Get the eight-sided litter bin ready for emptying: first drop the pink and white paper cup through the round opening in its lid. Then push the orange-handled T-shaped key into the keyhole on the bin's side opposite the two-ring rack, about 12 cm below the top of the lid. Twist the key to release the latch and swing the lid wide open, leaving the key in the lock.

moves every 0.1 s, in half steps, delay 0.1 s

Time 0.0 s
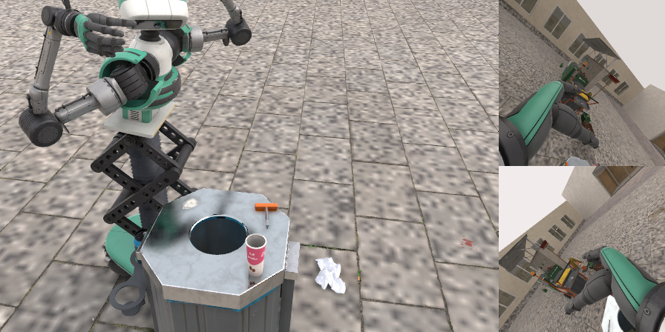C534 R429572498600508499499496400096t515488623i521606624m504606625r487607622l472604602e350650521 L497566619517510402402512484096t515512623i521394624m504394625r487393622l472396602e489634706

hold
R505496479499496504500t500505501i500495501m500495500r500495500l500497502
R512492446498492513500
R523486408497486520500t500504501i500495501m500495500r500495500l500497502
R531482379497482525500t500503501i500499500m500499500r500496500l500497502
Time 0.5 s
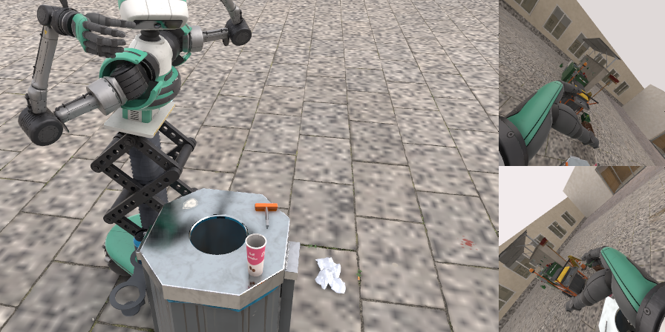C534 R431571488599515504505495400093t515493624i521600625m504601625r488601622l472601604e353646517 L497566619517510402402512484096t515512623i521394624m504394625r487393622l472396602e489634706

R534480362497478528500t500509502i500496501m500499500
R535478358497478531500t500502500i500499500m500498500r500499500
R533482379495482527500t500505501i500497501
R529490409497486520500t500511501i500494501m500496500
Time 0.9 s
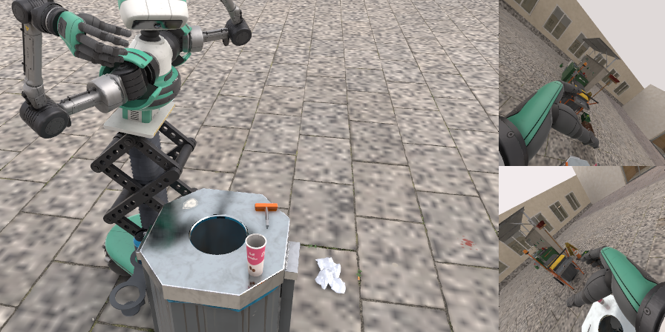C534 R438568460591537520523496403084t515499626i521597626m504599625r488599622l472598606e366631505 L497566618517510402402512484096t515512623i521394624m504394625r487393622l472396602e489634706

R521492430497492514500t500501500i500499500m500499500
R517490437496492513500t500503500i500499500m500498500
R518496438497492514500t500491498i500504499m500501500e557454484
R524506438498490513500e541448494
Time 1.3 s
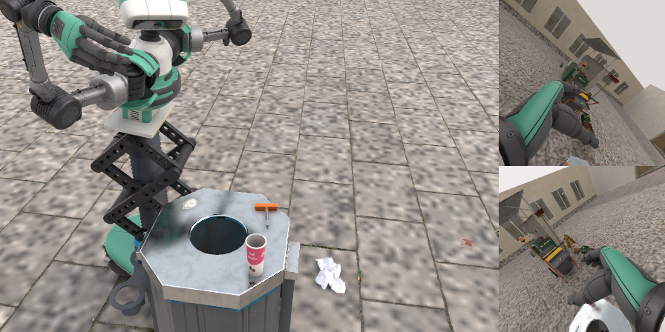C534 R441568449586545524529496404080t515502626i521596626m504597625r488599622l472598606e378622500 L497566619517510402402512484096t515512623i521394624m504394625r487393622l472396602e489634706

R528512437500492514500
R529516438498492513500
R536532440496492513500
R543558444497492511500
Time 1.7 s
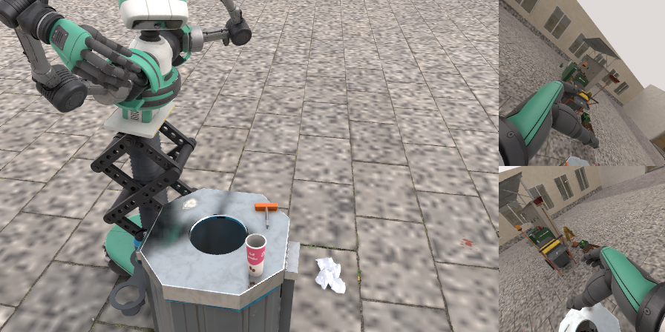C534 R447572437580553530536499407087t515496624i521598626m504598625r488599622l472598606e384609502 L497566619517510402402512484096t515512623i521394624m504394625r487393622l472396602e489634706

R548586454498494510500
R544596468500496506500
R534582484
R524562493499500501500e549592470
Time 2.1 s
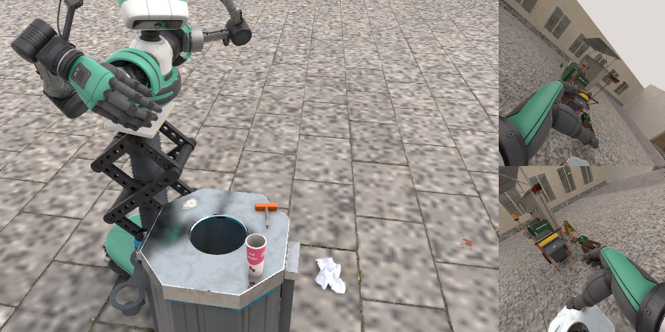C534 R455590430576557532539500408088t515496624i521598626m504598625r488599622l472598606e389619498 L497566618517510402402512484096t515512623i521394624m504394625r487393622l472396602e489634706

R523548500e590590475
R524546502e604578484 Le500500500
R530562502e592574495
R535592499e578588506
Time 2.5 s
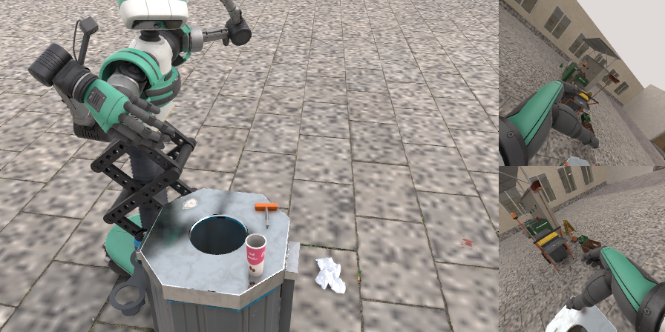C534 R460600430576557532539499408088t515496624i521598626m504598625r488599622l472598606e406635494 L497566619517510402402512484096t515512623i521394624m504394625r487393622l472396602e489634706

R541618499
R544632499
R548636501
R551636501
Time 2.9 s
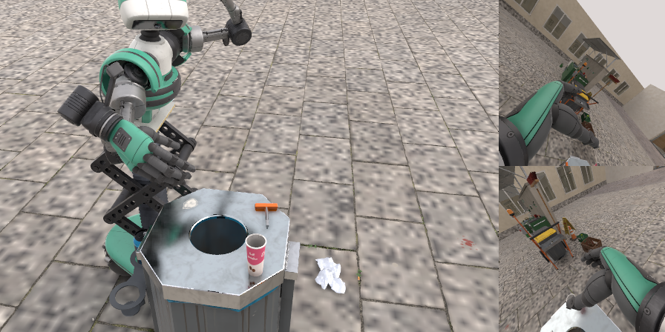C534 R471628430576557532539500408088t515496624i521598626m504598625r488599622l472598606e419656498 L497566618517510402402512484096t515512623i521394624m504394625r487393622l472396602e489634706

R551634501
R551632501
R551632501
R551634501
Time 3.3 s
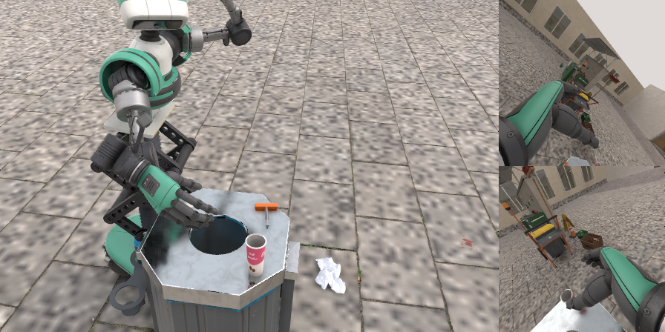C534 R480652430575557532539500408088t515496624i521598626m504598625r488599622l472598606e424671507 L497566618517510402402512484096t515512623i521394624m504394625r487393622l472396602e489634706

R548626501
R538602502
R528572501
R517544500
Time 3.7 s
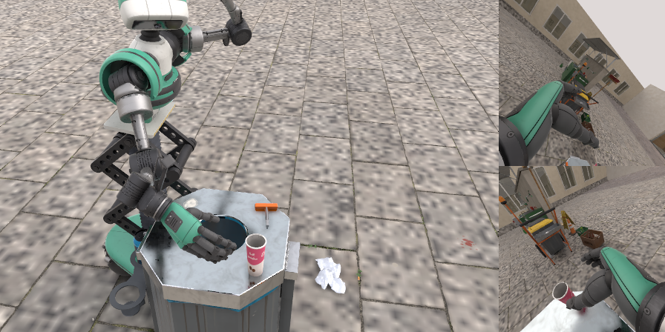C534 R488673430575557532539500408088t515496624i521598626m504598625r488599622l472598606e426679513 L497566618517510402402512484096t515512623i521394624m504394625r487393622l472396602e489634706

R508526500
hold
hold
R500498500
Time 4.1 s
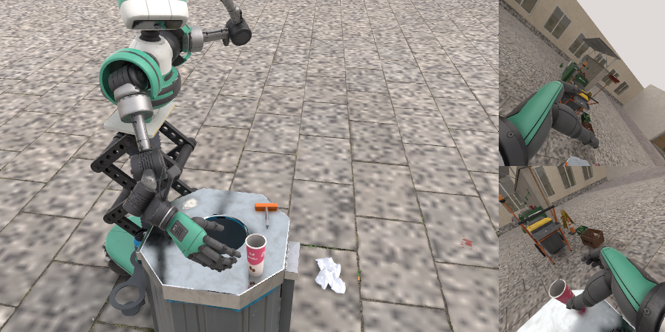C534 R489677431575558532539500408087t515496624i521598626m504598625r488599622l472598606e426680514 L497566619517510402402512484096t515512623i521394624m504394625r487393622l472396602e489634706

hold
Rt500502500m500499500r500499500l500499501
R507508507t500506500i500496500m500495500r500495500l500495502
R518522519l500496502
R532540530t500505500i500497500m500495500r500495500l500498501
R543550539t500504500i500497500m500495500r500495500l500498501
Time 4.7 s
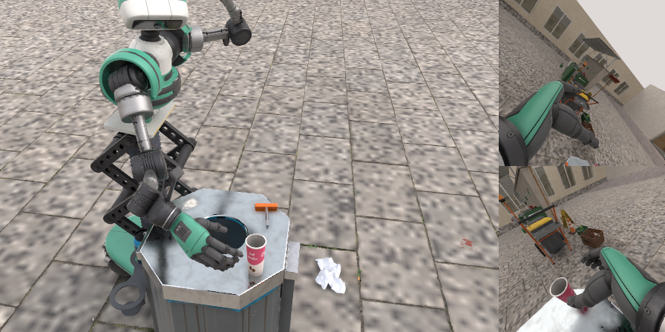C534 R492681434575558532539500408077t515502624i521594626m504593625r488594622l472594608e427683517 L497566618517510402402512484096t515512623i521394624m504394625r487393622l472396602e489634706

R552556539499500499500i500497500
R556554538i500497500
R552546531t500503500i500500499
R543534522t500499500i500499500
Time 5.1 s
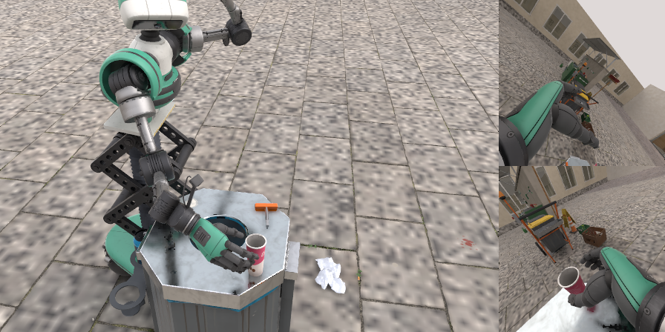C534 R503692441575557532539499408070t515505624i521591625m504590625r488590622l472592608e431689525 L497566619517510402402512484096t515512623i521394624m504394625r487393622l472396602e489634706

R528522512t500499500i500499500
R517512506
R507506504
R503502503
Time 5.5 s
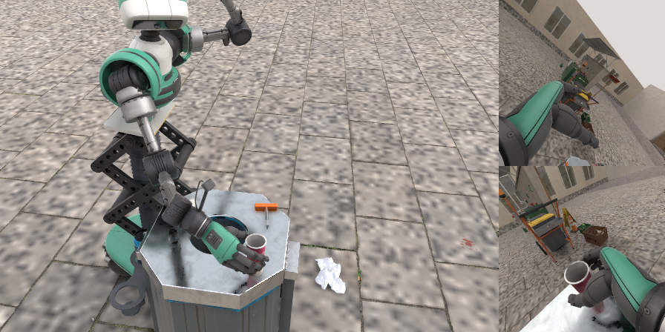C534 R507695443576557532539499408070t515504624i521590625m504589625r488590622l472592608e432689526 L497566618517510402402512484096t515512623i521394624m504394625r487393622l472396602e489634706

hold
hold
Rt500504500i500496500m500496500r500496500l501496501
Rt500505500i500495500m500495500r500495500l501495501
Rt500505500i500495500m500495500r500495500l500495500
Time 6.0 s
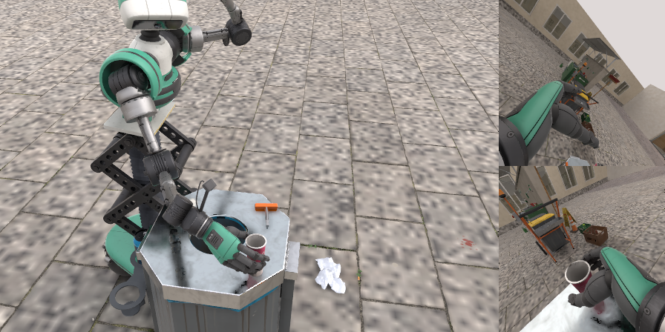C534 R507695443576557532539499408064t515507624i521586625m504586625r488587622l473588609e432689526 L497566619517510402402512484096t515512623i521394624m504394625r487393622l472396602e489634706

R500498500t500505500i500495500m500495500r500495500l500496500
Rt500505500i500495500m500495500r500495500l500496500
Rt500504500i500495500m500495500r500495500l500495500
Rt500504500i500495500m500495500r500495500l500496500
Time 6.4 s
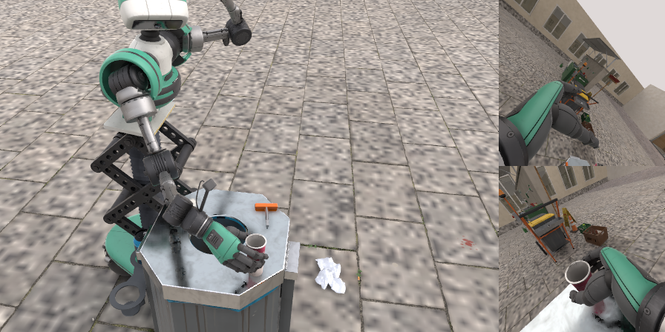C534 R507695443576557532539499408051t515513624i521579625m504579625r488580622l473581609e432689526 L497566619517510402402512484096t515512623i521394624m504394625r487393622l472396602e489634706

Rt500504500i500495500m500495500r500495500l500496500
Rt500504500i500495500m500495500r500495500l500496500
Rt500504500i500495500m500495500r500495500l500496500
Rt500504500i500495500m500495500r500495500l500496500
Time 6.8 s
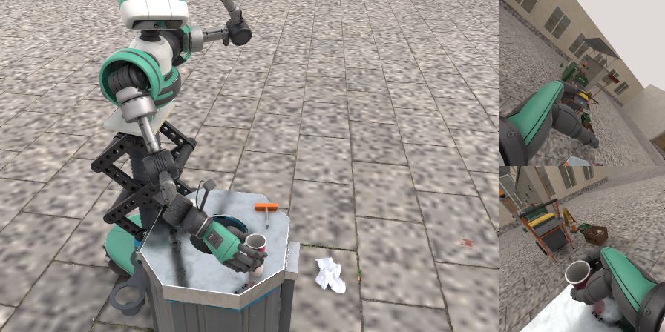C534 R507695443576557532539499408042t515517624i521574625m504574625r488574622l473576609e432689526 L497566619517510402402512484096t515512623i521394624m504394625r487393622l472396602e489634706

Rt500499500i500495500m499500500r500495500l500496500
Rt500501500i500499500m500499500r500494500l500495500
Rt500506499i500499499m500498499l500495500
Rt500511498i500497499m500497499r500499500
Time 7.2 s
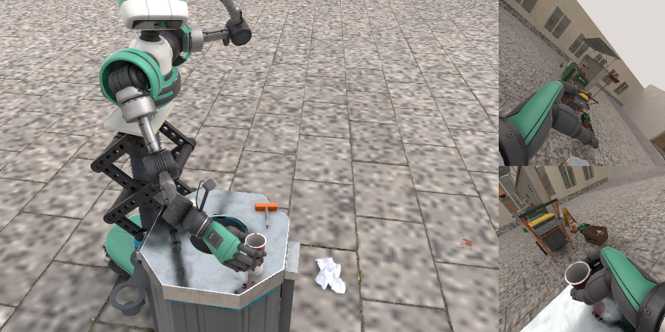C534 R507695443576557532539499408040t516517624i521571625m504572625r488568622l473571609e432689526 L497566619517510402402512484096t515512623i521394624m504394625r487393622l472396602e489634706

Rt500511498i500495499m500497499r500498499
Ri500494499m500497499r500497499l500499500
Ri500494499m500496499l500499500
hold
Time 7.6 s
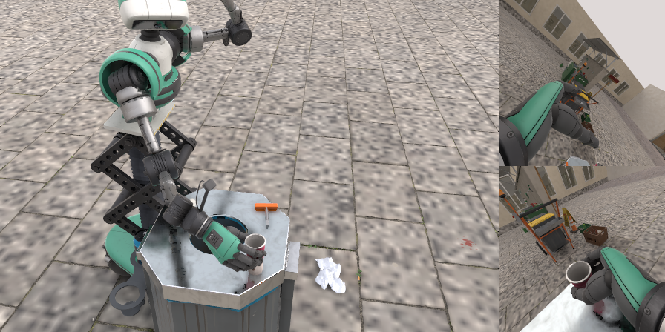C534 R507695443576557532539499408036t516519624i521570625m504571625r487568622l473569609e432689526 L497566619517510402402512484096t515512623i521394624m504394625r487393622l472396602e489634706

hold
R490484513t499509499
R478470526
R462466547501502499500
R452472566501504499500
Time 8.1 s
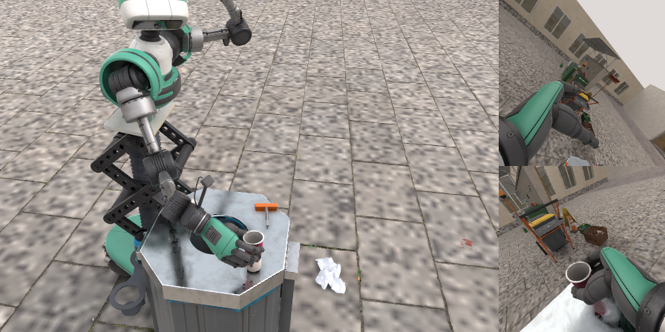C534 R504691446576557531539499408035t515520624i521569625m504571625r487568621l472568609e431692530 L497566618517510402402512484096t515512623i521394624m504394625r487393622l472396602e489634706

R442482578503504500500
R436492584501504501500
R435500585501504501500e472540577
R438508582501504499500
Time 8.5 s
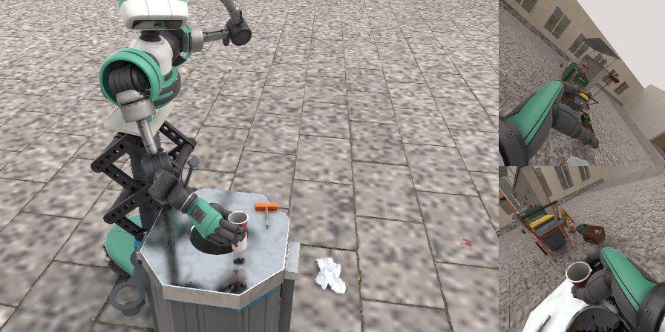C534 R493688461577557528535500406035t515520624i521569625m504571625r487567621l473568609e425702544 L497566619517510402402512484096t515512623i521394624m504394625r487393622l472396602e489634706

R442522575501502499500t500509499i500494499m500496500l500498500
R449538566
R461544549501500501500e455518560
R477542534e448514541
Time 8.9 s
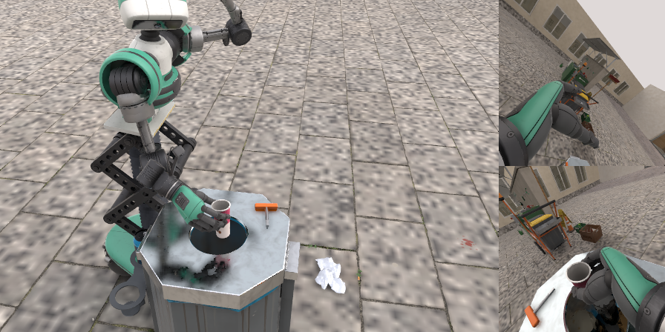C534 R482693476578557527533500405034t515520624i521569625m504570625r488567621l472567609e418707559 L497566619517510402402512484096t515512623i521394624m504394625r487393622l472396602e489634706

R485532520e452508522
R491522511e463504511
Re482502504
hold
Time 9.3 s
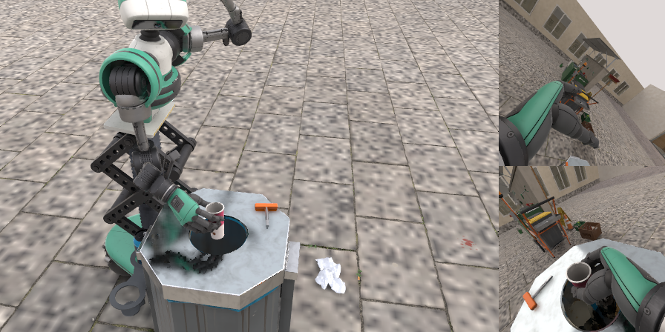C534 R479699479577557527532501405034t515520624i521568625m504570625r488567621l472566609e410708562 L497566618517510402402512484096t515512623i521394624m504394625r487393622l472396602e489634706

hold
hold
hold
R500500500499500499500t500507499i500497499m501498499e490500498
Rt500502500i500499500m500499500r500499500e482500495
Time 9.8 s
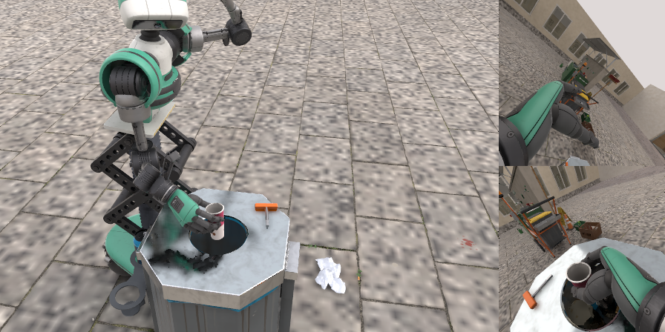C534 R479699479577557527532501405034t515520624i521568625m504570625r488567621l472566609e410708562 L497566619517510402402512484096t515512623i521394624m504394625r487393622l472396602e489634706

Rt500499500i500501500m500501500r500501500l500501500e477500494
Rt500499500i500501500m500501500r500502500l500502500
R500498500t500499500i500502500m500502500r500503500l500503500e486500494
Rt500498500i500502500m500503500r500503500l500503500
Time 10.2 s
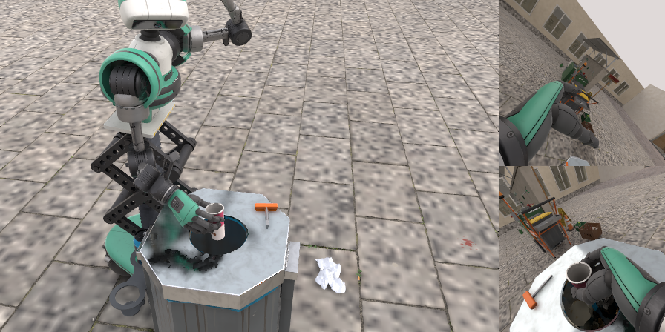C534 R479699479578557527532500405038t515518624i521570625m504571626r487568621l472568609e406708561 L497566619517510402402512484096t515512623i521394624m504394625r487393622l472396602e489634706

Rt500495500i500506500m500507500r500507500l500507500
Rt500490500i500512500m500511500r500513500l500517500
Rt500486500i500516500m500515500r500515501l500520499
Rt500485500i500517500m500516500r500517500l500518497
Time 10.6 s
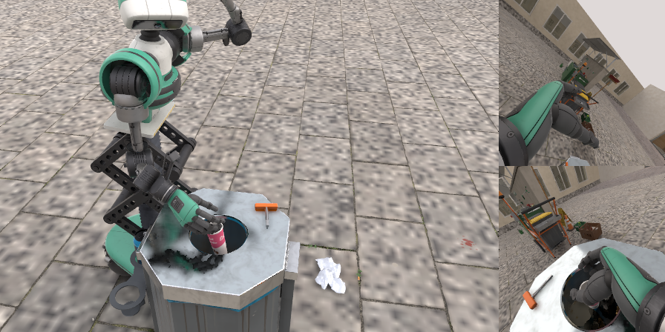C534 R479699479578557527532500405055t515511625i521580625m504581626r487579622l472582610e406708561 L497566619517510402402512484096t515512623i521394624m504394625r487393622l472396602e489634706

Rt500491500r500513500
hold
hold
hold
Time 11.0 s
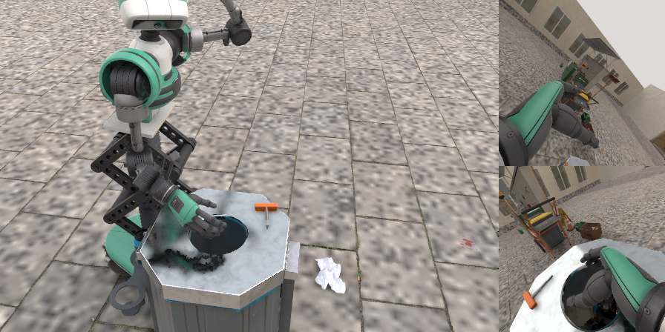C534 R479699479578557527532500405080t515499625i521594625m504594626r487595622l472595607e406708561 L497566619517510402402512484096t515512623i521394624m504394625r487393622l472396602e489634706

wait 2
Rm500499500
Rt500498500i499503500m500491499r500495500
Rt500494500i497507500m500470487r500478494l502486503
Rt500491499i495510499m502455466r502450472l505458496
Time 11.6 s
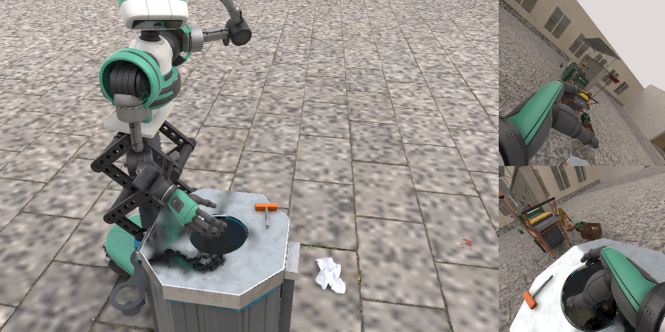C534 R479699479578557527532500405079t515498625i521596625m504587625r487591622l472595607e406708561 L497566619517510402402512484096t515512623i521394624m504394625r487393622l472396602e489634706

Rt500492498i495508498m502463455r502454454l507445472
Rm502483469r503475455l504464454
Rr501495474l501489463
Rm500499494l499501481
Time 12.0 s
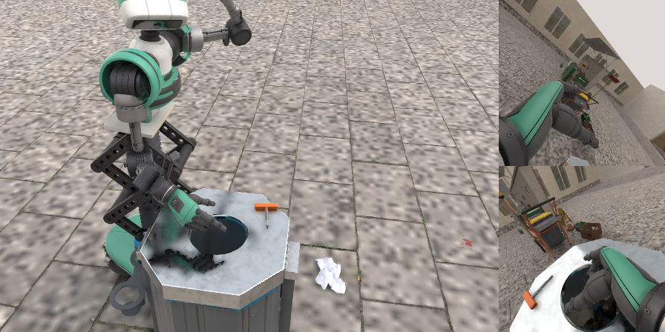C534 R479699479578557527532500405070t515489623i515603624m506544580r490540572l479537571e406708561 L497566619517510402402512484096t515512623i521394624m504394625r487393622l472396602e489634706

Rm500500495l501500496
Rr500500498l501500498
Rr500500499l501500498
R503496500499498501500
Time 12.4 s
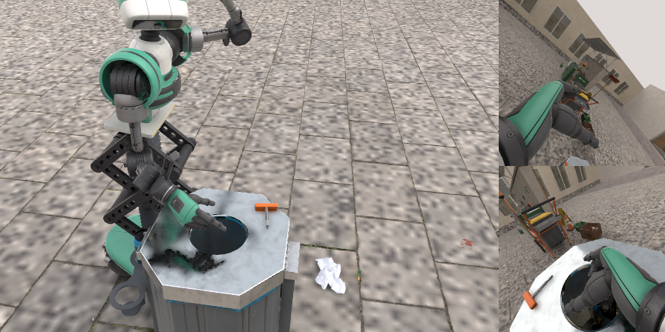C534 R479699479578557527532500405070t515488623i515603625m506544574r490540566l479538561e406708561 L497566619517510402402512484096t515512623i521394624m504394625r487393622l472396602e489634706

R510488499497496500500l500501499
R523474500493490498500e491496470
R534460503489484500500e481492452
R547450508486478503500e476488432
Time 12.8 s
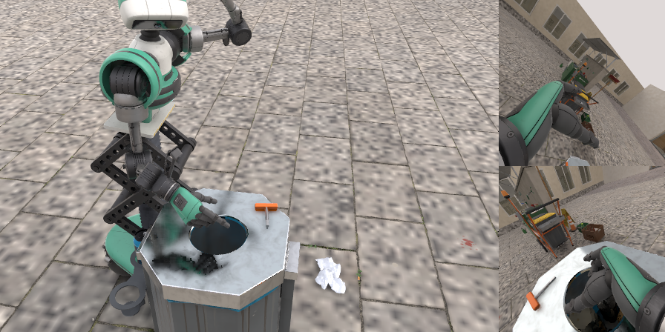C534 R483694479576558529538496408070t515488623i515603625m506544574r490540566l478539560e404707555 L497566619517510402402512484096t515512623i521394624m504394625r487393622l472396602e489634706

R553444515484474504500e475480419
R560446525484470507500e473472409
R563452537483466511500e472462405
R561466546484466515500e472452402
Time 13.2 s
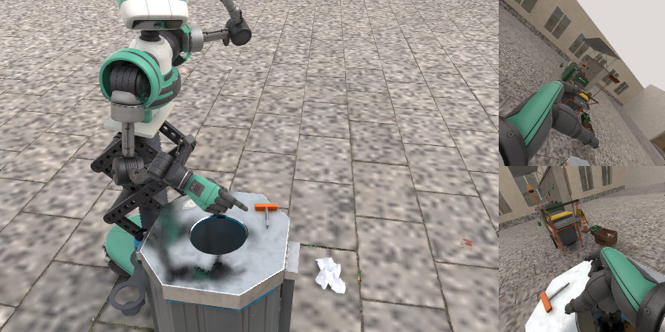C534 R494684484566565536556488418071t515488623i515603624m506544574r490540566l478539560e399702538 L497566619517510402402512484096t515512623i521394624m504394625r487393622l472396602e489634706

R556480552487466518500e475444405
R546496553488468522500e479438412
R537508550490470524500i500502499e484436421
R526516547491474522500e487438432
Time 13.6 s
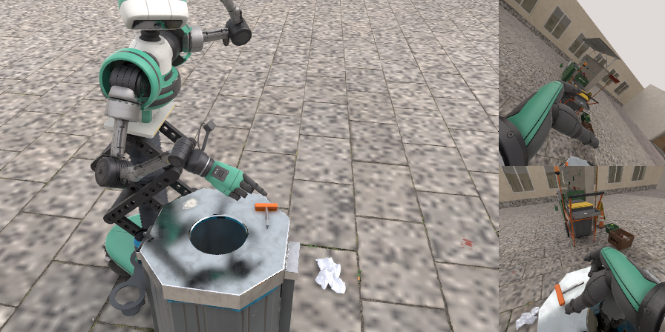C534 R503683494547577543575491434070t515488623i515603625m506544574r490540566l478539560e395690520 L497566618517510402402512484096t515512623i521394624m504394625r487393622l472396602e489634706

R516522537493480521500e491444445
R508520528495484518500e494454459
R504516518497490514500e498466472
R501510510498494507500e499480484
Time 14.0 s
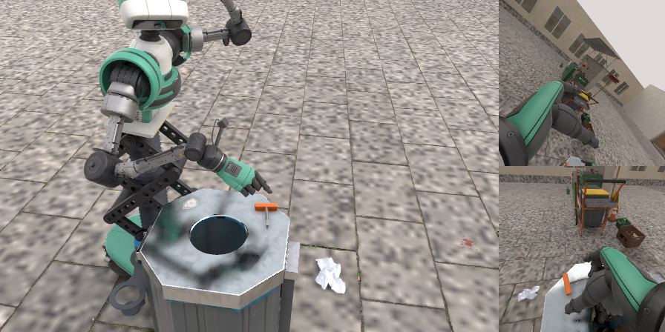C534 R505687500531584544583499444070t515488623i515601625m506544574r490540566l478539560e394680511 L497566619517510402402512484096t515512623i521394624m504394625r487393622l472396602e489634706

hold
hold
R499498501500500500500
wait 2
R507512504494486503500t500507501i500498500
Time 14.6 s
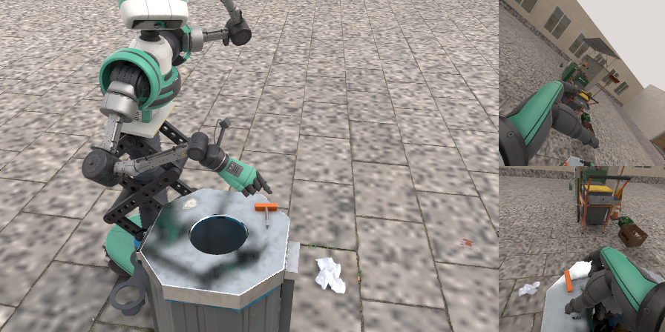C534 R505687501530585544583500445070t515488623i515601625m506544574r490540566l478539560e393679510 L497566619517510402402512484096t515512623i521394624m504394625r487393622l472396602e489634706

R515526510489470503500t500510503i500497501r500500499l500500499
R524538516482456504500t500505501i500501500r500500499
R528546520477446505500t500504501i500502500
R529550525476440507500t500507501i500496501m500500498r500500498l501500499
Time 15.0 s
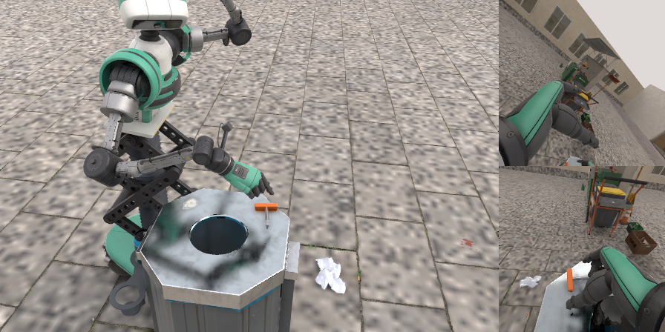C534 R508693503518589542593498464061t515496625i515599626m506544574r490540565l478539559e398675507 L497566619517510402402512484096t515512623i521394624m504394625r487393622l472396602e489634706

R528548523477442505500t500510501i500492502m500500497r500500497l501500497
R522540520480452502500t500498499i500502499m500500501r500500501l500500501
R517530514484464501500t500499500i500501500m500500501r500500501l500500501
R511518512490476501500t500492499i500505498m500500502r500500502l500500502
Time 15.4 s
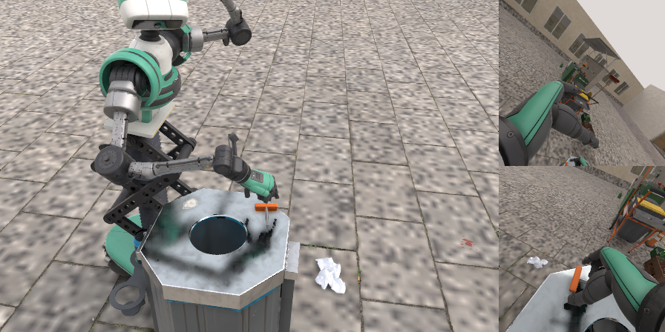C534 R513703507501595531600499501053t515501625i515594627m506544573r490540565l479539558e408673505 L497566618517510402402512484096t515512623i521394624m504394625r487393622l472396602e489634706

R507510507494486503500r500500501
R503504503
R500502500500498500500
hold
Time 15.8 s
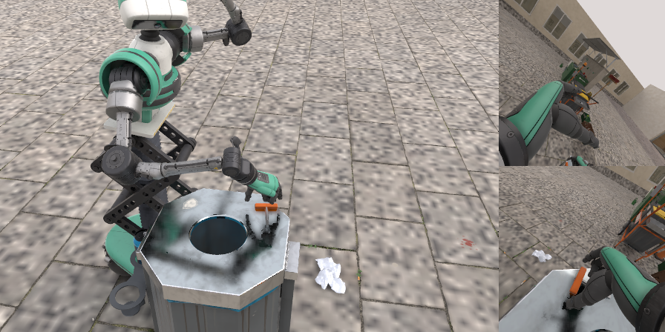C534 R514705508496596527599501510061t515495625i515598625m506544574r490540566l478539560e410673505 L497566619517510402402512484096t515512623i521394624m504394625r487393622l472396602e489634706

hold
hold
Re510528519
Re522554540
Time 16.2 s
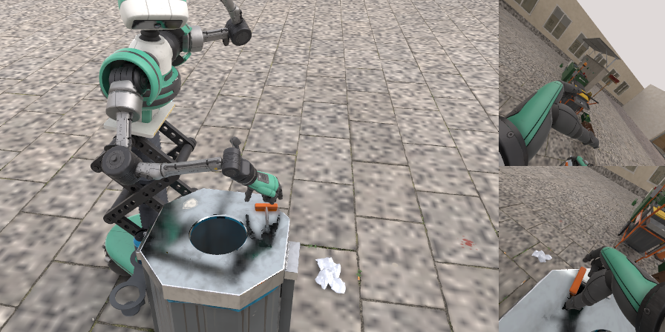C534 R514705508497596528599500511061t515495625i515599625m506544574r490540566l478539560e411675506 L497566619517510402402512484096t515512623i521394624m504394625r487393622l472396602e489634706

R501500501e532566553
R501498499497500500500e537558556
Re541554560
Re544546563
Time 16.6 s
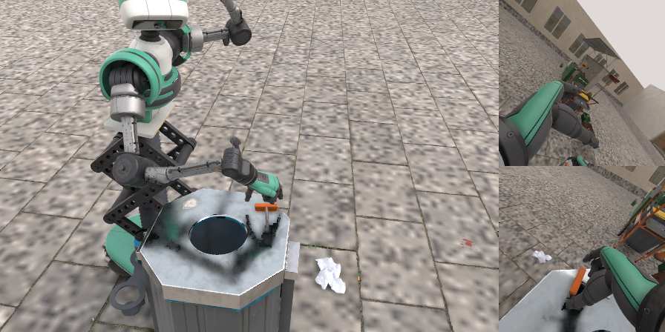C534 R514705508497596527599500510061t515495625i515599625m506544574r490540566l478539560e418687517 L497566619517510402402512484096t515512623i521394624m504394625r487393622l472396602e489634706

R500498500e548540565
Re551532565
Re554526565
R500500500e548516556
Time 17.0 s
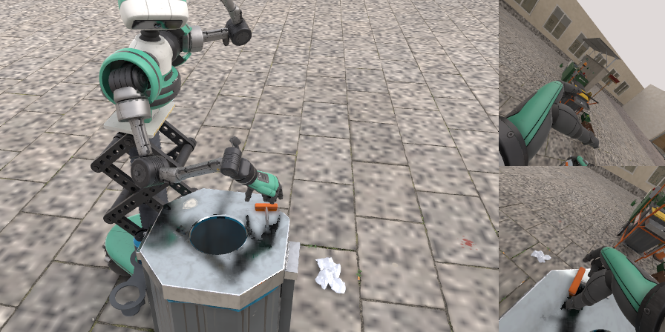C534 R514705508497596528599500511061t515495625i515599625m506544574r490540566l478539560e428694530 L497566619517510402402512484096t515512623i521394624m504394625r487393622l472396602e489634706

Re529508533
hold
hold
hold
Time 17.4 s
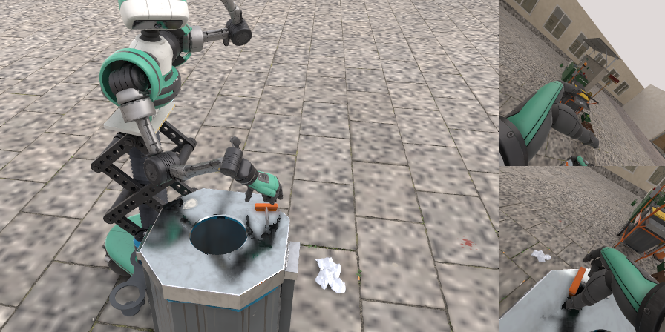C534 R514705509497596527599501511061t515495625i515599625m506544574r490540566l478539560e431695534 L497566619517510402402512484096t515512623i521394624m504394625r487393622l472396602e489634706

R501500499500502500500
R501504499
R504508499500504500500
R504510499499506499500
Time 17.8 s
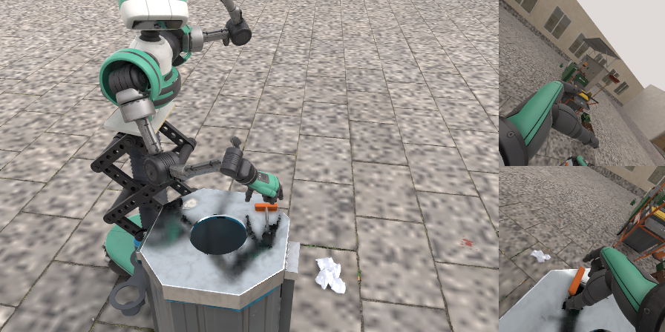C534 R514705508497596527600501510061t515495625i515599625m506544574r490540566l478539560e431695534 L497566619517510402402512484096t515512623i521394624m504394625r487393622l472396602e489634706

R504508499
R504508499501504499500
R503510500501504499500
R500510500
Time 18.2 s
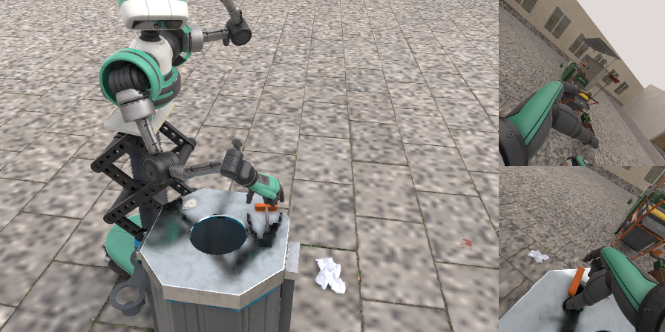C534 R515708508499596528600500506061t515495625i515599625m506544574r490540566l478539560e431696536 L497566619517510402402512484096t515512623i521394624m504394625r487393622l472396602e489634706

R500510500
R500510500
R500512500
R499512499
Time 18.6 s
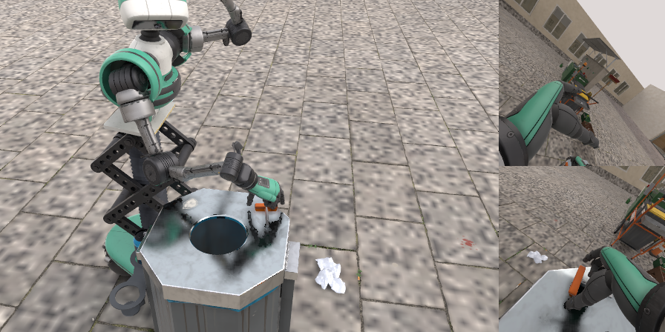C534 R515710508499596528600499505061t515495625i515599625m506544574r490540566l478539560e430696536 L497566619517510402402512484096t515512623i521394624m504394625r487393622l472396602e489634706

R500512500
R500510500
R500510500
R500500500
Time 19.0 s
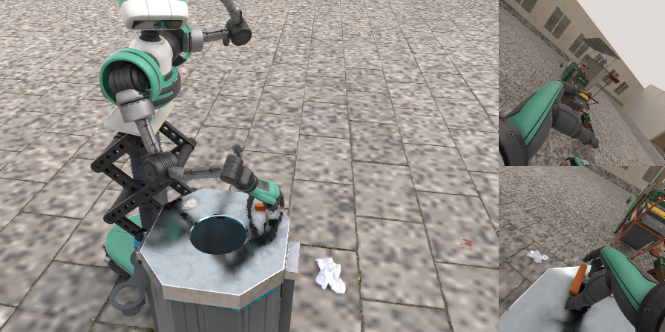C534 R515712508499596528600499505062t515495625i515599625m506544574r490540566l478539560e430697536 L497566619517510402402512484096t515512623i521394624m504394625r487393622l472396602e489634706

hold
hold
hold
hold
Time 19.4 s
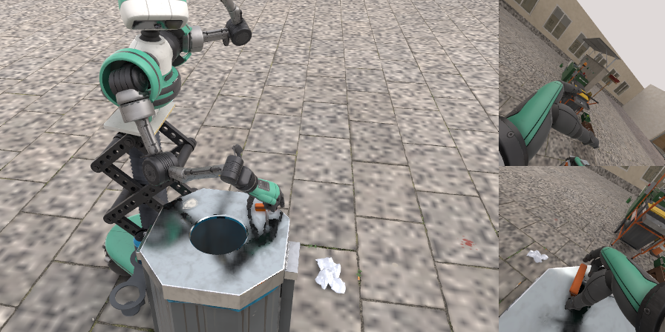C534 R515712508499596528600500505061t515495624i515599625m506544574r490540566l478539560e430697536 L497566619517510402402512484096t515512623i521394624m504394625r487393622l472396602e489634706

hold
R500498500t499501500
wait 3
R497498500t500502500i500496500
R499498501499500501500t500505500i500494500
Ri500494500
Rt500504500i500494500
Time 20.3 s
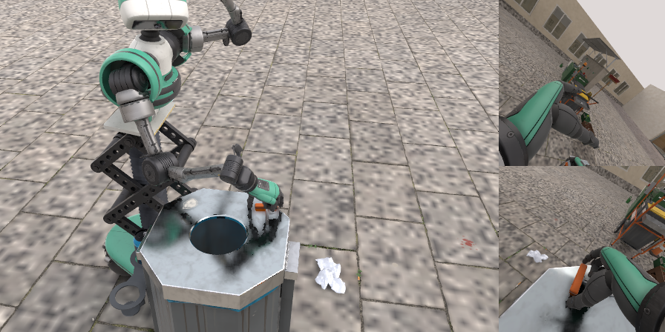C534 R515711508498596527600500505054t515500625i515593625m506544574r490540566l478539560e430697536 L497566619517510402402512484096t515512623i521394624m504394625r487393622l472396602e489634706

Rt500504500i500494500
Rt500504500i500494500
Rt500504500i500494500
hold
Rt501513500i501487500m500500498r500500498l500500498
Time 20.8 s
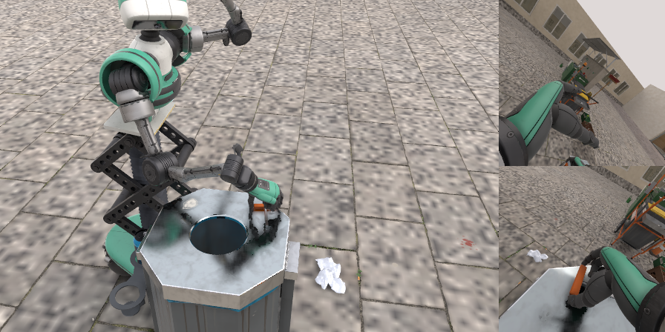C534 R515711508498596527600500505047t515503624i515586625m506544574r490540565l478539559e430697536 L497566619517510402402512484096t515512623i521394624m504394625r487393622l472396602e489634706

Rt501523499i501478498m500500497r500500497l501500497
Rt501526498i502475497m500500497r500500497
Rt501528498i502474497m500500497r500500497l501501497
Rm500500497r500500497
Rm501500497r500500497l500500498
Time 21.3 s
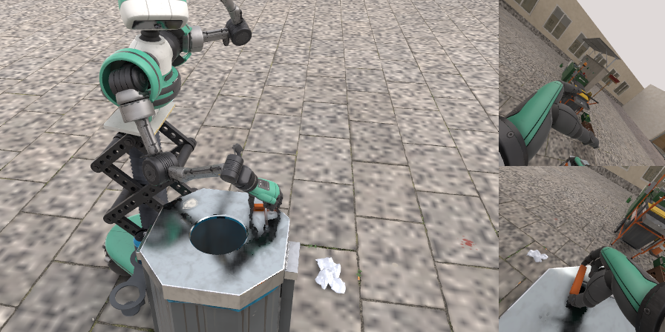C534 R515711508498596527600500505045t515504624i515585625m506544569r490540561l479540555e430697536 L497566619517510402402512484096t515512623i521394624m504394625r487393622l472396602e489634706

Rm501500497r500500497l500500498
R507488499503504500500
R520468495503514500500m500500497r500501498l500501498
R540450487506528497500
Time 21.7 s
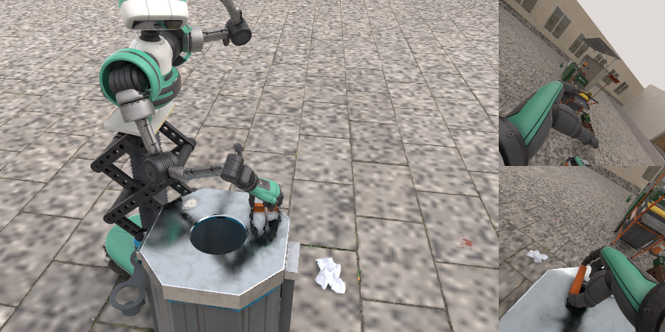C534 R517709508499596528600500502045t515504624i515585625m507544566r490540558l479540553e431696536 L497566618517510402402512484096t515512623i521394624m504394625r487393622l472396602e489634706

R560442476507542496500m500500497r500501498l500501498
R578444466511554495500
R587450458513562493500
R593458452514568492500m500501499r499502499
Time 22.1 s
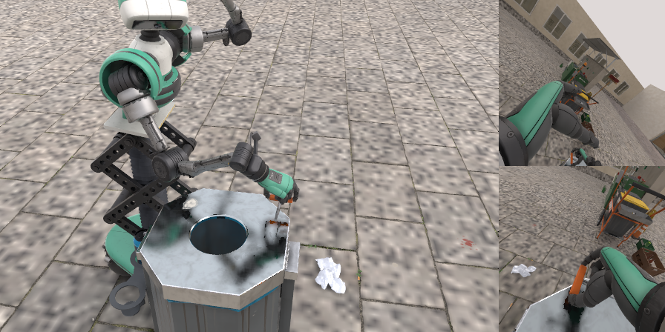C534 R532698502513594533595498468045t515504624i515585625m507544563r490541556l478541551e441690536 L497566619517510402402512484096t515512623i521394624m504394625r487393622l472396602e489634706

R593462449513572490500
R590462446514572489500
R583462445513572488500
R570462440510570485500
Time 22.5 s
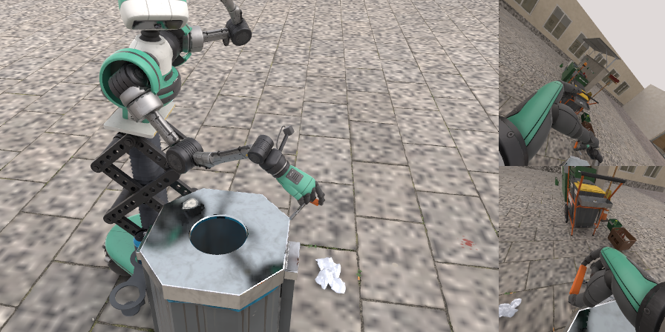C534 R550690491534589531569499428046t515504624i515585625m507545563r490543556l478541551e453682538 L497566619517510402402512484096t515512623i521394624m504394625r487393622l472396602e489634706

R558462436509570483500
R548462432507570482500
R542462431506572480500
R535466438505564482500
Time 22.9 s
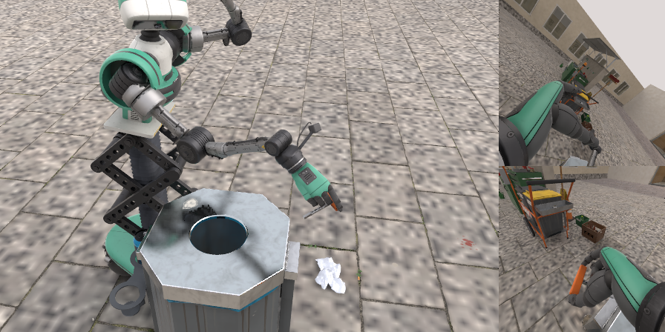C534 R561683477555582515528498404046t515504624i515585625m507545563r490543556l478541551e461673539 L497566618517510402402512484096t515512623i521394624m504394625r487393622l472396602e489634706

R528472451502550484500
R519480465500536489500
R510488479500524494500
R506494489500512497500
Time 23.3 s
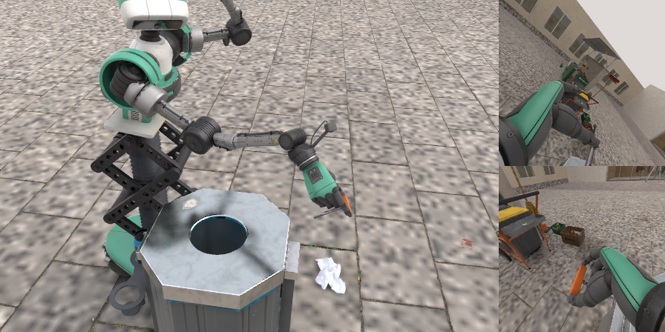C534 R566678469564577499501499400046t515504624i515585625m507545563r490543556l478541551e465665539 L497566619517510402402512484096t515512623i521394624m504394625r487393622l472396602e489634706

hold
hold
hold
R499500501500502500500
R499498499e512494519
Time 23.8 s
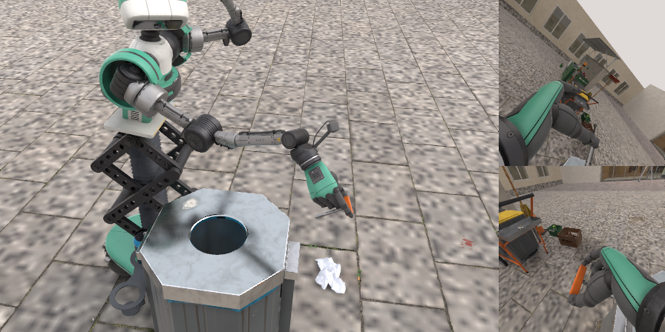C534 R567678469564577498499498400046t515504624i515585625m507545563r490543556l478541551e466664539 L497566618517510402402512484096t515512623i521394624m504394625r487393622l472396602e489634706

Re522486534
R500498500e526478541
Re525474540
R497500500e523472539
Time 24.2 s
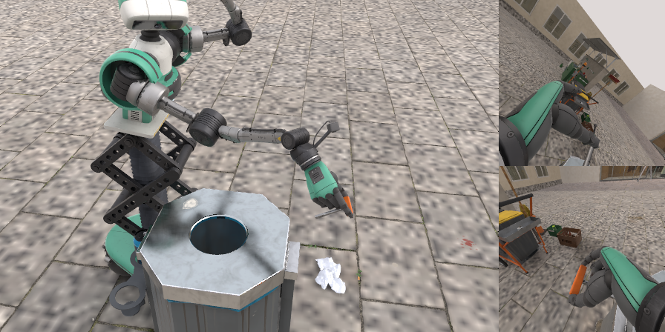C534 R567678468564577498499499400046t515504624i515585625m507545563r490543556l478541551e470661546 L497566619517510402402512484096t515512623i521394624m504394625r487393622l472396602e489634706

Re522468534
R499500499e521464530
R499498499e518460527
R499500499e517458523
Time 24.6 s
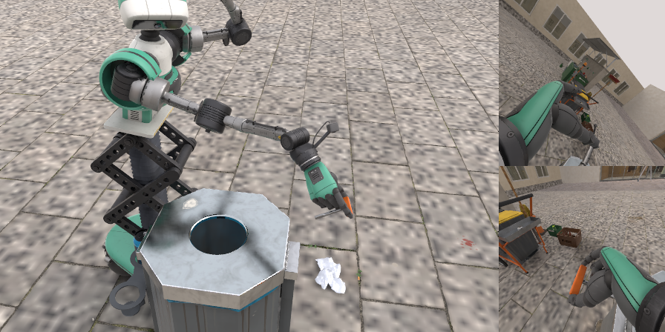C534 R567678468564577498499499400046t515504624i515585625m507545563r490543556l478541551e474654552 L497567618517510402402512484096t515512623i521394624m504394625r487393622l472396602e489634706

R499498499500502500500e514454520
R497500500e512454516
R497500500e510454513
Re507452510
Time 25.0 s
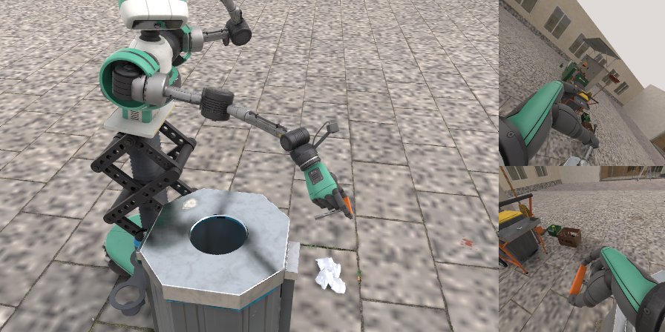C534 R567678468565576498499498400046t515504624i515585625m507545563r490543556l478541551e477645555 L497566619517510402402512484096t515512623i521394624m504394625r487393622l472396602e489634706

Re506452503
R499500501e504452499
R497500500501502501500e500454494
R497502500e499456490
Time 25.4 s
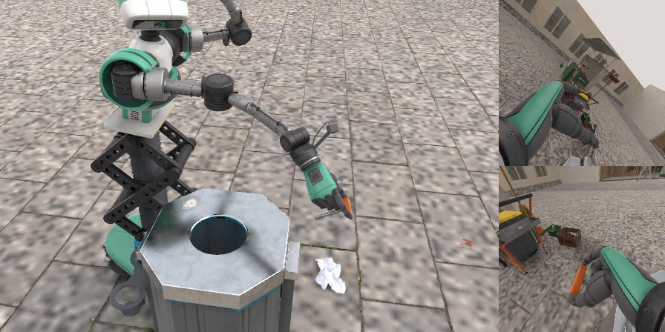C534 R567678468564576498498499400046t515504624i515585625m507545563r490543556l478541551e477635556 L497566619517510402402512484096t515512623i521394624m504394625r487393622l472396602e489634706

Re497458489
Re496460487
R497500500e495462486
Re495470486
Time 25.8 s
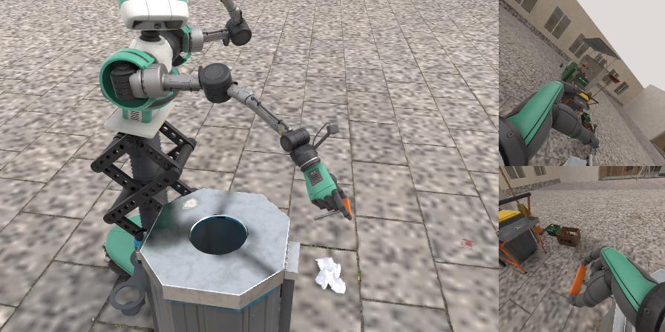C534 R567678469564576498498499400046t515504624i515585625m507545563r490543556l478541551e477627553 L497566619517510402402512484096t515512623i521394624m504394625r487393622l472396602e490634706

hold
hold
hold
R501500501
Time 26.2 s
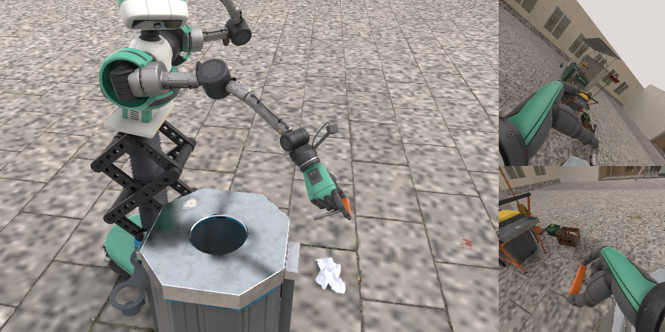C534 R567678468564577498498499400046t515504624i515585625m507545563r490543556l478541551e476625552 L497566619517510402402512484096t515512623i521394624m504394625r487393622l472396602e489634706

hold
R500500500 L500500500
R499508499e506518506 L500508500e506512492
R499522499e511540514 L503520500e513526485
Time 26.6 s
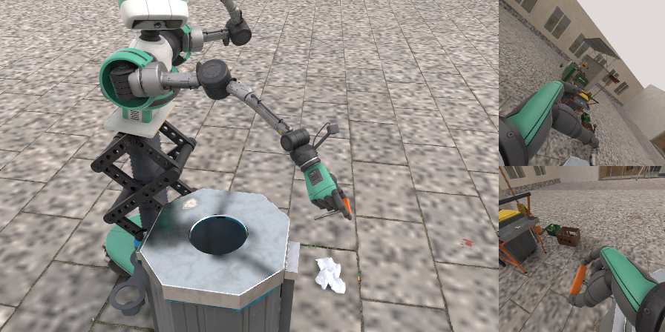C534 R567679468564576498498499400046t515504624i515585625m507545563r490543556l478541551e476626552 L497567619517510402402512484096t515512623i521394624m504394625r487393622l472396602e490634706

R501538501501498501500e518560522 L504536499e519540479
R503546500e521568522 L507544499e522546479
R503554500e522578523 L506554500500500503500e523554481
R501558499499500501500e521580522 L503556500e522558482
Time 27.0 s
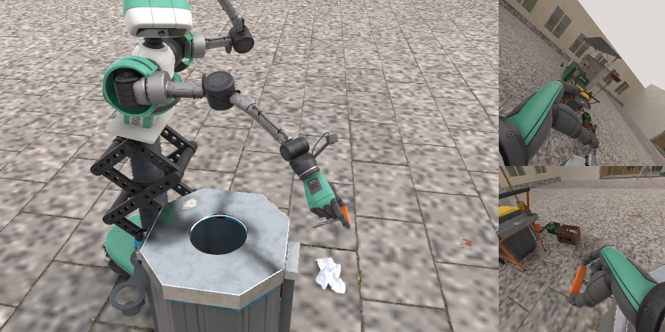C534 R567689469564577499499499400046t515504624i515585625m507545563r490543556l478541551e480640556 L499576618517510402402511484096t515512623i521394624m504394625r487393622l472396602e494644702

R500548500e521568519 L500548500e521550485
R500546500e521562519 L499546499e521546485
R500542500e521562519 L500546500e523544483
R500548500e521568519 L500548500e523546483
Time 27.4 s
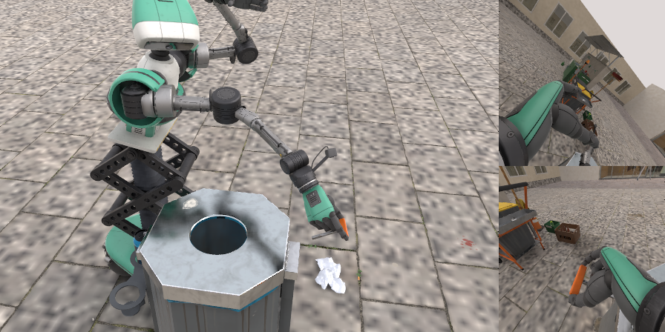C534 R567700469563578499499499400046t515504624i515585625m507545563r490543556l478541551e484654560 L499587618517510402402511484096t515512623i521394624m504394625r487393622l472396602e498654699

R500544500t503527498e521568519 L503544500e523542483
R500544500e521566516 L500542500e523540483
R500542500e521566516 L500544500e523540483
R500542500e521568516 L497544500e524538482
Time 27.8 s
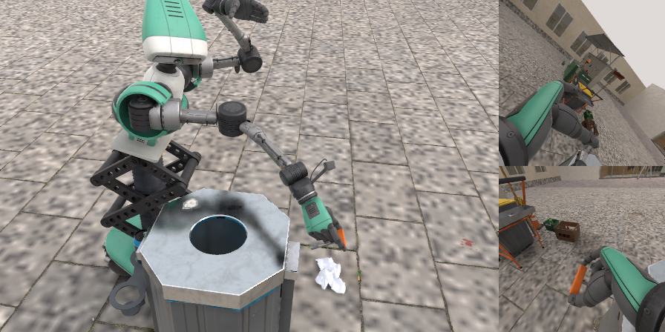C534 R567709468563578498499499400046t515504624i515585625m507545563r490543556l478541551e489667563 L500596618517510402402511484096t515512623i521394624m504394625r487393622l472396602e503663696

R499544501e521574516 L499544499e524538482
R500542500e520574515 L500542500e524536482
R500540500e520574512 L499542501e524536482
R500540500e520576512 L496544501e524536482
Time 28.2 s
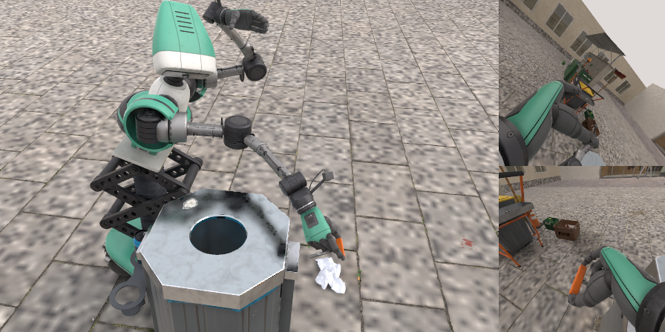C534 R567718468563578499499499400046t516504624i515585625m507545563r490543556l478541551e493682566 L500605618517510402402511484096t515512623i521394624m504394625r487393622l472396602e508671692

R500538500e520580512 L494542500e523534481
R499538501499500499500e518582510 L496542501e523534481
R499534501e518582507 L494538500e522530479
R499524501500500497500e518578505 L493530501e520522478
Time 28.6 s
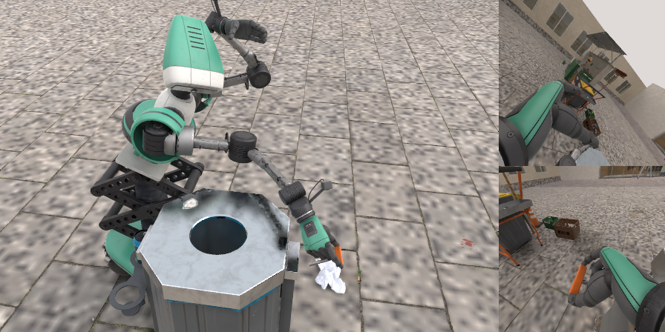C534 R567726468563578498498498400046t516504624i515585625m507545563r490543556l478541551e496699568 L499613618517510402402511484096t515512623i521394624m504394625r487393622l472396602e512677688

R499512501e517570500 L490518501500500497500e516512479
R497498500500500497500e509548497 L490504501e509502483
R497492500e501522496
L493496501
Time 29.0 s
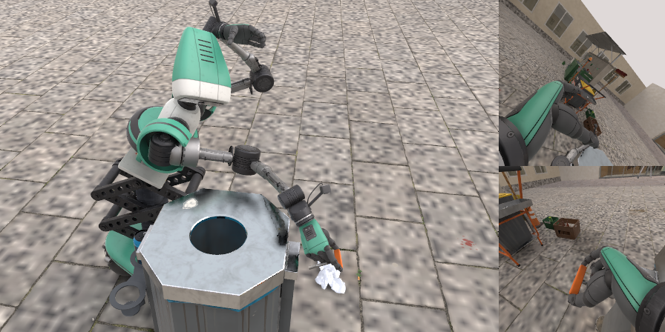C534 R567727468564577498498499400046t516504624i515585625m507545563r490543556l478541551e499709568 L498615618518510402402512484096t515512623i521394624m504394625r487393622l472396602e514678685

hold
Rt501527498i502474496
hold
R500504500500498503500
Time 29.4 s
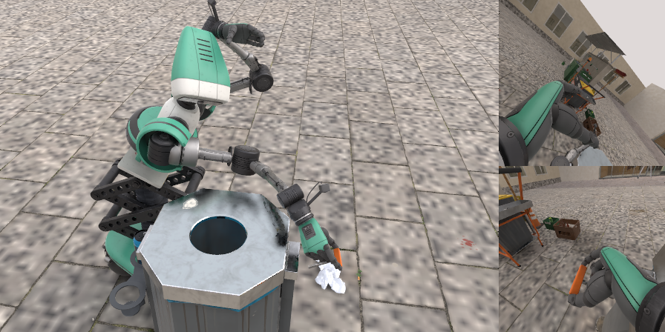C534 R567727469564577498498499400046t515504624i515585625m507545563r490543556l478541551e498709568 L497615619518510402402512484096t515512623i521394624m504394625r487393622l472396602e514678685

R501508501500498511500e497514489
R503516503500496520500e496524479
R506528506501494530500e493528470
R506532506501492533500e494522465
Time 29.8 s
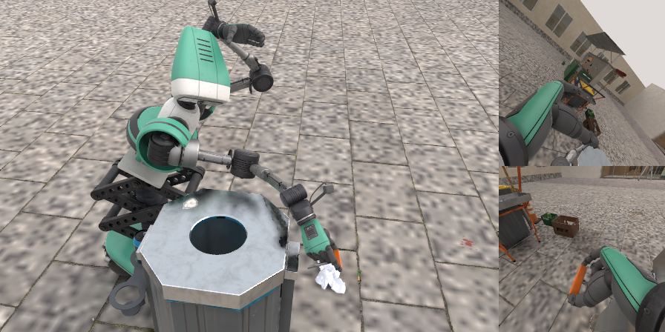C534 R567730469555584500501499400046t515504624i515585625m507545563r490543556l478541551e498712565 L497615619518510402402512484096t515512623i521394624m504394625r487393622l472396602e514678685

R504534507501492535500e494520462
R503534506499492537500e494518459
R500534506499492537500e494514459
R497532506499492537500e492510460
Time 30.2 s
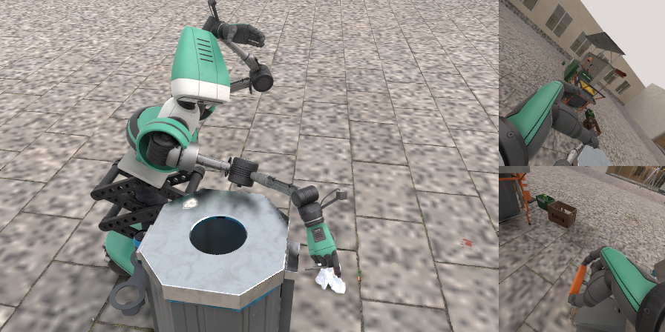C534 R567738470532595502507499400046t515504624i515585625m507545563r490543556l478541551e496716557 L497615619518510402402512484096t515512623i521394624m504394625r487393622l472396602e514678685

R491530506499492537500e492510460
R489528505499492534500e492508466
R489524503500494525500
R491516503500496520500
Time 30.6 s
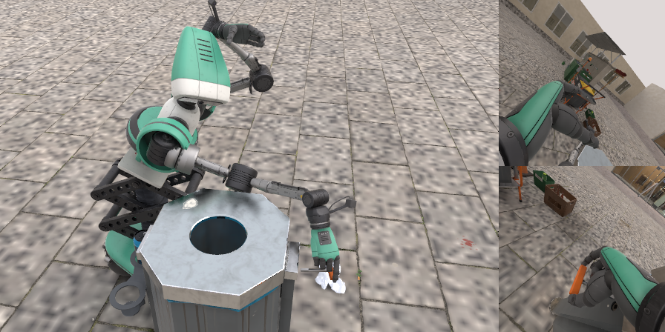C534 R564743471509600502512501401046t515504624i515585625m507545563r490543556l478541551e495717550 L497615618518510402402512484096t515512623i521394624m504394625r487393622l472396602e514678685

R496510501500496511500t500527498
R499504501500498506500
R497502500500500503500
hold
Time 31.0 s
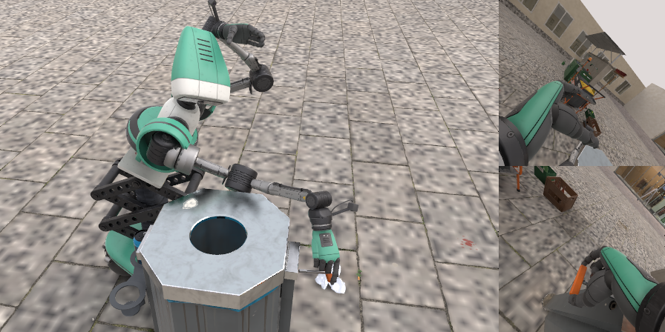C534 R563745471503600502513501401046t514504624i515585625m507545563r490543556l478541551e495717549 L497615618518510402402512484096t515512623i521394624m504394625r487393622l472396602e514678685

hold
R500500500
hold
Re505488511
Re514472523
R500498500e516460529
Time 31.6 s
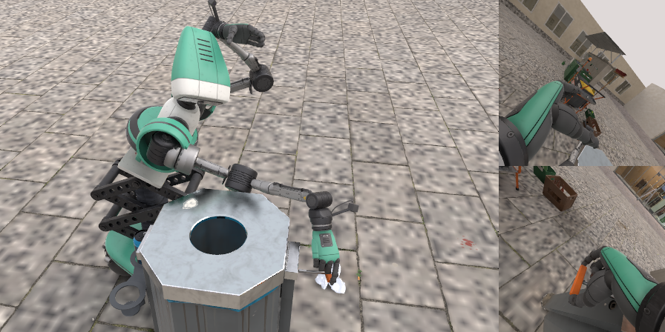C534 R563745471503600502513502401046t514504624i515585625m507545563r490543556l478541551e496714551 L497615618518510402402512484096t515512623i521394624m504394625r487393622l472396602e514678685

Re515456527
Re512454524
R499500501e511452520
Re507450516
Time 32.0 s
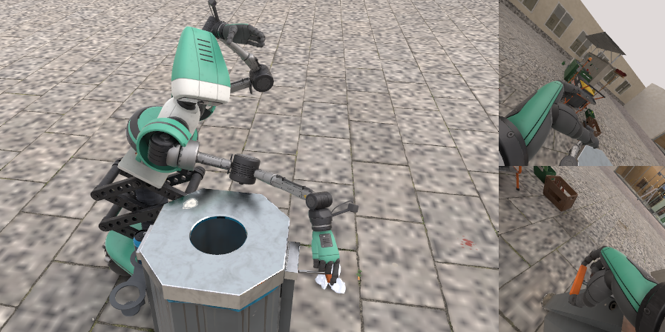C534 R563745471503600502513502401046t514504624i515585625m507545563r490543556l478541551e499705556 L497615618518510402402512484096t515512623i521394624m504394625r487393622l472396602e514678685

Re505450511
R497498500e504450507
Re503450503
R497500500e501450499
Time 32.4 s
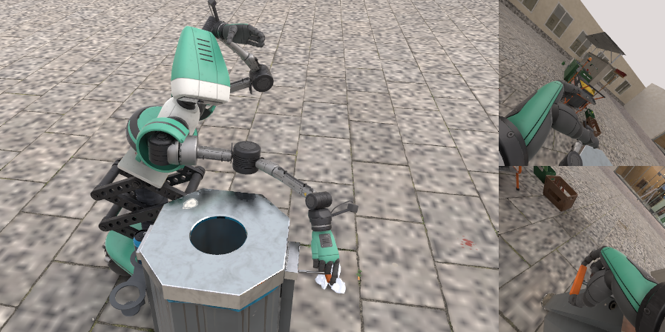C534 R563745471503600502513501401046t514504624i515585625m507545563r490543556l478541551e500695558 L497615619518510402402512484096t515512623i521394624m504394625r487393622l472396602e514678685

Re500454494
R497500500501502501500e496454490
Re493454484
R500500500e492456483
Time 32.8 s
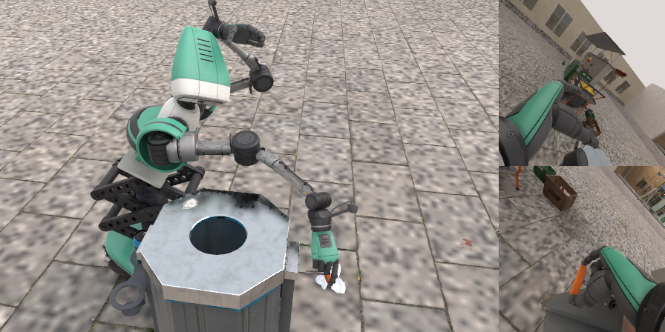C534 R563745472503600502513502401046t514504624i515585625m507545563r490543556l478541551e499686556 L497616619518510402402512484096t515512623i521394624m504394625r487393622l472396602e514678685

R500498500e490464487
Re494480491
hold
hold
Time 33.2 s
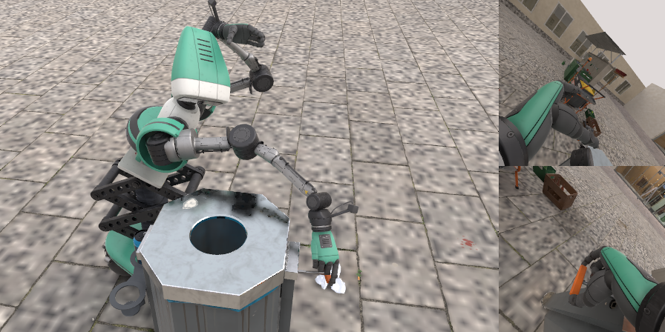C534 R563745472503600502513502401046t514504624i515585625m507545563r490543556l478541551e498681554 L497615619518510402402512484096t515512623i521394624m504394625r487393622l472396602e514678685

Rt502527498
hold
R499498501
R499500504499502501500
R497504506499504504500e500502500
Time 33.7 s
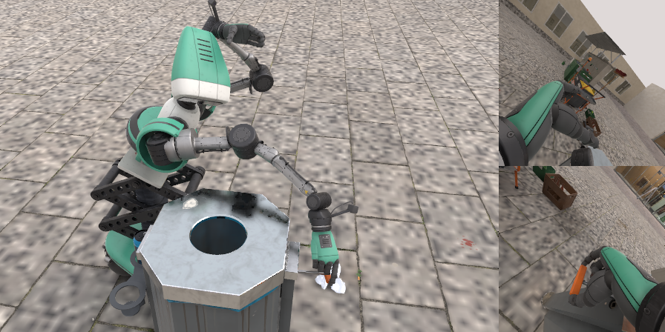C534 R563745472503600501512501401046t514504624i515585625m507545563r490543556l478541551e498681554 L497615618518510402402512484096t515512623i521394624m504394625r487393622l472396602e514678685

R496506507500506506500e500502497
R494506506500506506500e499500496
R494506506e500498500
R494500503e499490501
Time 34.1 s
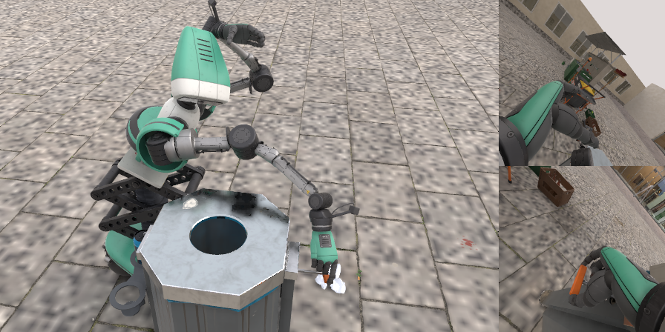C534 R562747473500600501509501400046t514504624i515585625m507545563r490543556l478541551e498681554 L497615618518510402402512484096t515512623i521394624m504394625r487393622l472396602e514678685

R493498501e499490501
R493496501e497486500
R491498503e499488501
R491500503e499488501
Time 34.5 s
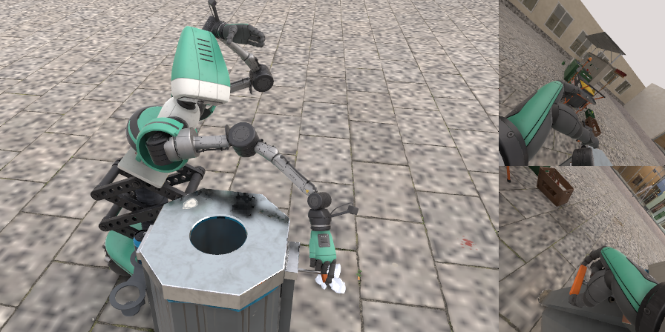C534 R561746473500600501509501400046t514504624i515585625m507545563r490543556l478541551e497679554 L497615618518510402402512484096t515512623i521394624m504394625r487393622l472396602e514678685

R500498500
R501498499
hold
hold
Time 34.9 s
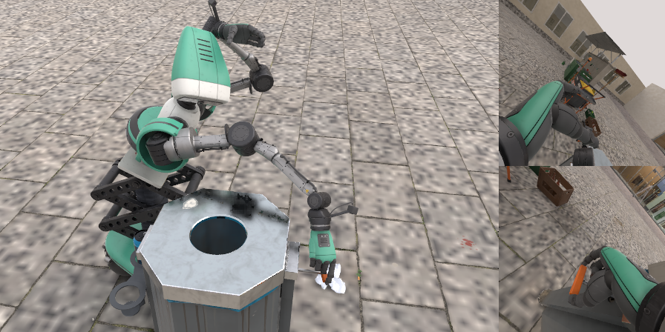C534 R561746473500600501509501400046t515504624i515585625m507545563r490543556l478541551e497678554 L497615618518510402402512484096t515512623i521394624m504394625r487393622l472396602e514678685

hold
hold
R497500500
hold
hold
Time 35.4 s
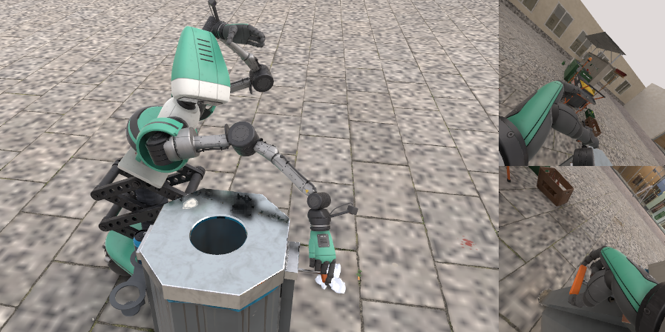C534 R561747473500600501509501400046t515504624i515585625m507545563r490543556l478541551e497678554 L497616618518510402402512484096t515512623i521394624m504394625r487393622l472396602e514678685

R497498500
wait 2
R499502501
R500504500e499498493
R500506500e497496491
R499502501500500500500e497492494
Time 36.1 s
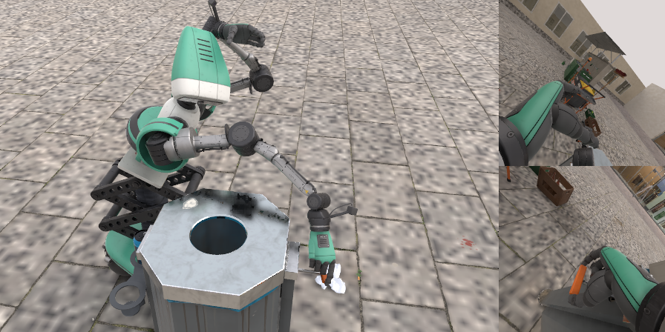C534 R561748473499600501509501400046t515504624i515585625m507545563r490543556l478541551e497678553 L497616619518510402402512484096t515512623i521394624m504394625r487393622l472396602e514678685

R499502504e500500503
R498502507
R498500507
R498498507
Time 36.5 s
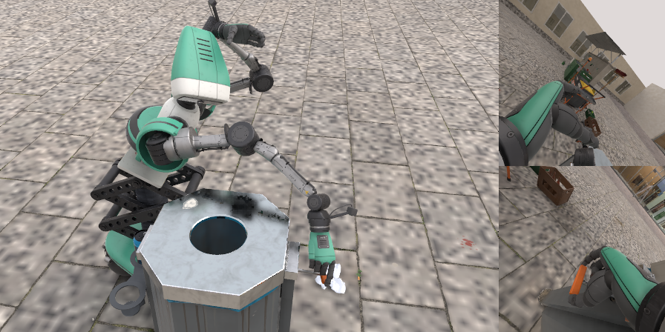C534 R560748474499600501509501400046t515504624i515585625m507545563r490543556l478541551e497678554 L497615618518510402402512484096t515512623i521394624m504394625r487393622l472396602e514678685

R498498507
R497498508
Rt504527498
R494496500499502499500
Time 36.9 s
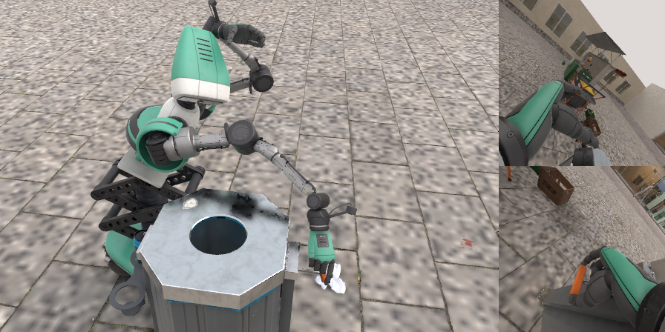C534 R560748475499600501510501400046t513505624i516585625m507545563r490543556l478541551e497677555 L497616618518510402402512484096t515512623i521394624m504394625r487393622l472396602e514678685

R493490493500510492500
R493482487499518484500
R495476480499524490500
R496476479500526503500
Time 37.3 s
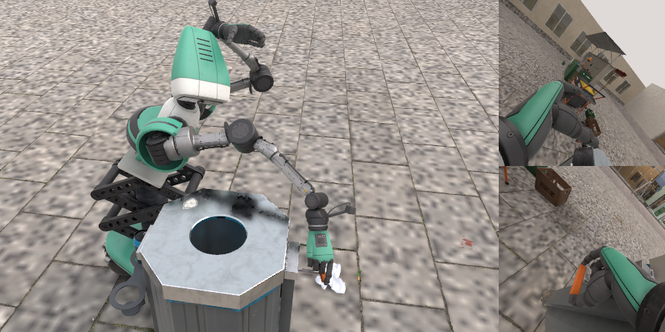C534 R560747473506600501502501400046t514505624i516585625m507545563r490543556l478541551e497677555 L497616618518510402402512484096t515512623i521394624m504394625r487393622l472396602e514678685

R498476477503526511500
R496478479503524511500
R495484486501516507500
hold
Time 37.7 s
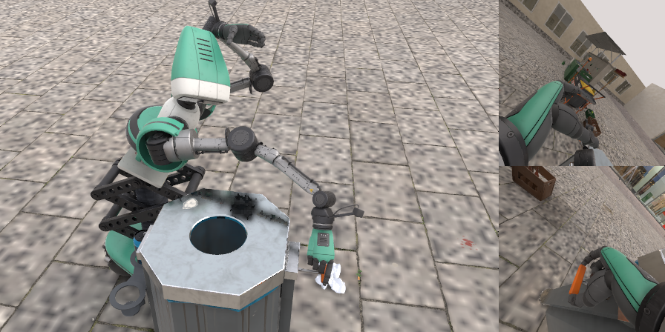C534 R560742469500600501486501401046t516504625i516585625m507545563r490543556l478541551e497682547 L497616618518510402402512484096t515512623i521394624m504394625r487393622l472396602e514678685

R497496500
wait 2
Rt503538494i503463492
Rt503541493i503461491
Rt503542492i503460490e503506506
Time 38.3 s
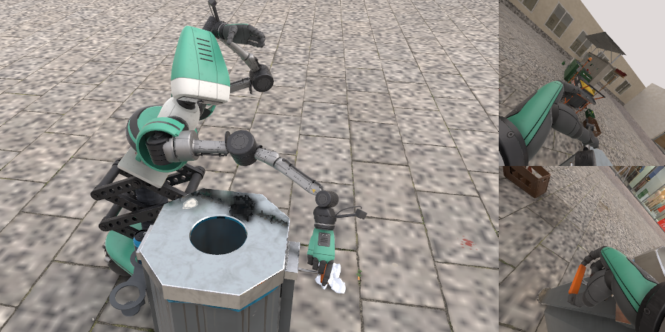C534 R559742469500600501485501401045t516505625i516585625m507545563r490543556l478541551e497683547 L497616618518510402402512484096t515512623i521394624m504394625r487393622l472396602e514678685

R497496500
hold
R497494500e501506504
hold
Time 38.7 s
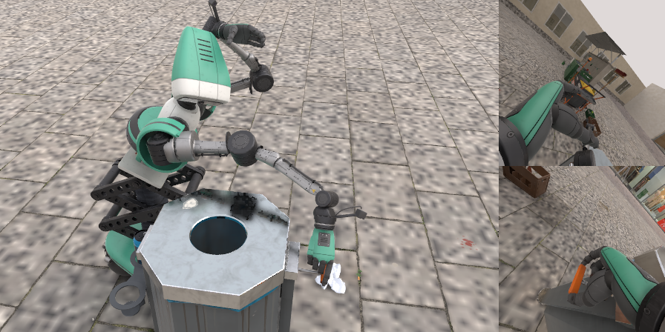C534 R559742469500600501485501401045t517505625i516585625m507545563r490543556l478541551e497684547 L497616618518510402402512484096t515512623i521394624m504394625r487393622l472396602e514678685

R497496503
R496498501
R491496503
R489496503
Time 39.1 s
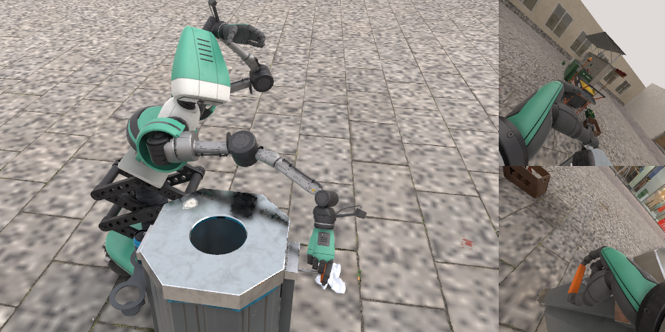C534 R559742469500600501485501401045t518505625i517585625m507545563r490543556l478541551e497684548 L498616618518510402402512484096t515512623i521394624m504394625r487393622l472396602e514678685

R487498504t500541492e498484510
R486500503e499480501
R484498501
R482498501
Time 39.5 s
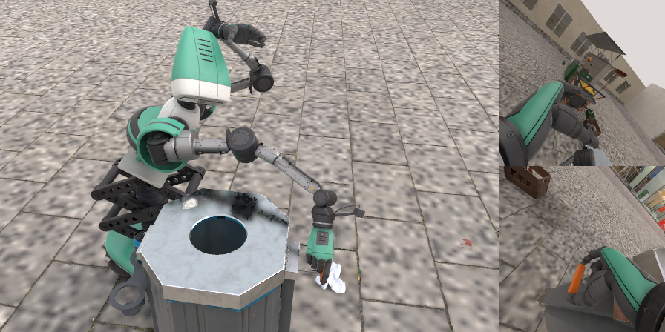C534 R558741469500600501486501401045t518506625i518586626m507545563r490543556l478541551e497681550 L498616618518510402402512484096t515512623i521394624m504394625r487393622l472396602e514678685

R482498501
R480500502e500486503
R480500502e497482503
R480500502e499486504
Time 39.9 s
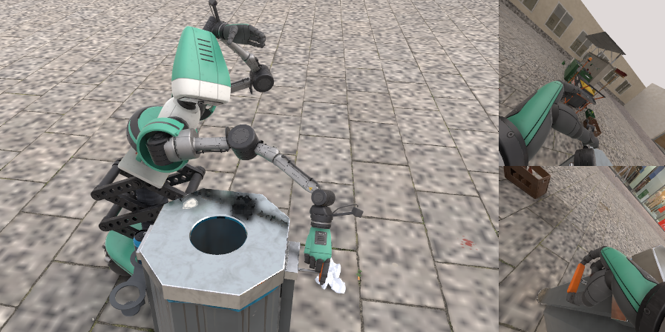C534 R557741469501600501486501401045t519506625i518586626m507545563r490543556l478541551e497678551 L498616618518510402402512484096t515512623i521394624m504394625r487393622l472396602e514678685

Re500494503
hold
hold
hold
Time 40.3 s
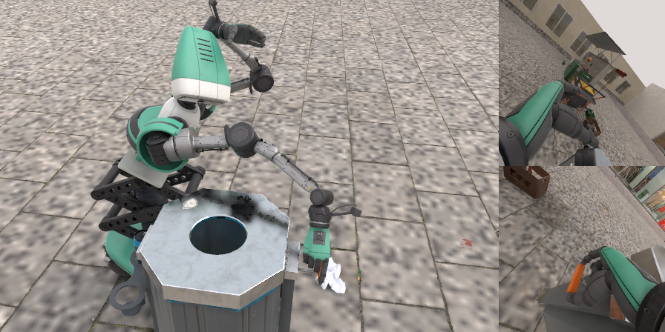C534 R556741469501600501486501401045t520506625i518586626m507545563r490543556l478541551e497678551 L498616618517510402402512484096t515512623i521394624m504394625r487393622l472396602e514678685

R493500501493502504500t497540493e501502510
R499500504480502505500e507508521
R501500507469502508500
R503498506463502508500
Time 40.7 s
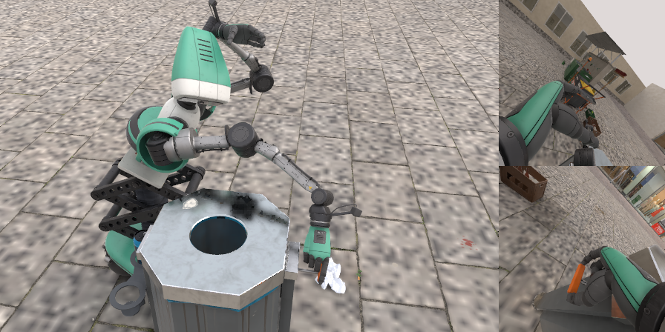C534 R557741469498599490485489402045t518505625i517585625m507545563r490543556l478541551e498679555 L497615618517510402402512484096t515512623i521394624m504394625r487393622l472396602e514678685

R501498507460500508500
R500498506457500508500
R499498504456500509500
R498500507456500509500
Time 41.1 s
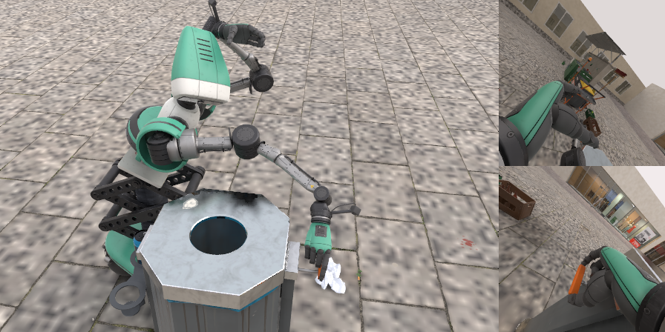C534 R557742470493591460487460409046t516504625i516584625m507545563r490543556l478541551e500690566 L497616619518510402402512484096t515512623i521394624m504394625r487393622l472396602e514678685

R498498507457500508500
R499498504457500508500
R499500504457500508500
R499500504457500508500
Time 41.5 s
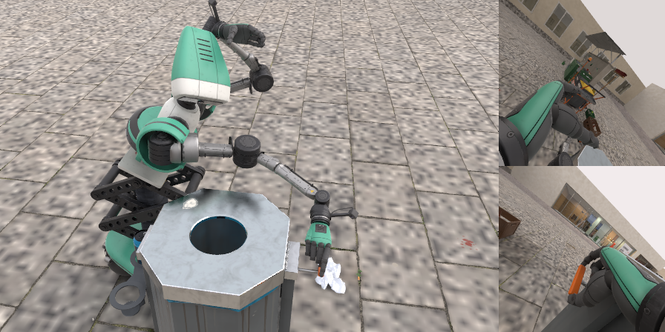C534 R557742471489579440489439422046t516504625i516584625m507545563r490543556l478541551e499705572 L497616619518510402402512484096t515512623i521394624m504394625r487393622l472396602e514678685

R499500504457500508500
R499500504457500508500
R500500503467500506500
R499498501477498505500
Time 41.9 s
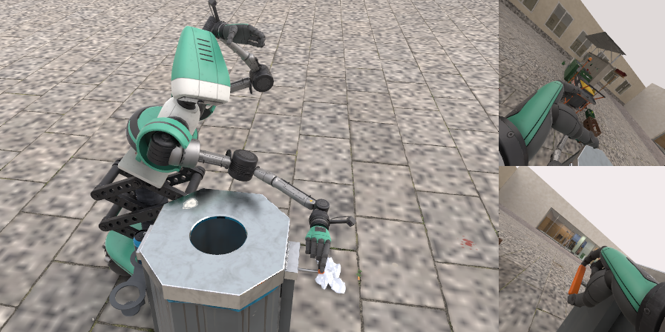C534 R557742471486561422492420440046t516504625i516584625m507545563r490543556l478541551e495719571 L497616618518510402402512484096t515512623i521394624m504394625r487393622l472396602e514678685

R499496499482498504500
R499496499483500503500
R499496499484500504500e490528481
R500496500484500504500
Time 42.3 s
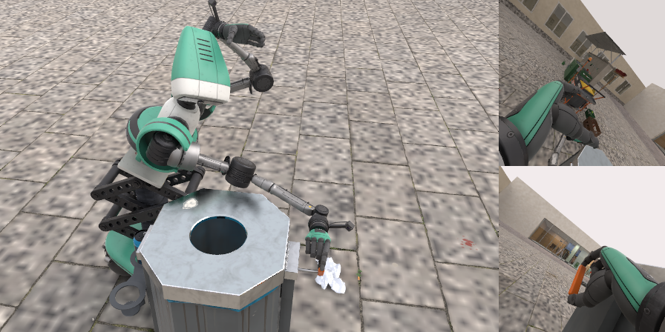C534 R557742471486552416493415448046t516503625i515583625m507545563r490543556l478541551e493724569 L497615619518510402402512484096t515512623i521394624m504394625r487393622l472396602e514678685

R499498501474500505500e484536469
R499500501467500506500
R500502500474500505500
R499494499486500503500
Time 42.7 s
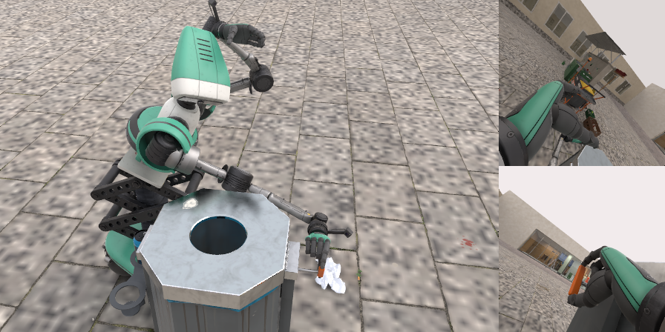C534 R558743472484537409496407463046t515503624i515583625m507545563r490543556l478541551e491730563 L498616618518510402402512484096t515512623i521394624m504394625r487393622l472396602e514678685

R497492497
hold
R499498501500500500500
hold
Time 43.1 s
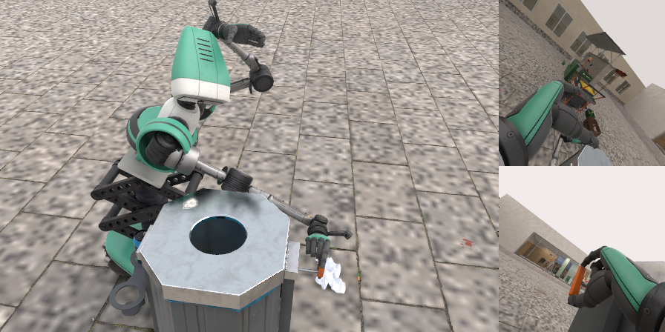C534 R558743472485538409496408462046t515503624i516583625m507545563r490543556l478541551e491730563 L497615618518510402402512484096t515512623i521394624m504394625r487393622l472396602e514678685

hold
Rt502544492i503463490
hold
hold
R497496500e494510491
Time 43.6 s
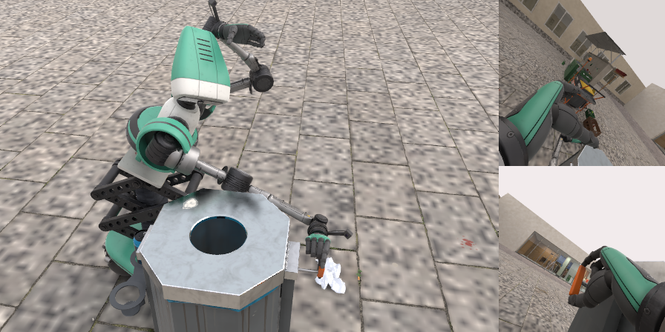C534 R558743472485538409496407462046t514503624i514583625m507545563r490543556l478541551e491730563 L497616618518510402402512484096t515512623i521394624m504394625r487393622l472396602e514678685

Re489518486
R499496501e486524480
Re486522477
Re486520474
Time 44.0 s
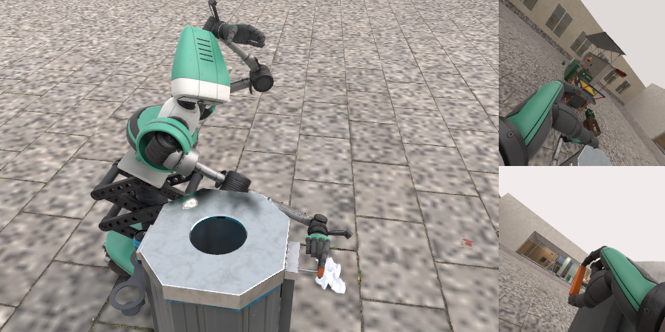C534 R558743472484538409496407462046t514503624i514583625m507545563r490543556l478541551e488733560 L497616618518510402402512484096t515512623i521394624m504394625r487393622l472396602e514678685

R500496503e485518473
Re486516471
Re486514471
Re486510471
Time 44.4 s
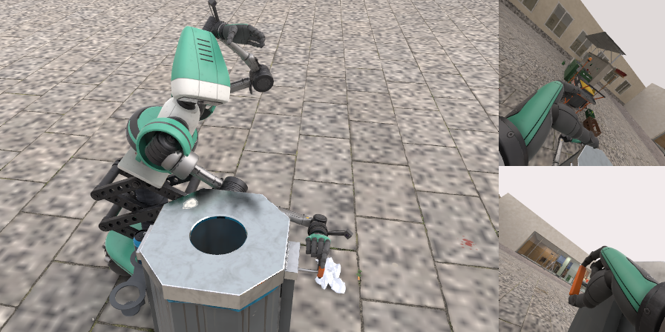C534 R557743472484538409496407462046t514503624i514583625m507545563r490543556l478541551e486737554 L497616618518510402402512484096t515512623i521394624m504394625r487393622l472396602e514678685

Re486508469
R500496503e488504467
Re488502467
R501496504e491498467
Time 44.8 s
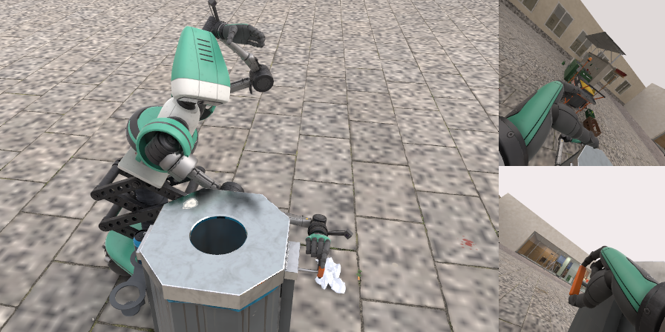C534 R557743472484538409496407462046t514503624i514583625m507545563r490543556l478541551e484738548 L497615618518510402402512484096t515512623i521394624m504394625r487393622l472396602e514678685

R501496504497498500500e491496467
R499498501500500500500
R500498503
hold
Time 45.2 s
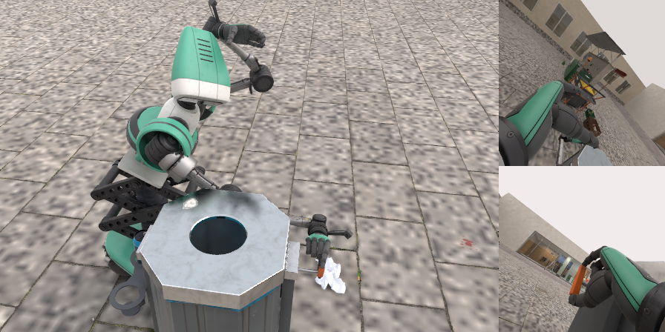C534 R557743472484539409496408462046t514504624i514584625m507545563r490543556l478541551e483738547 L497615618518510402402512484096t515512623i521394624m504394625r487393622l472396602e514678685

hold
R500498503
Rt503541493i505463491
Rt501520499i502482498
Rt500499500i499500500
R501496504i500501500
R500496506t500498500i500501500
Rt500499500i500501500
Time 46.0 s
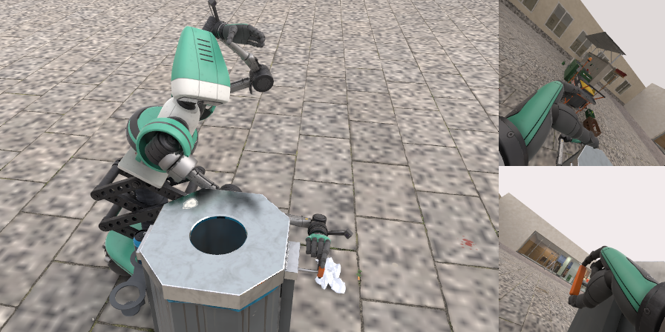C534 R558743472484538409496408462049t514502624i514587625m507545563r490543556l478541551e483738547 L497616618518510402402512484096t515512623i521394624m504394625r487393622l472396602e514678685

R500498503t500498500i500502500
R500498503t500494500i500509500m500499505r500498503l501498502
Rt501490500i501514500m500498507r500498506l501498505
R500498503t501491499i501512499m500498507r500498506l501498505
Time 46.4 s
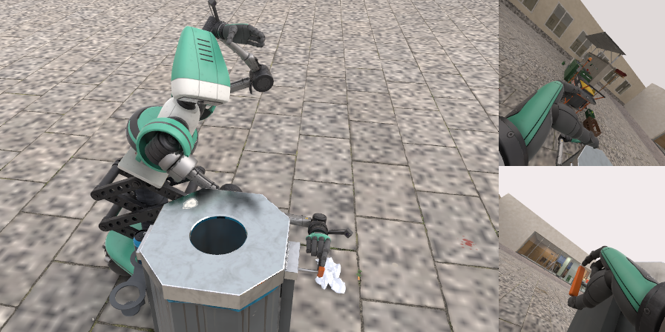C534 R558743473484538409496407462061t514494624i514597625m507544567r490541559l479540553e483738547 L497616619518510402402512484096t515512623i521394624m504394625r487393622l472396602e514678685

R500498503t501496499i501506499m499500506r500500502
R501494510m499501504r500500502l500500502
R502490520m500501503r500500502l500500502
R505486531r500499503
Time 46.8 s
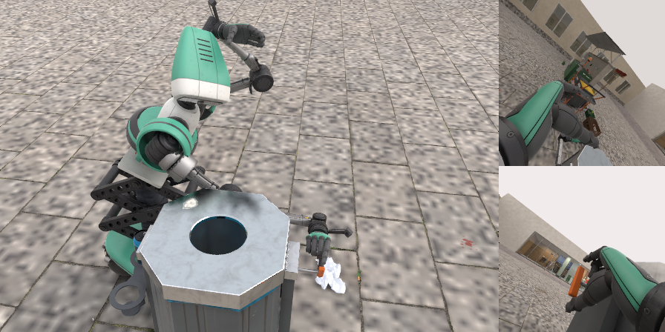C534 R558742474484538409496407462067t515491623i515601625m506544573r490540563l479539557e483739548 L497616618518510402402512484096t515512623i521394624m504394625r487393622l472396602e514678685

R508482543r500500502l500500502
R508482543t500500501r500500502
R505484537
R502490523
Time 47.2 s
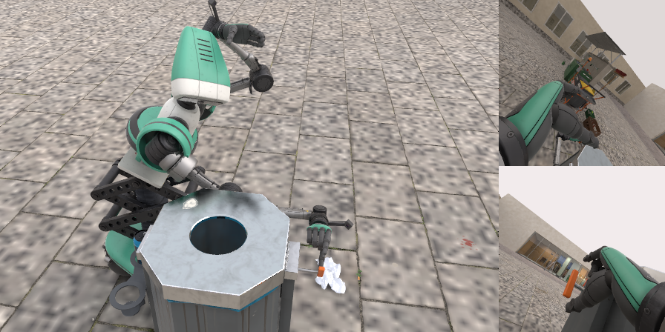C534 R559739482484538409496407462067t515490623i515601625m506544574r490540565l478539559e483739552 L497615619518510402402512484096t515512623i521394624m504394625r487393622l472396602e514678685

R501494513
R501496507
hold
hold
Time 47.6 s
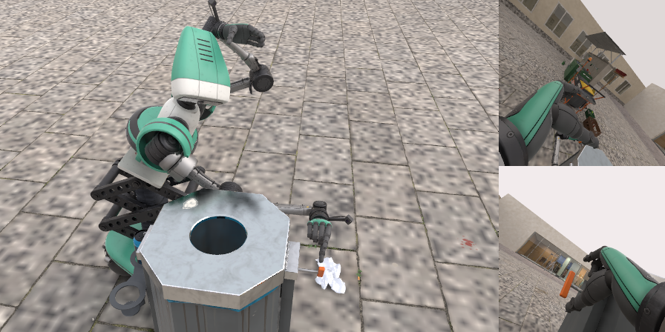C534 R560738484484538409496407463067t515491624i515601625m506544574r490540566l478539559e483740553 L497616618518510402402512484096t515512623i521394624m504394625r487393622l472396602e514678685

hold
R500500523500486500500t500504501i500498500
R499500551500472500500t500507502i500496501e442564503
R497502581499456499500t500503501i500501500e417580489
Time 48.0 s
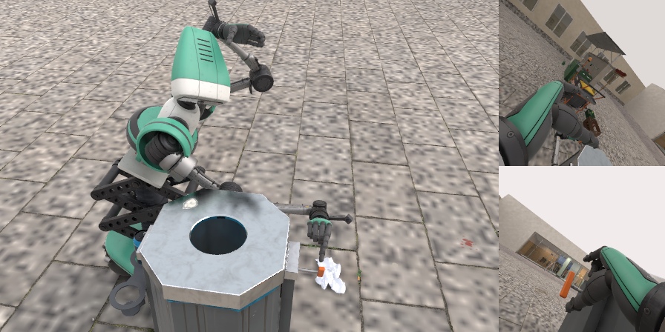C534 R560738487489538408498407462063t515493624i515598626m506544574r490540566l478539559e478746554 L497616618518510402402512484096t515512623i521394624m504394625r487393622l472396602e514678685

R498500596500448497500t500504501i500501500e407570467
R498504605501442499500t500511501i500493501m500500498r500501498l501501498e407554456
R498504605500442500500t501519502i501483503m500500497r500500497e416542462
R498504605500442500500t501519501i501482502m500500497r500500497l501501497e421534479
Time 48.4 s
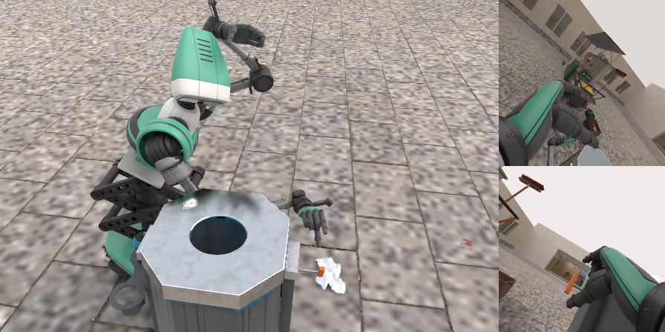C534 R561738506522538410511408463050t515503626i515592627m506544573r490541565l479539558e461757547 L497615618517510402402512484096t515512623i521394624m504394625r487393622l472396602e514678685

R498504602500442497500t500488498i500511498m500500502r500500502l500500502e427532493
R500502600500442497500r500500502l500499502
R500502595500444497500r500500502l500499502
R499500579501452499500r500500501
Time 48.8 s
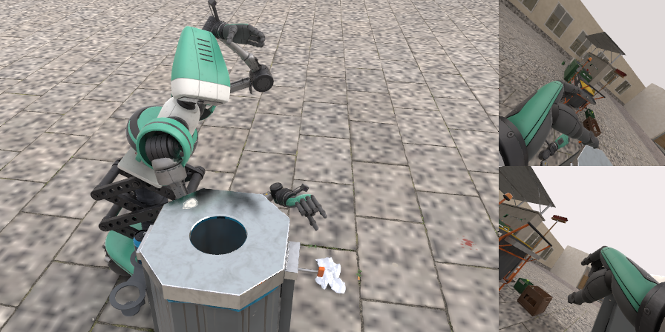C534 R562739527556538426523407470058t515497625i515597626m506544574r490540565l479539559e447762544 L497616619518510402402512484096t515512623i521394624m504394625r487393622l472396602e514678685

R499500559501464499500
R499500537500478500500
R501500521499486499500
hold
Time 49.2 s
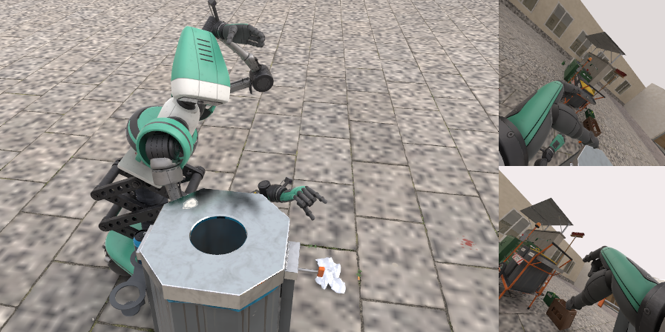C534 R563739538571538440529407476063t515494625i515600626m506544574r490540566l479539559e442763542 L497615619518510402402512484096t515512623i521394624m504394625r487393622l472396602e514678685

hold
hold
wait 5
R500494500 L499496501
R500484500e498490507 L496488501e496490499
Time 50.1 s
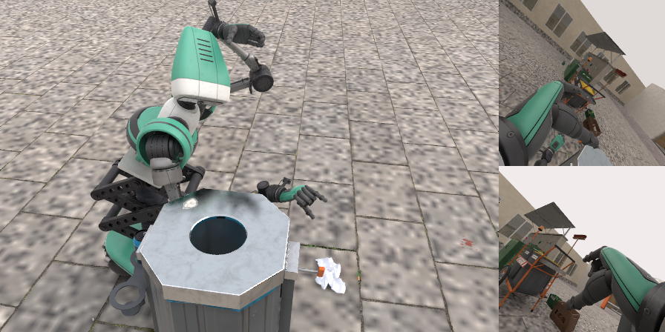C534 R563739539572537442529407477063t515494624i515600626m506544574r490540566l479539559e442763541 L497615619518510402402512484096t515512623i521394624m504394625r487393622l472396602e514678685

R499472499e495478515 L493478501e493482498
R497462500500500497500e491462520 L490466501500500497500e487474501
R497456500e490450518 L492460500e484470504
R499450501e491442517 L496452501e482464504
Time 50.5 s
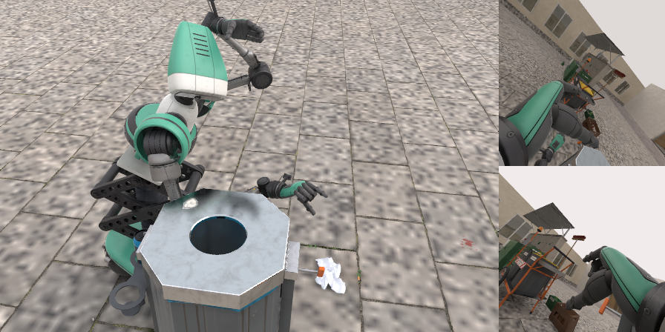C534 R563730539573536442528407477063t515494624i515600626m506544574r490540566l479539559e441756544 L496608619518510402402513484096t515512623i521394624m504394625r487393622l472396602e512673685

R497444500e493440515 L497444500e480458502
R497444500e494440514 L499444501e480458502
R500446500e496440513 L497448500e482460504
R500452500e496440510 L499452501e481464507
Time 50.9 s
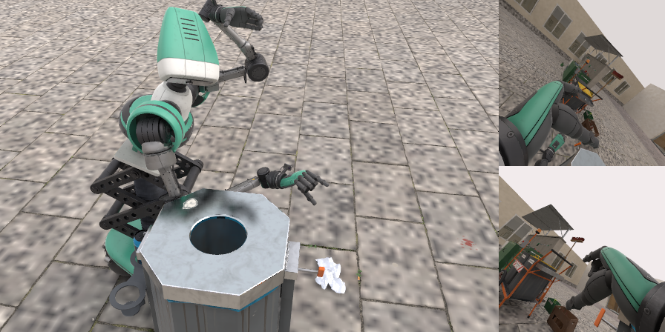C534 R562720539573536442528407477063t515494624i515600626m506544574r490540566l479539559e440744547 L495598619517510402402513484096t515512623i521394624m504394625r487393622l472396602e508664686

R500454500e494440508 L500454500e481466507
R500458500e494440508 L500458500e481470507
R500458500e496440507 L500458500e481468507
R500458500e496442507 L500458500e481470507
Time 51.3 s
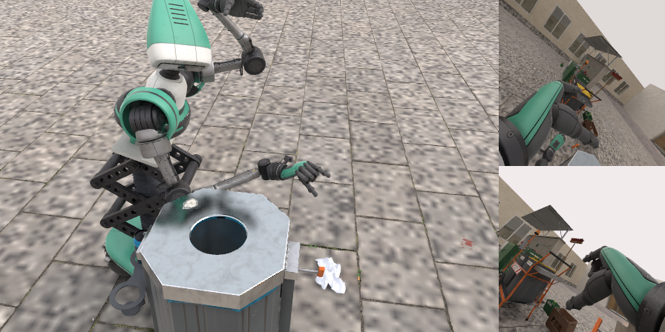C534 R563711539573536442528407477063t515494624i515600626m506544574r490540566l479539559e439732549 L495589619517510402402513484096t515512623i521394624m504394625r487393622l472396602e505657687

R500456500e496442507 L500454500e482466504
R499458499e496442507 L500456500e482468504
R499456499e497440506 L500454500e482466504
R500458500e497440506 L501458499e481468507
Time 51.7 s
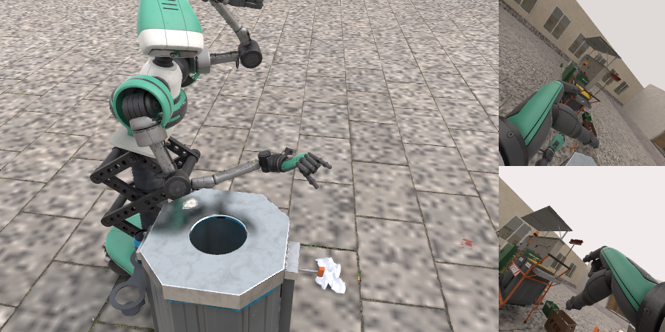C534 R563703539573536442528407477063t515494624i515600626m506544574r490540566l479539559e438720550 L495580619517510402402513484096t515512623i521394624m504394625r487393622l472396602e501650688

R500454500e497440506 L501456499e482466504
R500456500e497442506 L501456499e482466504
R500454500e499442504 L501454501e483464503
R500460500e499444504 L501458501e483466503
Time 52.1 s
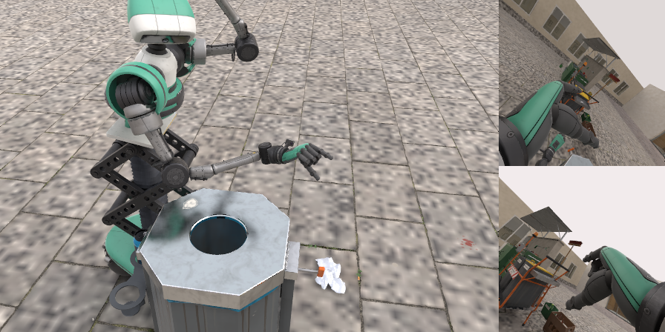C534 R563694539573536442528407477063t515494624i515600626m506544574r490540566l479539559e438708551 L496571619517510402402513484096t515512623i521394624m504394625r487393622l472396602e497643688

R500460500e499444504 L501458501e483466503
R499458501e497444506 L501456499e484464501
R499456501e499444504 L503454500e484462501
R500456500e499444504 L501456499e486462500
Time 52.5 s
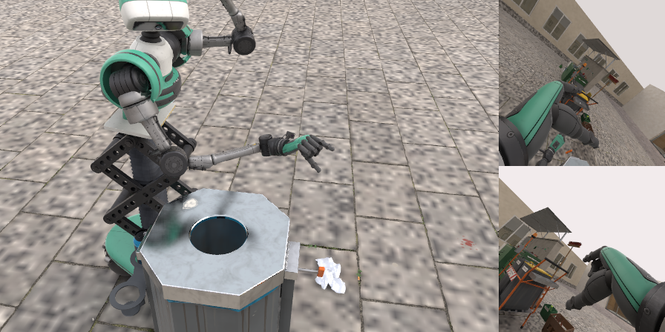C534 R563684539573536442528407477063t515494624i515600626m506544574r490540566l479539559e437697552 L496561619517510402402513484096t515512623i521394624m504394625r487393622l472396602e494636689

R500458500e499446504 L503456500e486464500
R500460500e499446504 L503458500e487464498
R500462500501500501500e499446504 L503460500e487466498
R500466500e500446503 L501464499e487470498
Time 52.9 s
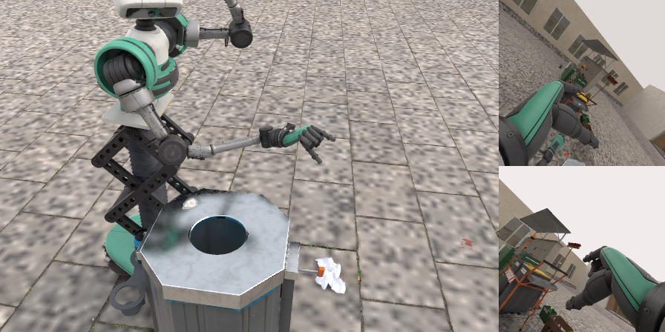C534 R563677539573537442528407476063t515494624i515600626m506544574r490540566l479539559e437686553 L497554619518510402402513484096t515512623i521394624m504394625r487393622l472396602e491629688

R500470500e500448503 L501470499500500503500e487474498
R499482499e500462503 L503480500e490484496
R500490500499500501500 L503490500e496494493
R500500500 L503498500
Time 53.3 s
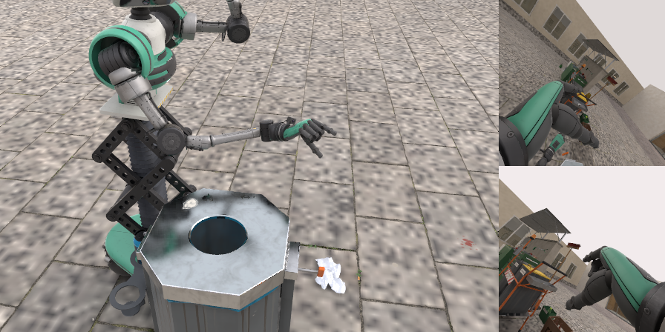C534 R562673539573537442528407476063t515494624i515600626m506544574r490540566l479539559e437678553 L497550619517510402402512484096t515512623i521394624m504394625r487393622l472396602e489626688

hold
hold
hold
hold
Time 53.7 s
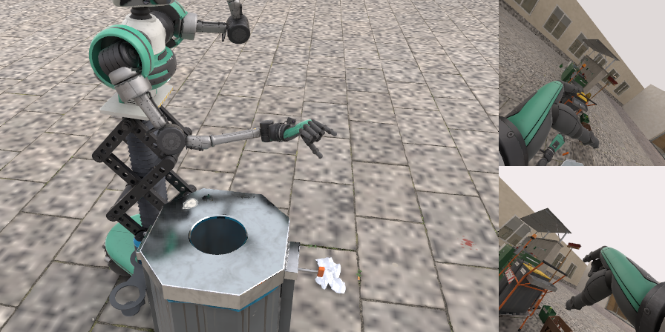C534 R563674539572537442529407477063t515494624i515600626m506544574r490540566l479539559e437679553 L497550619517510402402512484096t515512623i521394624m504394625r487393622l472396602e489626687

R478492483504500507500e479508478
R455486465505498514500 L500498500
R430480445510496521500
R416474433511496526500
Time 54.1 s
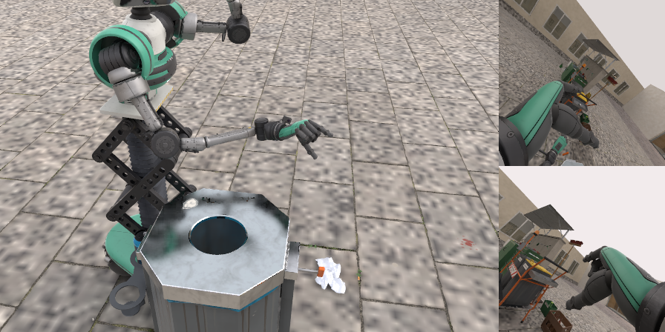C534 R555672533569546444537411474063t515494624i515600626m506544574r490540566l479539559e429681548 L498550619517510402402512484096t515512623i521394624m504394625r487393622l472396602e490626687

R408472428511496528500e416508442
R408472428509494527500e421494429
R411474428511494528500e425480419
R411476428511494528500e429468418
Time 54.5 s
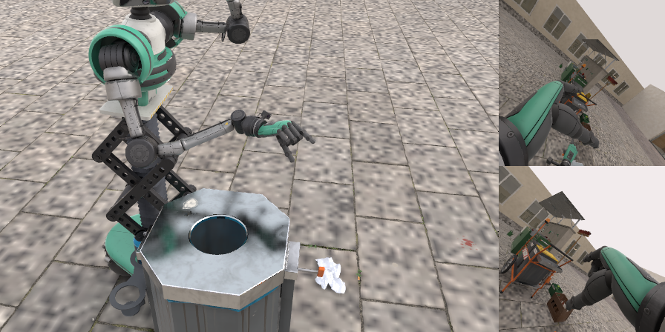C534 R536668518561562451554422469063t515494624i515600626m506544574r490540566l479539559e412681534 L497550619517510402402512484096t515512623i521394624m504394625r487393622l472396602e490626687

R412476429512496530500e429456418
R409478429512496530500e428446419
R409476429512496530500
R409478429512494530500
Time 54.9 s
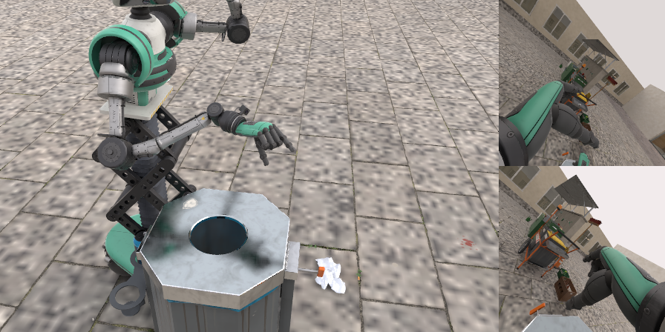C534 R518664504549576458569437465063t515494624i515600626m506544574r490540566l479539559e397671519 L497550619517510402402512484096t515512623i521394624m504394625r487393622l472396602e489626687

R412478429512494530500
R414478428512496530500
R414478428511496528500
R412478429509496527500
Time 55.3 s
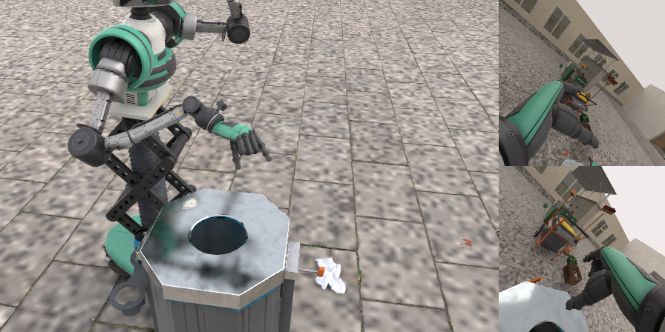C534 R499660490534588466581454464063t515494624i515600626m506544574r490540566l479539559e384660511 L497550619517510402402512484096t515512623i521394624m504394625r487393622l472396602e489626687

R412488432507498521500
R411498436503500514500
R409520443493506501500
R406538449483510488500
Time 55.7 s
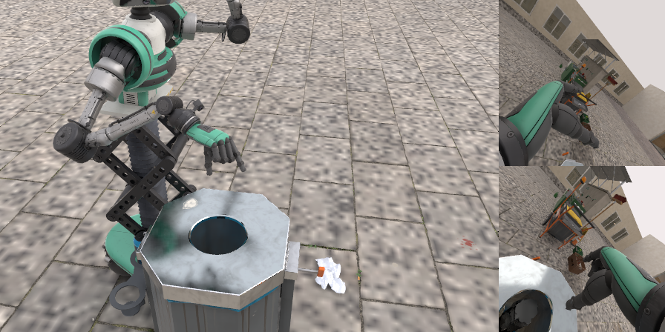C534 R481660477526591467585463464063t515494624i515600626m506544574r490540566l479539559e373661516 L497550619517510402402512484096t515512623i521394624m504394625r487393622l472396602e489626687

R405552453478512480500
R405556456475512477500
R405558459474512475500
R406560457474512475500
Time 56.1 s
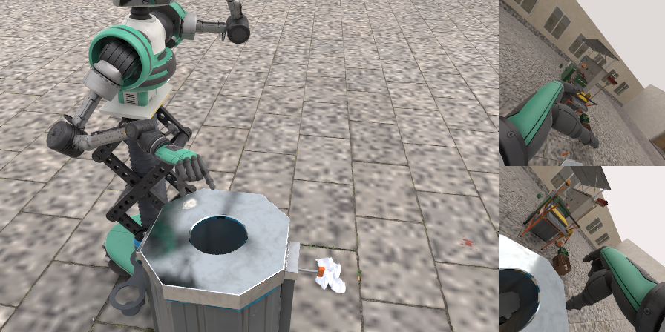C534 R462670467535580451576445465063t515494624i515600626m506544574r490540566l479539559e357669540 L497550619517510402402512484096t515512623i521394624m504394625r487393622l472396602e490626687

R406562457475512474500
R407562456475512474500
R405562456475514474500
R406560454475514474500
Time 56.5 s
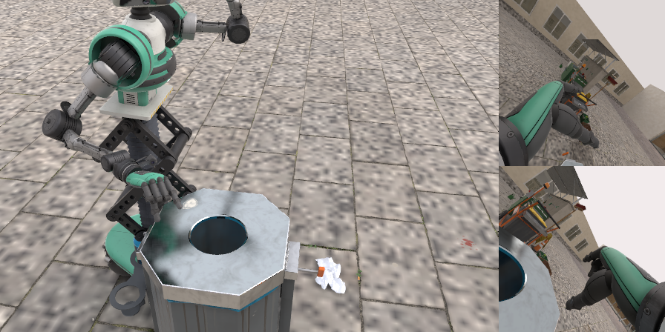C534 R443683458542563435562428470063t515494624i515600626m506544574r490540566l479539559e348667555 L497550619517510402402512484096t515512623i521394624m504394625r487393622l472396602e490626687

R406560457475512474500
R410562462475510474500
R417564474479502473500e503500486
R427568493485492467500e512506478
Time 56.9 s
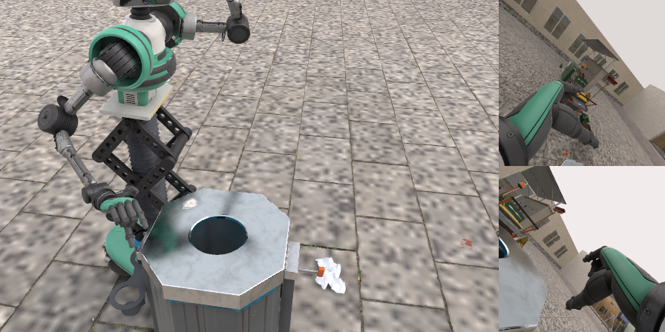C534 R425695451547543423546414480063t515494624i515600626m506544574r490540566l479539559e346665556 L497550619517510402402512484096t515512623i521394624m504394625r487393622l472396602e490626687

R442576523495476463500
R457582547501462460500
R475584555504456460500
R491580551503458466500
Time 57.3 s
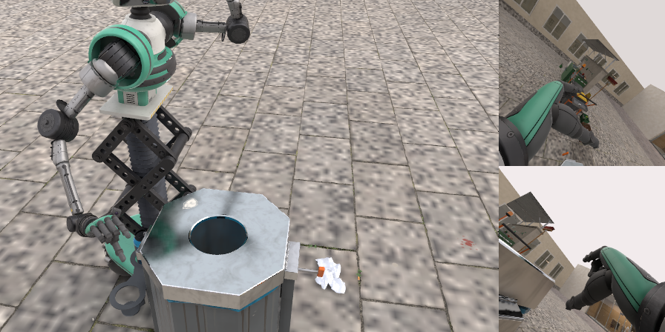C534 R416710459572526436525404489063t515494624i515600626m506544574r490540566l479539559e351667547 L497550619517510402402512484096t515512623i521394624m504394625r487393622l472396602e489626687

R511560534503470477500
R525540517503482486500
R527522505502492493500
R520512500500496497500
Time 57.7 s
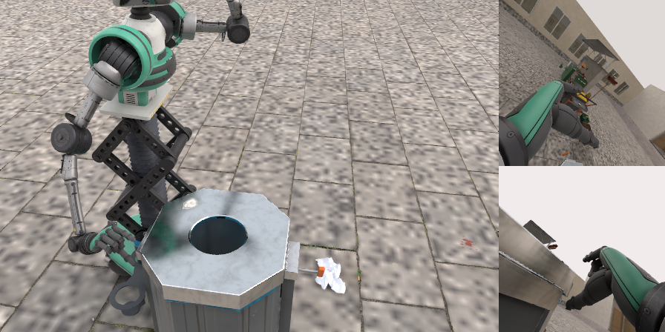C534 R420720464584517448515402491063t515494624i515600626m506544574r490540566l479539559e362673540 L497550619517510402402512484096t515512623i521394624m504394625r487393622l472396602e489626687

R510504499
hold
hold
hold
R500500500
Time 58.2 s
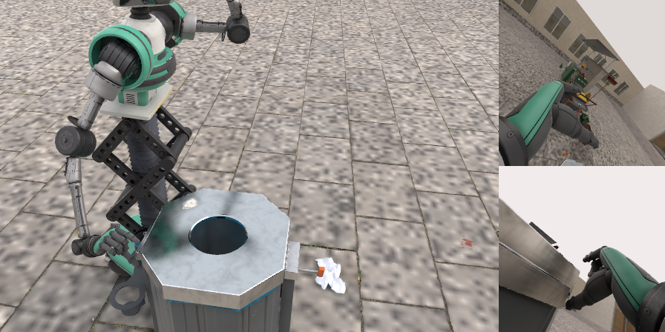C534 R421720464584517449515402491063t515494624i515600626m506544574r490540566l479539559e364674540 L497550619517510402402512484096t515512623i521394624m504394625r487393622l472396602e489626687

R503502500
R506506497
R507508496
R509508494
R507506496
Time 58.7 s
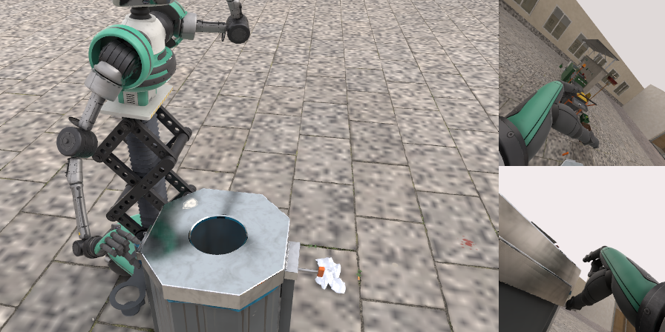C534 R422721464584517449515402491063t515494624i515600626m506544574r490540566l479539559e366675539 L497550619517510402402512484096t515512623i521394624m504394625r487393622l472396602e489626687

R507506496
R507506496
R509506497
R510504496
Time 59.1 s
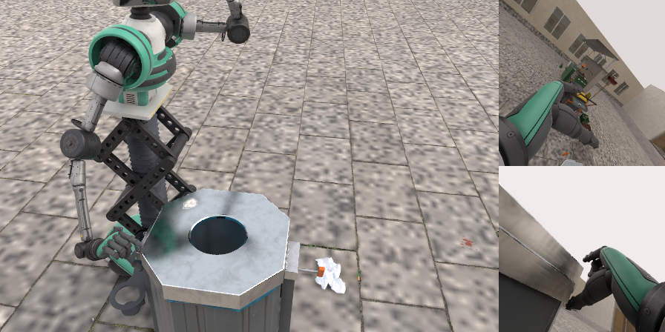C534 R424723463584517449515402491063t515494624i515600626m506544574r490540566l479539559e369676537 L497550619517510402402512484096t515512623i521394624m504394625r487393622l472396602e489626687

R511502497
R511500497
R513500499
R513498499
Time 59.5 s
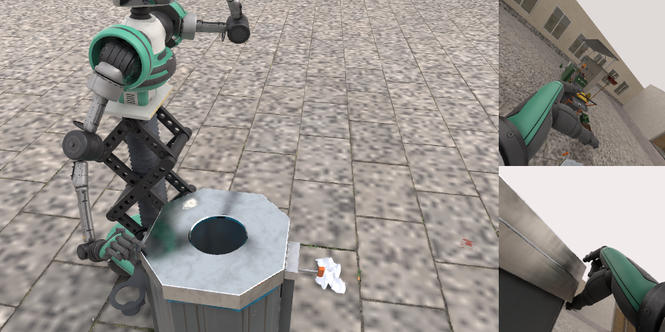C534 R426723462584517449515402491063t515494624i515600626m506544574r490540566l479539559e370676537 L497550619517510402402512484096t515512623i521394624m504394625r487393622l472396602e489626687

R513498499
R511500497
R500500500t501501500
hold
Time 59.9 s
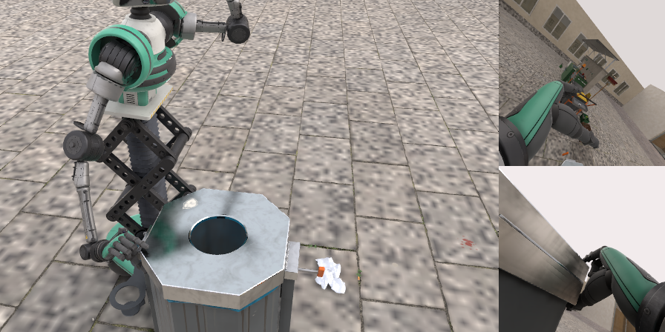C534 R428723462584518449515402491063t513493624i515600626m506544574r490540566l479539559e371676537 L497549619517510402402512484096t515512623i521394624m504394625r487393622l472396602e489626687

hold
Rt502501501
hold
hold
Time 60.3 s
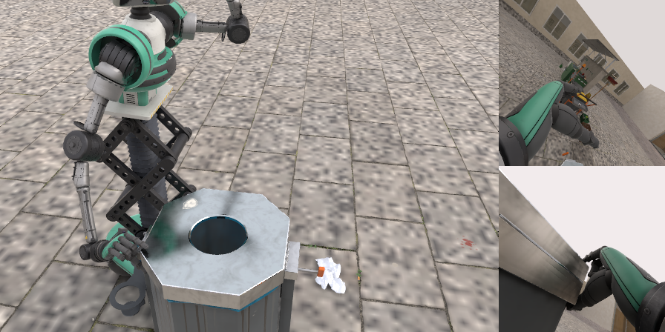C534 R427723462584517449515402491063t514494625i515600626m506544574r490540566l479539559e371676537 L497550619517510402402512484096t515512623i521394624m504394625r487393622l472396602e489626687

Rt503500500i500501500
R499502501t502503500i500497500
R496504501t501503500i500497500
Rt501503500
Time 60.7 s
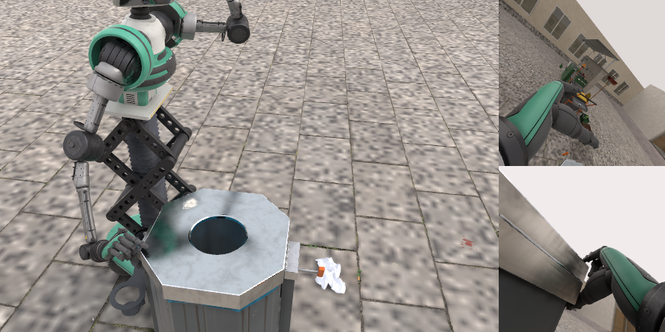C534 R427724462584518449515402491059t514496625i515596627m506544574r490540566l479539559e371676537 L497550619517510402402512484096t515512623i521394624m504394625r487393622l472396602e489626687

R497504500t501503500
R497504500t501503500i500508498
R497506500t500504500
R497506500
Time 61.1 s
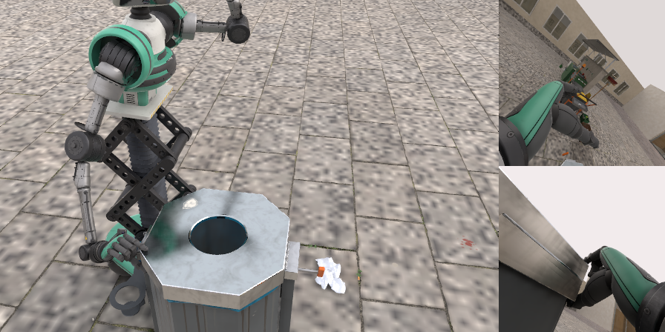C534 R427724462584517449515402491056t515499625i515598626m506544574r490540566l479539559e372677536 L497550619517510402402512484096t515512623i521394624m504394625r487393622l472396602e489626687

Rt500503499
R499504501t500503500
R497504500t500504500
R497504500t500505500
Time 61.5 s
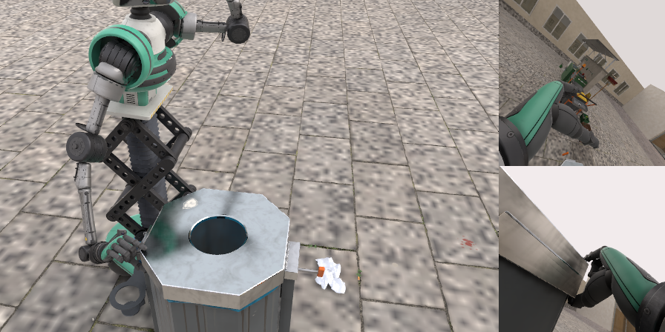C534 R426726463584517449515402491054t515504624i515601625m506544574r490540566l479539559e374677536 L497550619517510402402512484096t515512623i521394624m504394625r487393622l472396602e489626687

R499504499
R499506501t500504500
Rt500504500
R500504500t500504500
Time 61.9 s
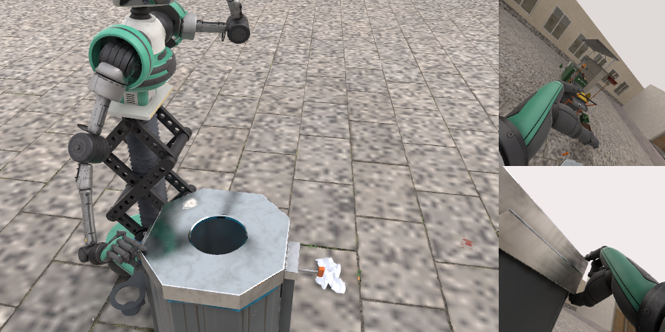C534 R426726463584517449515402491050t515509624i515603625m506544574r490540566l479539559e375677535 L497550619517510402402512484096t515512623i521394624m504394625r487393622l472396602e489626687

R503502500t500504500i500499500
R504492499497500503500t500503500i500499500
R504482501494500503500t500503500i500499500
R506472503489500503500i500501500
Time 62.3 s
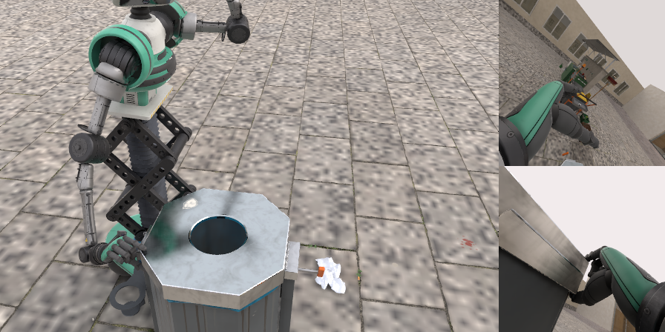C534 R426725462584518449516402492044t515513624i515601625m506544574r490540566l479539559e373677536 L497550619517510402402512484096t515512623i521394624m504394625r487393622l472396602e489626687

R507466504487502501500t500502500
R510454502484502501500t500499500i500501500
R514444503482502501500t501509500i500493502m500500499r500500499l500500499
R515434507476500501500t502512499i500491502m500500497r500500497l500501498
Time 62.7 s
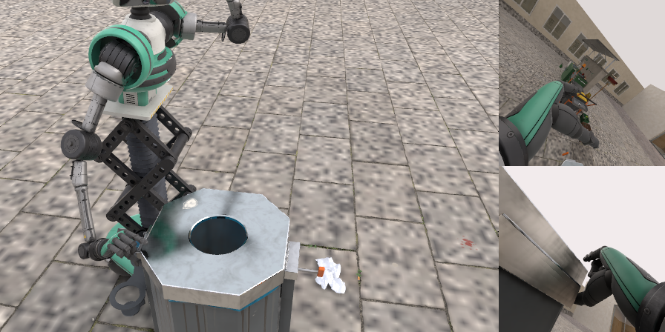C534 R427719463583515446518402500054t514503624i515601625m506544574r490540566l479539559e366674538 L497550618517510402402512484096t515512623i521394624m504394625r487393622l472396602e489626687

R517426512473500501500t501522500i500492502l501500497
R514436509480500500500t501527500i500495501m500500497r500500497l501501497
R508462506490500498500t500527500i500496501m500500497r500500497
Rt500525499i500496500m500500497r500500497l500501498
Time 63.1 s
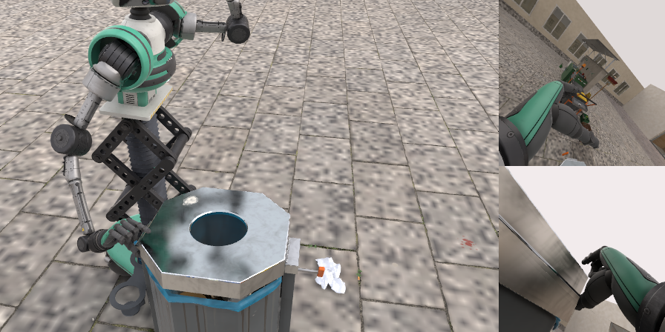C534 R429709464582510444521403513053t516500624i515591628m506544570r490540562l479540556e360672540 L497549618517510402402512484096t515512623i521394624m504394625r487393622l472396602e489626687

R506486500t500526499i500496501m500500497r500501497l500500498
Rt500527499i500496501m500500497l500500498
Rt500528498i500497500m500500497r500501498l500501498
Rt500528498i500496500m500500497r500501498
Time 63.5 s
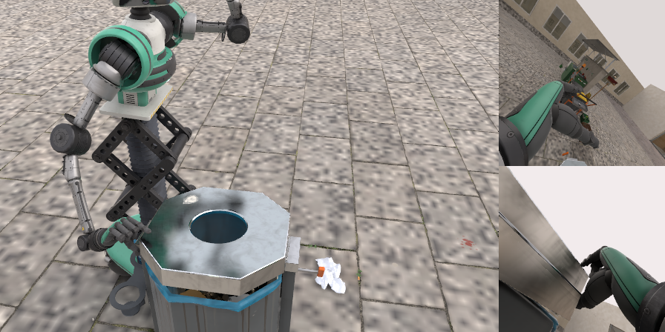C534 R429709464582509444520403513047t515502624i515583629m506544566r490541559l478541553e360672540 L497549618517510402402512484096t515512623i521394624m504394625r487393622l472396602e489626687

Rt501528498m500501498l500501498
Rm500501498r499501498
hold
Rr500501499
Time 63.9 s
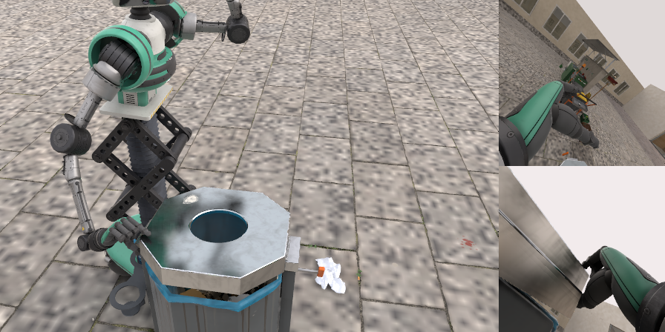C534 R429709464582509444520403513042t515504624i516578629m507545563r490543556l478542551e360672540 L497549618517510402402512484096t515512623i521394624m504394625r487393622l472396602e489626687

hold
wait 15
R511458509494500497500
R518428519487500496500
R518400533476500498500
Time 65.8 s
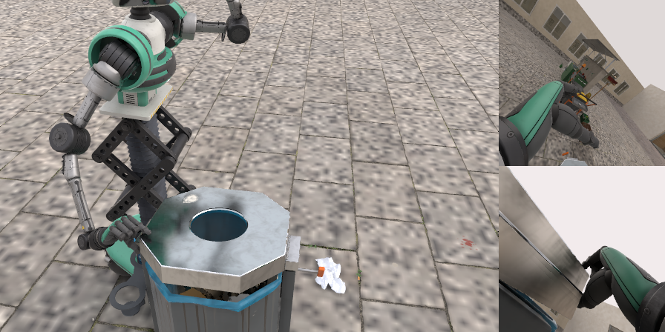C534 R430704465582507443519403516042t515505624i516578629m507545563r490543556l478542551e358670542 L497550618517510402402512484096t515512623i521394624m504394625r487393622l472396602e489626687

R513396546467500501500
R513392560460502502500
R514394570458502502500
R514396578458502502500
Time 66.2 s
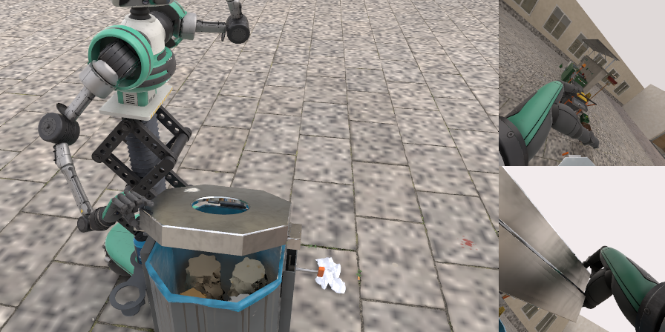C534 R432685474581496442523411539039t514507624i516578629m507545563r490543556l478542551e348665549 L497549618517510402402512484096t515512623i521394624m504394625r487393622l472396602e489626687

R515402585458502502500
R518410591458502499500
R518420594458502499500
R517432592460502499500e477478545
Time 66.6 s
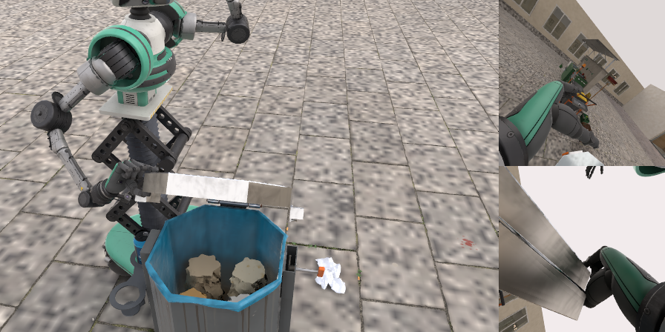C534 R434668489581482444526426562036t514510624i516578629m507545563r490543556l478542551e341659558 L497549618517510402402512484096t515512623i521394624m504394625r487393622l472396602e489626687

R517444587466502499500
R516460571473502498500
R512474553482500495500
R508488531490500496500t502515499i500503500
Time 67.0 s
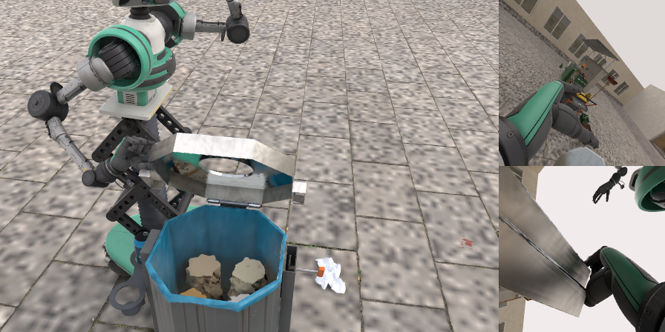C534 R436659502581473448528440575033t514514624i516579629m507545563r490543556l478542551e337655564 L497549618517510402402512484096t515512623i521394624m504394625r487393622l472396602e489626687

hold
hold
Rt502514498
Ri500501500
hold
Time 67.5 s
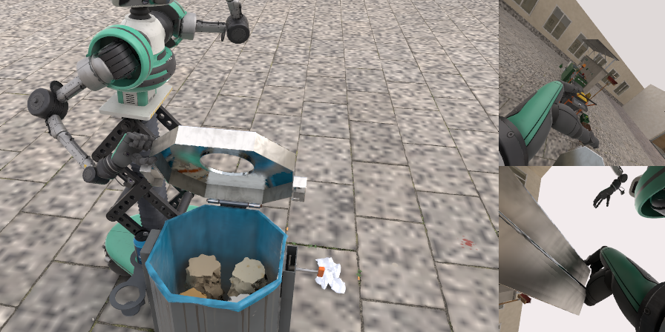C534 R436658503581472448528441576032t514516624i515582629m507545563r490543556l478542551e337654565 L497549618517510402402512484096t515512623i521394624m504394625r487393622l472396602e489626687

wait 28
L503496503
R506502506e507504499 L501490504e499492493
Re507500499 L501484504e497488491
Re509496497 L501478504e494482491
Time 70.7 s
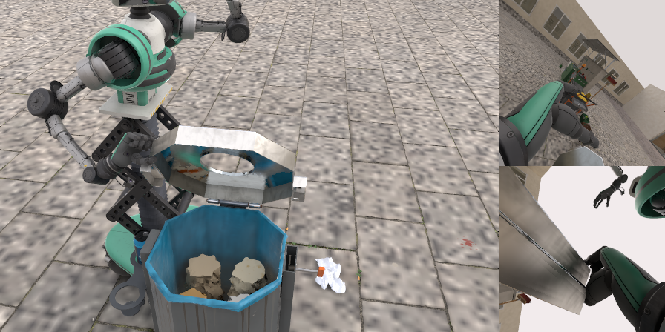C534 R436658503581472448528441576032t515517624i515582629m507545563r490543556l478542551e337653564 L497547618517510402402512484096t515512623i521394624m504394625r487393622l472396602e489624686

Re511496497 L503474503e494478494
Re511494497 L503468503e493472496
R506504506e513490496 L503466503e493470496
Re514488495 L504462504e492468494
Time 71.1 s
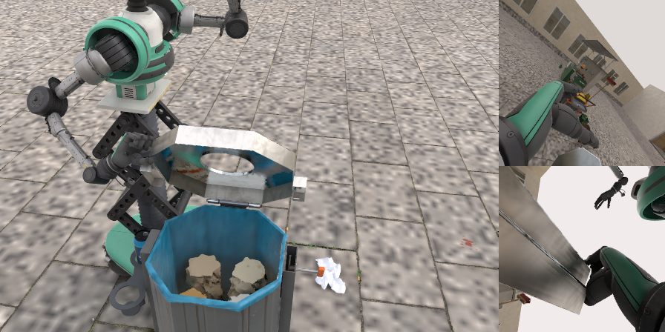C534 R436658503581472448528441576031t515517624i515582629m507545563r490543556l478542551e338651564 L496541618517510402402512484096t515512623i521394624m504394625r487393622l472396602e488619685

Re516486496 L504458504e492462494
Re516484496 L503456503e493460496
Re517484495 L503456503e493460496
Re518482496 L503456503e494460494
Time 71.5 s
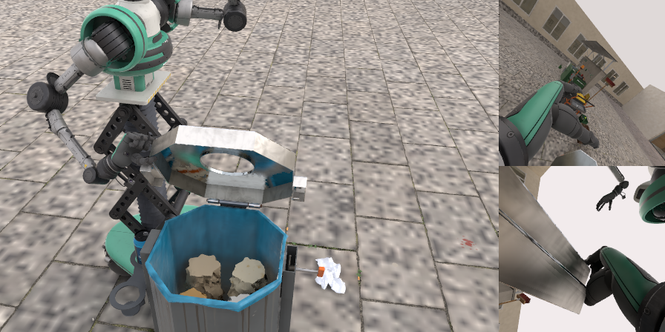C534 R436658503581472448528441576031t515517624i515582629m507545563r490543556l478542551e340646562 L496532618517510402402512484096t515512623i521394624m504394625r487393622l472396602e487610684

Re520482495 L506456503e494460494
Re520482495 L506456503e494460494
Re521482496 L504458504e494462494
R506502506e523482495 L503462503e494464494
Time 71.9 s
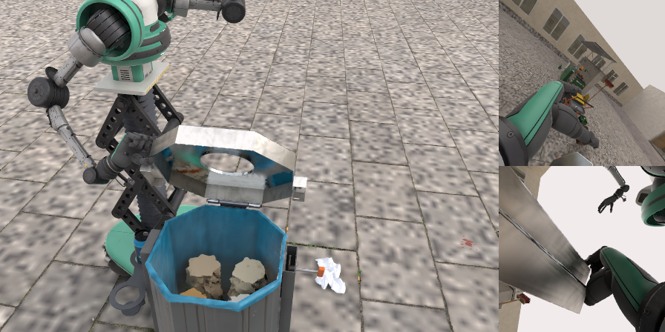C534 R436658503581472448528441576031t515518624i515582629m507545563r490543556l478542551e343641561 L497522618517510402402512484096t515512623i521394624m504394625r487393622l472396602e485602683

Re523480495 L503466503e494468494
Re523482495 L504468501e496470496
Re521488496 L504472504e497474494
R506502506e517492497 L504478504e499480493
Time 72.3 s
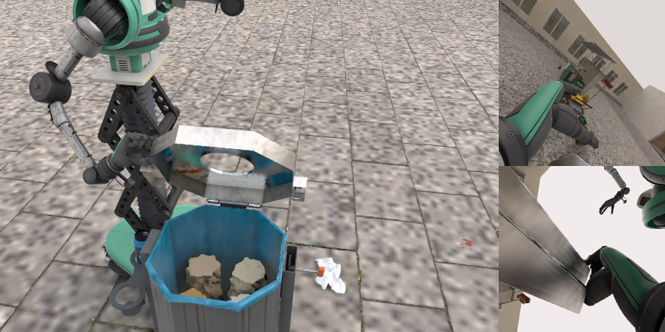C534 R436658503581472448528441576031t515518624i515582629m507545563r490543556l478542551e346636559 L497516618517510402402512484096t515512623i521394624m504394625r487393622l472396602e485596682

Re513496499 L504484504e499486493
R506500506 L503488503e500490494
Le500496494
hold
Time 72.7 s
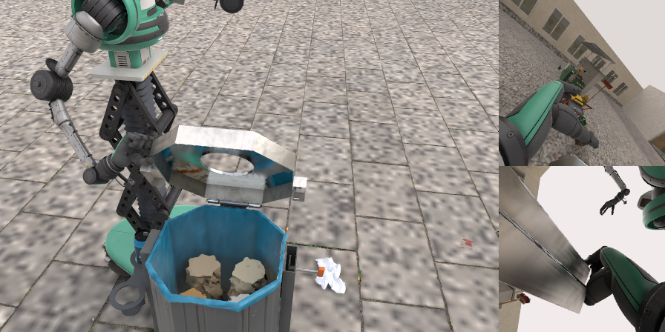C534 R436658503581472448528441575031t515518624i515582629m507545563r490543556l478542551e347635559 L497514618517510402402512484096t515512623i521394624m504394625r487393622l472396602e484594680

hold
R508492526493500498500e493494501
R512482547483500500500e480482502
R517474575473500501500e473478518
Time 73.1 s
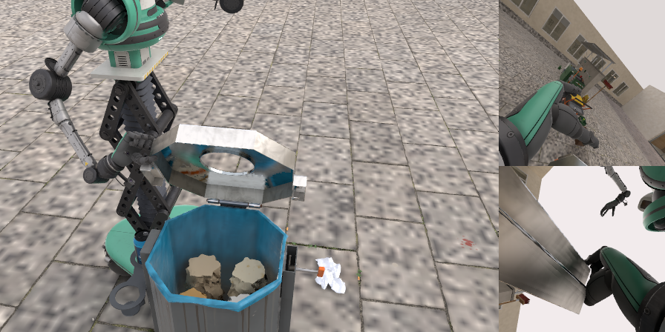C534 R437657506581470450528445578031t515517624i515582629m507545563r490543556l478542551e345633559 L497514618517510402402512484096t515512623i521394624m504394625r487393622l472396602e484594680

R518470594467500501500e474480533
R521472611463500502500
R522478615462500504500
R522486618460500502500t501513498i500496499
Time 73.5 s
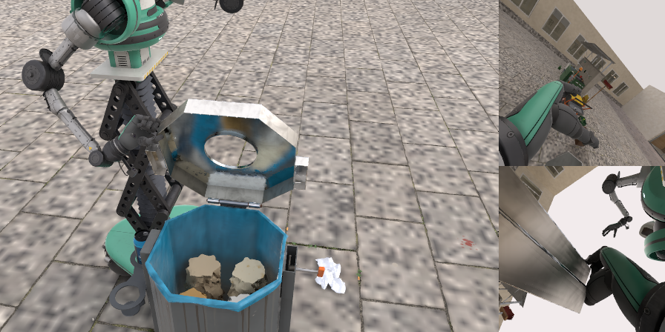C534 R441650529583462459531470590029t515520623i516584629m507545563r490543556l478542551e339628567 L497514619518510402402512484096t515512623i521394624m504394625r487393622l472396602e484594680

R522496615460500502500i500495499
R522504615459498503500i500493499
R522512612459498503500t502511499i501490499e492486535 L503500497
R522520606460498502500e490486507
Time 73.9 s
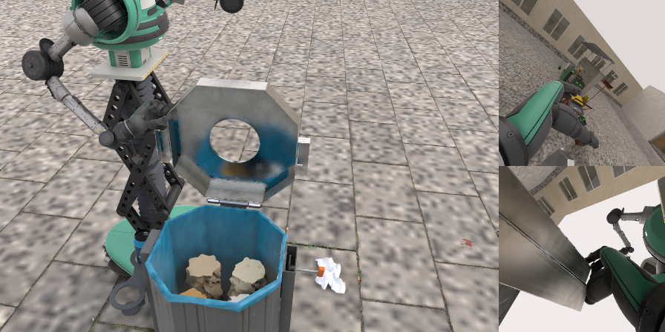C534 R444650550584456469532494595027t515524623i516586627m507545563r490543556l478542551e336623577 L497514619517510402402512484096t515512623i521394624m504394625r487393622l472396602e484594680

R521526599463498502500i500487499e486484477
R520528587466498502500t501509498i499484498e487488460
R517528572472498502500e494494459
R513526554476496501500i500484499e499502462
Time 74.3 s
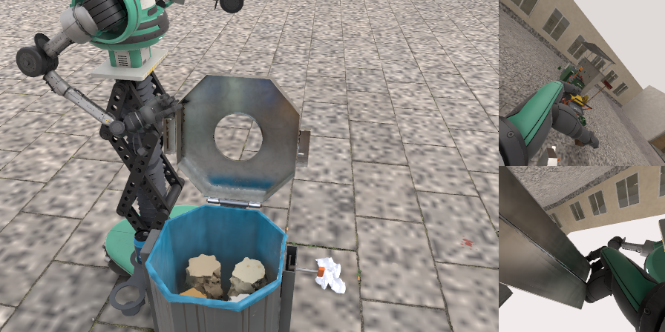C534 R447655569586453479532518593025t515526623i516588626m507545563r490543556l478542551e333619573 L497514619517510402402512484096t515512623i521394624m504394625r487393622l472396602e484594680

R511522540482496501500i500485500e503504466
R508516528486496500500e503506472
R507512519492498500500e505508476
R507510513494496500500t501510498i500482498e506508477
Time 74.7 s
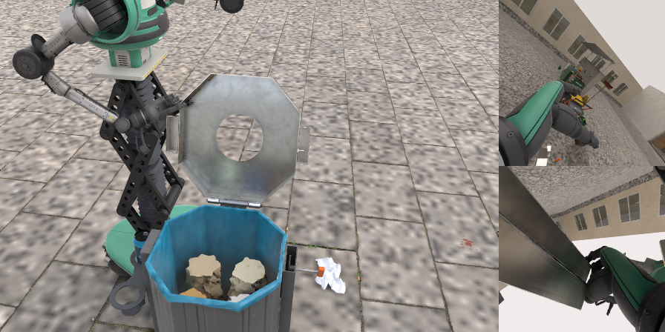C534 R448658575586452485532529590027t515522623i516584627m507545563r490543556l478542551e333619568 L497514619517510402402512484096t515512623i521394624m504394625r487393622l472396602e484594680

R505510511t502514498i501485499e506508480
R504508510499498499500t502516497i500488499e506508489
R506508509 L507502504
L506500503
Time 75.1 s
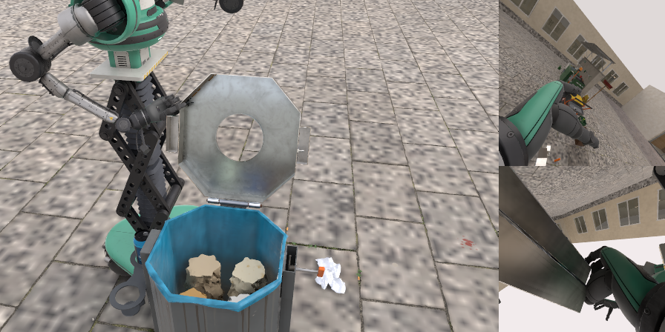C534 R448658576587452486531530590028t515520624i515582626m507545563r490543556l478542551e333619565 L497514618518510402402512484096t515512623i521394624m504394625r487393622l472396602e484594680

Rt502519497i501491500
hold
Rt501510499i501496500
R504506507t500500499i499500500e506508492
R503506506t500499500i499501500e506508486
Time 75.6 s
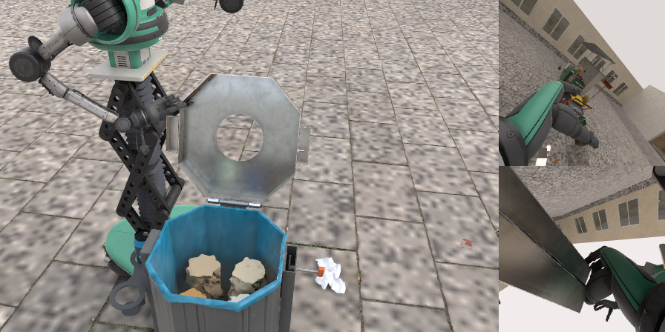C534 R448659576587453486531530590030t514519624i515582626m507545563r490543556l478542551e333619565 L497514618518510402402512484096t515512623i521394624m504394625r487393622l472396602e484594680

Rt501500500i499502500e506506483 L504500504
R501506501t501500500i500503500 L503500503
R500504500t501500500i501503500
Rt501490500i501509499m500499504r500500503l500499503
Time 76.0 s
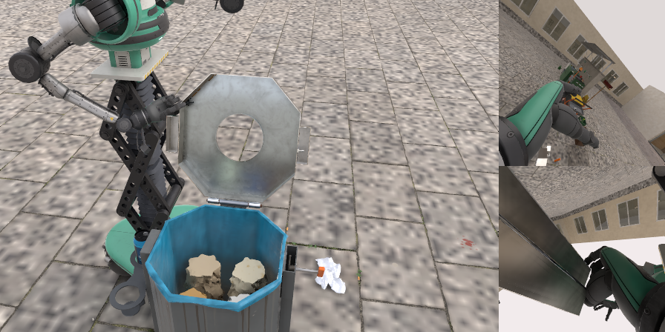C534 R448659577587452486531530590035t514514624i514584626m507545563r490543556l478542551e333619562 L497514619517510402402512484096t515512623i521394624m504394625r487393622l472396602e484594680

R499504499t501481500i500514499m500499506r500499504
Rt502476499i500515498m500500506r500497505l501497504
R499504496t502479498i500509499m500500506r500498505l501499504
R499504496t503486497i500502500m500499505r500500504
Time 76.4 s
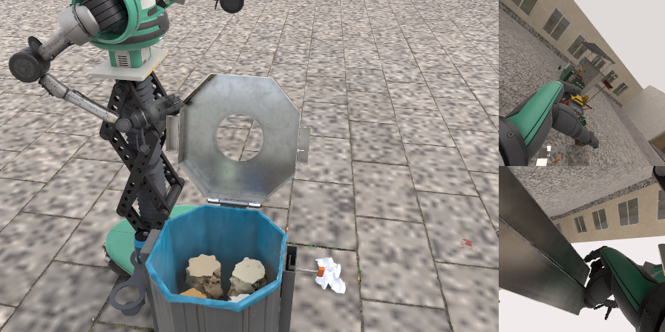C534 R448658577586452486531530590064t514493624i515600625m507544569r490540561l479539555e333619563 L497514619517510402402512484096t515512623i521394624m504394625r487393622l472396602e484594680

R497504494r500501503l500500503
R490504498500498497500t503499500m500500502r500500502
R477504500500496492500t504502501l500500502
R460504499500494486500t504504502r500499501
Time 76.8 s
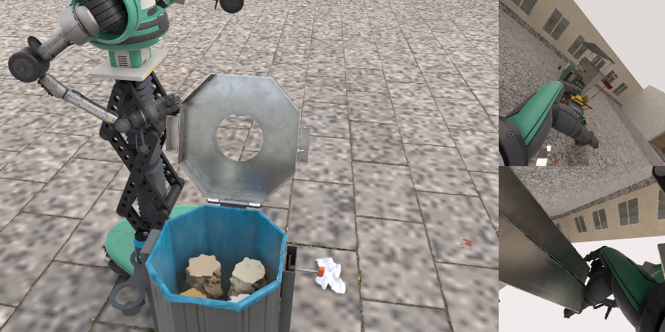C534 R447658576586451487531530590073t516484622i515601625m506543574r490541565l478539559e333618563 L497514619517510402402512484096t515512623i521394624m504394625r487393622l472396602e484594680

R448502498500492483500t501505502
R445498489505492482500t497507502
R450494474510492482500
R454492461514490483500t498504501e503504489
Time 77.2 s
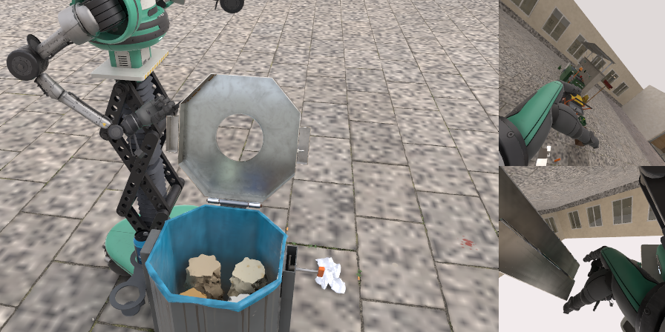C534 R437658575581442490529525592066t517491624i515601625m506544574r490540566l478539559e332617561 L497514619517510402402512484096t515512623i521394624m504394625r487393622l472396602e484594680

R458490454517490483500e506506483 L501500499
R464490457519492485500
R472490463516494488500
R481494474510496490500
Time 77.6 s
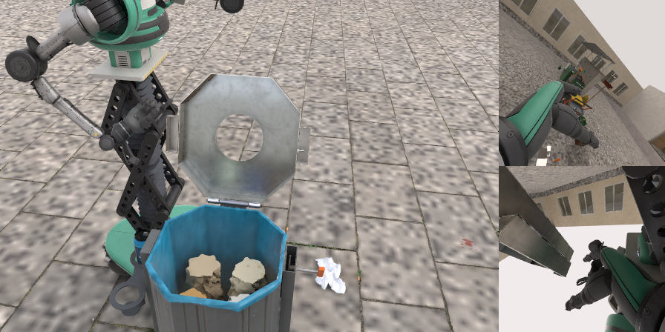C534 R428656566575435488525511596064t515493625i515601625m506544574r490540566l478539559e333617558 L497514619517510402402512484096t515512623i521394624m504394625r487393622l472396602e484594680

R489496486506498494500
R494498494
R497498497501500499500
hold
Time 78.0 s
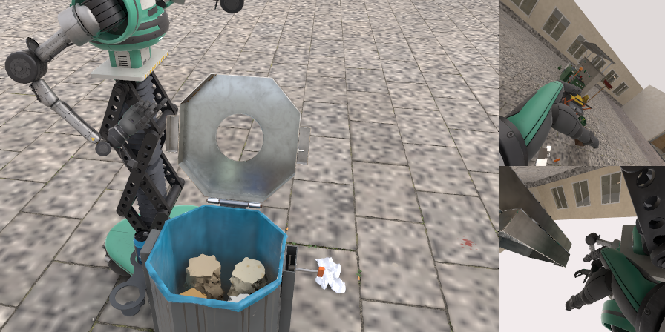C534 R426655563573433486524506597064t515493625i515601625m506544574r490540566l478539559e333618557 L497514619517510402402512484096t515512623i521394624m504394625r487393622l472396602e484594680

hold
hold
hold
hold
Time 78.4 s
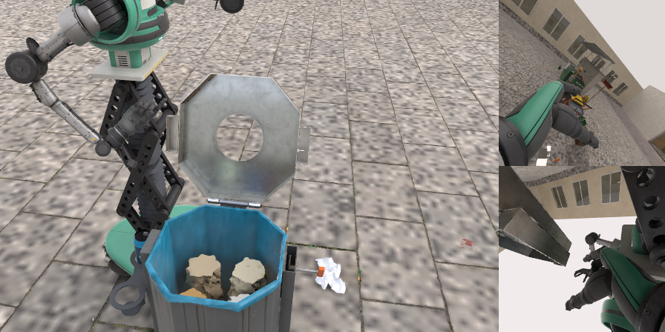C534 R426655563573433486524506597064t515493625i515601625m506544574r490540566l478539559e333618557 L497514619517510402402512484096t515512623i521394624m504394625r487393622l472396602e484594680

hold
hold
hold
hold
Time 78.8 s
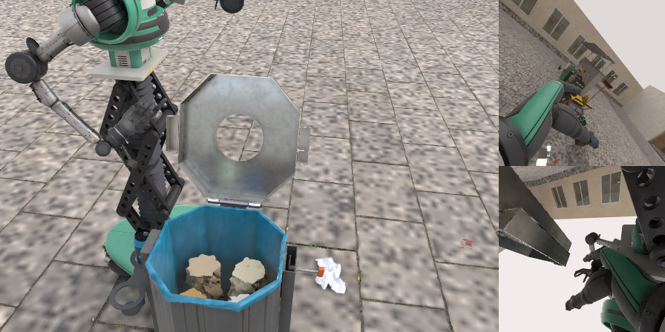C534 R426655563573433486524506597064t515493625i515601625m506544574r490540566l478539559e333618557 L497514619517510402402512484096t515512623i521394624m504394625r487393622l472396602e484594680

done
